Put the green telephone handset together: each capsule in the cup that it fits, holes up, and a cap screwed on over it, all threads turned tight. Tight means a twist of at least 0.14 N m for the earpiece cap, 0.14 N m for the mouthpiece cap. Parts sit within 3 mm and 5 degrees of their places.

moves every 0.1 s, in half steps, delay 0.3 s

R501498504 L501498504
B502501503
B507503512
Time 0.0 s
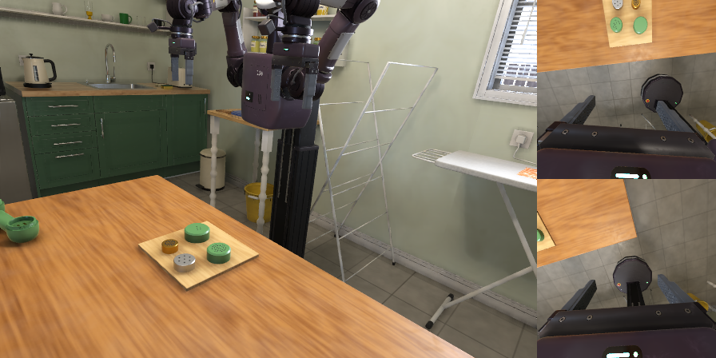C520 R434523526500600500444500583110e459448610 L517523443500600500444500583110e562456504

B515506525
B522510537
B528514547
B534517556
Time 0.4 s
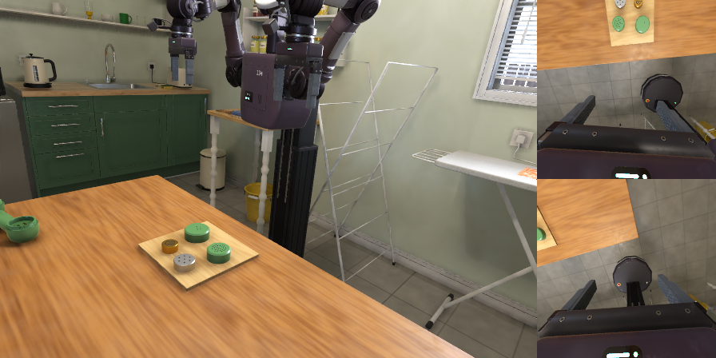C520 R435523523500600500442500582110e459448608 L519523442500600500442500582110e562456504

B538518564
B541520570
B543522573
B544522575
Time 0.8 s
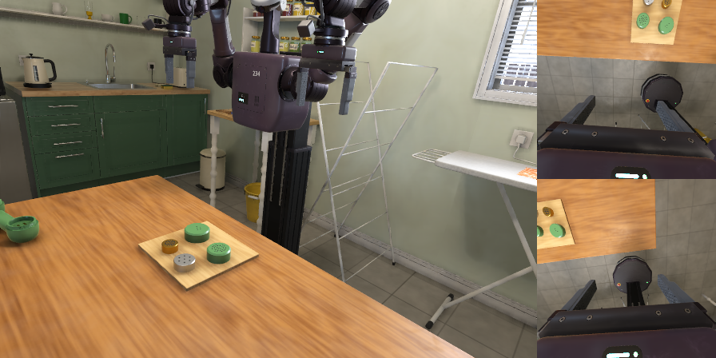C520 R440523497500600500430500572110e451448587 L536523430500600500430500572110e568456499

B543522575
B542522573
B540520568
B537518562
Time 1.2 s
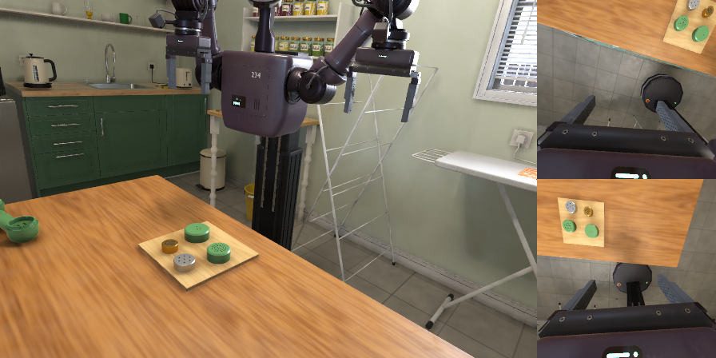C520 R455523463500600500416500554110e445448554 L563523419500600500416500554110e579456494

B532516554
B526513544
B520509534
B513505522
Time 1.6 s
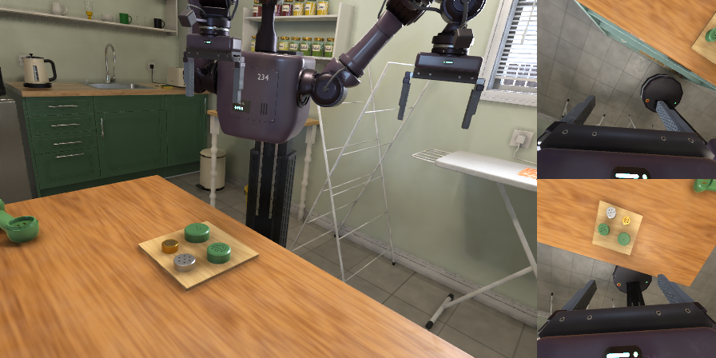C520 R475523435500600500407500536110e447448522 L590523414500600500407500536110e591456491

B506502510
hold
hold
hold
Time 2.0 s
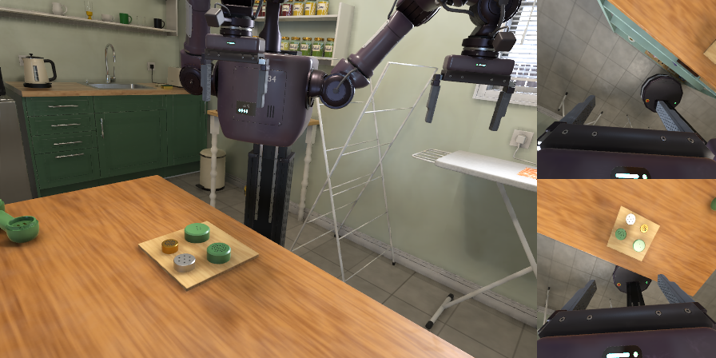C520 R485523424500600500404500527110e450447506 L602523414500600500404500527110e597456491

hold
hold
hold
hold
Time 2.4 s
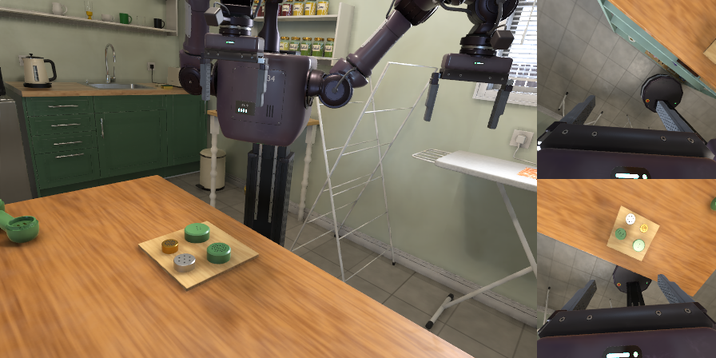C520 R485523425500600500404500527110e450448505 L601523415500600500404500527110e596456490

hold
R476508504500516500460
R451522500500532500460
R427534499500536500460
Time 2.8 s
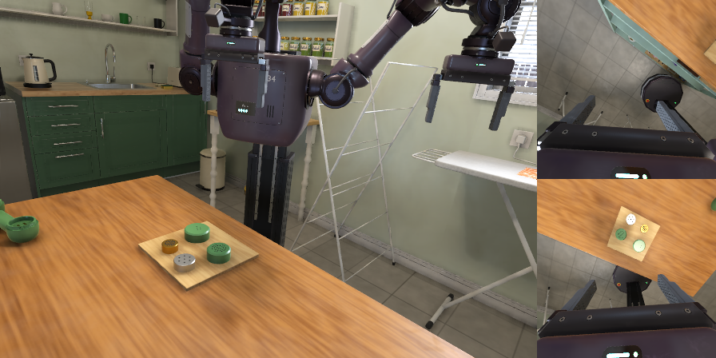C520 R485523425500600500404500527110e450448505 L602523414500600500404500527110e596456490

R411540499500536500500
R405542500500538500462
R405542500498538500500e446512483 L499498504
R404542498498538500500e433522475
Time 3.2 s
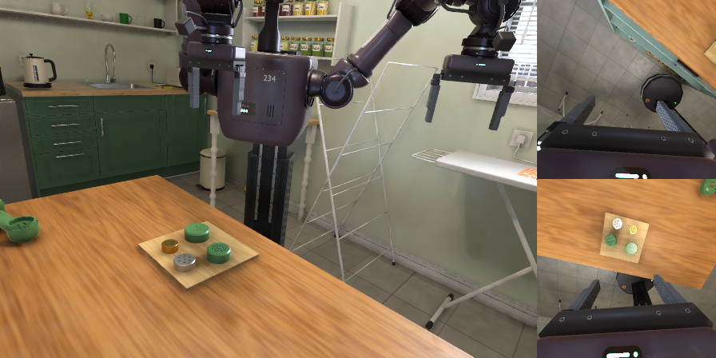C520 R473529424500600501412500548088e445448505 L602523414500600500404500527110e596456490

R404542498500536500500e426530470
R404542498500536502500e426534470
R404542498500536502500e424540473
R405544500500536500500e423548477
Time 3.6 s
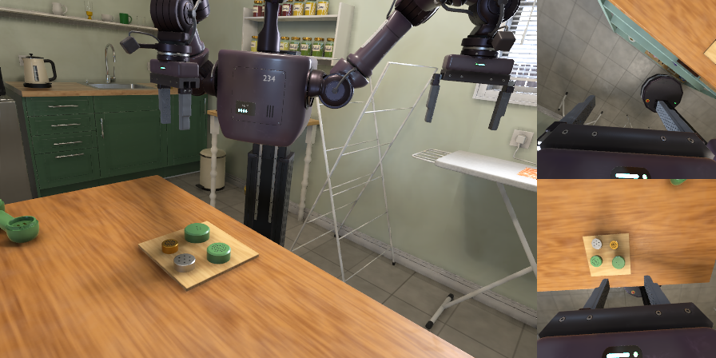C520 R452538423500600500430500571058e432450502 L602523414500600500404500527110e597457490

R403544501500538500500e428552482
R402542499498538502500e436552485
R404542498498536502500e445548487
R404542498500536502500
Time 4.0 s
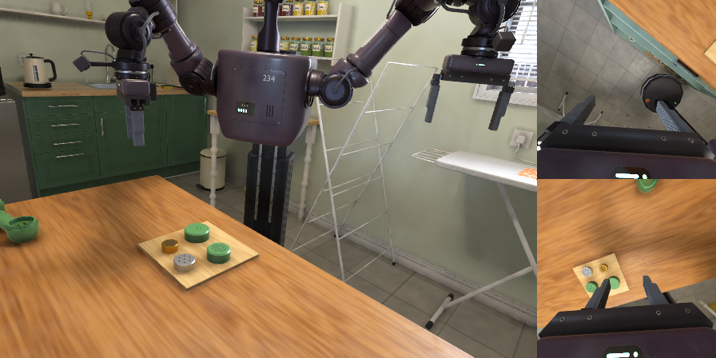C520 R431548423501600500452500588058e414459498 L602523414500600500404500527110e597456490

R404542498500536500500e462542492
R404542498498538500500e460548493
R405544500500538500500e468544491
R404544498500536500500
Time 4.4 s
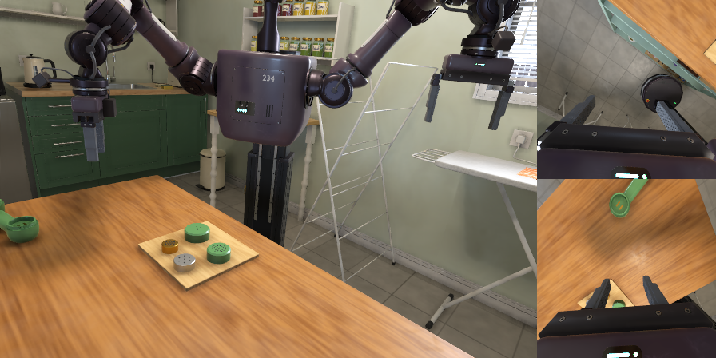C520 R410558422500600500479499598058e402469496 L602523414500600500404500527110e597456490

R404542498498536502500e477544486
R404542498498536502500e477550484
R407542500500538500500
R406542498500538500500
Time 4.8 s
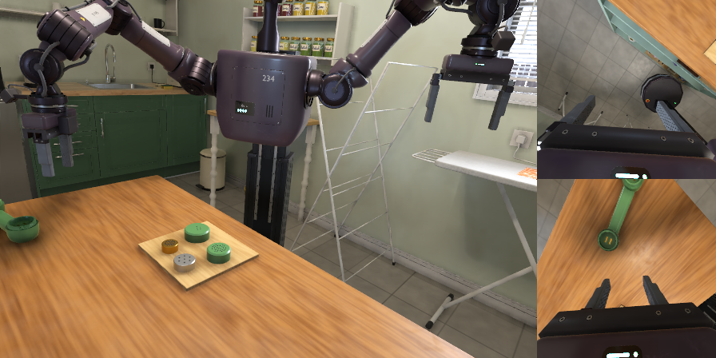C520 R388568421500600501508499600058e394478495 L601523414500600500404500527110e597457490

R408542498498536502500
R423534499498536502500e497554472
R441526500498534500500
R470514501498520500500
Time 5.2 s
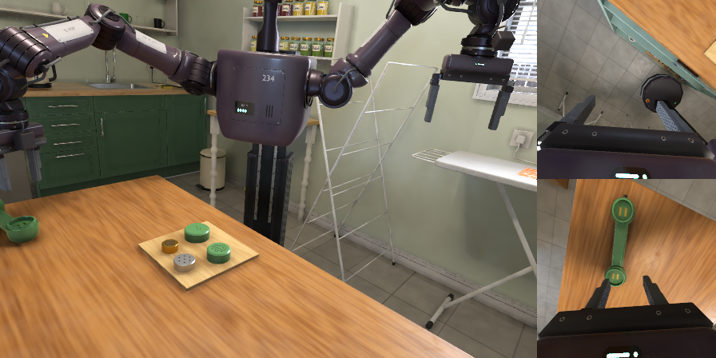C520 R368577420500600501536499593058e390488491 L601523414500600500404500527110e597456490

R492502501500506502500
hold
hold
hold
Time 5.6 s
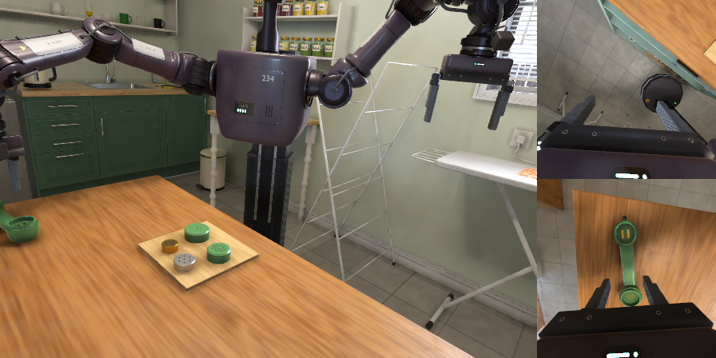C520 R357583420500600500553500585058e390497487 L601523414500600500404500527110e597457490

hold
R501498504
R503498506
hold
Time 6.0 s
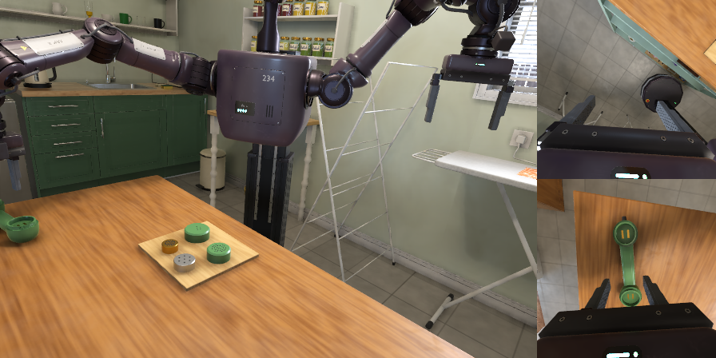C520 R357582420500600500553500585058e390497487 L601523414500600500404500527110e597457490

R501498504
hold
hold
hold
hold
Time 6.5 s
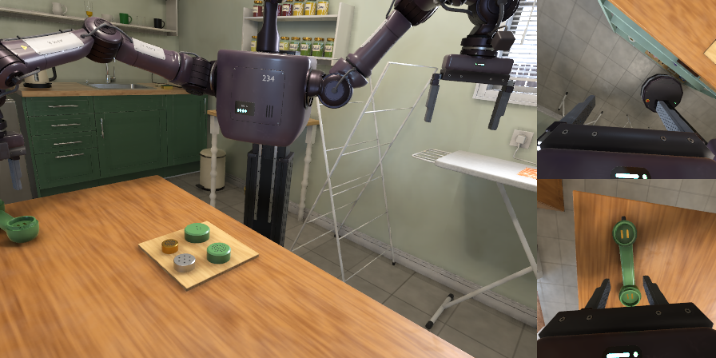C520 R357582420500600500553500585058e390497487 L601523414500600500404500527110e597457490

hold
R503518506
R503540508498502498500
R503562506
R501574506e492552491
R501568504
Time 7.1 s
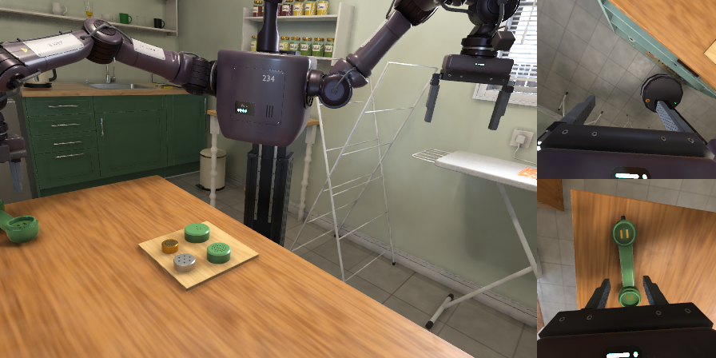C520 R357585421500600500553500585058e389497487 L602523414500600500404500527110e597457490

R501552504
R502532502
R502518502e503524491
R501508504
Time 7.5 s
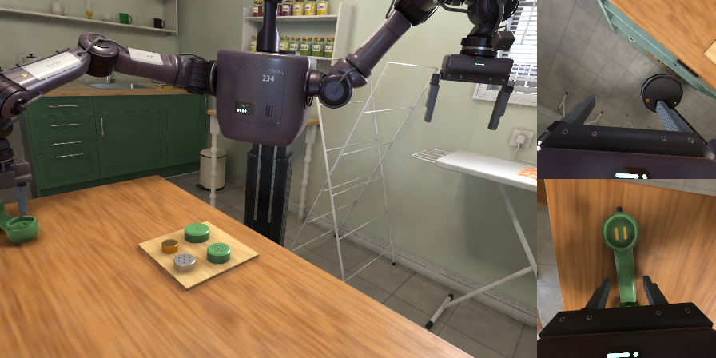C520 R357600421500600500554500584058e387506487 L601523414500600500404500527110e597457490

hold
hold
R502498502500500500466
hold
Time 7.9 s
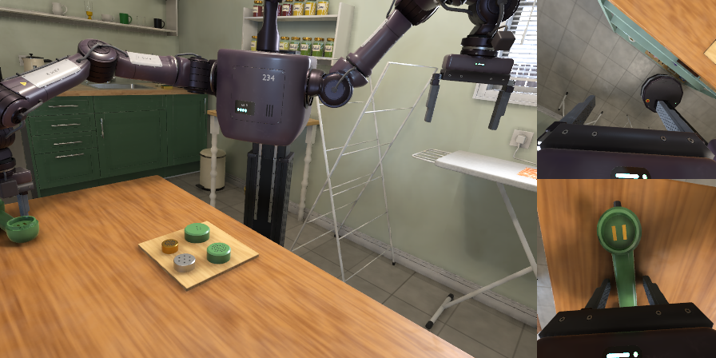C520 R358604421500600500554500584058e387510487 L601523414500600500404500527110e597456490

hold
hold
hold
hold
hold
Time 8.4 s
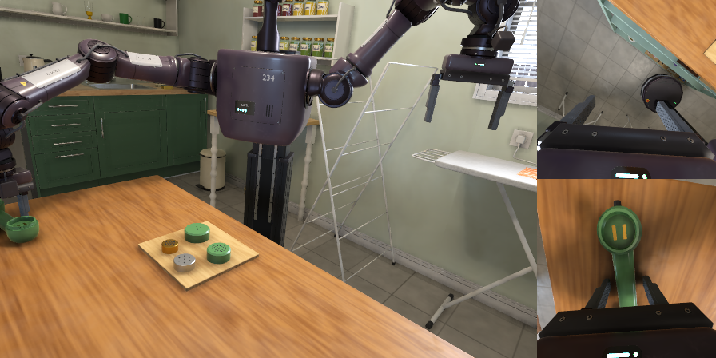C520 R358604421500600500554500584058e387510487 L601523414500600500404500527110e597456490

hold
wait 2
R505476503500494500490
R516454507500486500500
R541450513500476500500
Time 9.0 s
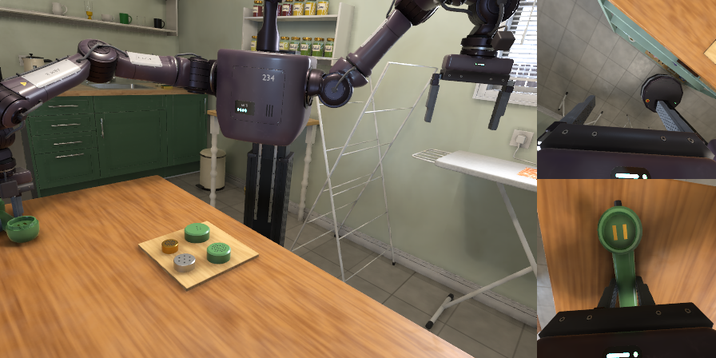C520 R358604421500600500554500584031e387510487 L601523414500600500404500527110e597456490

R567460521500468500500
R588474525500464500500
R601488529500464500500
R607496530500464500500
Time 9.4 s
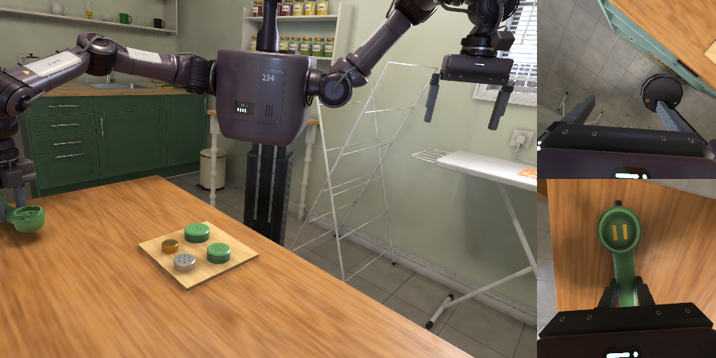C520 R362597422500600500545500589031e385505491 L601523414500600500404500527110e597456490

R607498530500466498500
R607500530500466498500
R607498530500464500500
R607498530502464500500e513486483
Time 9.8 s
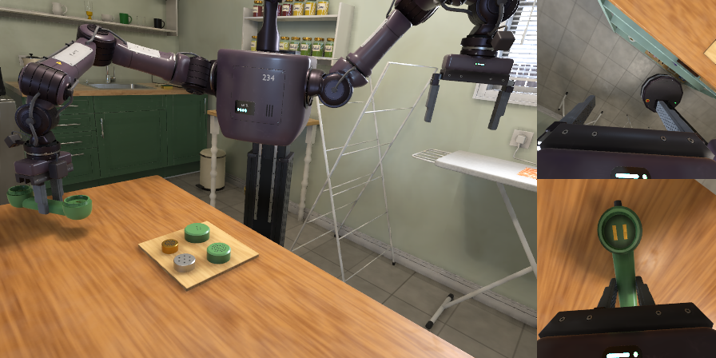C520 R383594428499600499519501598031e381500499 L601523415500600500404500527110e597456490

R607498530502464498500e517486479
R607498530500464498500e518490475
R607498530500466500500
R604504528500466500500
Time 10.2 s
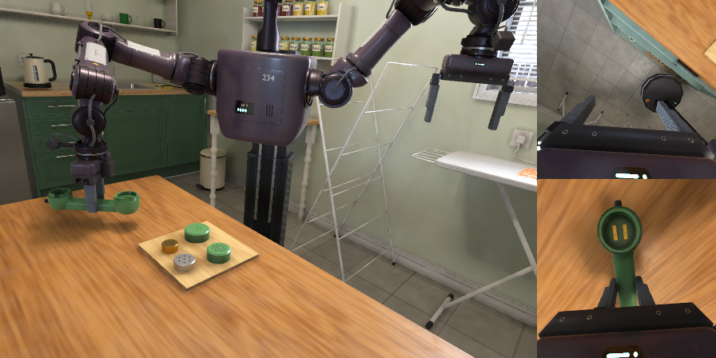C520 R407594434500600499491501600031e382498499 L601523414500600500404500527110e597456490

R598510528500464498500
R579522523500464498500
R556532517500466500500
R528532511500476500500
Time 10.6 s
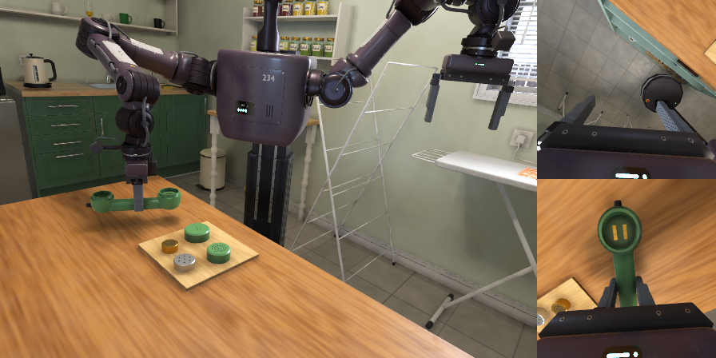C520 R430595440500600499465500594031e386496492 L602523414500600500404500527110e597456490

R507526507500488498500
R498518502
R498512502
hold
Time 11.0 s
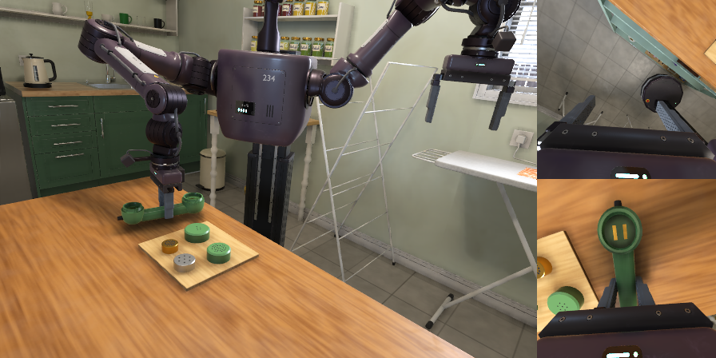C520 R443601443500600500444500583031e392498484 L602523414500600500404500527110e597456490

hold
R498500502500500500521
R498500502
hold
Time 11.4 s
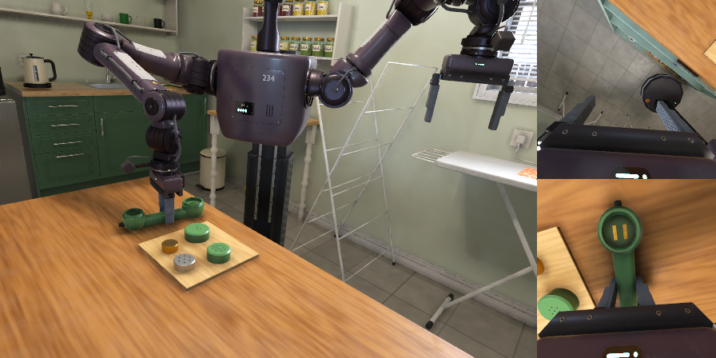C520 R443604443501600500442501582031e391500484 L601523414500600500404500527110e597456490

hold
hold
hold
hold
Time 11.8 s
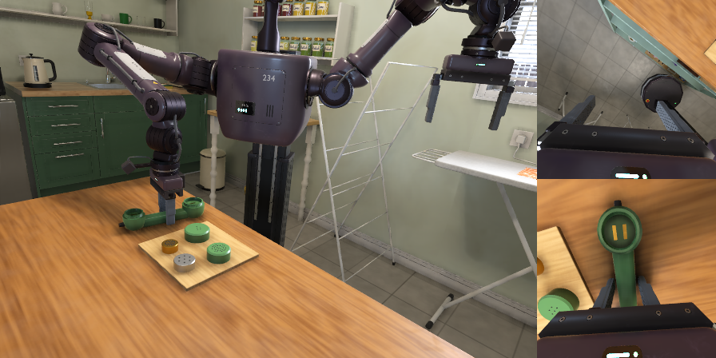C520 R444604443501600500442501582048e391500484 L602523414500600500404500527110e597456490

hold
hold
hold
R496498503
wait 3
R498478502500500500504
R498454502
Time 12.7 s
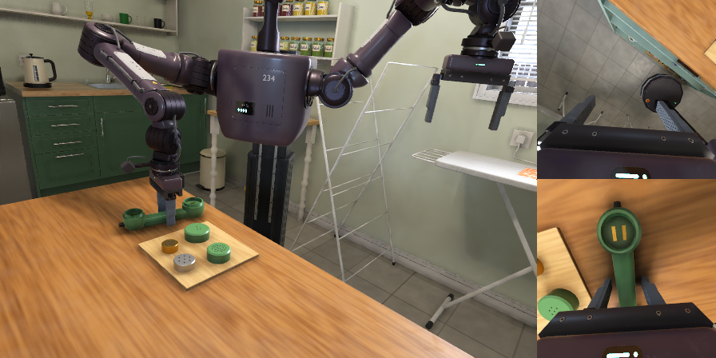C520 R443604443501600500442501582052e391500484 L602523414500600500404500527110e597456490

R500434502500504500500e501462516
R502428500500506500500
R506438487500508500500
R511456472500508502500
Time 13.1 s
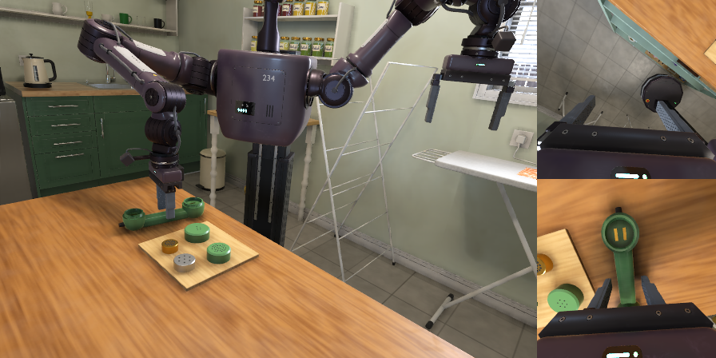C520 R443598443501600500443501582052e391497486 L602523414500600500404500527110e597456490

R522474450500508502500
R533488431500508500500
R539502422500508500500
R540508416500506500500
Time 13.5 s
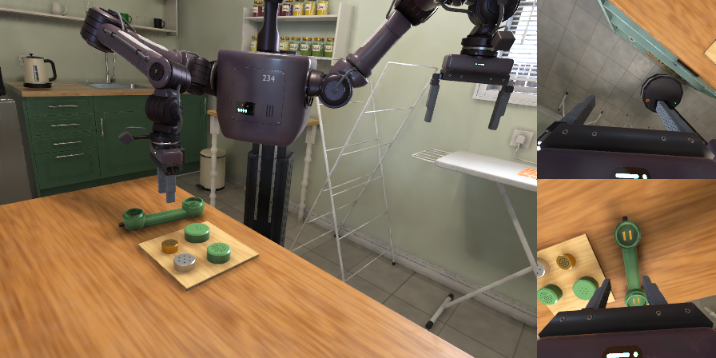C520 R445585439500600500448500585056e393490487 L602523415500600500404500527110e597456490

R540510414500506500500
R540510414498508500500
R538510416498508500500
R537512419498508500500
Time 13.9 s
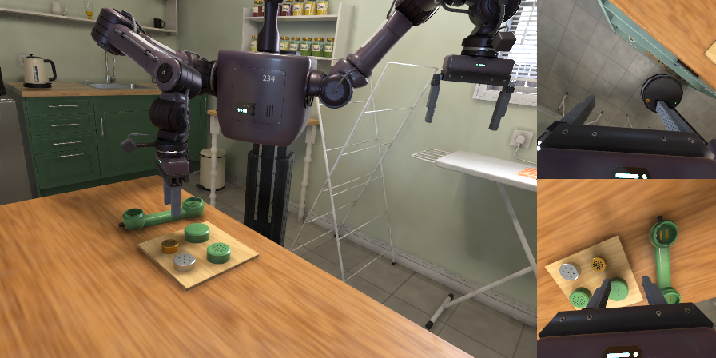C520 R454586420500600501452499588056e406491475 L602523414500600500404500527110e597456490

R531510432498508500500
R524506449498506500500
R512502474498504498500
hold
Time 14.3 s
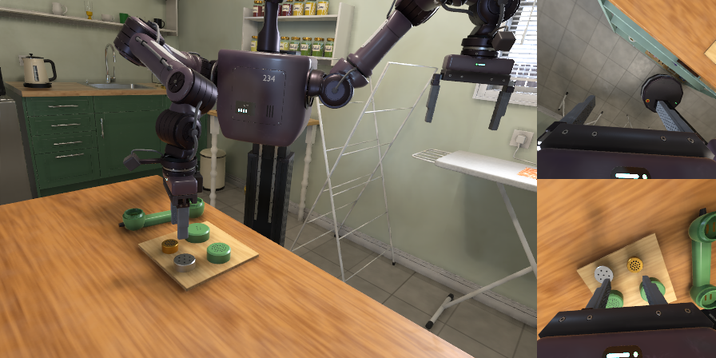C520 R463589401499600501458499591056e424496464 L602523414500600500404500527110e597456490

hold
hold
hold
hold
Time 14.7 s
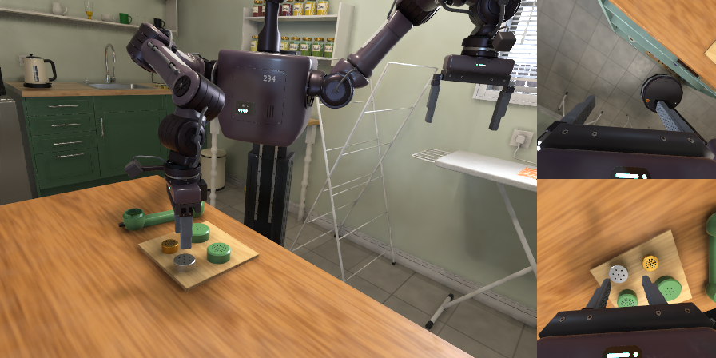C520 R465589396500600500461500592056e432499461 L602523414500600500404500527110e597456491

hold
hold
hold
hold
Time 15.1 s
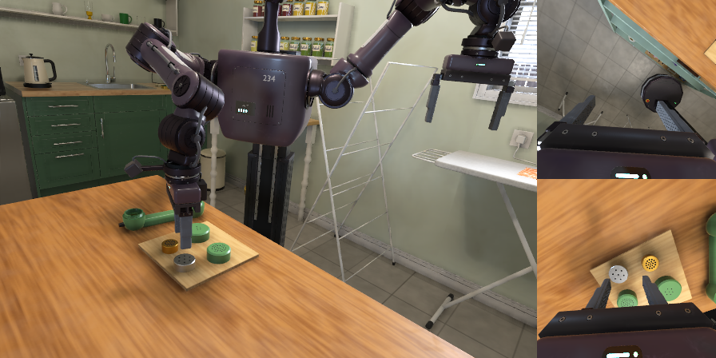C520 R465589396500600500460500592056e432499461 L602523414500600500404500527110e597456490

R503514491
R507530481
R507540483
R502542489
R499532496
R498518502500500500500
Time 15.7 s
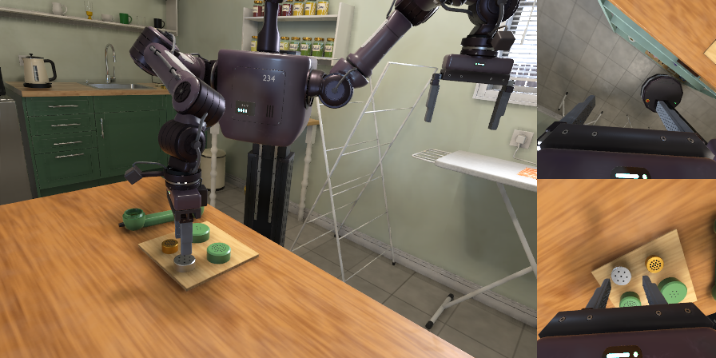C520 R466593394500600500460500592056e435502460 L602523414500600500404500527110e597456490

R497508505
hold
hold
R499498504500500500478
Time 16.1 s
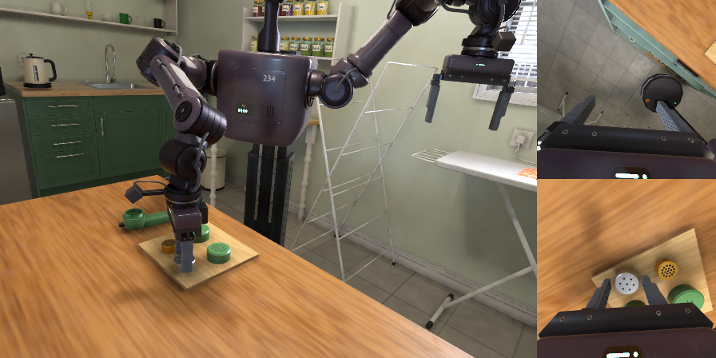C520 R466600392500600500460500592056e439507458 L602523414500600500404500527110e597456491

hold
hold
hold
R498498502
hold
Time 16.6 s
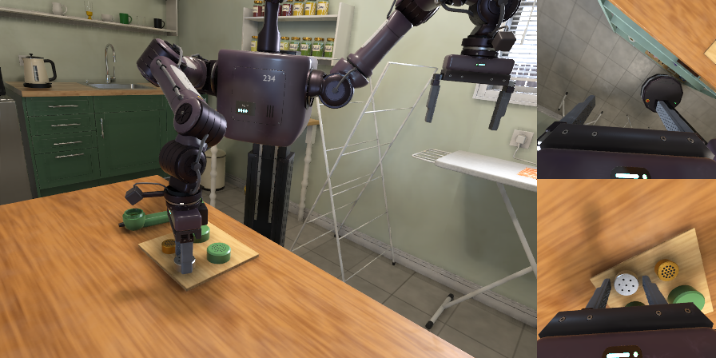C520 R466601392500600501460499592055e439507458 L602523414500600500404500527110e597456490

hold
hold
hold
hold
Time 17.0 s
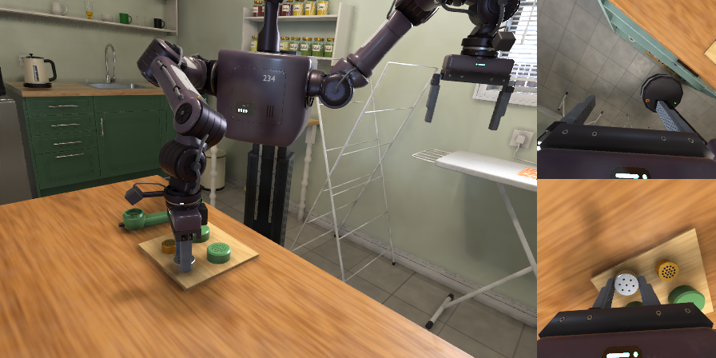C520 R466601392500600501460499592042e439507458 L602523414500600500404500527110e597456490

R499496506
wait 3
R499476504
R497450505
R496440515
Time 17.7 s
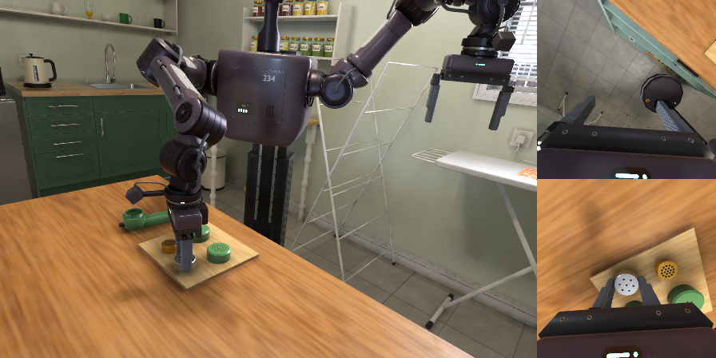C520 R466600392500600500460499592042e439507458 L602523414500600500404500527110e597456490

R495442529
R491454550e461452519
R488466569500500500500e442450528
R483482590e429464533
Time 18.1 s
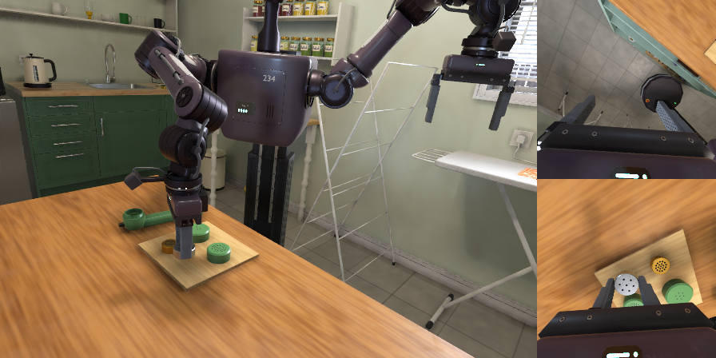C520 R466592393500600500460500592042e437501460 L602523414500600500404500527110e597456490

R483492600
R482498607
R484498606
R484500604
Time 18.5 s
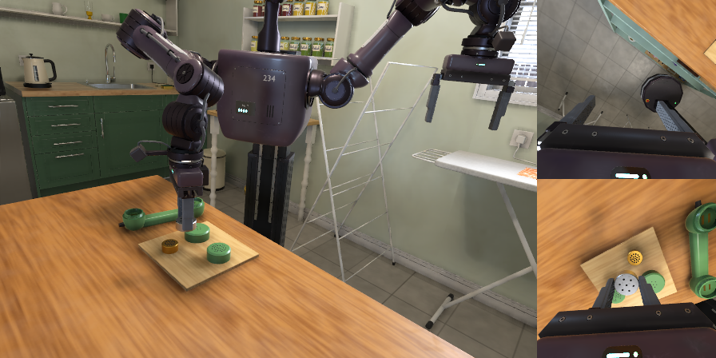C520 R464584407499600500460500592042e423491466 L602523414500600500404500527110e597456490

R483500600500500500500
R485500588
R489500567
R494500538
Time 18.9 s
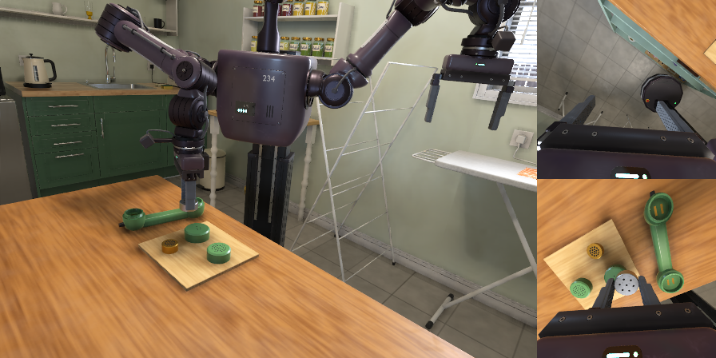C520 R460584430500600500460500592042e407489475 L602523414500600500404500527110e597456490

hold
hold
hold
hold
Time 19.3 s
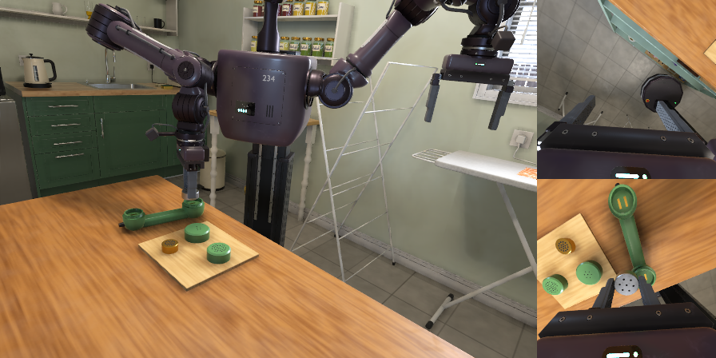C520 R458585444500600499460500592042e400489481 L602523415500600500404500527110e597457490

hold
hold
R498498502
hold
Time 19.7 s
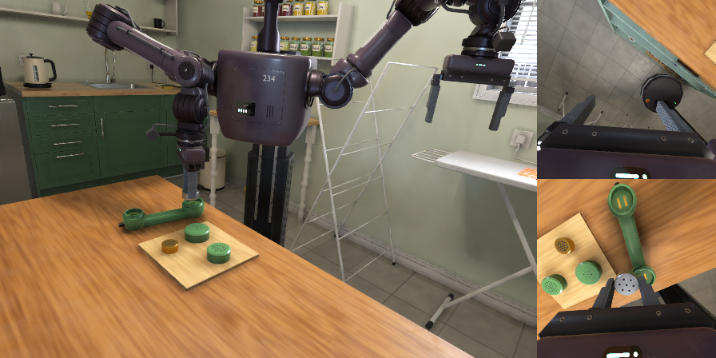C520 R458585444500600500460500592042e400489481 L602523414500600500404500527110e597457490

hold
hold
hold
R498500500
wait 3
R499504527
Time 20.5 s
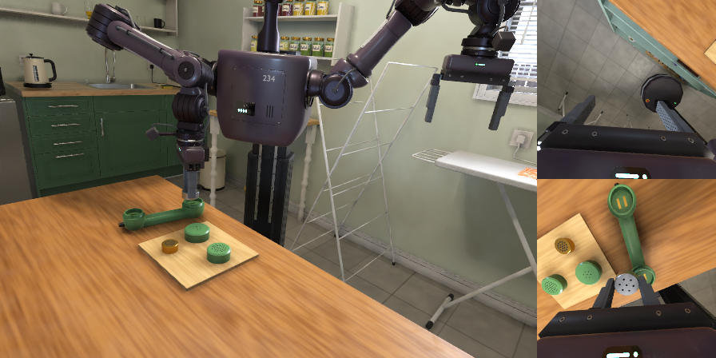C520 R458585444500600500461500592042e400489481 L602523414500600500404500527110e597457490

R498514547
R498524549
R499532541
R498532525
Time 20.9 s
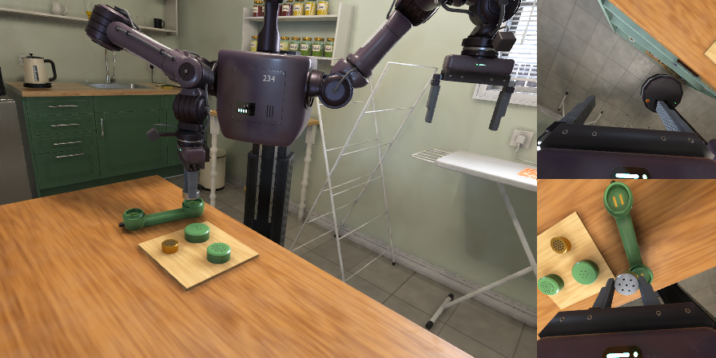C520 R458586447499600500460500592042e399489481 L602523414500600500404500527110e597457490

R499524508502500498500
R500516502
R498510502
R498504502e506496497
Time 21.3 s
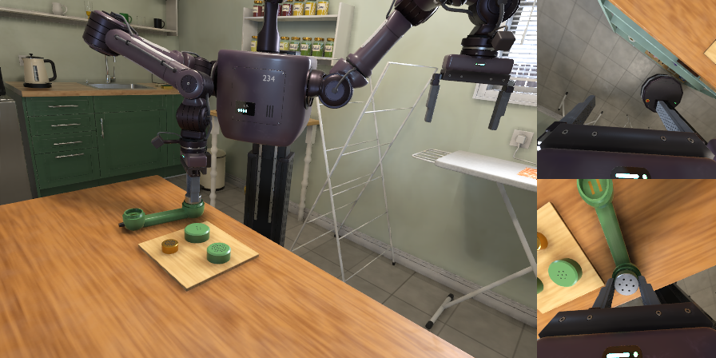C520 R458592454500600500460500592042e397492482 L602523414500600500404500527110e597457490

hold
R498504502
R498504502500500500500
R498504502500500500511
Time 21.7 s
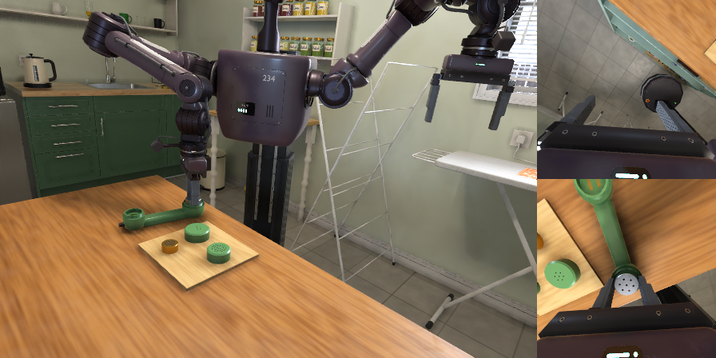C520 R458594454500600500460500592042e397493481 L602523415500600500404500527110e597456490

hold
hold
hold
R498502502 L498498502
hold
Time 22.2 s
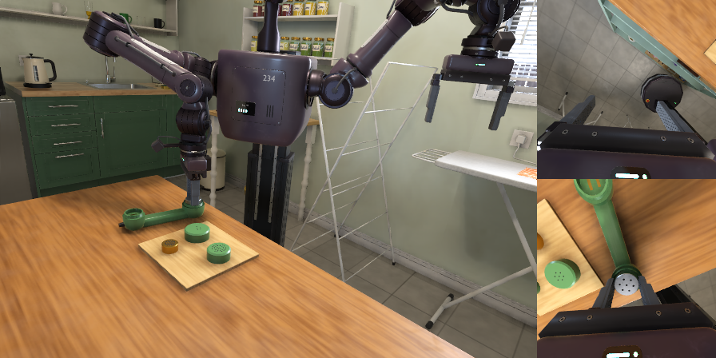C520 R458594454500600500460500592048e397493481 L602523414500600500404500527110e597456490

hold
R498476502
R498454500
R498450486
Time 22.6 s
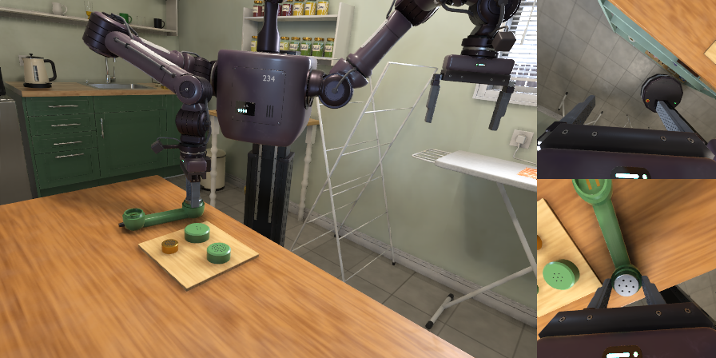C520 R458595454500600500460500592053e397493481 L602523414500600500404500527110e597457490

R496460466500500500496
R496476440
R494492420
R494506408
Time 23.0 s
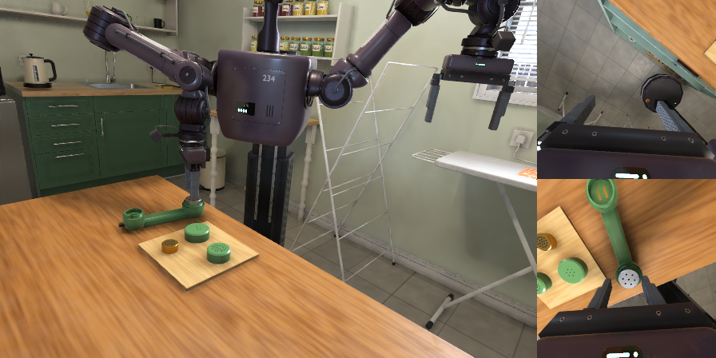C520 R458586451500600500461500592053e397490483 L602523415500600500404500527110e597456490

R493512404498500500500
R493514402
R492512406
R493510422
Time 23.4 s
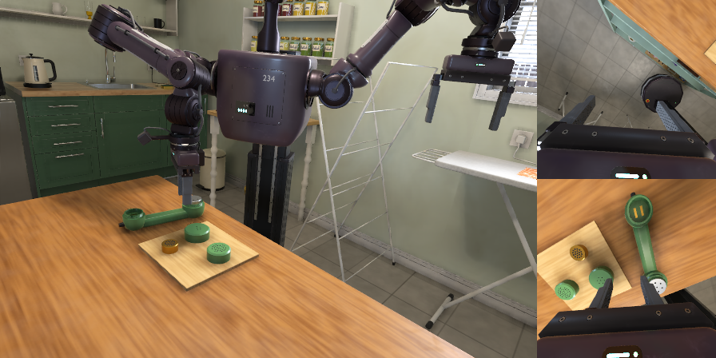C520 R457585432500600501460499592049e402489478 L602523414500600500404500527110e597457490

R494508442
R497504470
R499500492
hold
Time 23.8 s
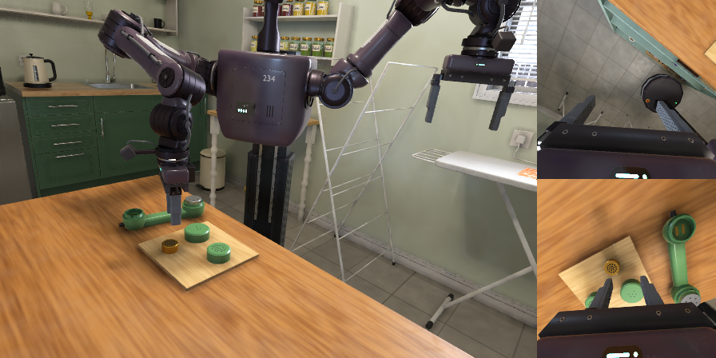C520 R455588413500600501461500592049e412492470 L602523414500600500404500527110e597456490

hold
hold
hold
hold
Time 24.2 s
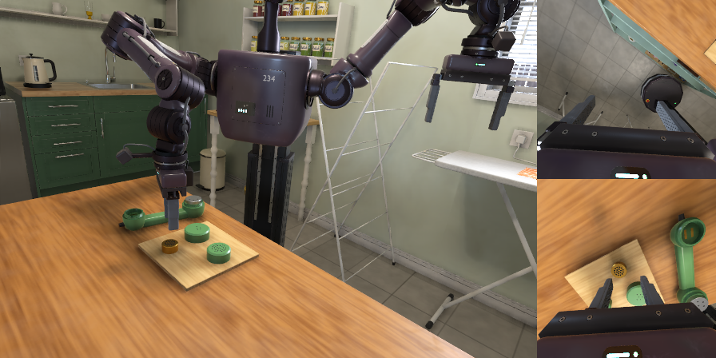C520 R455588411500600500460500592049e415493469 L602523414500600500404500527110e597456490

hold
hold
R498516490
R499534480
R499544482
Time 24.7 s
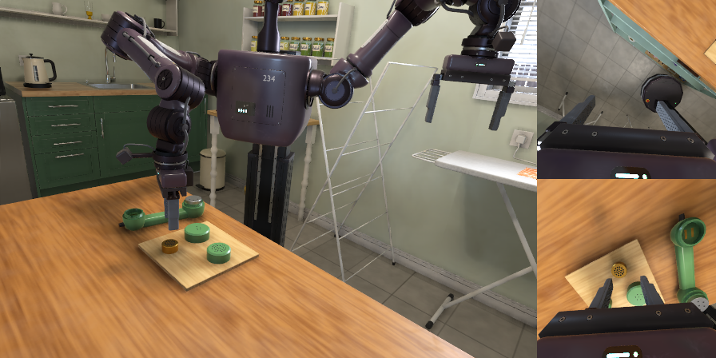C520 R455588411500600500460500592049e415493469 L602523414500600500404500527110e597456490

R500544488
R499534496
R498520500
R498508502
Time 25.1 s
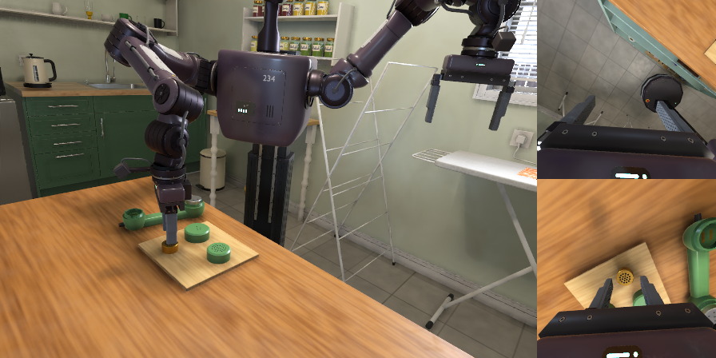C520 R455596407500600500460500592049e417497466 L602523414500600500404500527110e597456490

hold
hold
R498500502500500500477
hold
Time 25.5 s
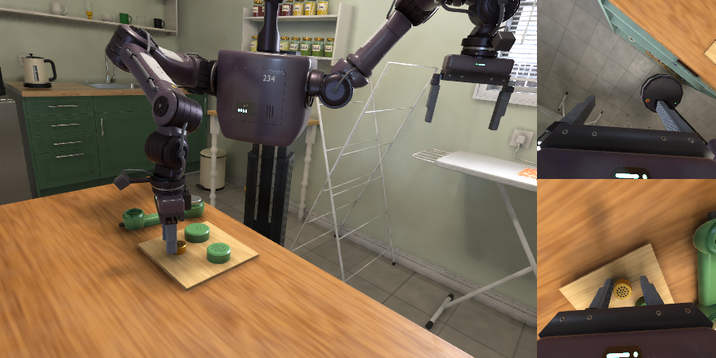C520 R455600406500600500460500592049e418500465 L602523414500600500404500527110e597456490

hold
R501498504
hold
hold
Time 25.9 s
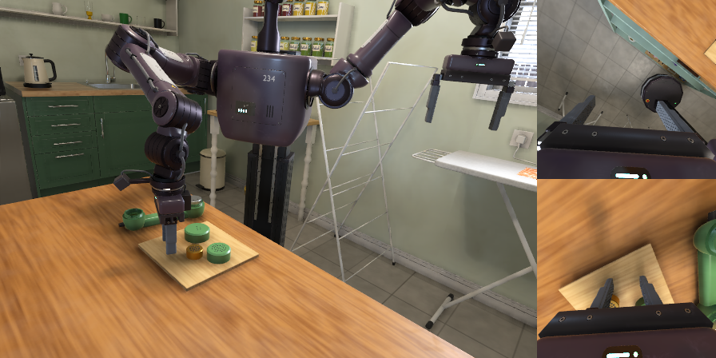C520 R455600406500600500460500592039e418501465 L602523414500600500404500527110e597456490

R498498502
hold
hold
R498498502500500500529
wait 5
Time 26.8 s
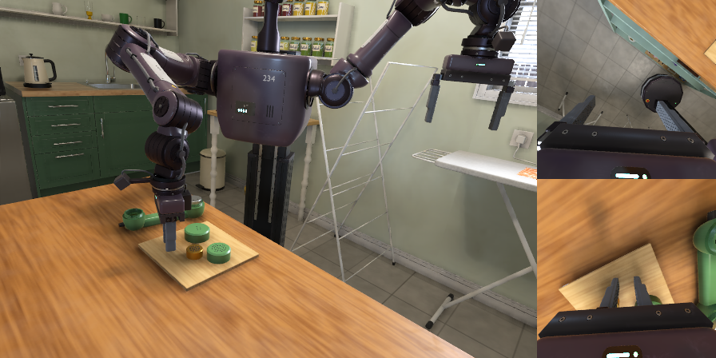C520 R455600406500600500460500592026e419500465 L602523414500600500404500527110e597456490

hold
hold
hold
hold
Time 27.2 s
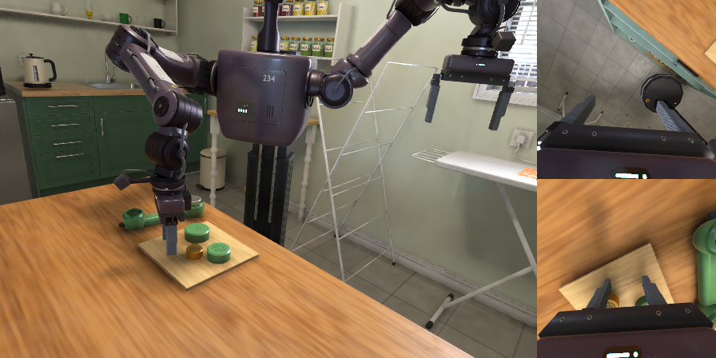C520 R455600406500600500460500592055e419500465 L602523414500600500404500527110e597456490

R498480502
R498458502
R498438502
R499436504500500500494
hold
R498496502
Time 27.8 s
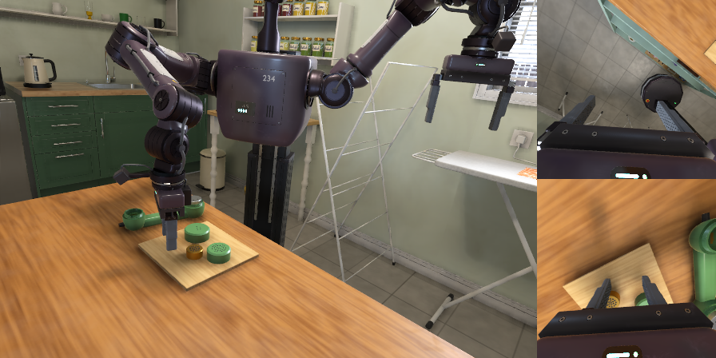C520 R455596406500600500460500592055e418498465 L602523414500600500404500527110e597456490

R498506502
hold
hold
hold
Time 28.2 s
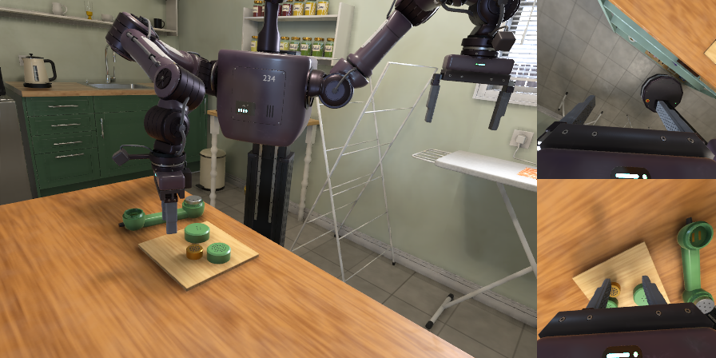C520 R455588406500600500460500592055e418494467 L602523414500600500404500527110e597456490

hold
R498500502
hold
hold
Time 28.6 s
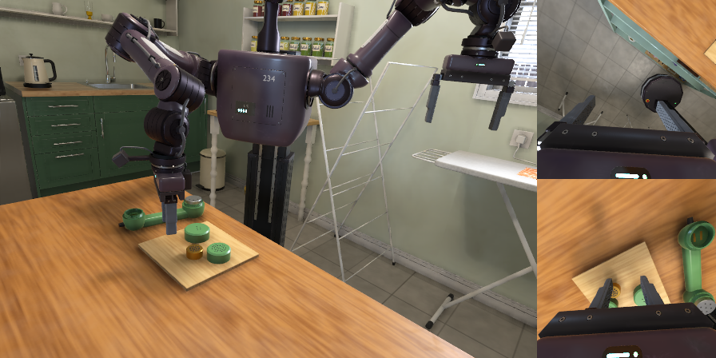C520 R456588406500600500460500592049e418494467 L602523414500600500404500527110e597456490

hold
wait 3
R518502497
R541506493
R557516490
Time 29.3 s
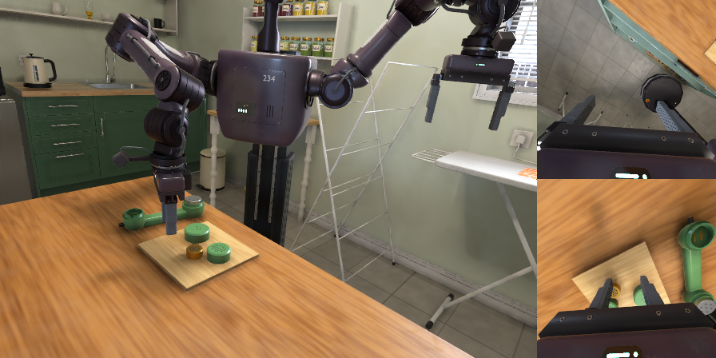C520 R455589406500600500460500592049e418494467 L602523414500600500404500527110e597456490

R557526488
R541536491
R522540496
R508534501
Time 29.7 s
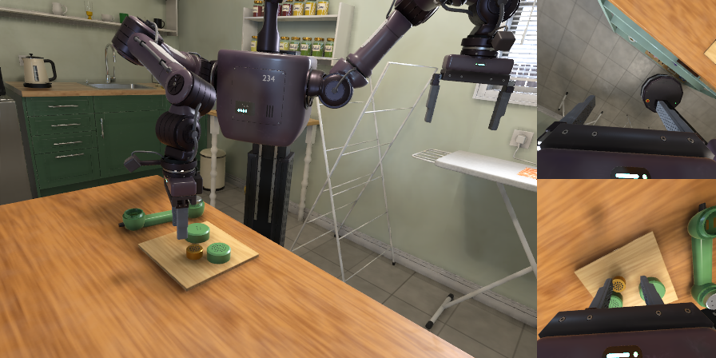C520 R463591404500600500460500592049e424496464 L602523414500600500404500527110e597456490

R500522502498500500500
hold
hold
hold
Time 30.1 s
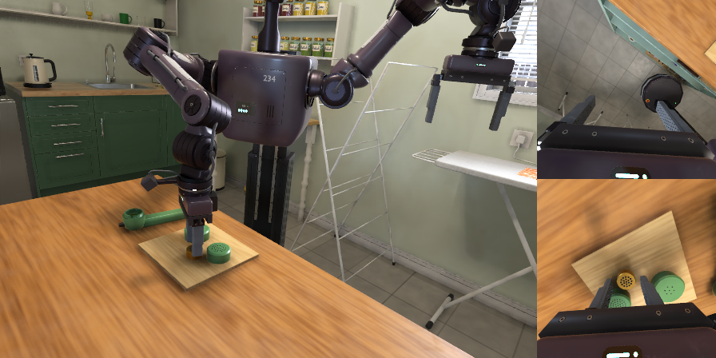C520 R470599402500600500460500592049e430502461 L602523414500600500404500527110e597456490

R498498502500500500477
hold
hold
R499500504
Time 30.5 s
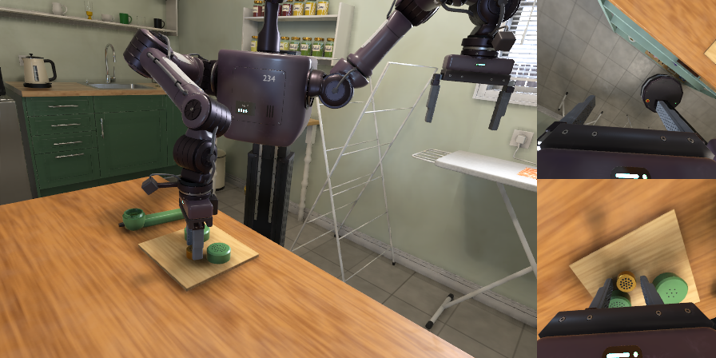C520 R470600402499600500460500592049e430502461 L602523414500600500404500527110e597456490

hold
hold
hold
R499498504500500500492
hold
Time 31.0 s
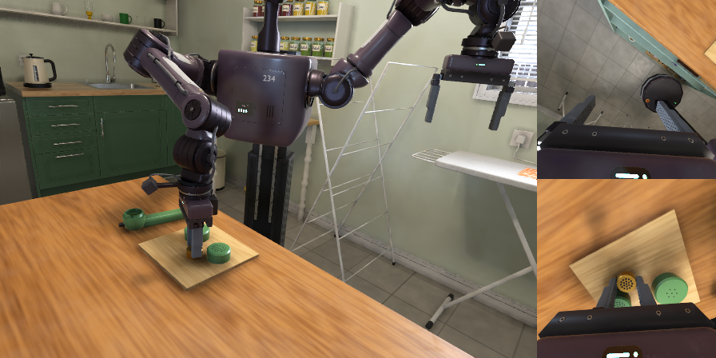C520 R470600402499600500460500592033e430502460 L602523414500600500404500527110e597456490

hold
R498474502
R496450503
R491440506
R480444514
R459454523
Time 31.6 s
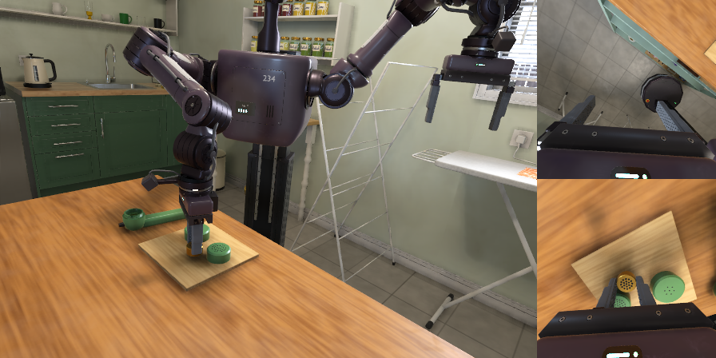C520 R470596402499600500460500592033e430501461 L602523414500600500404500527110e597456490

R443466534
R424480544
R413492550e426482541
R407498551e427486547
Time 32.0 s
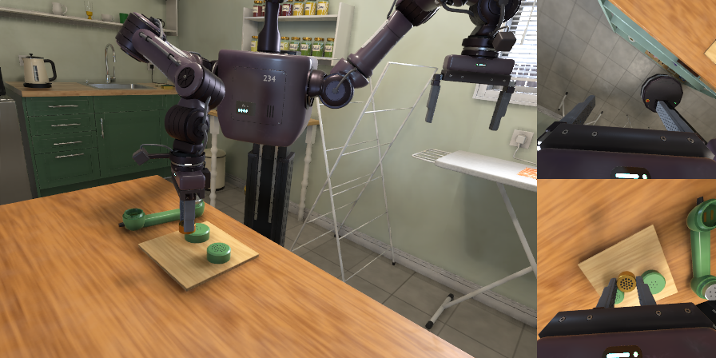C520 R464586406499600499460500592033e425494464 L602523414500600500404500527110e597456490

R411498550e431492549
R424500544e444498542
R443500534502500500500e461498533
R469500520
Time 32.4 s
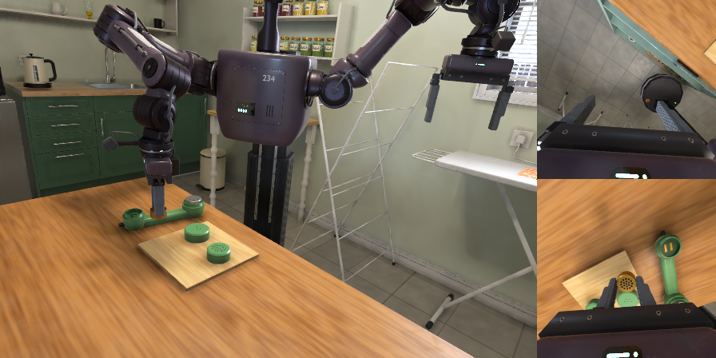C520 R445584416500600499460500592033e408489474 L601523414500600500404500527110e597456490

hold
hold
hold
hold
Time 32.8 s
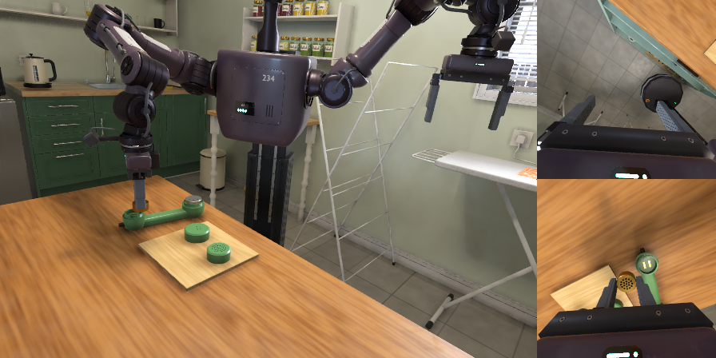C520 R434584422500600500460500592033e398489482 L601523414500600500404500527110e597456490

hold
hold
hold
R498498502
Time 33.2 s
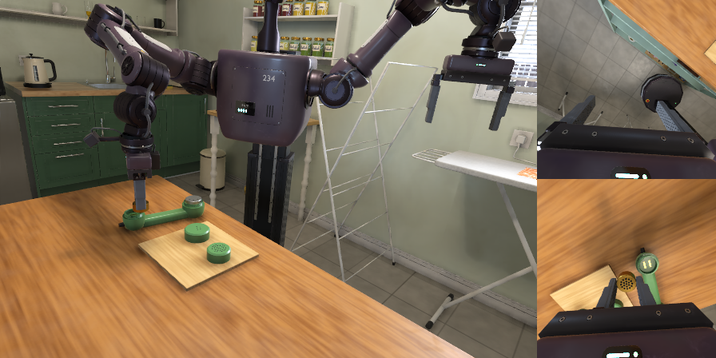C520 R435584422500600500460500592033e398489482 L602523414500600500404500527110e597456490

hold
R495500507
R481504522
R468508538
R463520545498500498500
R467532542
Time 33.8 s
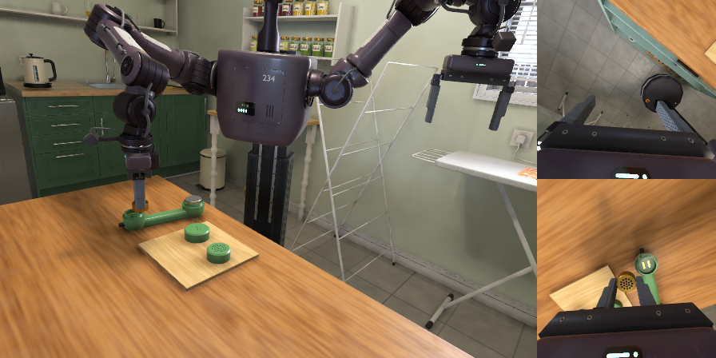C520 R434584423500600500460500592033e398489482 L602523414500600500404500527110e597456490

R478532526
R492526510
R500520502
R500512502
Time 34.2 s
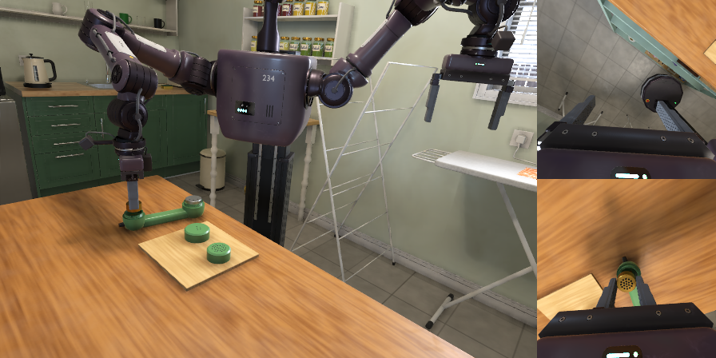C520 R427590431500600499460501592033e390491489 L601523415500600500404500527110e597456490

R498504502
hold
hold
hold
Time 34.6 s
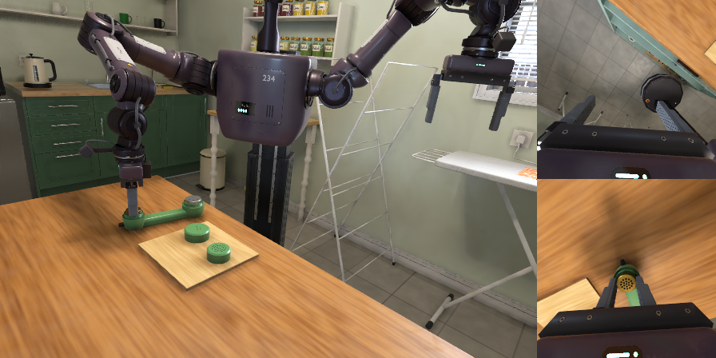C520 R427593431500600500460500592033e390493489 L602523414500600500404500527110e597456490

R498502502500500500511
hold
hold
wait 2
R501498504
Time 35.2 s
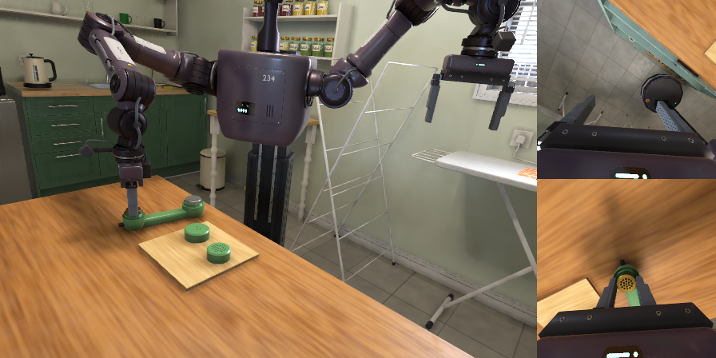C520 R426594431500600500460501592033e390493489 L602523414500600500404500527110e597456490

hold
hold
hold
hold
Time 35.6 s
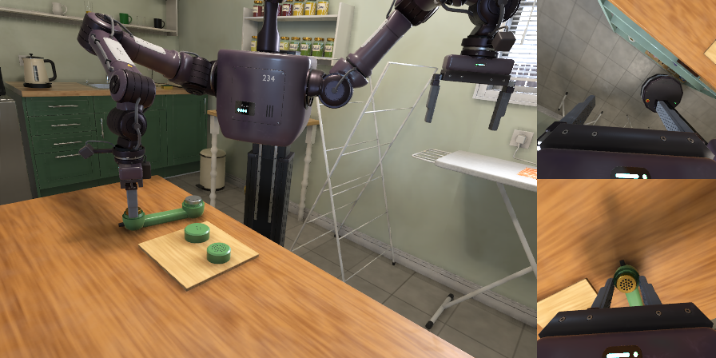C520 R426594431500600500460500592044e390493489 L602523414500600500404500527110e597456490

hold
L503502504
L511506506498498502500
L518514511497498505500
L524522512497498507500
L531530513495496507500
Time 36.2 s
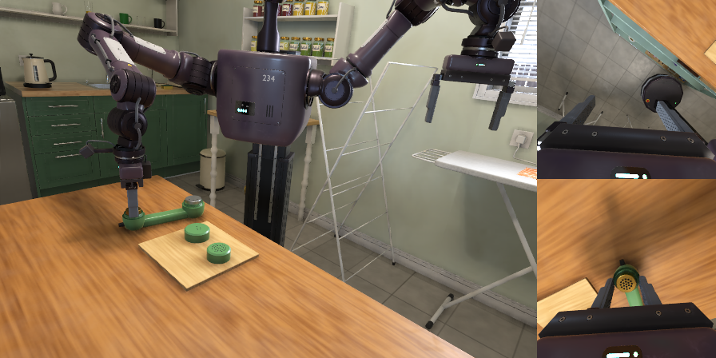C520 R427594431500600499460501592044e390493489 L602524414500600500404500527110e597457490

L531538513493496509500
L529548513494496511500
L522560512494498513500
L514570510495500515500
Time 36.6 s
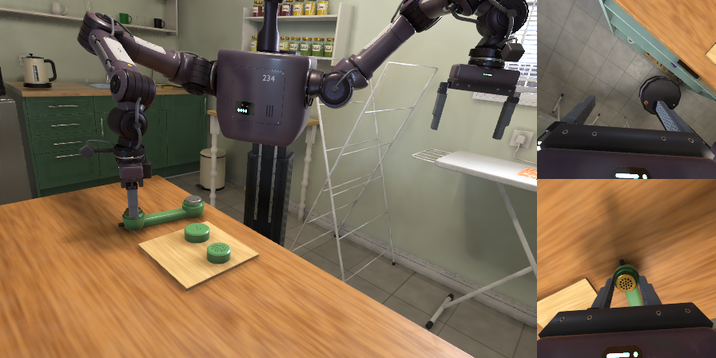C520 R427594431500600499460501592044e390493489 L607529416495600498403496525110e603461494

L503578504493502516500
L486584498493504517500e548570508
L466590492493506517500e546580498
L448592483491510518500e541584491
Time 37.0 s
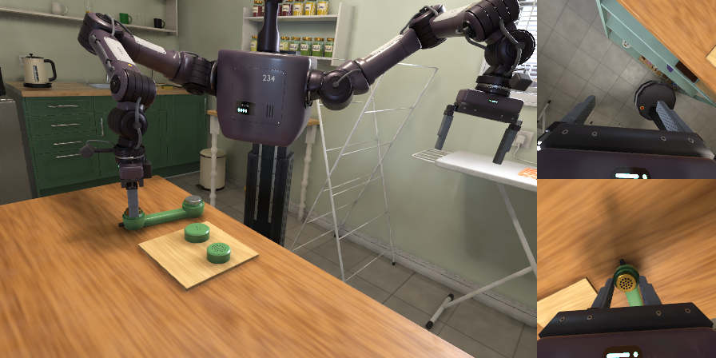C520 R427594431500600499460501592044e390493489 L613542418485599493404487524110e613471498

L427586476489514518500e533584482
L405578470489516518500e527586469
L386570465487520517500e521590460
L370558464485522517500e509580450
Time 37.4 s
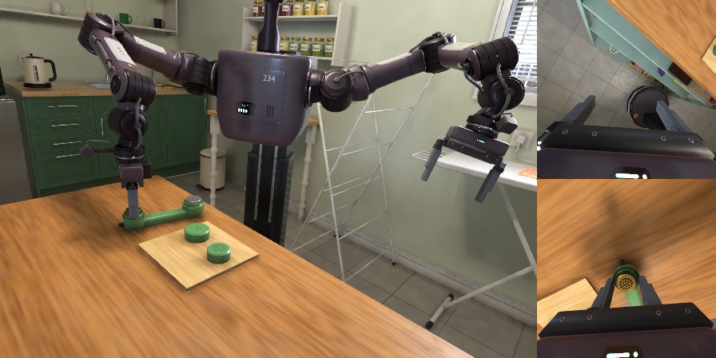C520 R427594431500600500460501592044e390494489 L606562416471595489408475530110e623488499

L358544464484524515500e504572442
L350530469484526511500e494564430
L345514474481528509500e485550427
L347502482479528508500e479538427
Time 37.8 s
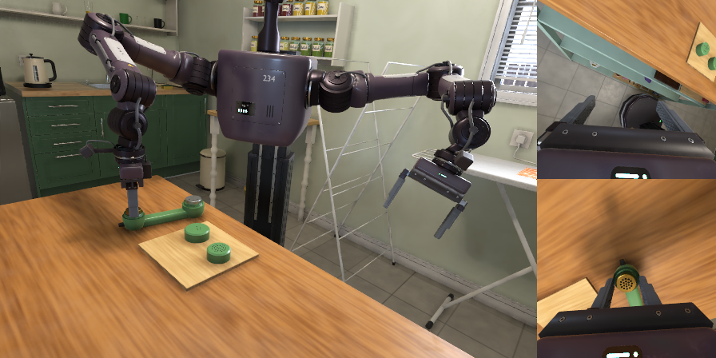C520 R427594431500600499460501592044e390494489 L582578408456589486418467546110e628506491

Re505500495 L352492491479528506500e473528426
L362484498480528503500e469514426
L368478503478528502500e465502427
L382478510480524499500e462494436
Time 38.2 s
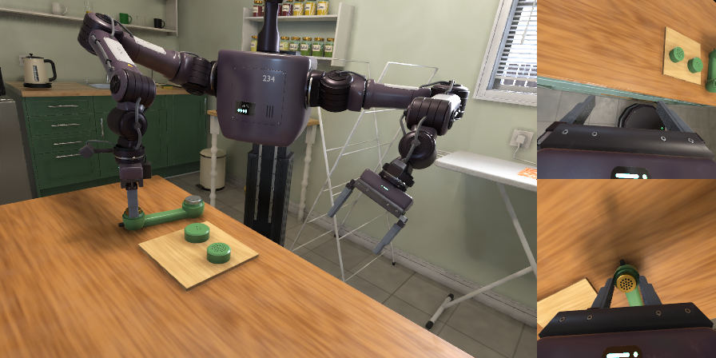C520 R426594431500600500460501592044e390493489 L548583401447583484432469566110e625518476

Re503502495 L399478516480522499500e464488443
L414480519481520497500e465482449
L428482519483516497500e468478457
L440484517483514497500e467476463
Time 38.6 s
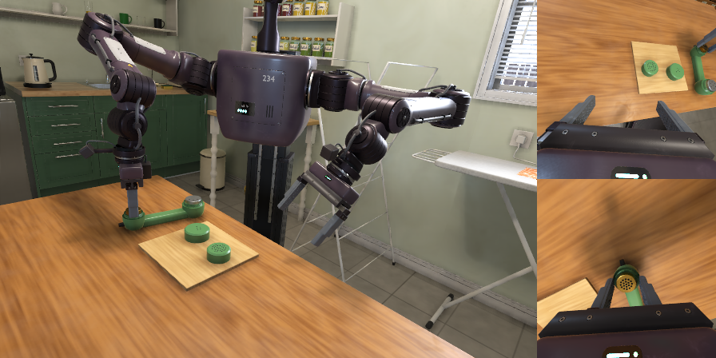C520 R427594431500600500460501592044e390493489 L520579402442580483448479583110e618519461

L452488514485514496500e474478470
L462490515489512498500e473482474
L474492513491508497500e480488481
L483494509494504499500e486488488
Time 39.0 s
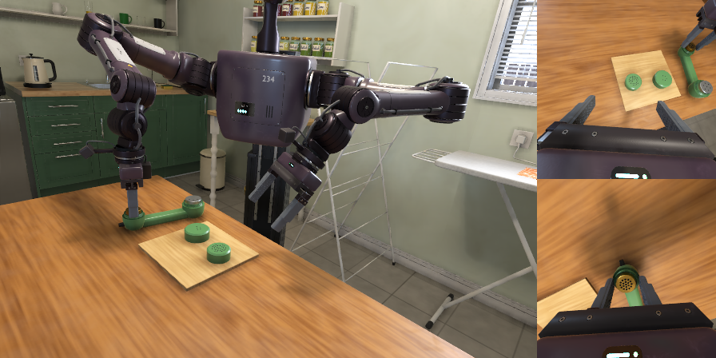C520 R426594431500600500460501592044e390494489 L503576405442579480459492591110e611514452

L491496506
hold
hold
hold
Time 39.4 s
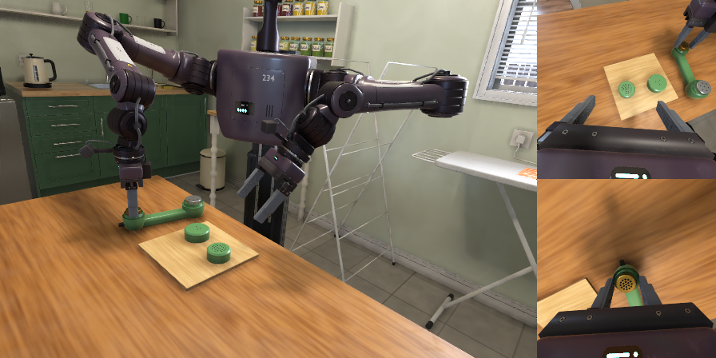C520 R426594431500600499460501592044e390493489 L497574407442579479465499594110e607511448

hold
hold
L501498506
hold
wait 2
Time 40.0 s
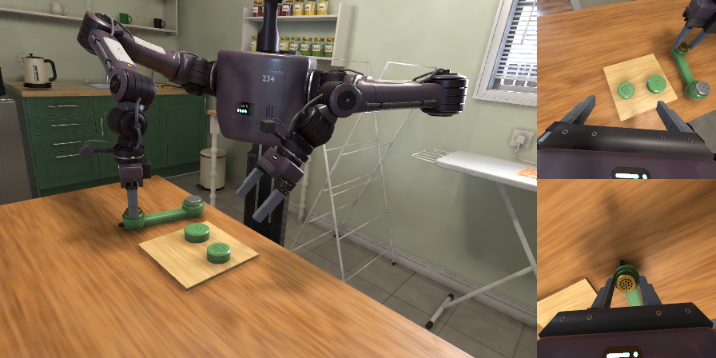C520 R426594431500600499460501592044e390493489 L496574407442579479465499594110e607510448

R500476502500500500521 L485502521498502498468
R504454499 L471508544
R519450493500496500500 L459512566500500500500
R538460483500492500500 L451514580
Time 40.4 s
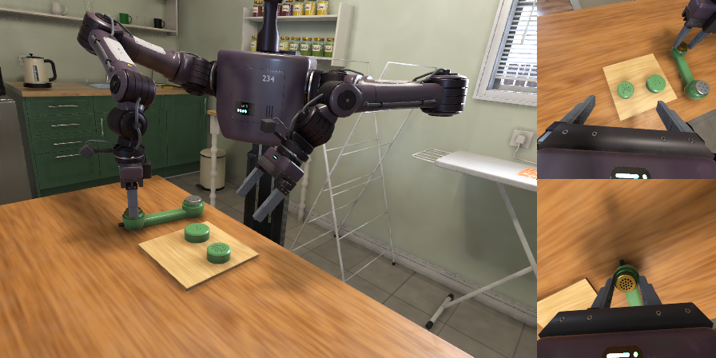C520 R426593432500600500460500592044e390493489 L496574408442579479465500594110e607510448

R562476469500492500500 L446516585
R582490459500492500500 L444516587e438492456
R592502456500490500500 L444516587
R595506453500490500500 L444516587
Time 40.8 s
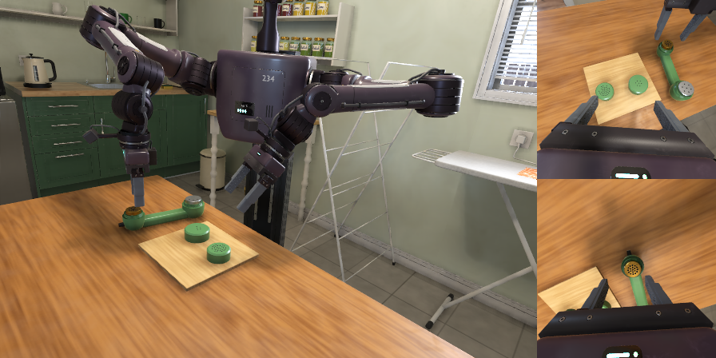C520 R432584428500600499457501590065e392489488 L487577423442579479465500594093e602511444

R596508455500492500500 L444516589
R596508455500492500500 L446516587
R595508453498492500500 L454514571
R592508456498490500500 L465510555e420496484
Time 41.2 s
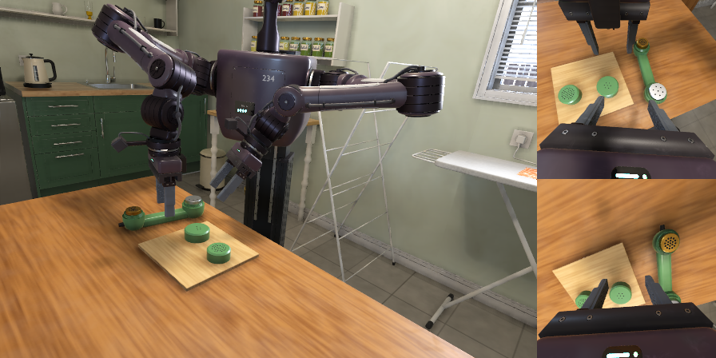C520 R453584418500600500451500587065e407489475 L474581442442579479465500594078e586510434

R579506462500490500500 L483504531e454494492
R560504473500492500500 L496498511e489500498
R534502486 L501498504500502500500
hold
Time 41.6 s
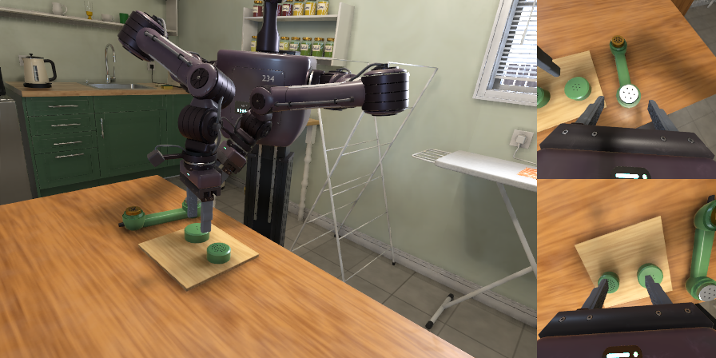C520 R473587407500600501445499583065e427492464 L465584456442579479465500594078e565510427

hold
hold
R498498502
hold
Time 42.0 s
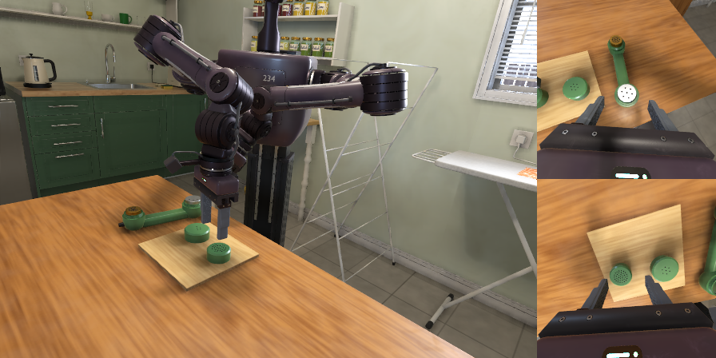C520 R479587404499600501443499582065e437494461 L465584456442579479466500594078e563510427

hold
hold
hold
hold
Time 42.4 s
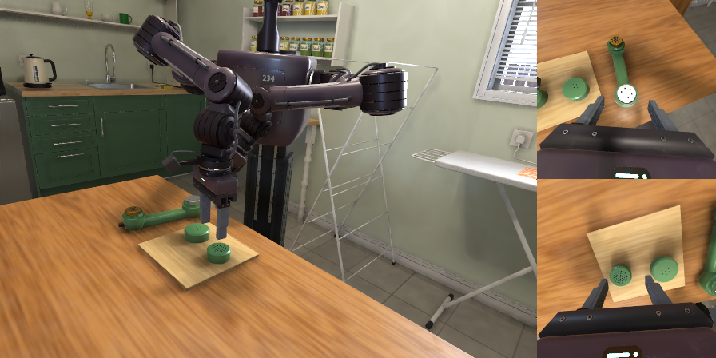C520 R479587404500600500443499582065e436494462 L465584456442579479466500594078e563510427

hold
R510516498 L486518498
R517538493498500498500 L473540495
R515552493 L468550491
R508552497 L468550491498500500500
R504538501 L475538494e479520498
R501522504 L486520498e487506498
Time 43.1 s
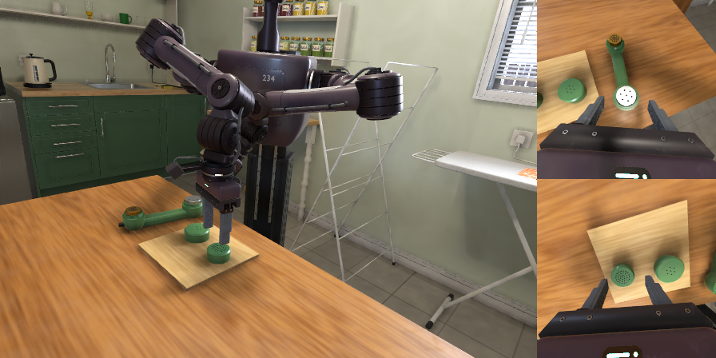C520 R481591403500600500443500582065e438497460 L462588455442579479466500594078e561513427

R499510504 L494506501e496502499
Re508500499 L498502502e502502500
R500496500 Le504500499
R500498502500500500478 L500498502500498498474
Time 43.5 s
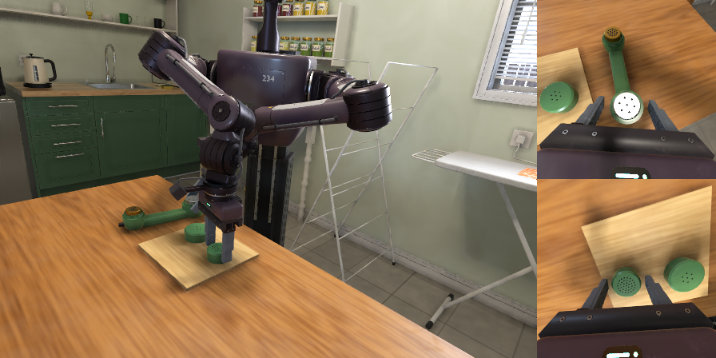C520 R483600402500600500443500582065e440503459 L457597453442579478466501594078e556518426

hold
R498498502 L498498502500500500500
hold
hold
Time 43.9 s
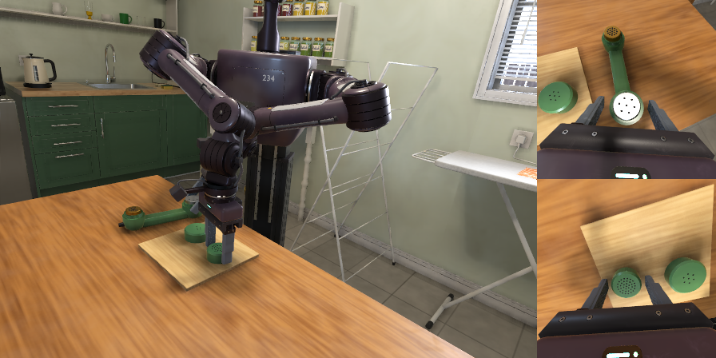C520 R483601402500600500443500582065e441502459 L457597453443579478466501594078e556518426

hold
hold
R498498502500500500492
L500500502500500500490
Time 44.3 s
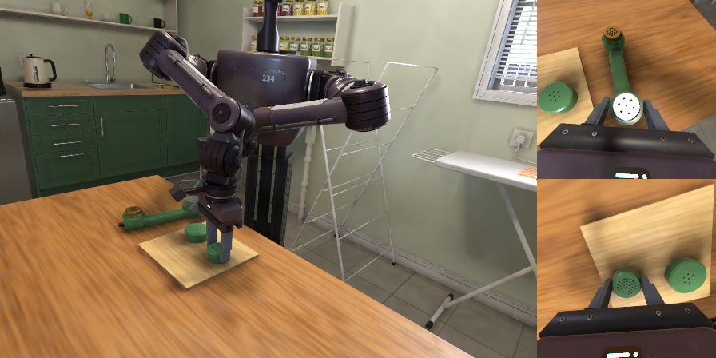C520 R483601402500600500443500582050e441502459 L457597453443579478466501594059e556518426

hold
hold
hold
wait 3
R501474504
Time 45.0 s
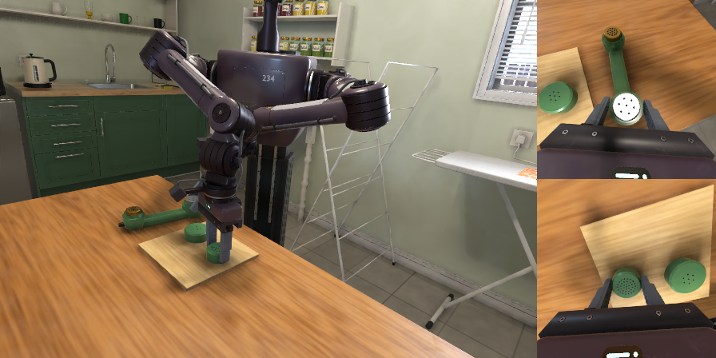C520 R482601402500600500443500582050e441502459 L457597453442579478466501594059e556518426

R499448504
R489438506500502500500
R475442510500504500500
R452452518500506500500
R431464526500506500500
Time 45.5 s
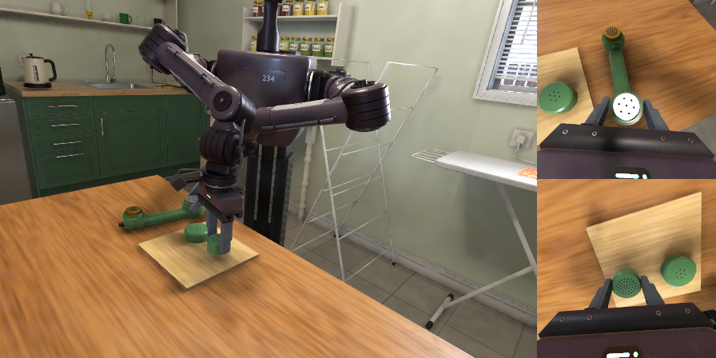C520 R482594403500600500443500582050e440499460 L457597453442579478466501594059e556518426

R412478534
R403488537502504500500
R397494538502506500500
R397496538
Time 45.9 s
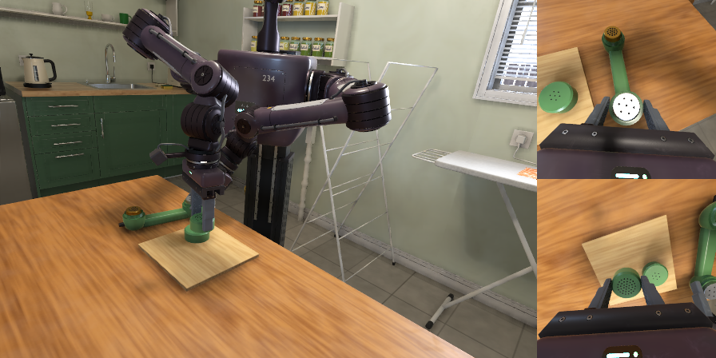C520 R471584407500600499446501584050e430491464 L457597453442579478466501594059e556518426

R397496538500504502500
R401496538500506502500
R416496531
R437498525500504500500
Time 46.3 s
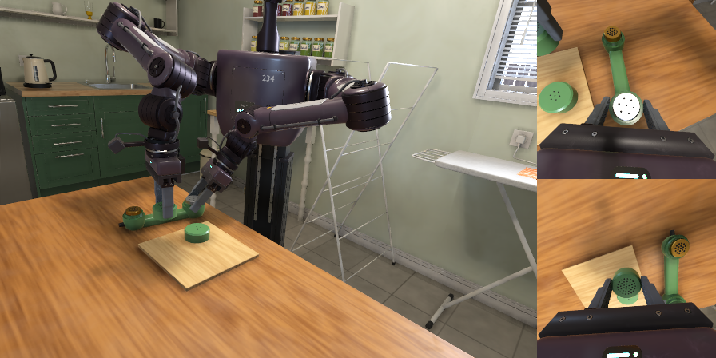C520 R448583415501600500449501586050e411488473 L457597453443579478466501594059e556518426

R468498514
R491498506
L500500502
hold
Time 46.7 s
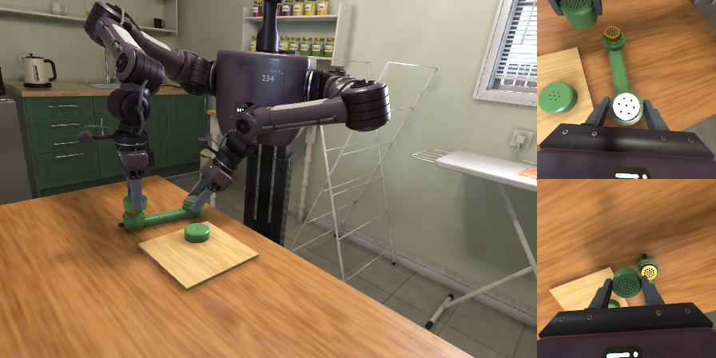C520 R431583421500600499452501588050e398487483 L457597453443579478466501594059e556518426

hold
hold
R502498502
R504498501
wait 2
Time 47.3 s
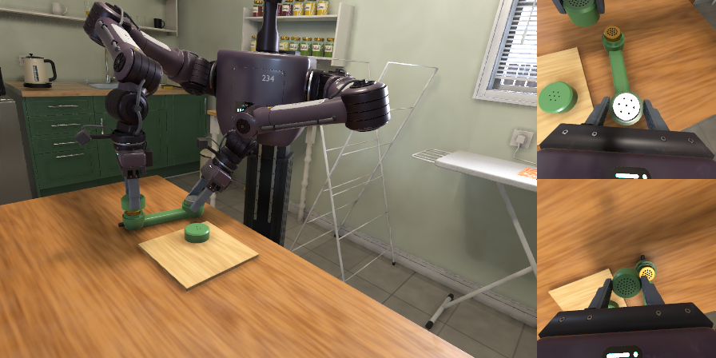C520 R431583421500600500452500588050e398487483 L457597453443579478466501594059e556518426

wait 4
R490504524
R480510546
R476522551
R481534544502500502500
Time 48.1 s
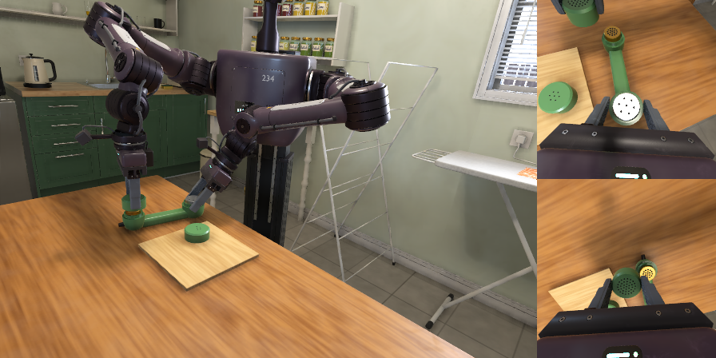C520 R431583421500600500452500588050e398487483 L457597453443579478466501594059e556518426

R490534526
R497526509
R502518502
R502510502
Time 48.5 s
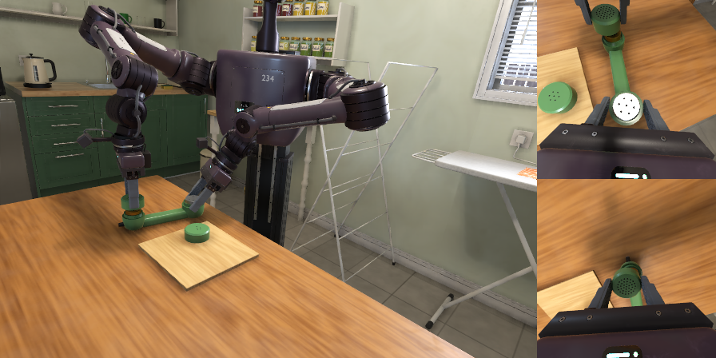C520 R427588430500600500452500588050e391489489 L457597453443579478465501594059e556518426

R502504502
R500502502500500500500
hold
hold
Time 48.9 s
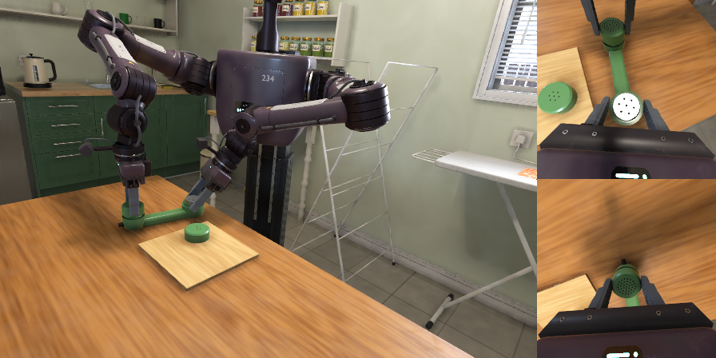C520 R426592431500600500452500588050e391491489 L457597453443579478465501594059e556518426

R500502502500546500500
R502502502500592500500
R502502502500606500500
R502502502500608500500
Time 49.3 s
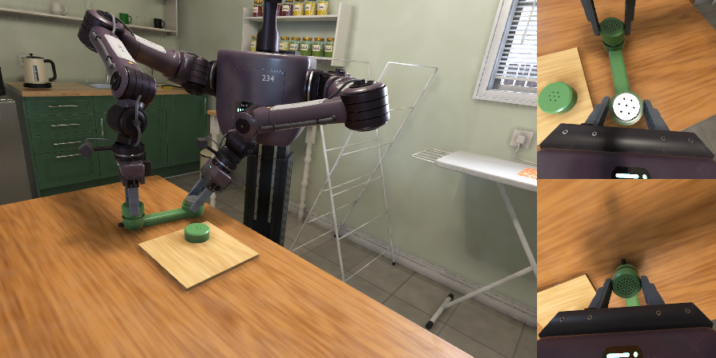C520 R426592431500600500452500588050e391492489 L457597453443579478465501594059e556518426

R502502500500608500500e495518497
R502502500500608500500
R502502500500608500500
R500502500500608500500
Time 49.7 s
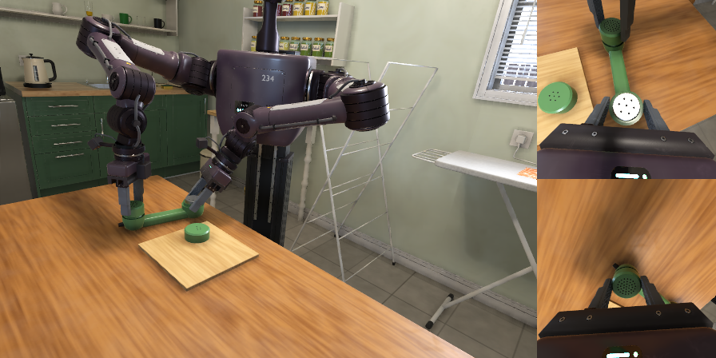C520 R426592432500600500524500597050e388496489 L457597453443579478465501594059e556518426

R500502500500610500500e502500498
R500502500500610500500
R500502500500608500500e503502495
R500502500500608500500e504496497
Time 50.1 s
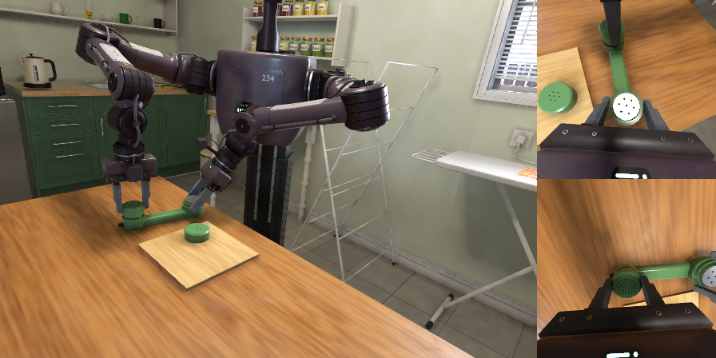C520 R426592432500600500587500550050e387500489 L457597453443579478465501594059e556518426

R500502498500608500500
R500502498500610500500e498508498
R498502500500610500500e502496498
R498502500500608500500
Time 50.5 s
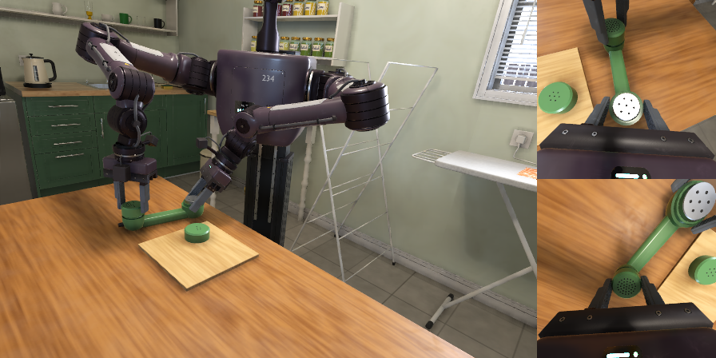C520 R427592432500600500596500470050e387499489 L457597453443579478465501594059e556518426

R498502500500608500500e502500498
R498502500500608500500e504496497
R498502500500608500500
R498502500500610500500e500506498
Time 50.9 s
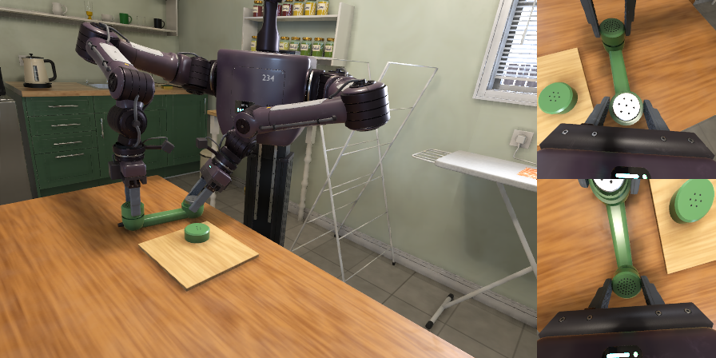C520 R427593431500600500544500410050e387500489 L456597453443579478465501594059e556518426

R498502502500610500500e504496497
R498502502500608500500
R498502502500608500500e505496495
R498502502500608500500
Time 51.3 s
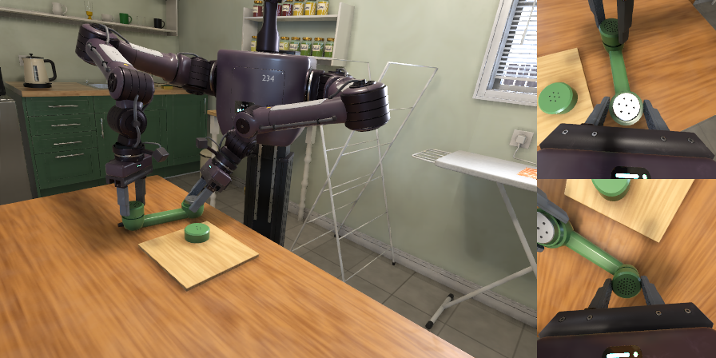C520 R427593431500600500464500407050e387500489 L456597453443579478466501594059e556518426

R500502502500608500500e499512496
R500502502500610500500e507498493
R500502502500608500500
R500502502500600500511e499512496
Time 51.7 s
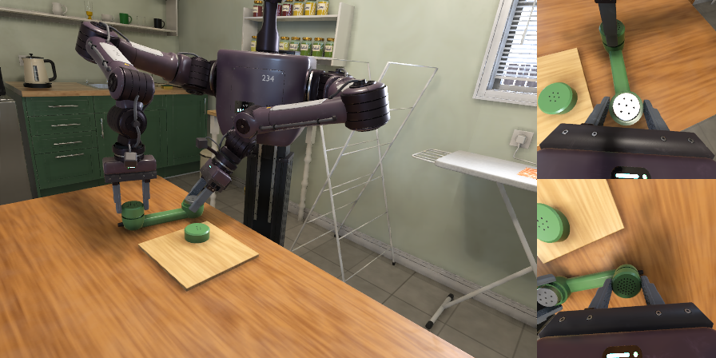C520 R426593431500600500408500462050e387499489 L456597453442579478466501594059e556518426

R500502502500564500500
hold
hold
hold
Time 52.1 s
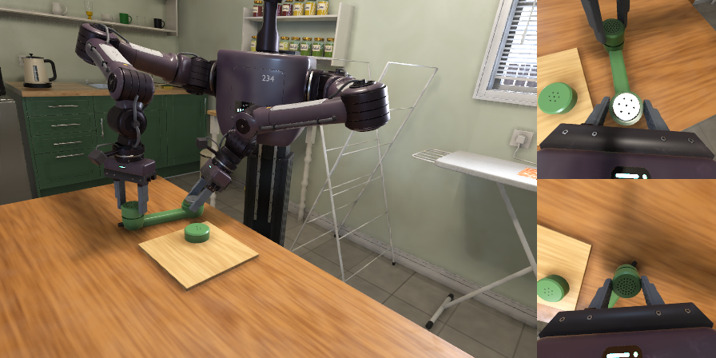C520 R426593431500600500408500540050e387500489 L456597453442579478466501594059e556518426

hold
R502498502500492500500
R502498502500454500500
R502498502500414500500e509484494
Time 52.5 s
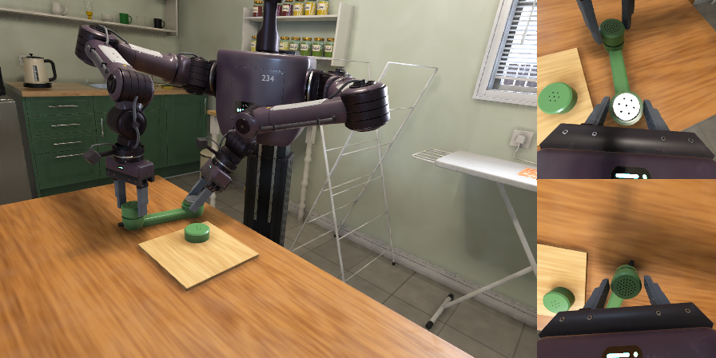C520 R426593431500600500413500549061e387501489 L456597453442579478466501594059e556518426

R502498502500394500500
R502496502498390500500
R502498502500390500500e510480496
R502498502500392500500
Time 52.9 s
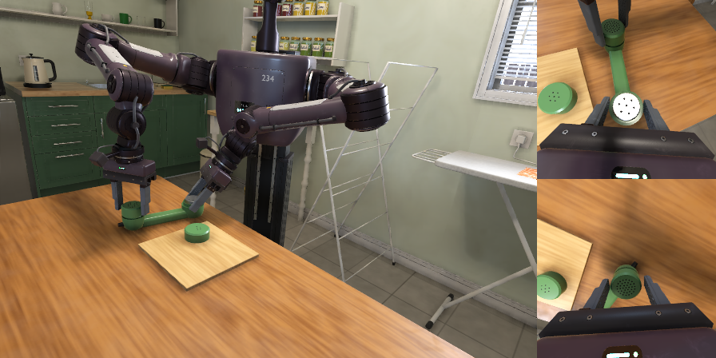C520 R426593431500600500401500516061e387499489 L456597453442579478466501594059e556518426

R502498502498392502500
R502498502498392500500
R502498502500390500500
R502498502500390500500
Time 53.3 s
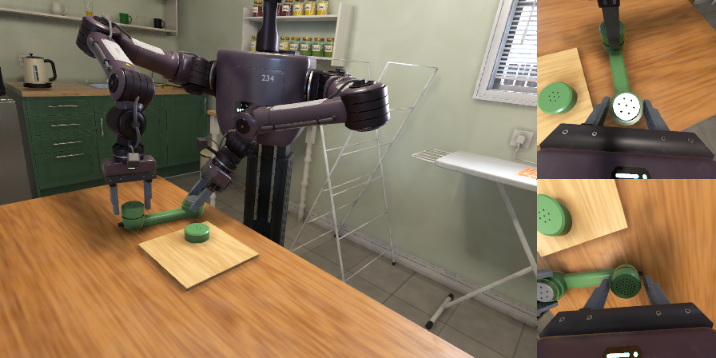C520 R426593431500600500422500438061e389495489 L457597453442579478466501594059e556518426

R500498502500392500500e501506496
R502498502500392500500
R500500502498390500500
R502498502498390500500e503502495
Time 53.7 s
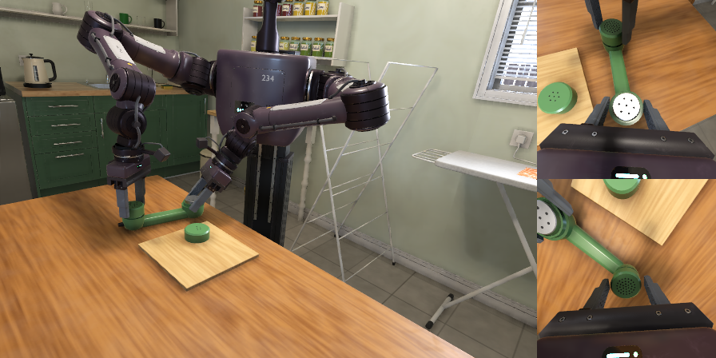C520 R426593431501600500494500400061e390492489 L457597453442579478466501594059e556518426

R502498502500392500500
R500498502500392500500e499508496
R502496502498390500500
R502498502500390500500e503502495
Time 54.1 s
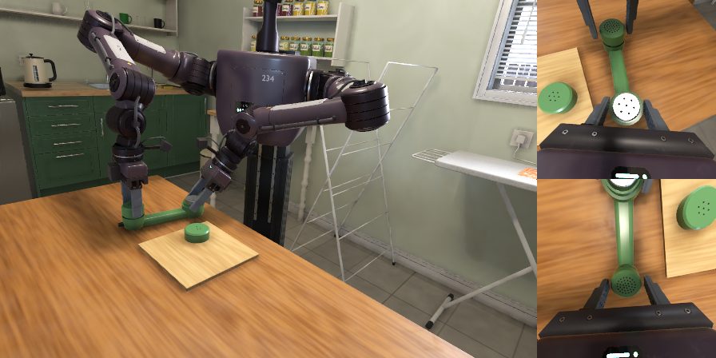C520 R426593431501600500570499428061e390492489 L457597453442579478466501594059e556518426

R502498502500392500500
R500500502500392500500e503500495
R500498502500390500500e499506496
R502498502500390500500
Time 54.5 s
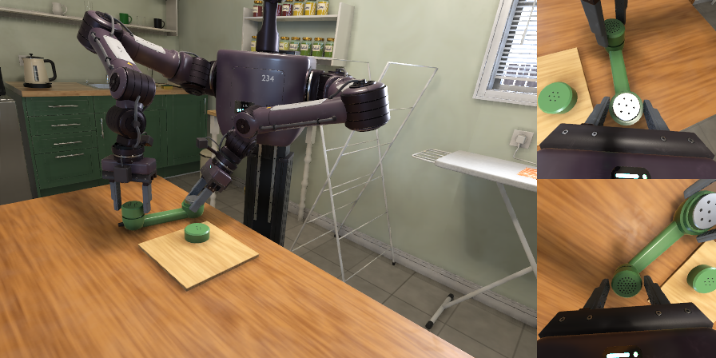C520 R426593431501600500600499503061e390492489 L457597453442579478466501594059e556518426

R502498502498392500500e503500495
R502498502498392500500
R500500502500390500500e505500495
R502498500500390500500e501508496
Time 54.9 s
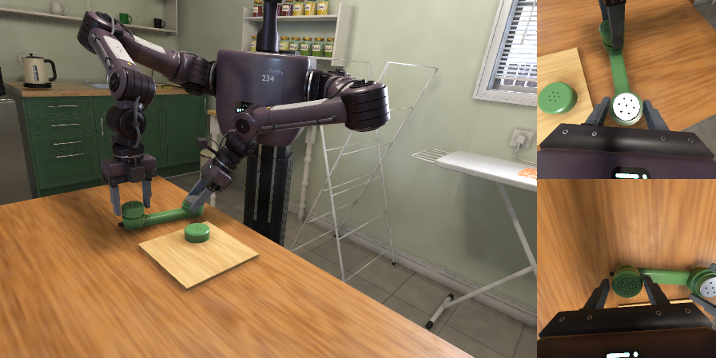C520 R426593431500600501565499576061e391492489 L457597453443579478466501594059e556518426

R502498502500392500500
R500498502500400500500
R502498502500436500500
hold
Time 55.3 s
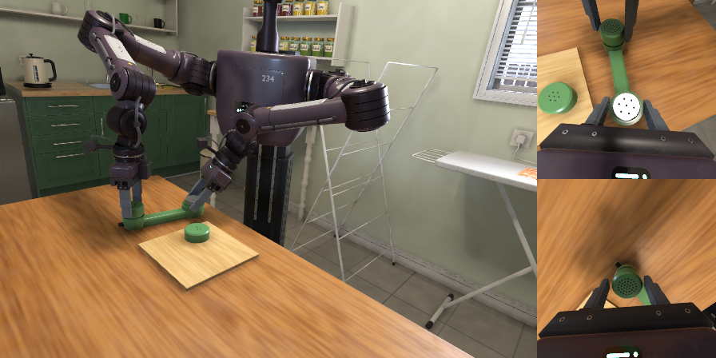C520 R426593431500600500487500599061e390492489 L457597453442579478466501594059e556518426

hold
R500498502500500502482
hold
hold
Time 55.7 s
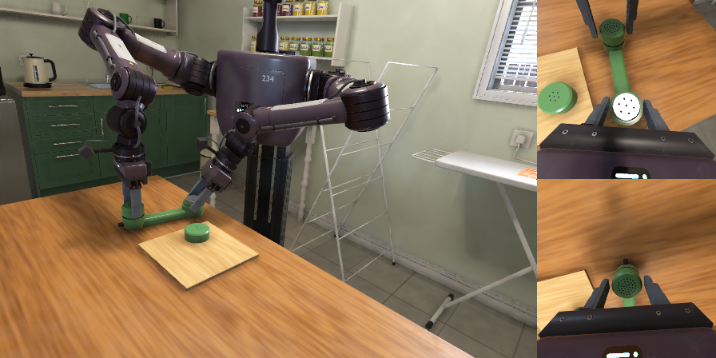C520 R426593431500600500442500581061e391490489 L457597453442579478466501594059e556518426

hold
hold
hold
hold
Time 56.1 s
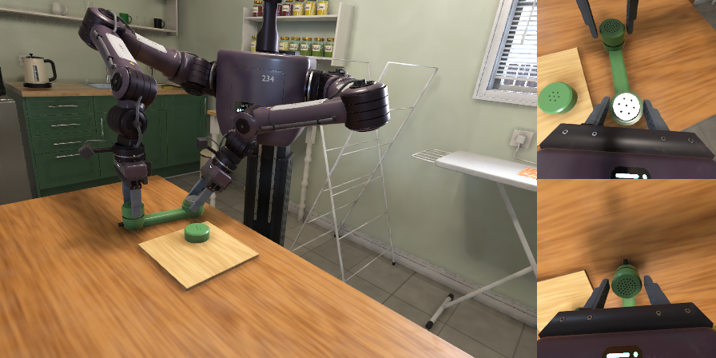C520 R426593431499600500442499581061e392490488 L457597453443579478466501594059e556518426

hold
R502500502500546500492
R502500502500592500500
R502500502500608500500
R502500502498608500500
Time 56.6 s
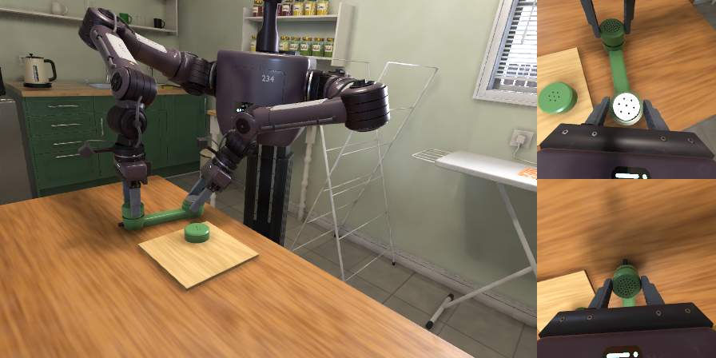C520 R426593431499600500442499581050e392490488 L457597453443579478466501594059e556518426

R502500500498610500500e494516499
R502500500500610500500
R502500500500608500500
R502500500498608500500
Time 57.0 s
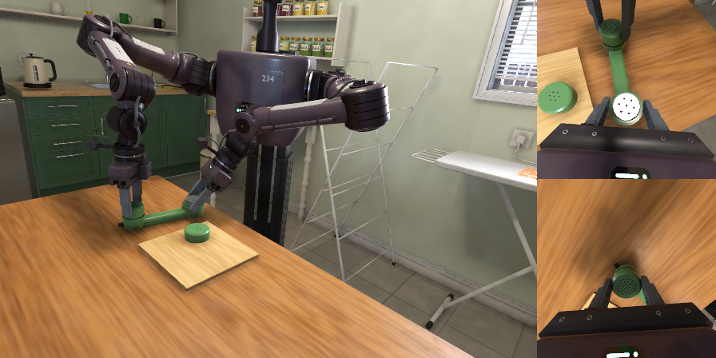C520 R426593432500600501514499599050e389495489 L457597453443579478465501594059e556518426

R502500500498610500500
R500500500500610500500e502500498
R500498500500608500500
R500498500500608502500e500502498
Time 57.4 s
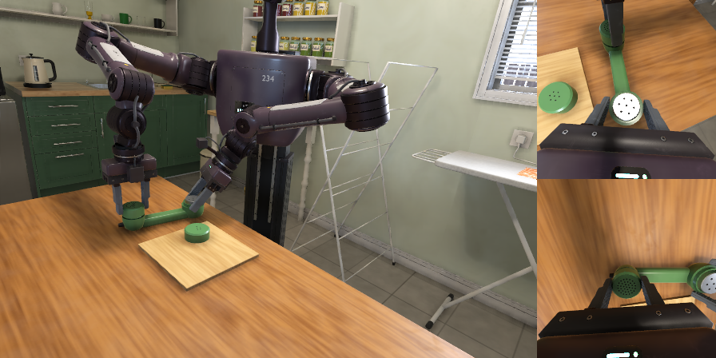C520 R426593432500600501582499557050e388499489 L457597453443579478465501594059e556518426

R500498500500610502500e505494495
R500498500498610502500
R500498500498608502500e500506498
R498500500500608500500e505496495
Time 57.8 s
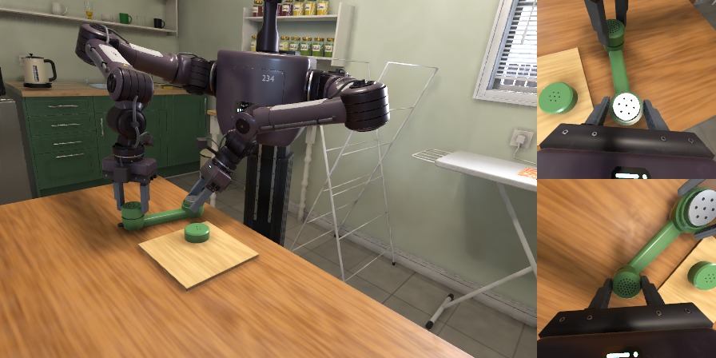C520 R426593432501600501597499477050e387500489 L456597453443579478465501594059e556518426

R498498500500610500500
R498498500500610502500e505496495
R498498500500610502500e509492492
R498498500500610502500
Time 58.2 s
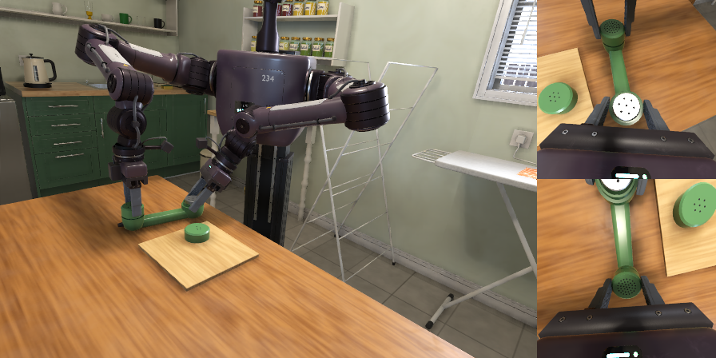C520 R427593431501600500549499413050e387500490 L456597453443579478465501594059e556518426

R500498500500608502500e505498493
R498498502500608500500e509492492
R500498502500610500500
R500498502502610500500e507496493
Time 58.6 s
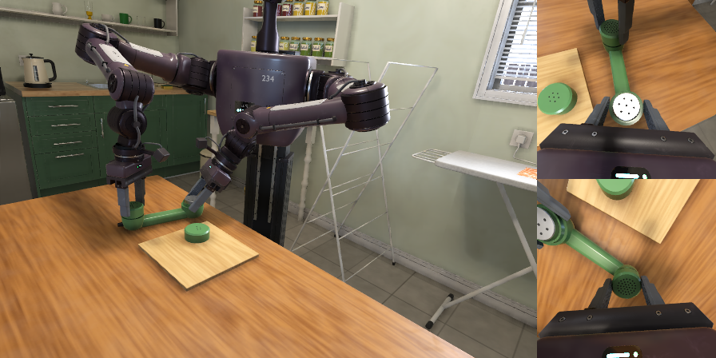C520 R427593431500600499468499405050e387500490 L456597453442579478466501594059e556518426

R500498502502608500500
R500498502500608500500
R500498502500610500500e499514496
R502498502500602500510
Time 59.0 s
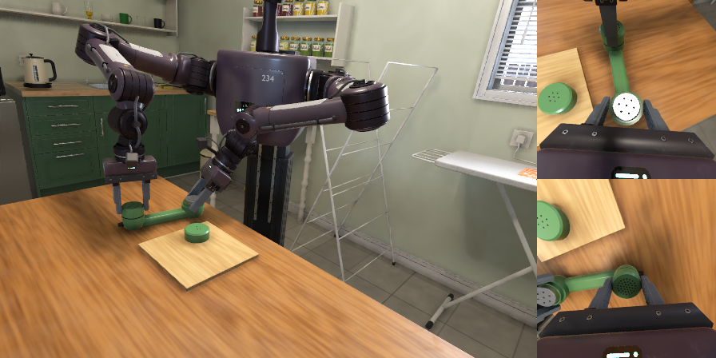C520 R426593431500600499408499460050e387499489 L456597453442579478466501594059e556518426

R502498502500562500500
hold
R502498502500504500500
hold
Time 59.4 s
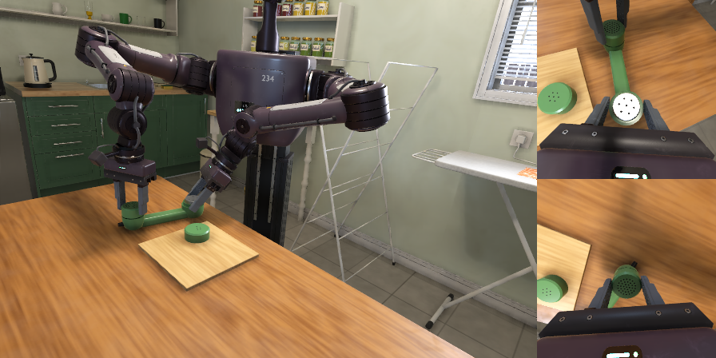C520 R426593431499600500408499539050e387502489 L457597453442579478466501594059e556518426

hold
R502498502500492500500
R502498502500452500500
R502500502500412500500e506486497
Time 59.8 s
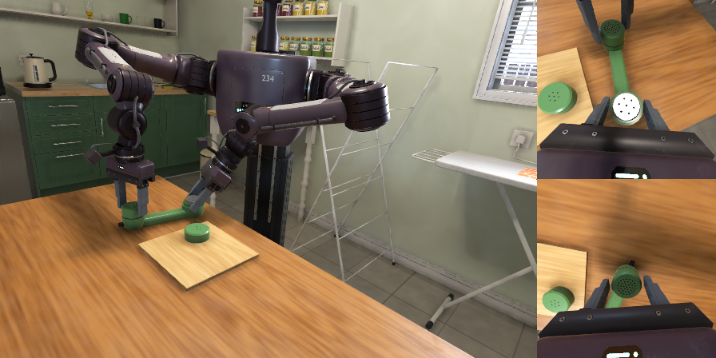C520 R426593431499600500412499548060e387502489 L457597453443579478466501594059e556518426

R502500502500394500500
R502498502500392500500
R502498502500392500500e508482497
R500498502500390500500
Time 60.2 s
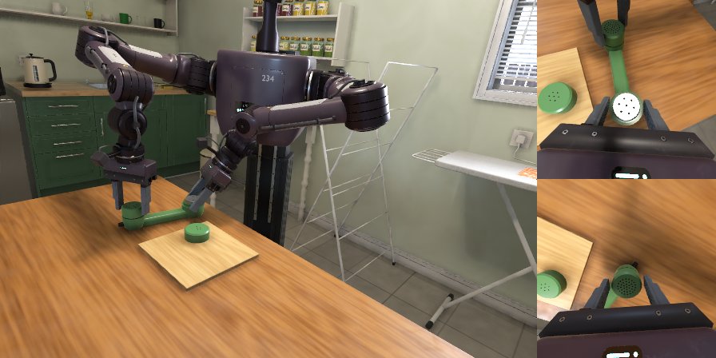C520 R426593431500600500401500515060e387501489 L457597453443579478466501594059e556518426

R502498502500390500500
R502498502500390500500e511480496
R502498502500392500500
R502498502498392500500
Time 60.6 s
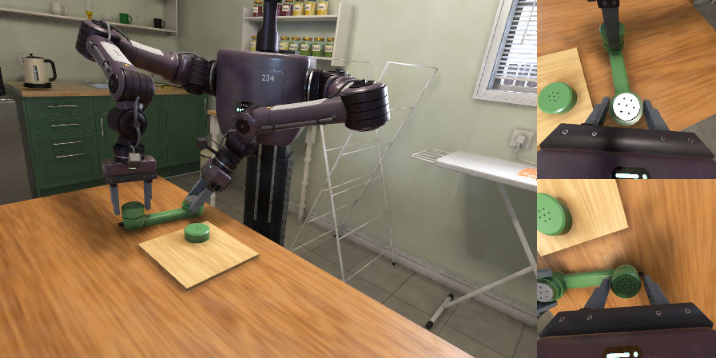C520 R426593431500600500423500437060e388497489 L457597453443579478466501594059e556518426

R502498502500390500500
R502498502500390500500e505496495
R500498500500392500500e498506498
R500498502500392500500
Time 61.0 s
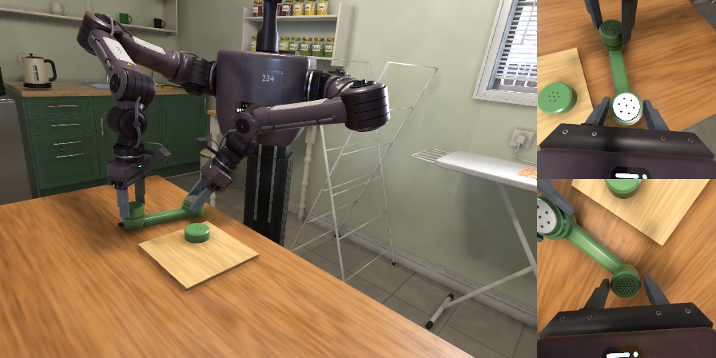C520 R426593431500600500495500400060e390493489 L457597453443579478466501594059e556518426

R500498502500392500500e502500498
R502498502500390500500e499508496
R502500502500390500500
R502500502500390500500e501502496
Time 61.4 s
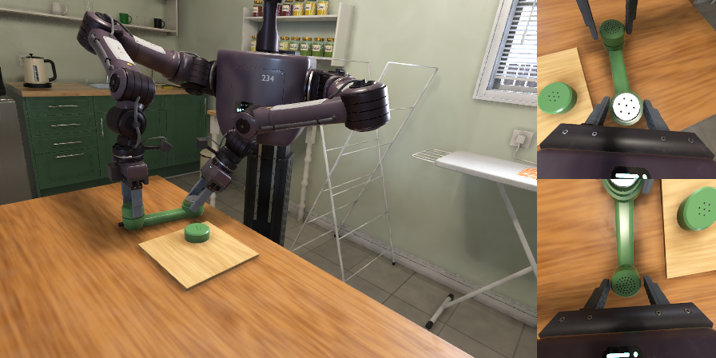C520 R426593431500600500570500429060e390492489 L457597453443579478466501594059e556518426

R502498502500392500500
R500498502500392500500
R502498502500390500500e502502498
R504498501500390498500
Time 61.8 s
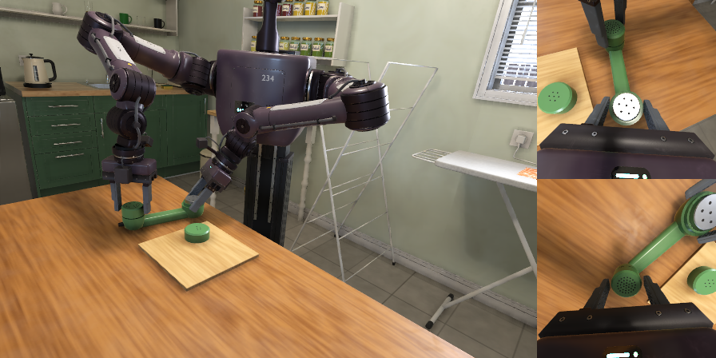C520 R426593431500600501600500505060e390493489 L457597453443579478466501594059e556518426

R502500502500390500500e500504498
R500498502498390500500
R502498502500392500500e501504496
R502498502500392500500
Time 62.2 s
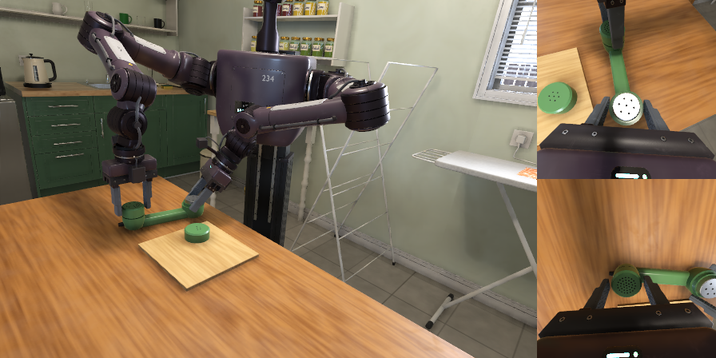C520 R426593432500600501564499577060e391492489 L457597453443579478466501594059e556518426

R502500502500390500500
R502498502500398500500
R502498502500438500500
R502498502500478500500
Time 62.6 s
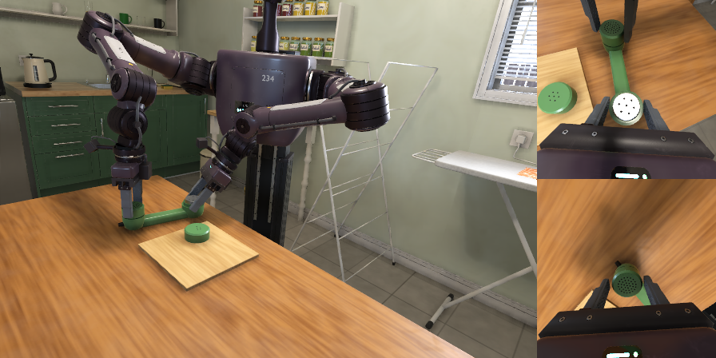C520 R426593432500600500486500599060e391492489 L457597453443579478466501594059e556518426

hold
R500498502500500500483
hold
hold
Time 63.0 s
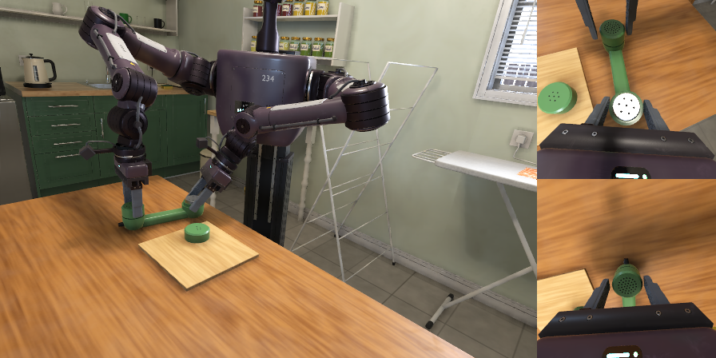C520 R427593431500600500440500580060e392490488 L457597453443579478466501594059e556518426

hold
hold
hold
R502500502500502500492
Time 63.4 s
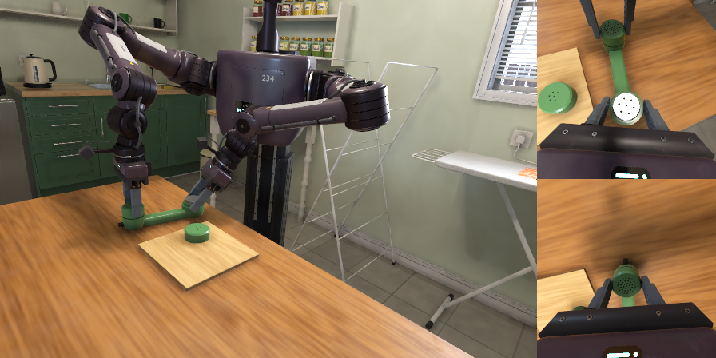C520 R426593432500600500440500580051e392490489 L457597453443579478466501594059e556518426

hold
hold
R502500502500546500500
R502500502500592502500
R502500502500608500500
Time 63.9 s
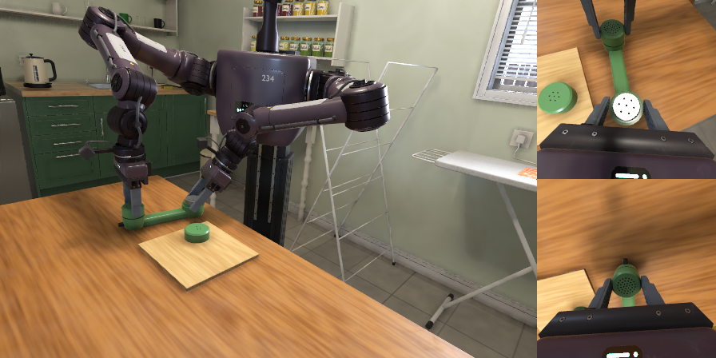C520 R426593432500600500441500581051e392490489 L457597453443579478466501594059e556518426

R502500502500608500500
R502500502500608500500
R502500502500610500500
R502500502500610500500
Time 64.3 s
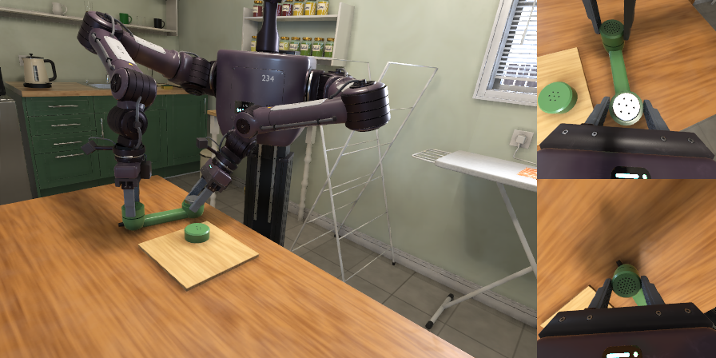C520 R426593432500600500492500600051e390493489 L457597453443579478466501594059e556518426

R502500502500608500500e497516496
R502500502500610500500
R502500502500610500500e503500495
R502500502500608500500
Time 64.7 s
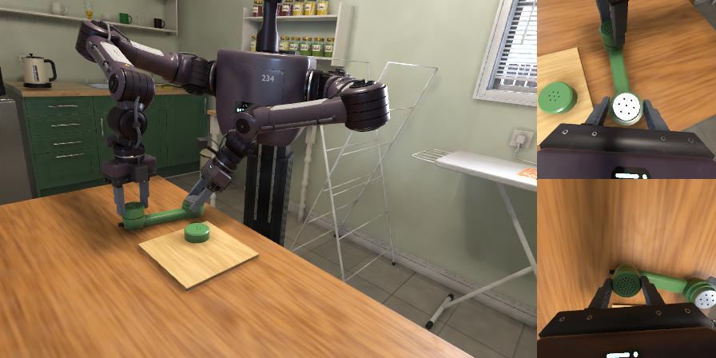C520 R426593432500600500568500573051e388498489 L457597453443579478466501594059e556518426

R502500502500608500500e500508498
R502500502500610500500e504496497
R502498500500610500500
R502498500500608500500e500504498
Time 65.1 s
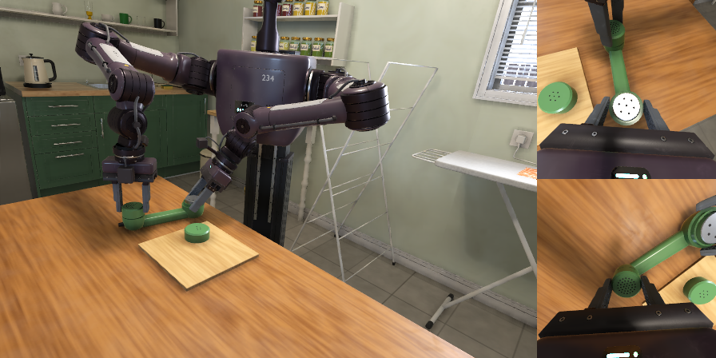C520 R426593432500600500600500499051e387500489 L457597453443579478466501594059e556518426

R502498502500608500500e502498498
R500498502500610500500e502500498
R502498502500610500500e502498498
R502498502500610500500e504494497
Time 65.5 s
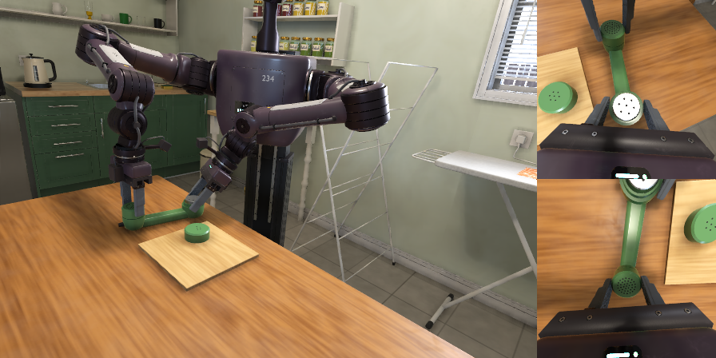C520 R427593432500600500567500425051e387500489 L457597453443579478465501594059e556518426

R502498502500608500500
R502498502500608500500e501506496
R500498502500610500500e503500495
R500498502500610500500e503502495
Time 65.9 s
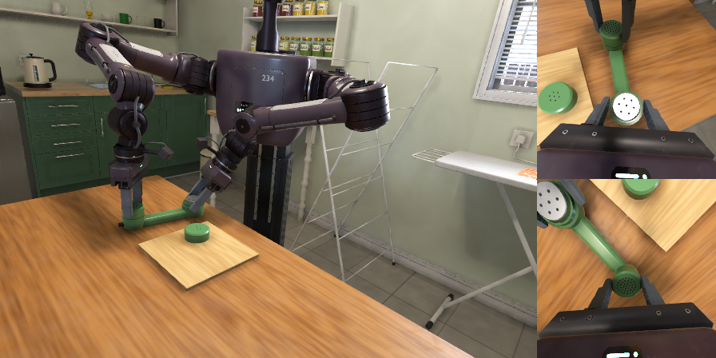C520 R427593432500600500489500401051e387499489 L457597453443579478466501594059e556518426

R502498502500608500500e505496495
R502498502500608500500e505496495
R502498502500610500500
R502498502500610500500
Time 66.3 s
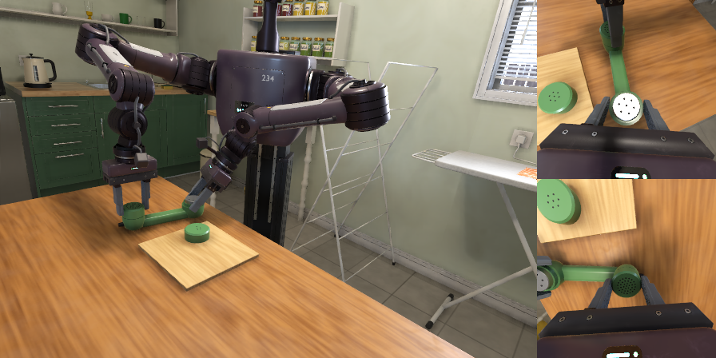C520 R426593432500600500419500441051e387500489 L457597453443579478466501594059e556518426

R500498502500602500510e499514496
R500498502500562500500
R502498502500522500500
hold
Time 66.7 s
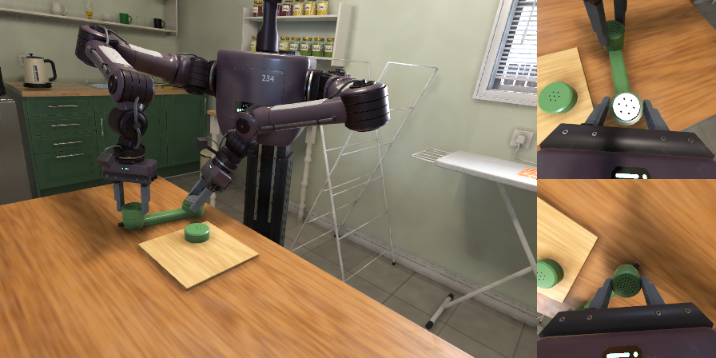C520 R427594431500600500402500520051e387501489 L457597453443579478466501594059e556518426

R502500502500492500500
R500500502500460500500
R500498502500426500500
R502498502500410500500e509482494
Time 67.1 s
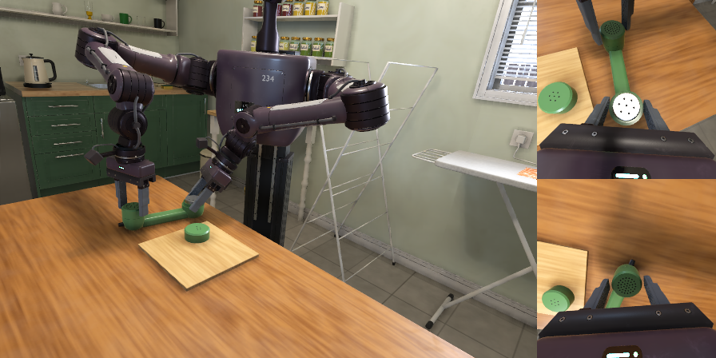C520 R427593431500600500412500547061e387502489 L457597453443579478466501594059e556518426

R502498502500406500500
R502498502500406500500
R502498502498406500500
R502498502498406500500e510482496
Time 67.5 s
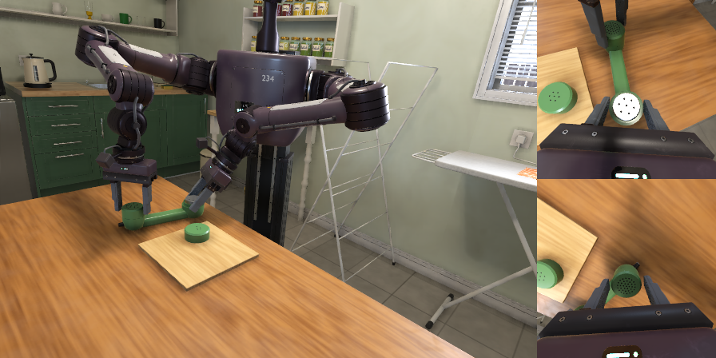C520 R426594431500600500400500501061e387500489 L457597453443579478466501594059e556518426

R500498502500408500500
R502498502500406500500
R502500500500414500500
R500500502500446500500
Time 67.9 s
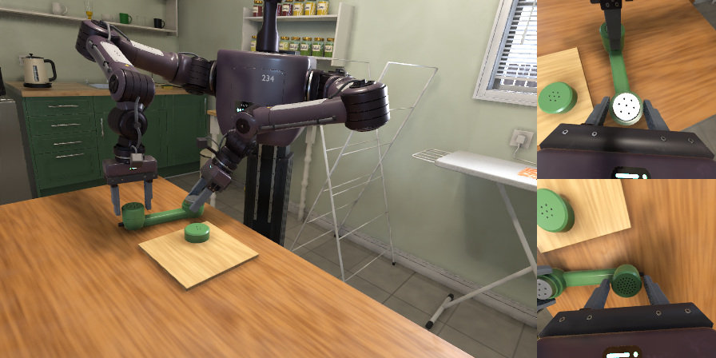C520 R426594432500600499424500435061e388497489 L457597453443579478466501594059e556518426

hold
hold
R502498502498500500483
hold
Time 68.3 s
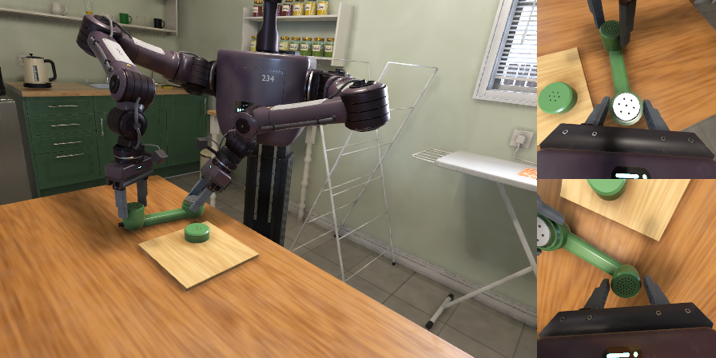C520 R426594431501600500473500404061e389494489 L457597453443579478466501594059e556518426

hold
hold
hold
hold
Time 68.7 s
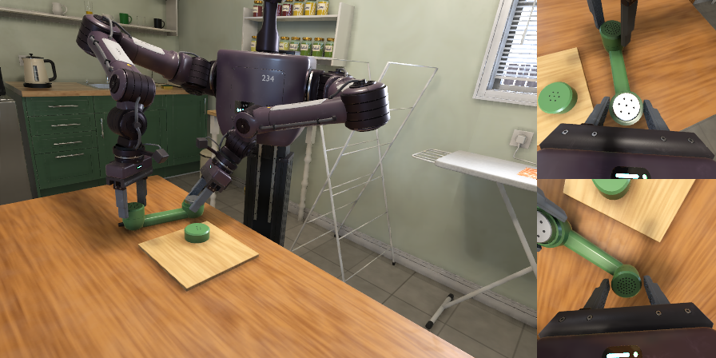C520 R426594432501600499474499403057e389494489 L457597453443579478466501594059e556518426

R502498502500502502492
hold
R502498502500500500500
hold
hold
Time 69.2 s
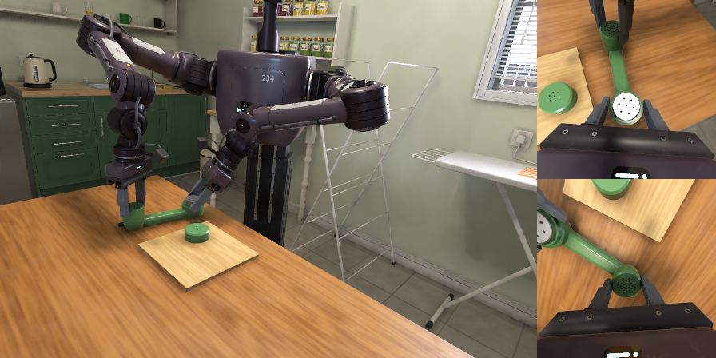C520 R427594432500600499473499404051e389494489 L457597453443579478466501594059e556518426

R502498502500546500500e503502495
R502498502500592500500
R502498502500608500500
R500498502500608500500
R500498502500610500500e499516494
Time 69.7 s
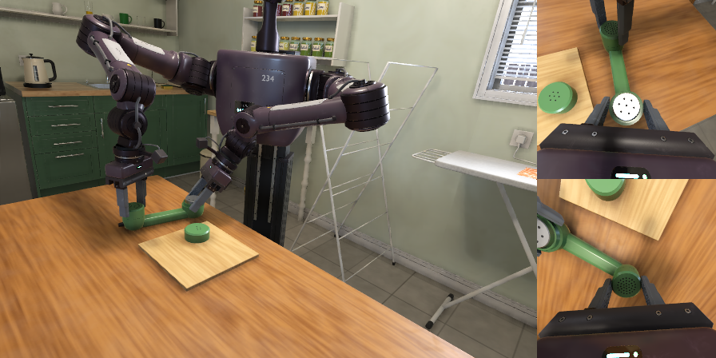C520 R427594431500600499460499408051e389494489 L457597453443579478466501594059e556518426

R500498502500606500500
R502498502500592500500
R502498502500574500500
R502498502500558500500
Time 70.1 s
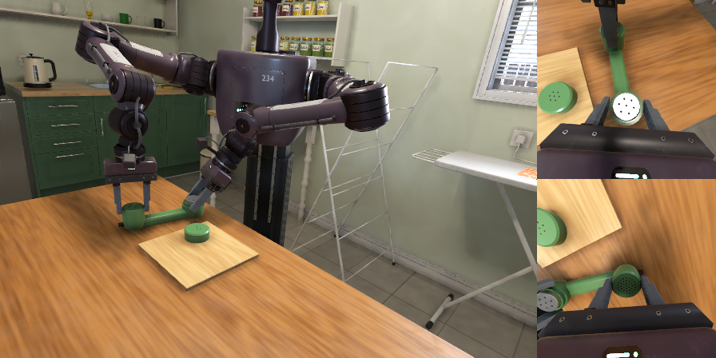C520 R426594432500600499405499468051e387499489 L457597453443579478466501594059e556518426

R502498502500546498500e503504495
R504498501500528500500
R504498499500514500500
hold
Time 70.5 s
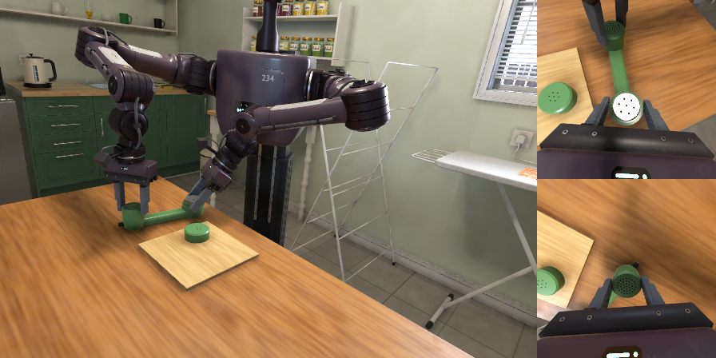C520 R426594432499600500403499524051e387502489 L457597453443579479466501594059e556518426

hold
R504498501500504500513 L500500502500498500515
hold
hold
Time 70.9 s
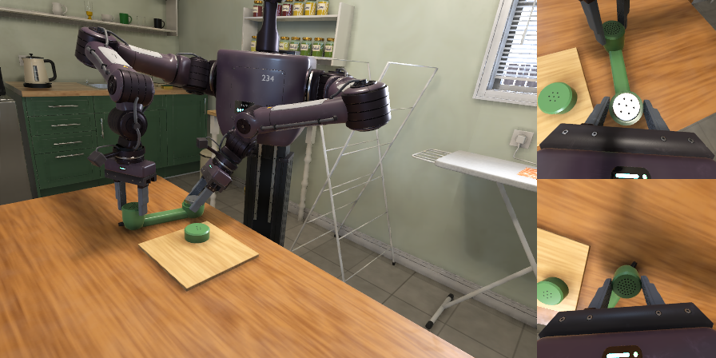C520 R426594432499600500406499534050e387502489 L457597453443579479467501594059e556518426

hold
hold
hold
hold
hold
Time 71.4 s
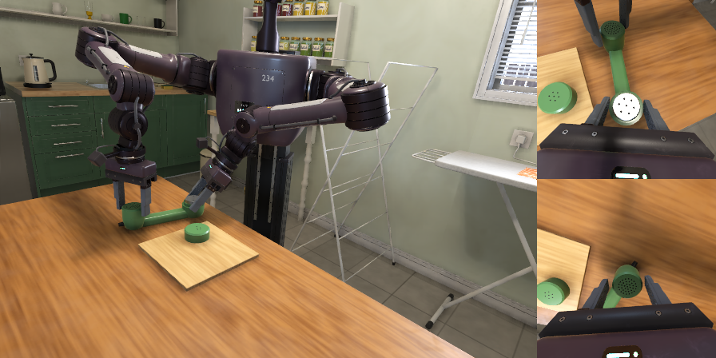C520 R427594431499600500407499535064e387502489 L457597453443579478466501594059e556518426

hold
hold
hold
hold
hold
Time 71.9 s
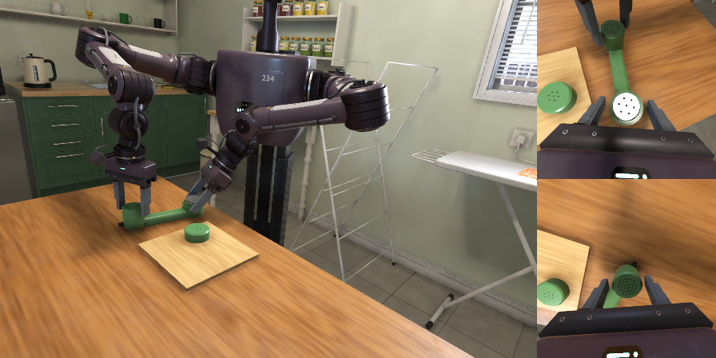C520 R427594431499600500407499536064e387502489 L457597453443579478466501594074e556518426

R500490502500500500506 L509478503
R500482502e502486502 L515458505502500500500
R502478502e506476501 L520448509508496488500
R505478503e508478499 L523448506514490477500
R502480502503504495500e502488502 L524456488517488471500
R500480502507510491500e500496502 L522472466519488468500
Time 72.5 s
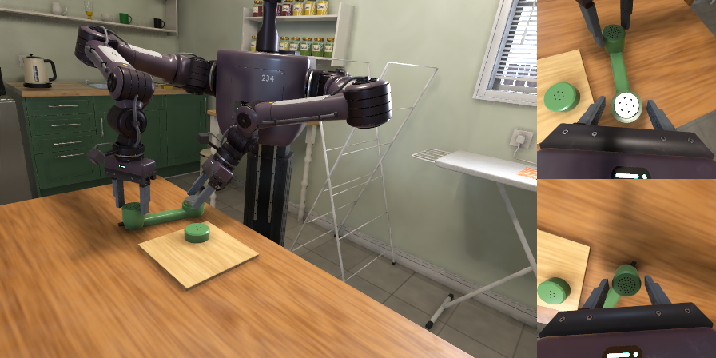C520 R426592431500600500407500536064e387500489 L458593454443579479466500594074e557516426

R500480500512518486500 L519488444519486468500
R500482498515522481500e504496497 L518500426517486469500
R498486498517524481500e507490493 L514508418515488469500e469466509
R495486497519524480500e510498488 L513514421515488469500e451454513
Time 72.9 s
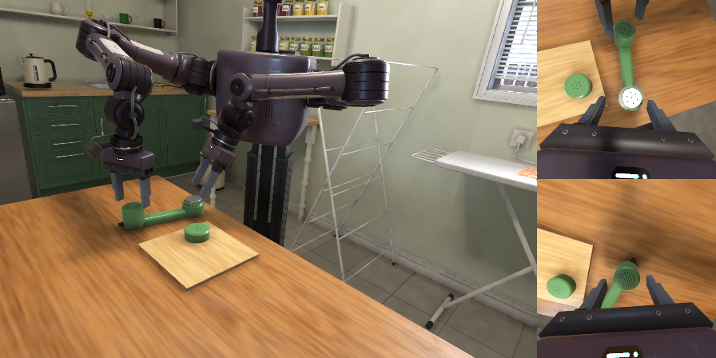C520 R426588432503600502408502539070e387497490 L463584451461591485458497591074e553506427

R491490497519524480500 L513512433513486469500e436454519
R489496498521522482500 L511508449511480472500e431462522
R491498495522522484500e523506470 L507502472507446483500e453488512
R493498495524522484500e528500465 L505500491503418493500e484512501
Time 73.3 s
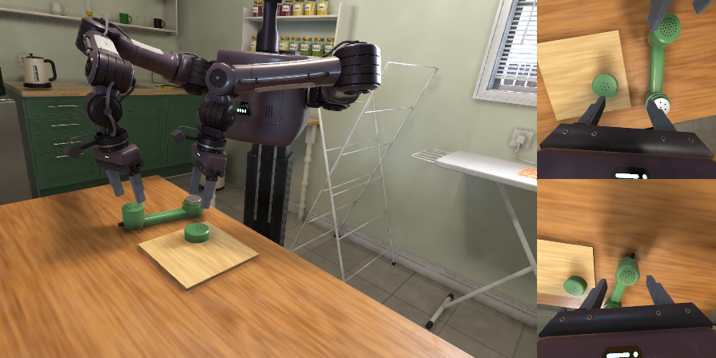C520 R426584431519597513417509556070e388496490 L466586433485599495448497586074e547499429

R493496495524522484500 L504500501500440500500
R493498495524520486500e541510454
R491502497526520485500e554506448
R493500497524520488500e560506447 L502498502500500500500
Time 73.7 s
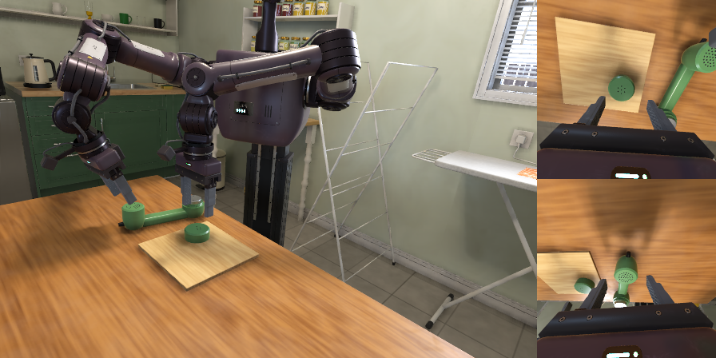C520 R423584429535590524430508571070e392497485 L467587426500600500420500560074e538495432

R497498496513512494500
L502498502
hold
hold
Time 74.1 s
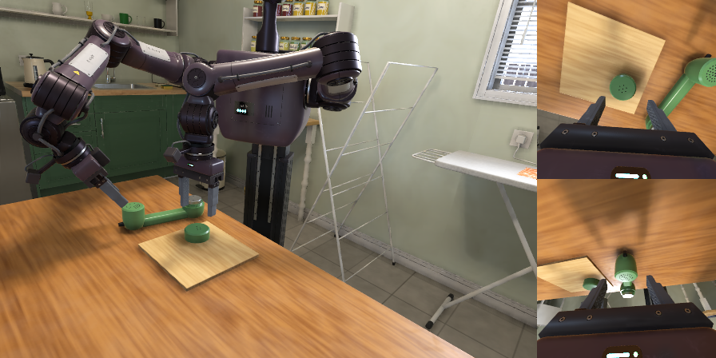C520 R420584428549580534442501582070e401498476 L467587426500600500414500552074e538496431

hold
hold
L504500499
R505500505
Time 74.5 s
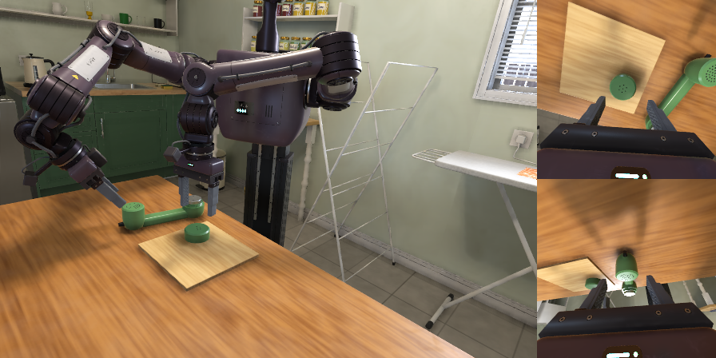C520 R420584428551579534444500583070e402499475 L467587426500600500414500552074e538496431

L504498501
hold
hold
hold
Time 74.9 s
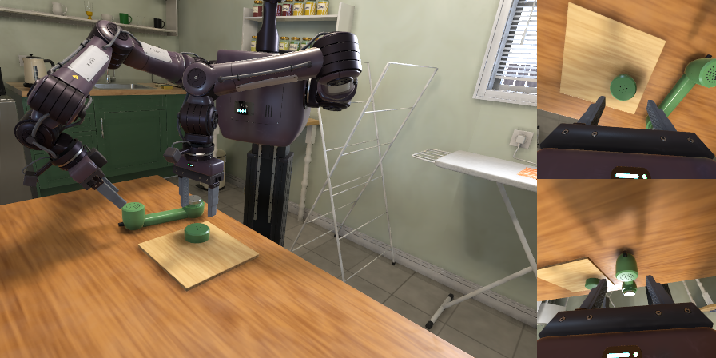C520 R420584428550579534444500583070e402499475 L467587426500600500414500552074e538496431

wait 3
R514518512 L503518491
R526538520502500500500 L503540481
R530550523 L503554483
R532550521 L503554491
R525536518 L504540497
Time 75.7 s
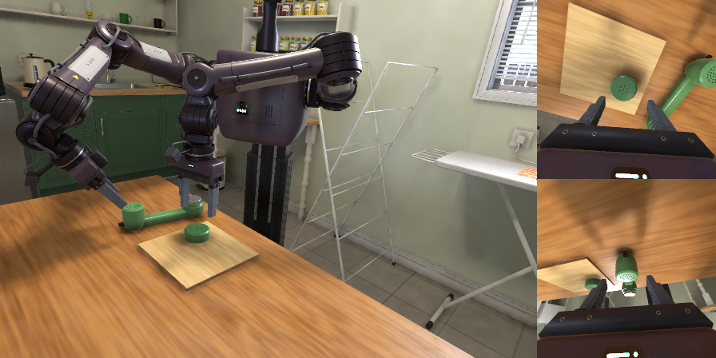C520 R421585428550579534443500582070e400500475 L467588425500600500414500552074e538497431

R517520513 L504522501
L503510504
hold
R502498502
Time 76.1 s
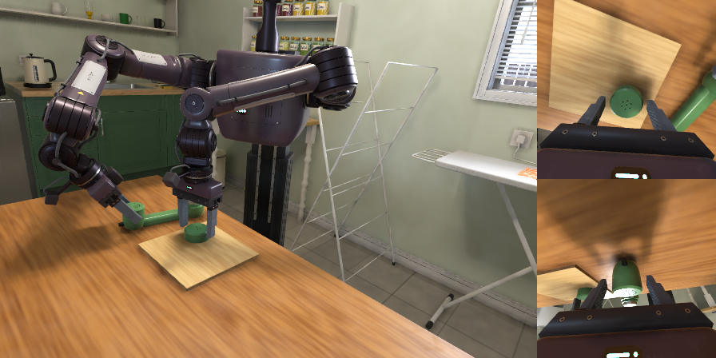C520 R427596432551579535443499582070e395507478 L467600422500600500414500552074e536503430

R502500502500500500474 L502498500500500500478
hold
hold
hold
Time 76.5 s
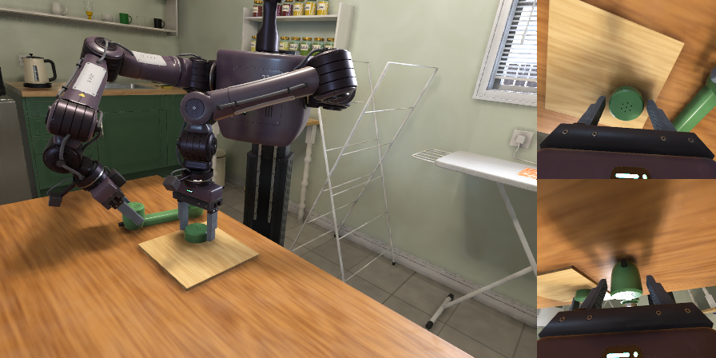C520 R428597433551579535444500583070e395508479 L467601422500600500414500552074e536504430

hold
hold
hold
hold
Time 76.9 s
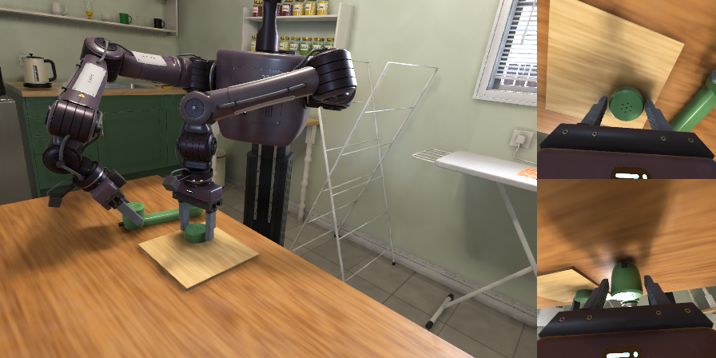C520 R428597433551579535444500583055e395508478 L467601422500600500414500552060e536504430

L502498502500500500492
R503498504500500500490
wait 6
R503496504
hold
hold
hold
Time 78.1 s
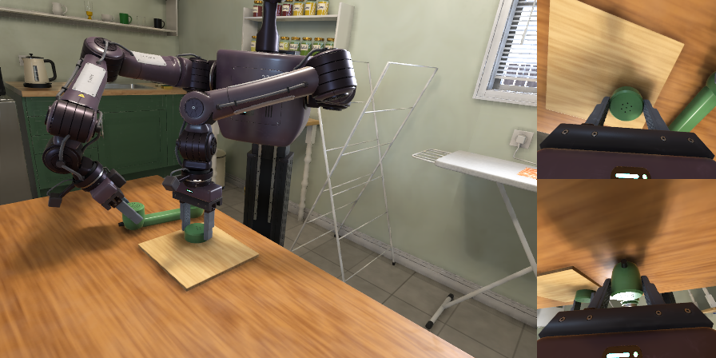C520 R428597433551579535444500583051e395508478 L467601422500600500415500552058e536504430

L505478503500502502500
L503458504500504502500
L501446508500510500500e499466508
L498444514500514500500
L493450532500516500500
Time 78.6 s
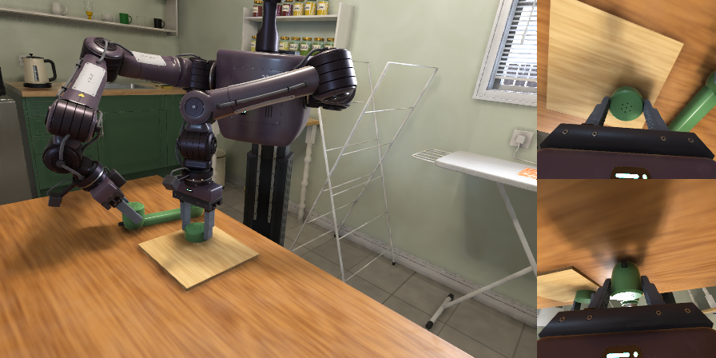C520 R428597433551579535444500583051e394508479 L467599422500600500415500552058e537503430

L488460549500518500500
L483470564500518500500e478466516
L482480572500516500500e473466519
L483488566500516500500e474482515
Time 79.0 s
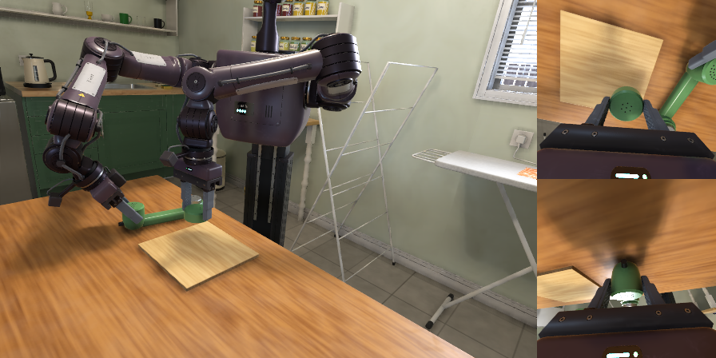C520 R428597433551579535444500583051e394508479 L466588426499600500420499560058e538496431

L487494553502516500500
L495496529
L502498510
hold
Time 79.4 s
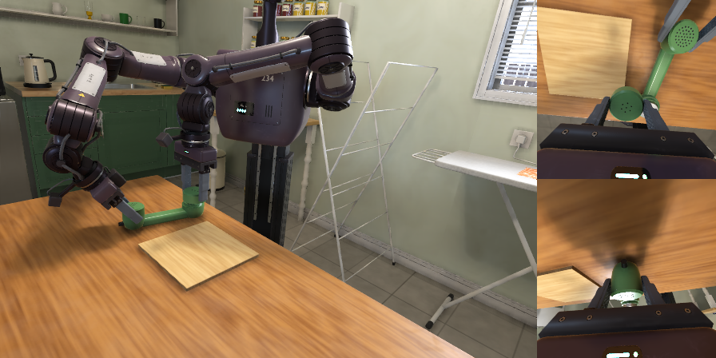C520 R428597433551579535444500583051e394508479 L462583440500600500429500570058e533490435

hold
L502498502
hold
hold
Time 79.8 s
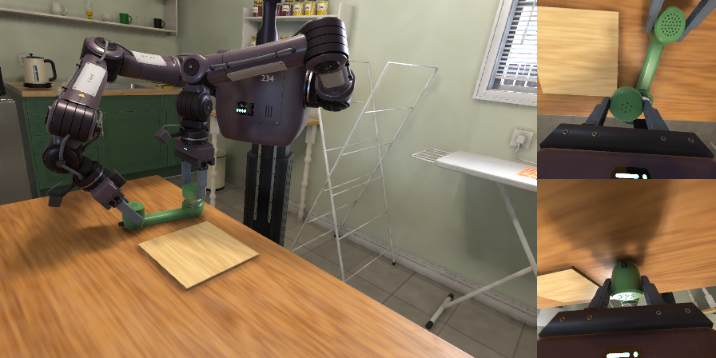C520 R428597433551579535443499582051e395508478 L461583444500600501432499573058e532490435

hold
hold
L496504525
L490510548498500500500
L489524553
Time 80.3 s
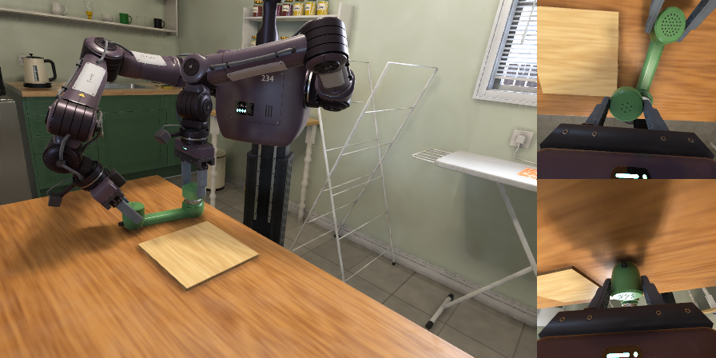C520 R428597433551579535444500583051e395508479 L461583444500600501431499573058e532490435

L491534542
L498532523
L501524508
L502516502
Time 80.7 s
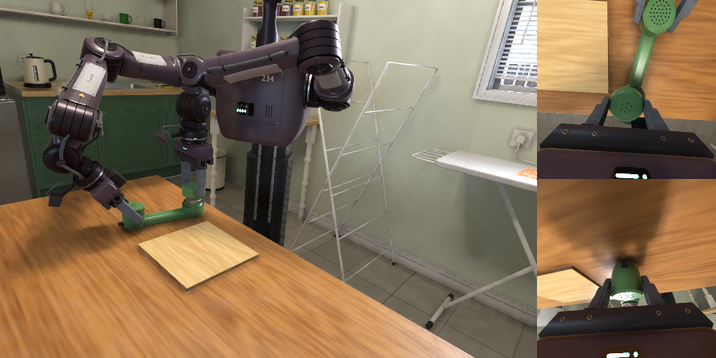C520 R428597433551579535444500583051e394508479 L459586451500600500431500573058e527492436

L502512502
L502506502
hold
hold
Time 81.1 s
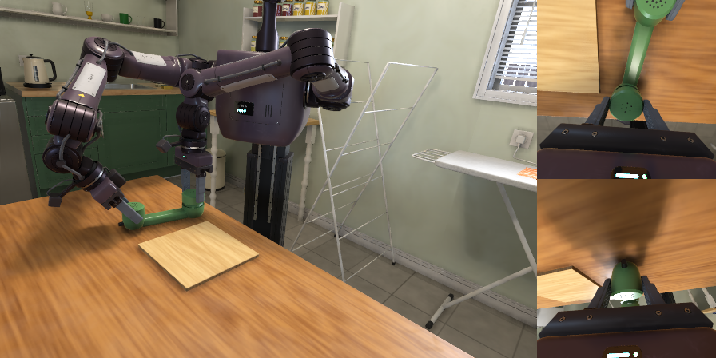C520 R428597433551579535443499582051e395508478 L458592454500600500431500573058e525496436

L502502502500546500500e497484507
L502502502500592500500
L502502502500608500500e493470516
L502502502500610500500
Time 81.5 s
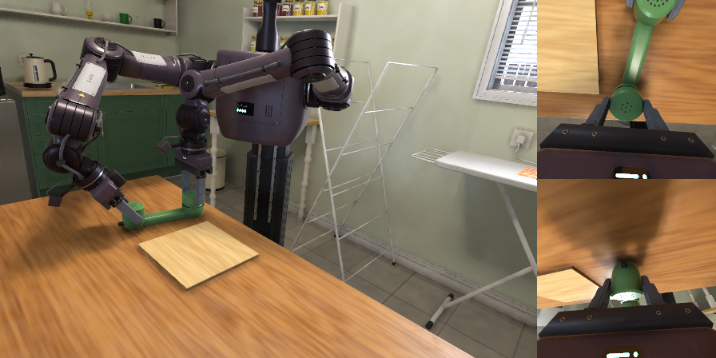C520 R428597433551579535444500583051e395508479 L458592454500600500432500573058e525496436

L502502502500610500500
L502502502500608500500e493470517
L502502502500608500500
L502502500500610500500e488468524
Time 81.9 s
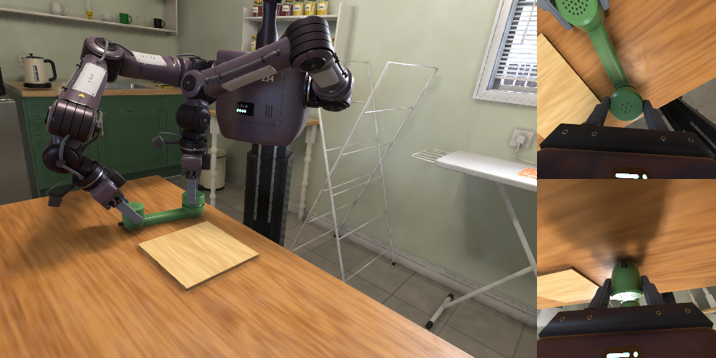C520 R428597433551579535444499583051e395508478 L458592454500600500500500600058e524489439

L502502500500610500500
L502502500500610500500
L502502500500610500500e484474527
L502502500500610500500e485482521
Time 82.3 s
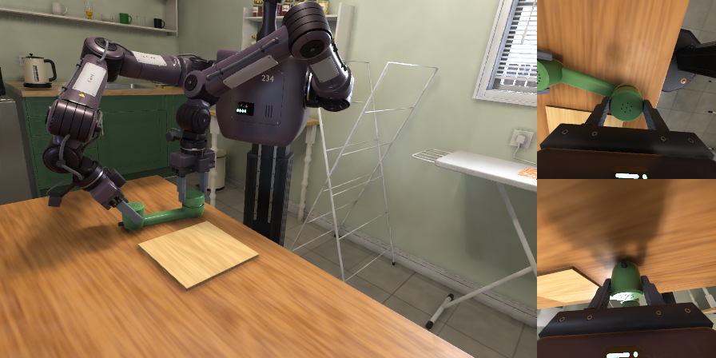C520 R428597433551579535444499583051e395508478 L458592454500600500573500568058e522482444

L502502500500610500500e490496510
L502502500500608500500e494504503
L502502500500608500500e495508497
L502502500500610500500e495508497
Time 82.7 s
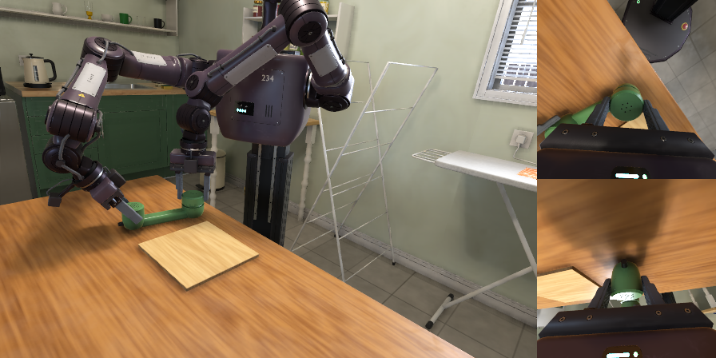C520 R428597433551579535444500583051e395508478 L458593454500600500600500492058e520476449

L502502500500610500500e494506499
L502502500500608500500e494506499
L502502500500610500500e494506499
L500502500500610500500e494506501
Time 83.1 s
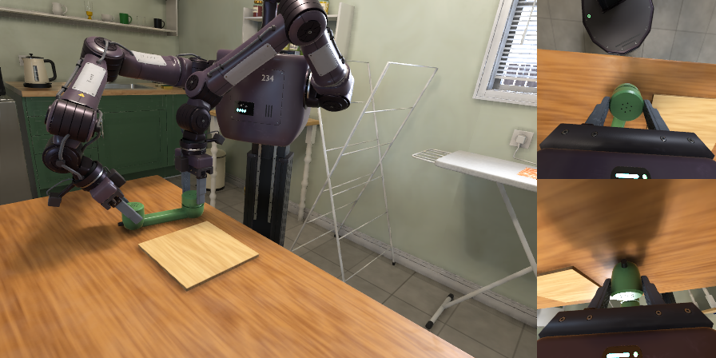C520 R428597433551579535444500583051e395508478 L459593454500600500562500422058e520476449

L500502502500610500500e494506501
L500502502500608500500e495508497
L502502502500608500500e497508494
L502502502500610500500e496504501
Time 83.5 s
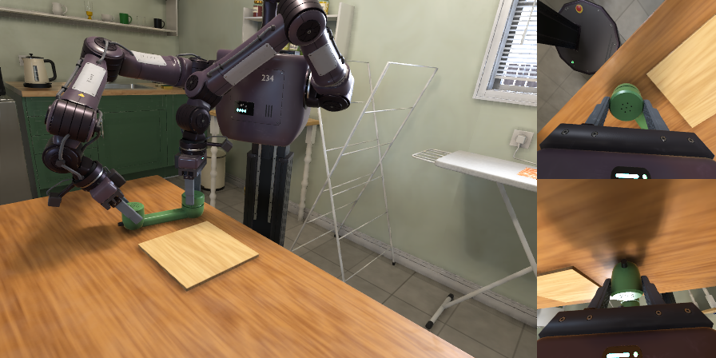C520 R428597433551579535444500583051e395508478 L459593454501600500485500401058e519476449

L502502502500610500500e496504501
L502502502500610500500
L502502502500610500500
L502502502500602500511
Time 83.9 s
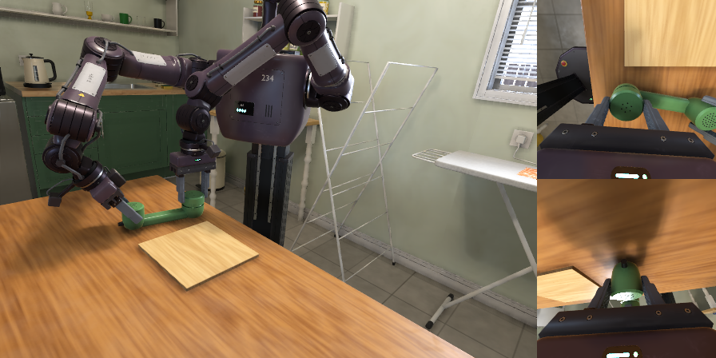C520 R428597433551579535443500583051e395508478 L458593454500600499417500444058e519476449

L502502502500564500500
hold
L502502502500504500500
hold
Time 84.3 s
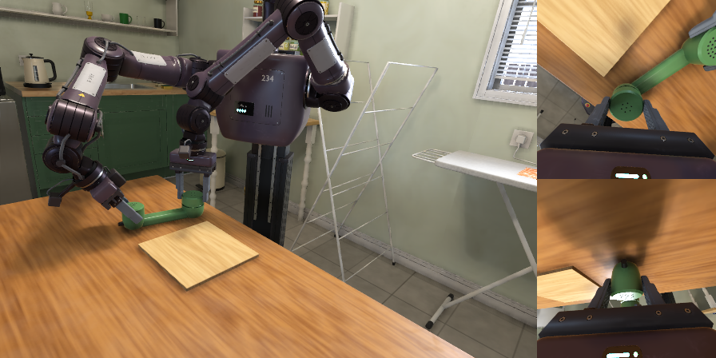C520 R428597433551579535444499583051e395508478 L458593454500600499402500520058e518473454

hold
L502498502500492500500
L502498502500454500500
L502498502500414500500
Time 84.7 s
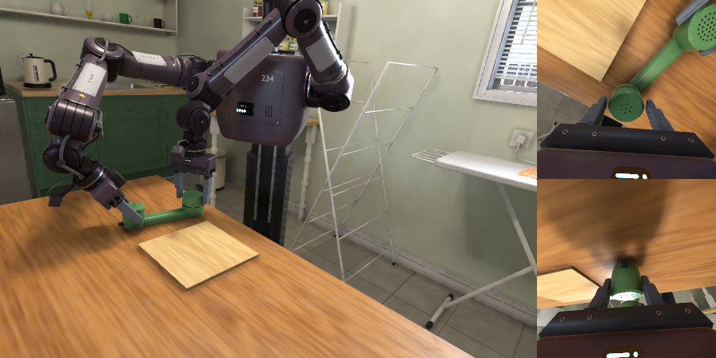C520 R428597433551579535443500582051e395508478 L458593454500600500405500530069e517472454

R502498502 L504498501500394500500
L504498501500390500500
L502498502498392500500
L502498502498392500500
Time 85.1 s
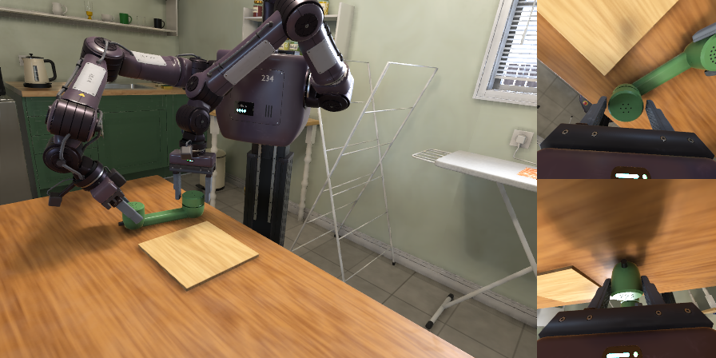C520 R428597433551579535444500583051e395508479 L458593454500600500400500496069e518475451

L502498502500390500500
L502500502500392500500
L502500502500392500500
L502498502500390500500
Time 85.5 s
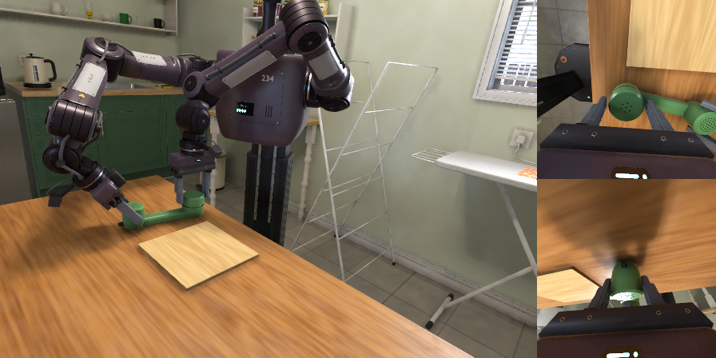C520 R428597433551579535443500582051e395508478 L458593454501600499436500423069e521482445

L502498502500390500500
L502498502498392500500
L502498502498392500500e504528487
L503500504500390500500
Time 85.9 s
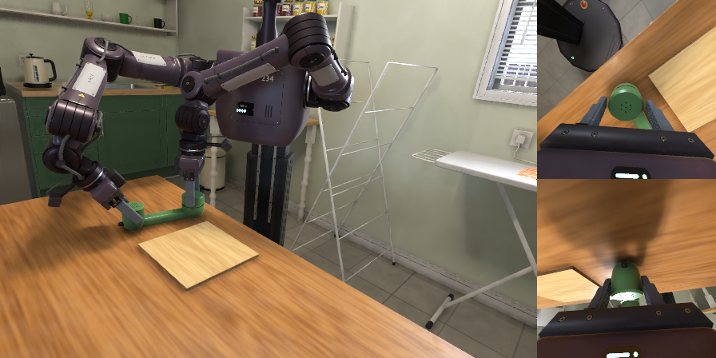C520 R428597433551579535443500582051e395508478 L458593454501600500514500401069e523489439

L502500502500390500500e503524491
L502498502500392500500e502508498
L502498502500392500500e502506498
L503498504500390500500e500500500
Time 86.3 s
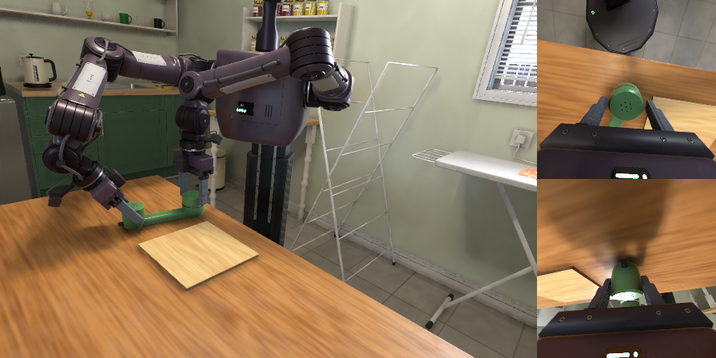C520 R428597433551579535444500583051e395508478 L458593454500600501583500444069e525496436

L502498502500390500500e498502500
L502498502500392500500e498500500
L502500502500392500500e500504498
L502500502500392500500e500500500
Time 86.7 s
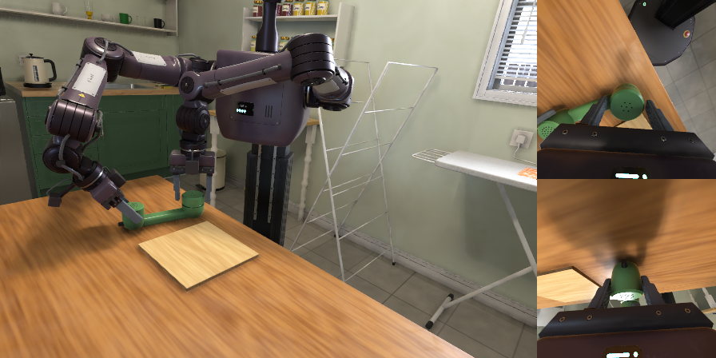C520 R428597433551579535443500583051e395508478 L458593454500600501597500524069e525497435

L502498502500392500500e498502500
L502498502500390500500e500500500
L502498502500390500500e496496503
L502498502500392500500e496500503
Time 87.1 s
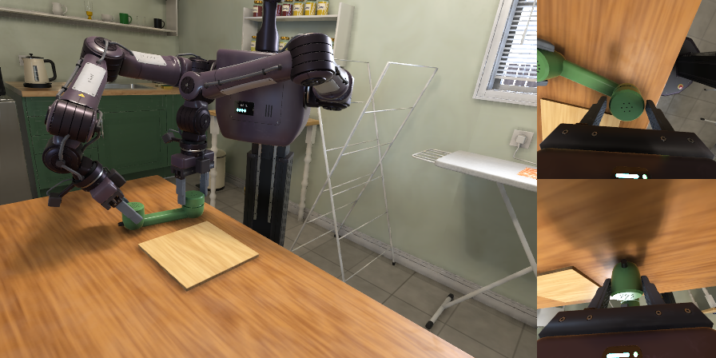C520 R428597433551579535444500583051e395508478 L458593454499600501548500588069e525497435

L502498502500392500500
L502498502500398500500e503526491
L504500501500436500500
hold
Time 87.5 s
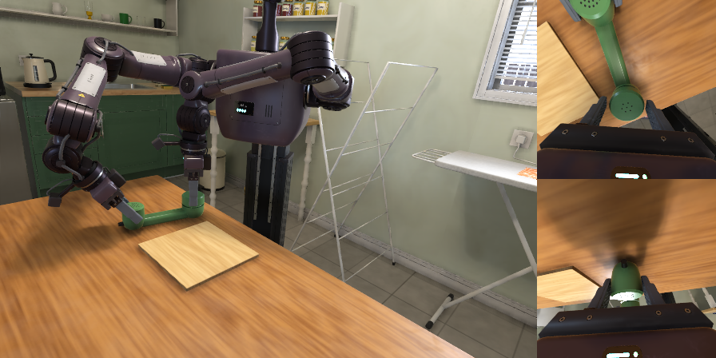C520 R428597433551579535443500583051e395508478 L458593454500600500468500595069e525497435

L502498502
L500498502500500500482
hold
L502498502
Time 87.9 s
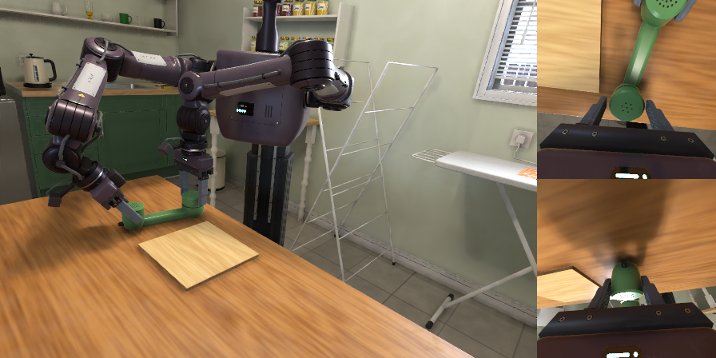C520 R428597433551579535443500582051e395508478 L459593454500600500427500568069e526501434

hold
hold
hold
hold
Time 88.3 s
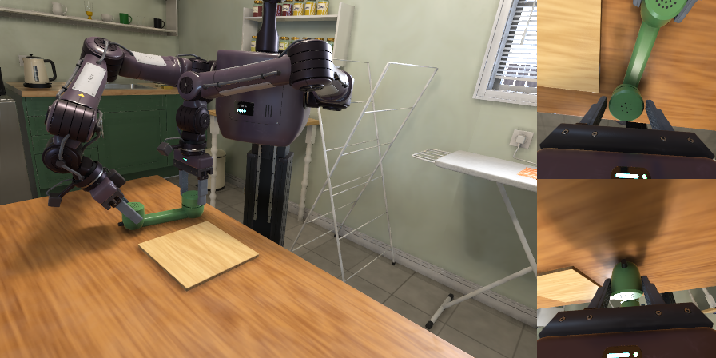C520 R428597433551579535444500583051e395508478 L458593454500600500427500568065e525501434

L502498502500500500492
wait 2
L502498502500546502500
L502498502500592502500e497474509
L502498502500608500500
L503498504498608500500
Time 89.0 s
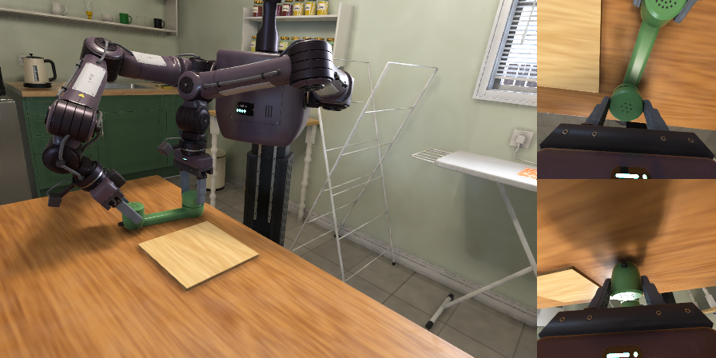C520 R428597433551579535444500583051e395508478 L458593454500600500430500571059e525501434

L502498502500608500500e494470513
L502498502500608500500
L504498501500608502500
L504498501500608500500e493468517
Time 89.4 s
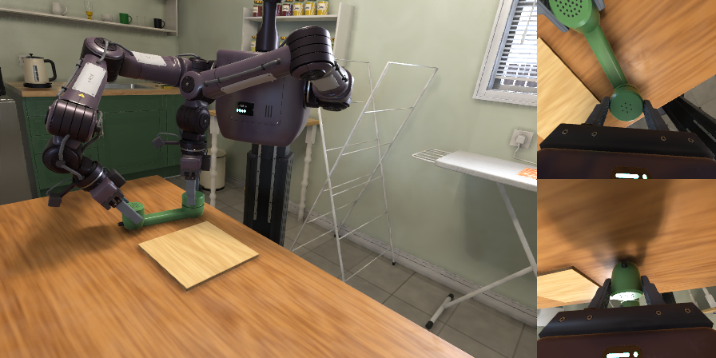C520 R428597433551579535444499583051e395508478 L458593454500600500504500600059e525495436

L502498502500608500500
L502498502500608500500
L502498502500610500500e486470525
L502498502500608500500
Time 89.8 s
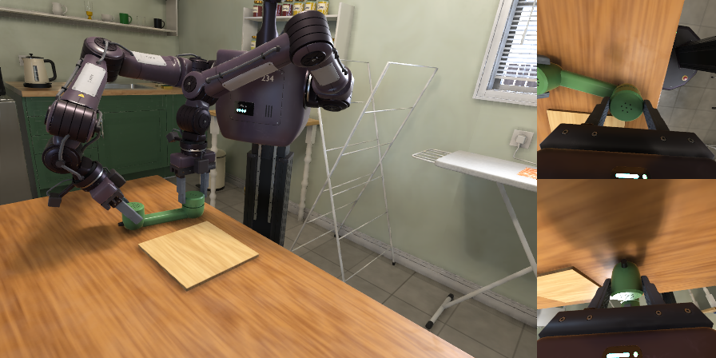C520 R428597433551579535444500583051e395508478 L458593454500600500576500565059e523487440

L502498502500608500500
L502498502500608500500e483472531
L502498500500608500500e487484520
L502498500500608500500e495500505
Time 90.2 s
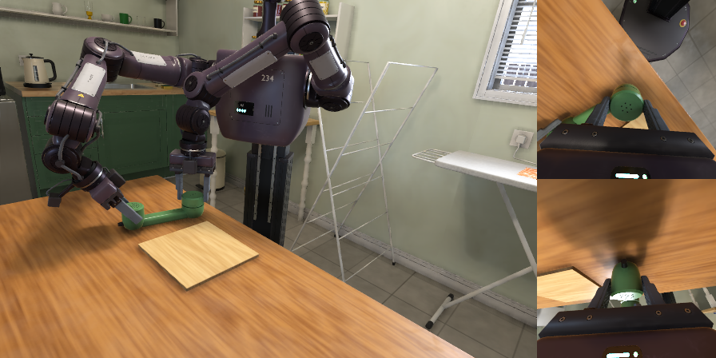C520 R427597433551579535444500583051e395508478 L458593454500600501599500487059e521481445

L502498500500608500500e496504499
L502498500500608500500e496504499
L502500502500608500500e497506496
L502500502500608500500e496502501
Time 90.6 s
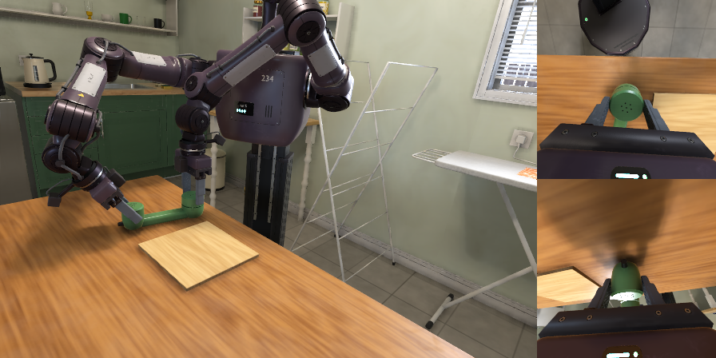C520 R427597433551579535444500583051e395508478 L458593454501600501558500418059e519477449

L502498502500608500500e496500503
L502498502500608500500e500504498
L502498502500608500500e501506496
L502498500500608500500e498500500
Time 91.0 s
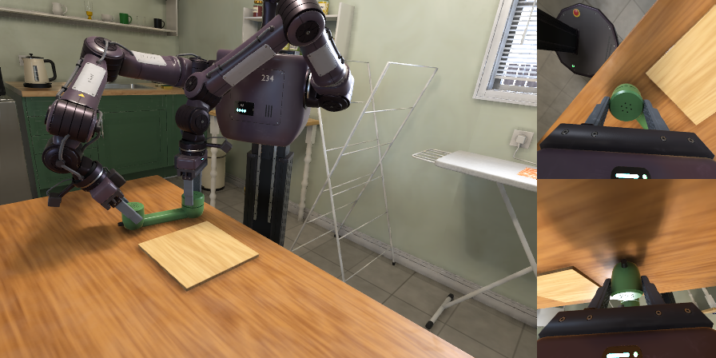C520 R428597433551579535443500582051e395508478 L459593454501600500479500402059e519477449

L502498502500610500500e498500500
L500498502500610500500e500504498
L502498502500608500500e498500502
L502498502500600500510
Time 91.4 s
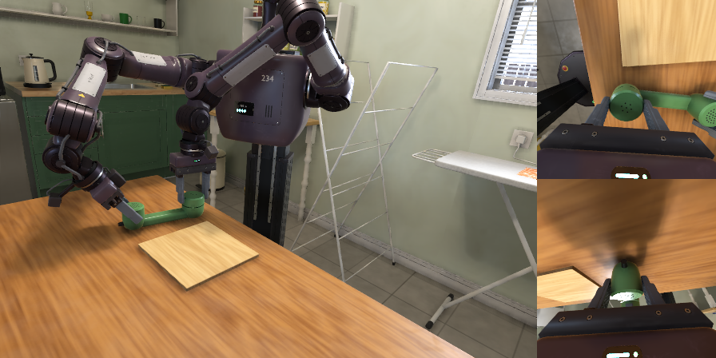C520 R428597433551579535444500583051e395508478 L459593454501600499414500450059e519476449

L502498502500562500500
L502498502500522500500
L502498502
hold
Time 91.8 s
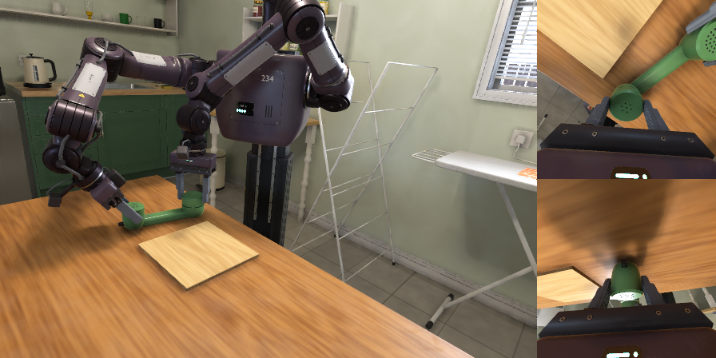C520 R428597433551579535444500583051e395508478 L458593454500600499403500523059e519475451

hold
L502498502500492500500
L502498502500452500500
L502500502500412500500
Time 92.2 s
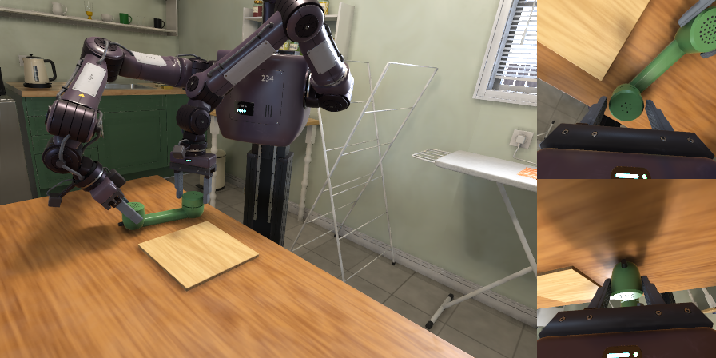C520 R428597433551579535443500582051e395508478 L458593454500600499404500527069e518474452

L502500502500394500500
L504498501500392500500
L504498501500392500500
L502500502500390500500
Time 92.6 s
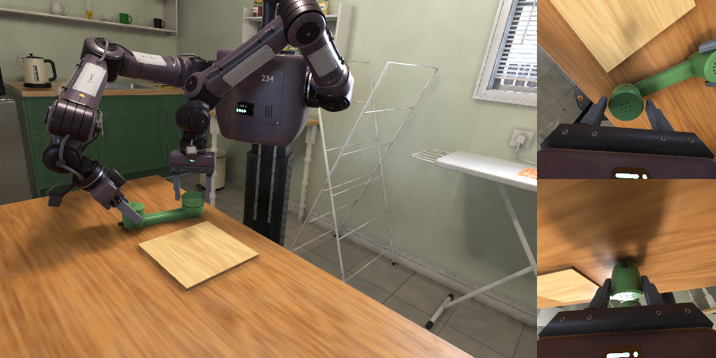C520 R428597433551579535443500582051e395508478 L458593454500600499402500482069e519477449

L503500504500390500500
L503498504498392500500
L502498502498392500500
L502500502500390500500e507530483
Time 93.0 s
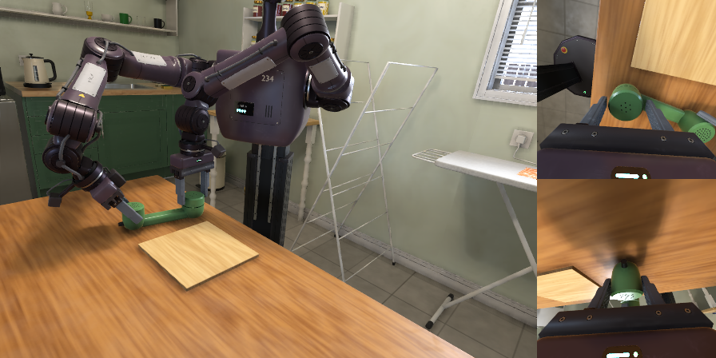C520 R428597433551579535443500582051e395508478 L458593454501600500447501415069e522484442

L502500502500390500500
L502498502500392500500
L502498502498392500500
L502498502498392500500e503516493
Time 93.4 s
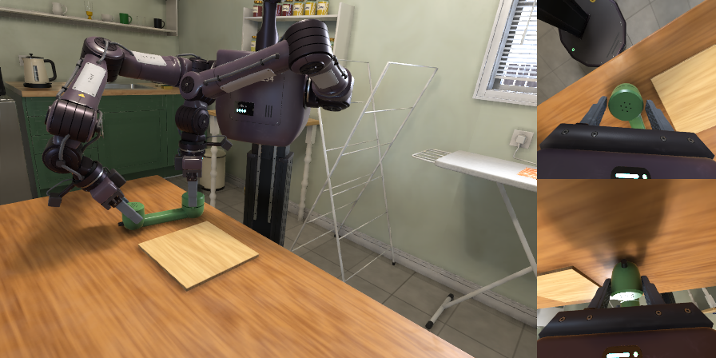C520 R428597433551579535443500582051e395508478 L458593454501600501528500404069e524492438

L502500502500390500500e502504498
L502500502500390500500e500500500
L502498502500392500500e498504500
L502498502500392500500e500502500
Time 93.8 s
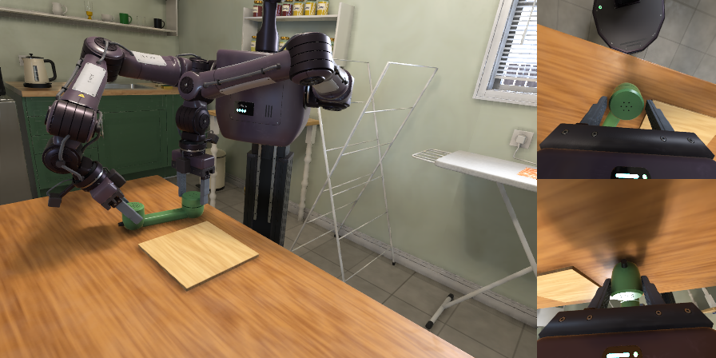C520 R428597433551579535443500582051e395508478 L458593454500600500590500455069e525497435

L502500502500390500500e502504498
L502498502500390500500e500500500
L502498502500392500500e498502500
L503498504500392500500e498500500
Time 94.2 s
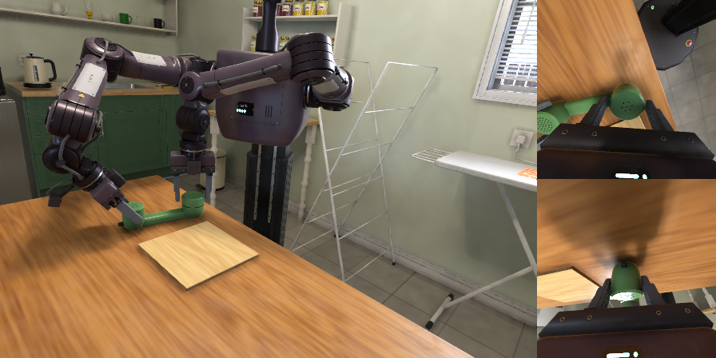C520 R428597433551579535443500582051e395508478 L458593454500600501593500536069e525497435

L502500502500390500500e500506498
L502500502500390500500e498502500
L502498502500392500500e498502500
L502498502500392500500
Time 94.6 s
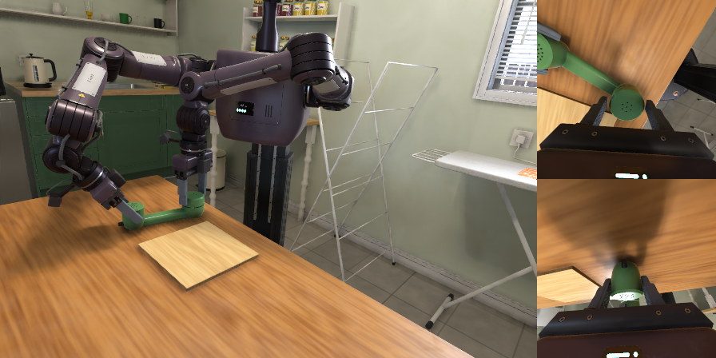C520 R428597433551579535443500583051e395508478 L458593454500600500536500593069e525497435

L502498502500390500500e500506498
L504498501500398500500e496498503
L502498502500438500500
hold
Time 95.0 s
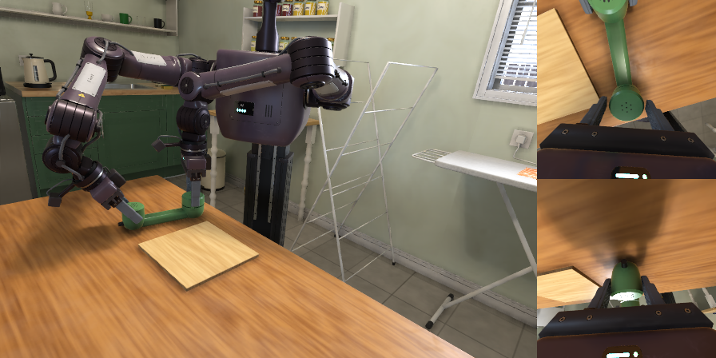C520 R428597433551579535444500583051e395508478 L458593454500600500454500589069e525499434

hold
L504500501500500500483
hold
hold
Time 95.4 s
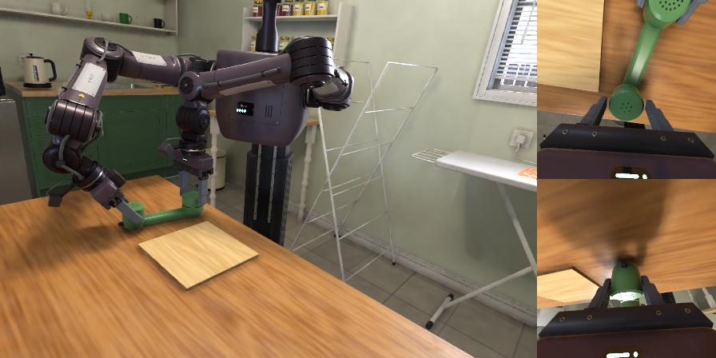C520 R428597433551579535444500583051e395508478 L458593454500600500425500566069e525499435

hold
hold
hold
L502498502498500500492
hold
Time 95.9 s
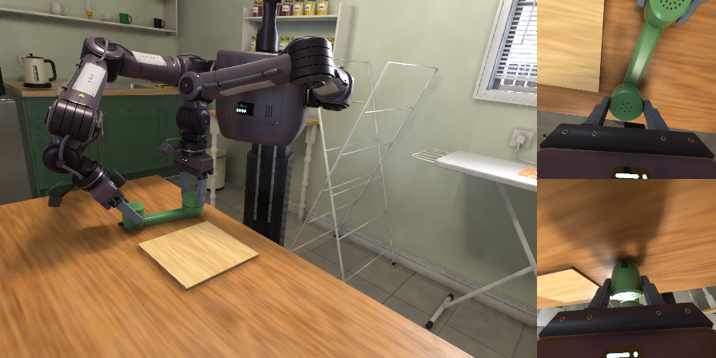C520 R428597433551579535444500583051e395508478 L458593454500600500424500565059e525499435

hold
L502498502500546500500
L502498502500594500500
L502498502500608500500e498468511
L502498502500608500500
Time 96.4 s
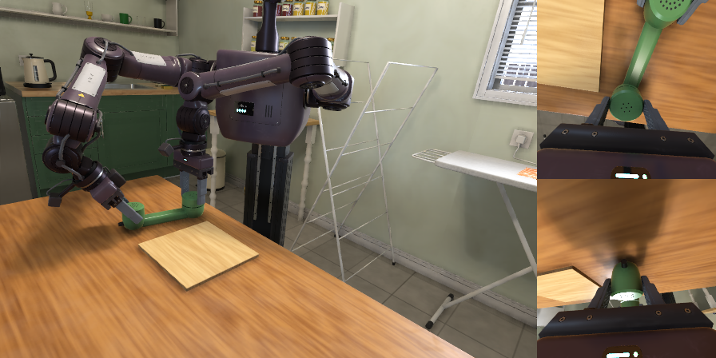C520 R428597433551579535444500583051e395508479 L458593454500600500428500569059e525499435

L502498502500610500500e495468515
L502498502500610502500
L502498502500608502500e493468517
L502498502500608500500
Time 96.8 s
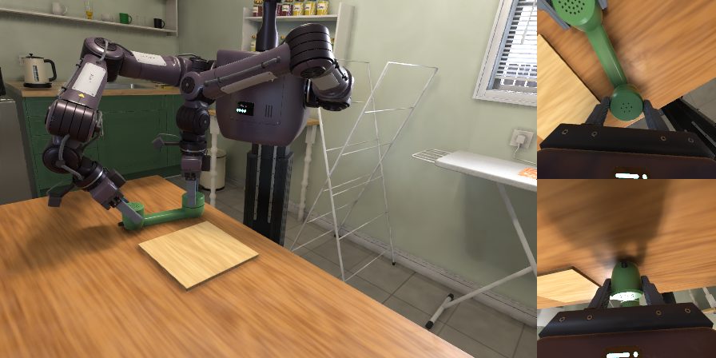C520 R428597433551579535444499583051e395508478 L458593454500600500501500600059e524493437

L502498502500610500500
L502498502500610500500e488470522
L502498502500608500500
L502498502500608500500
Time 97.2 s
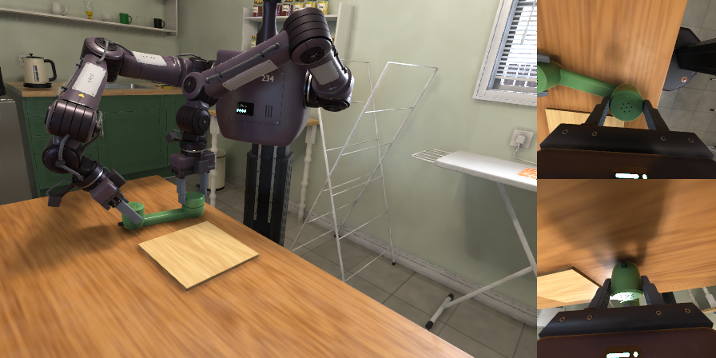C520 R428597433551579535444499583051e395508478 L458593454500600500575500566059e523486441

L502498502500610500500e485472529
L502498500500610500500e489484520
L502498502500610500500e495500505
L502498500500610500500e498504498
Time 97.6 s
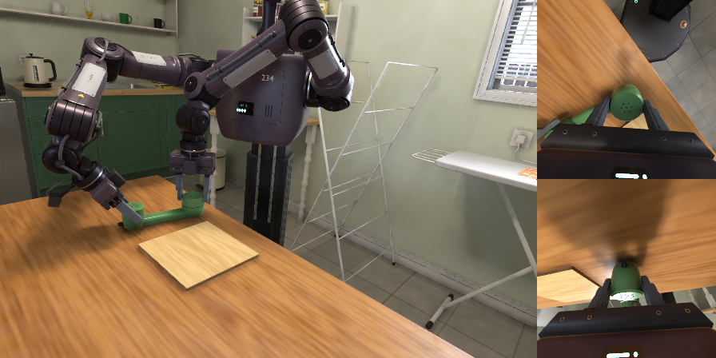C520 R427597433551579535444500583051e395508478 L458593454500600501599500489059e520480446

L502498500500608500500e496502501
L502498500500608500500e496502501
L502498502500610500500e496502501
L502498502500608500500e496502501
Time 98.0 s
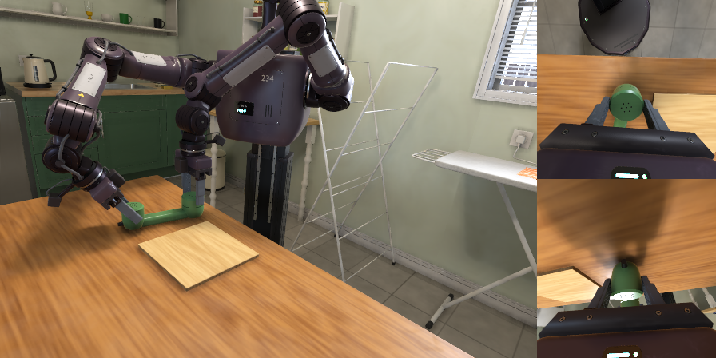C520 R427597433551579535444500583051e395508478 L458593454501600500558500419059e519477449

L502500502500608500500e498506498
L502498500500610500500e499506496
L502498500500610500500e496502501
L500498502500610500500e496500501
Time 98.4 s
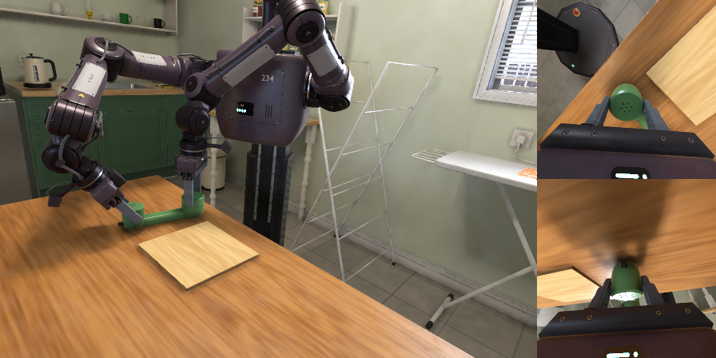C520 R428597433551579535443500582051e395508478 L459593454501600500479500402059e519477449

L502498502500610500500e498504498
L502498502500608500500e496500503
L502498502500608500500
L502498502500602500510
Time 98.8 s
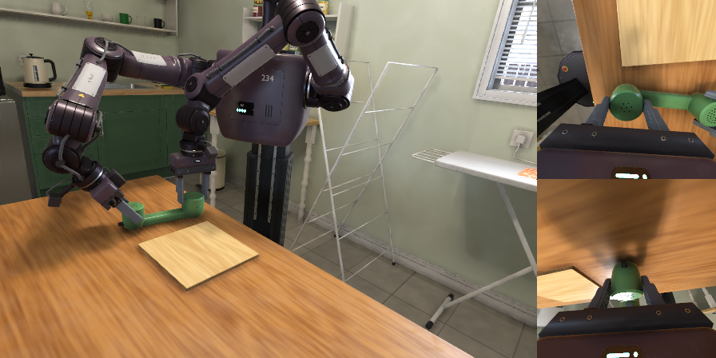C520 R428597433551579535443500582051e395508478 L458594454500600499413500450059e519477449

L502498502500564500500
L502498502500522500500
hold
hold
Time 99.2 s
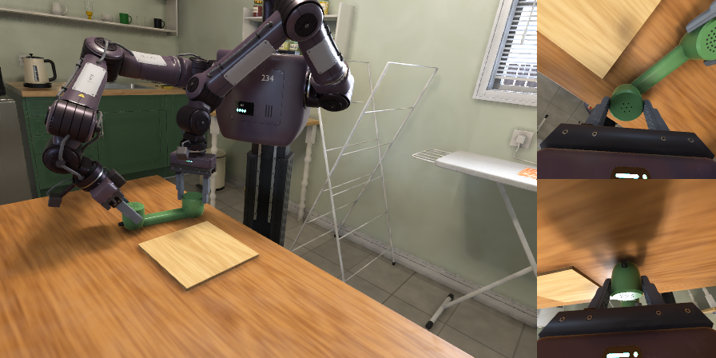C520 R428597433551579535444500583051e395508478 L458594454500600499403500524059e518474452

hold
L503498504500492500500
L503498504500460500500
L502498502500428500500
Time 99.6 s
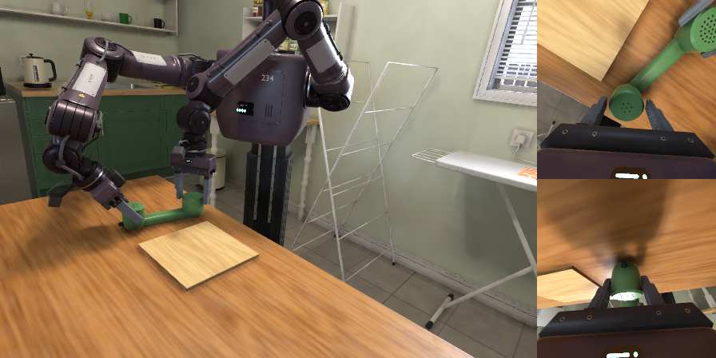C520 R428597433551579535443500582051e395508478 L458594454500600499404500528069e517473453

L502500500500412500500
L502500502500408500500
L504498501500410500500
L504498501500410500500
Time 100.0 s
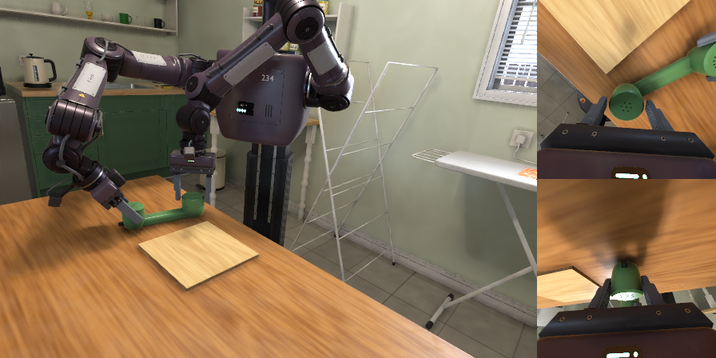C520 R428597433551579535444500583051e395508478 L458593454500600499400500490069e518475451

L502500502498410500500
L502498502498410500500
L502498502500408500500
L503500504500414500500
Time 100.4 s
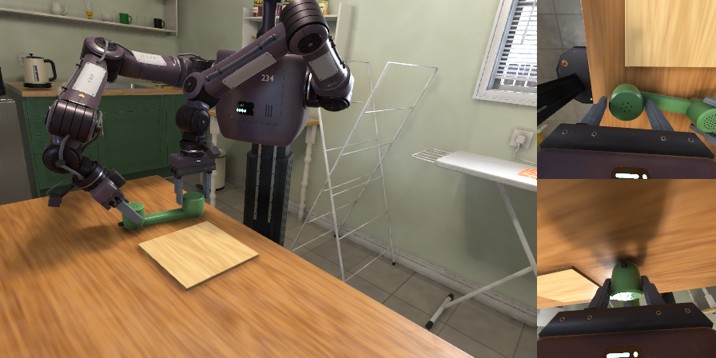C520 R428597433551579535443500582051e395508478 L459594454501600500430500429069e521481445

L502500502500448500500
hold
L502498502500498500500
L503498504498500500483
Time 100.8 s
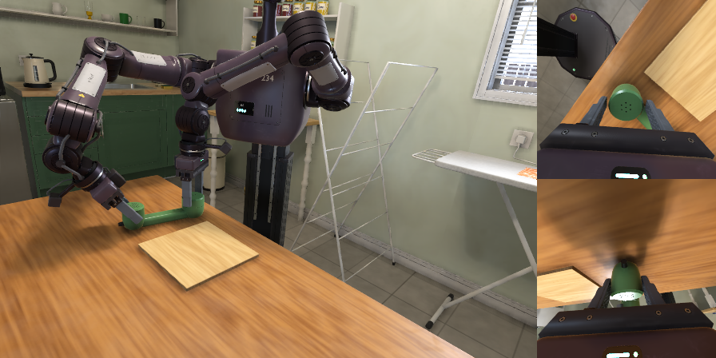C520 R428597433551579535443500582051e395508478 L458594454501600500486500401069e522488440

hold
hold
hold
hold
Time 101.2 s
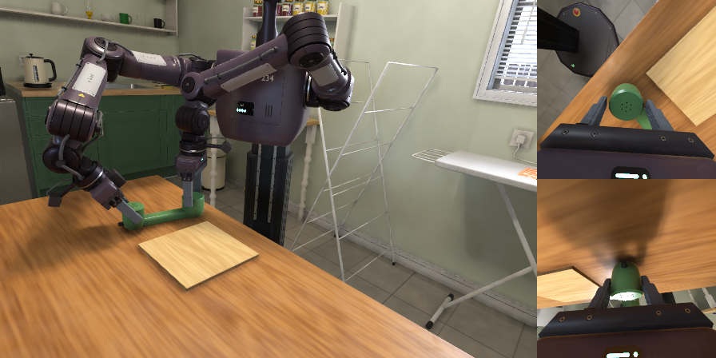C520 R428597433551579535443500583051e395508478 L458594454501600500490500401069e522488440

hold
hold
L502498502500500500493
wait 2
L502498502500544500500e496484511
L502498502500590500500
L502498502500604500500
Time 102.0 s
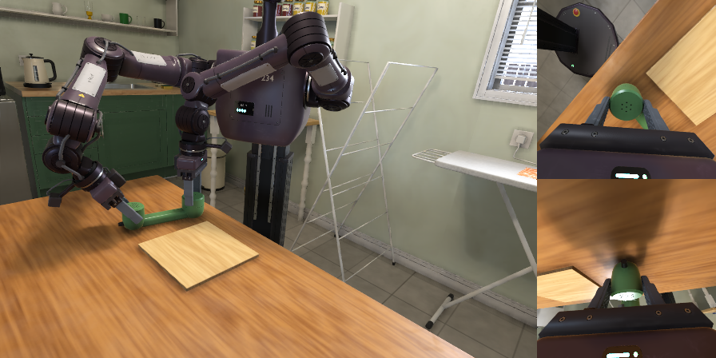C520 R428597433551579535443500582051e395508478 L458594454501600500489500401059e522488440

L502498502500604500500
L502500502502604500500
L502500502502602500500e488470526
L504498501500588500500
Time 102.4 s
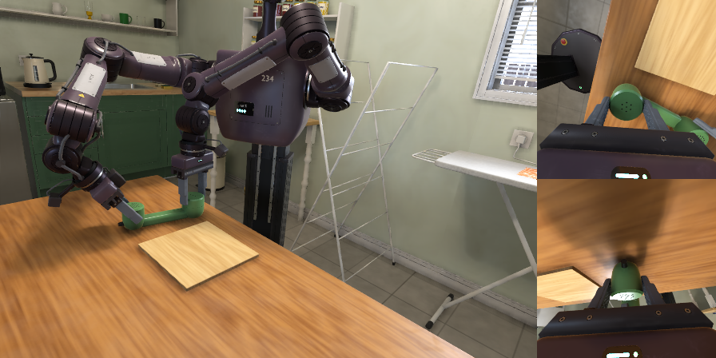C520 R428597433551579535444500583051e395508478 L458594454501600499440500420059e521483443

L502498502500574500500
L502498502500560500500
L502498502500546500500
L501498506502530500500
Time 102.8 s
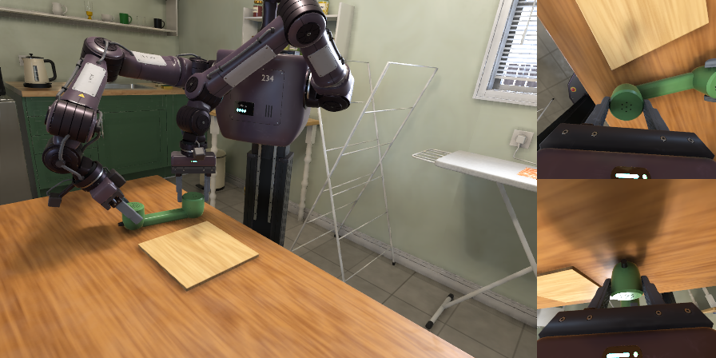C520 R428597433551579535444500583051e395508478 L459594454500600499402500481059e519477449

hold
hold
hold
R505496503500496500514 L502498502500504500513
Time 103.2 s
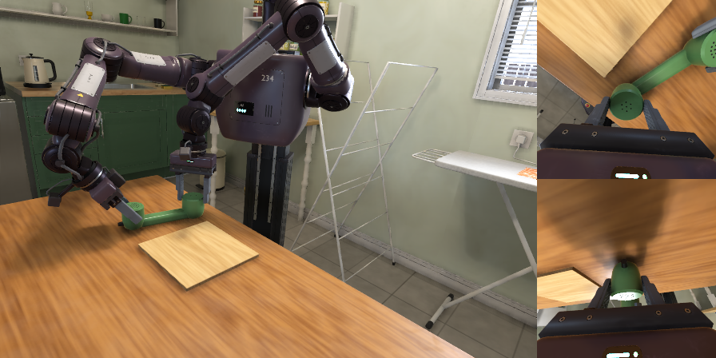C520 R427597433551579534445500583051e394508479 L459594454500600499401500513059e518474452

hold
hold
R503498506
hold
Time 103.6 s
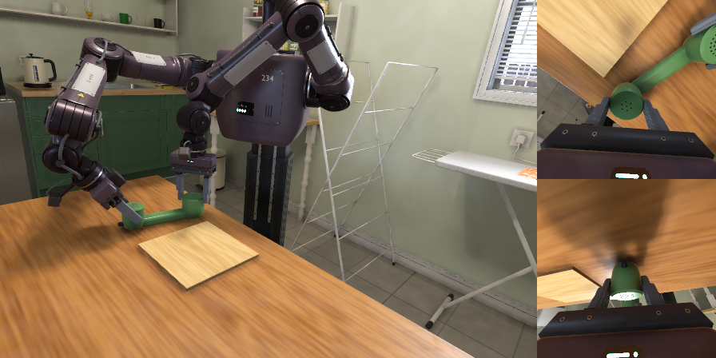C520 R428597433551579535444500583051e394508479 L459594454500600500401500514059e518474452

L502500500
hold
hold
hold
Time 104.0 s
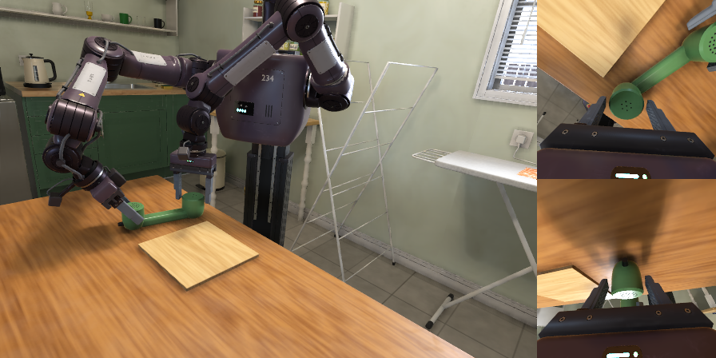C520 R428597433551579535443500582065e395508478 L459594454500600500401500515072e518474452

R498476500 L502480502
R493452497 L502460502
R487430496497500505500e505454507 L503440504
R482416499493500509500e501434520 L503428504
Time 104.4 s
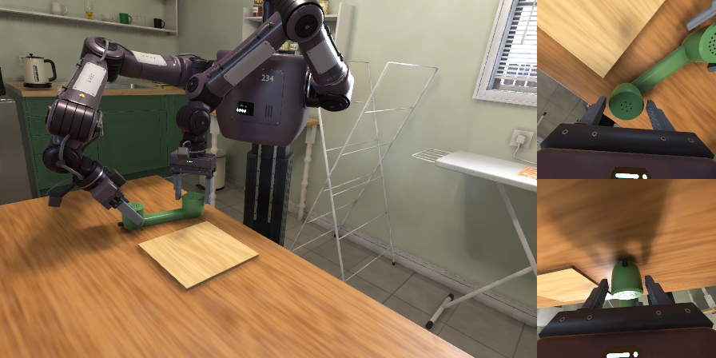C520 R428596433551578536443500582065e395508478 L459593454500600500401500515072e518474452

R474410513490500514500e496426533 L504420501
R470414524491500516500e489436542 L503422504
R472430523491500516500e489448544 L503436504
R477446518490500514500e496452537 L502452500
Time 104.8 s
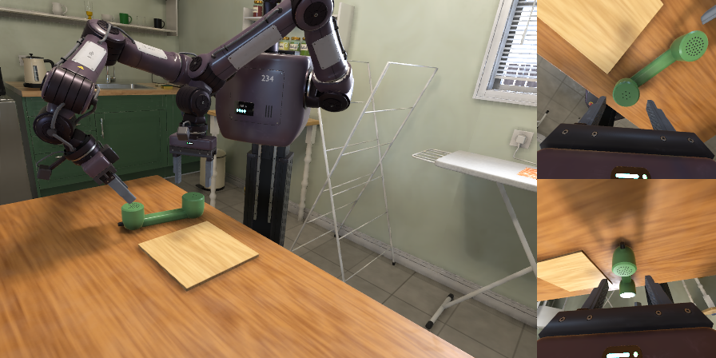C520 R423580432547582532443500582065e395498481 L458580454500600500401500515072e523468454

R488472512e503472518 L502474500
R499490504498500502500
hold
hold
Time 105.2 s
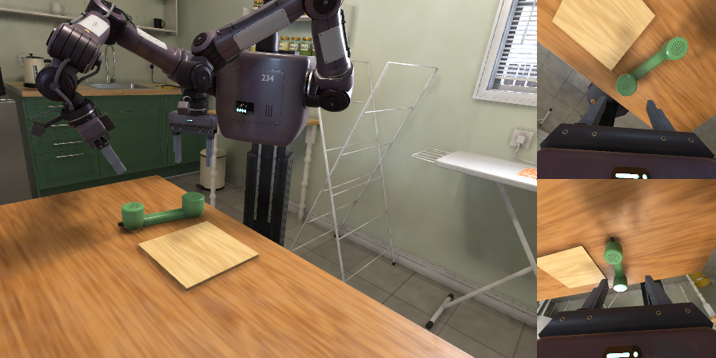C520 R417566436538589525443500583065e392485492 L458567454500600500401500515072e529461458

hold
hold
L503498504
hold
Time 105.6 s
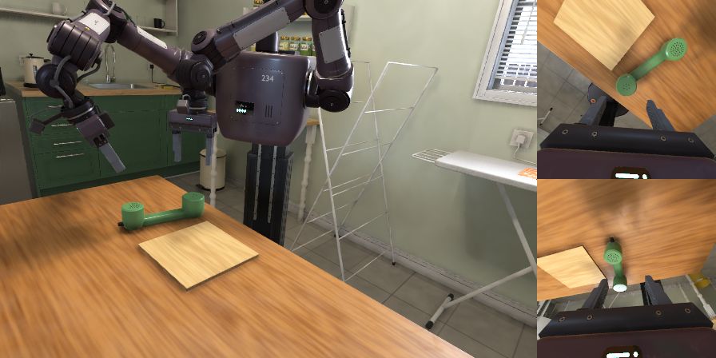C520 R417566436538589525443500582065e392484493 L458567454500600500401500515072e529461459

hold
hold
hold
hold
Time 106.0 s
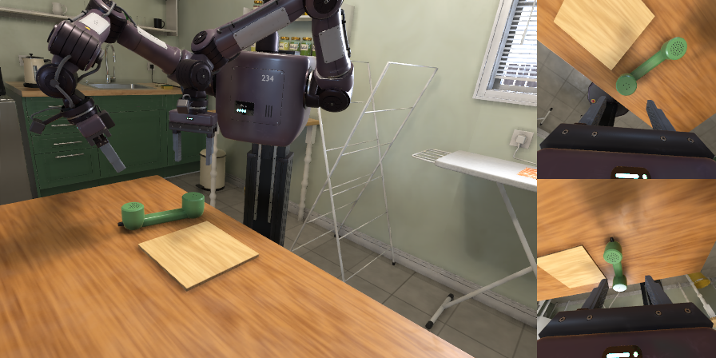C520 R417566437538589525443500582065e392484493 L458567454500600500401500515072e529461459

hold
hold
hold
hold
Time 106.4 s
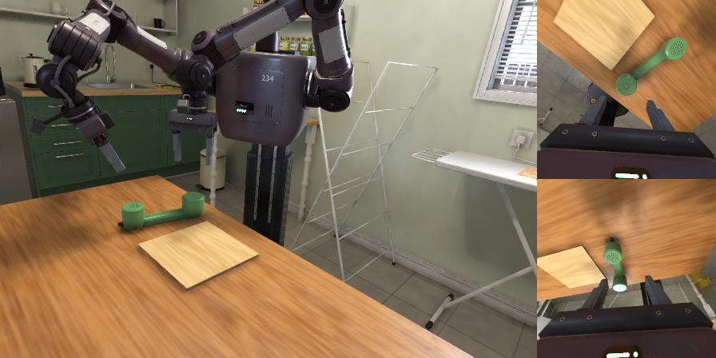C520 R417566437538589526443500582065e392484493 L458567454500600500401500515072e529461459

done
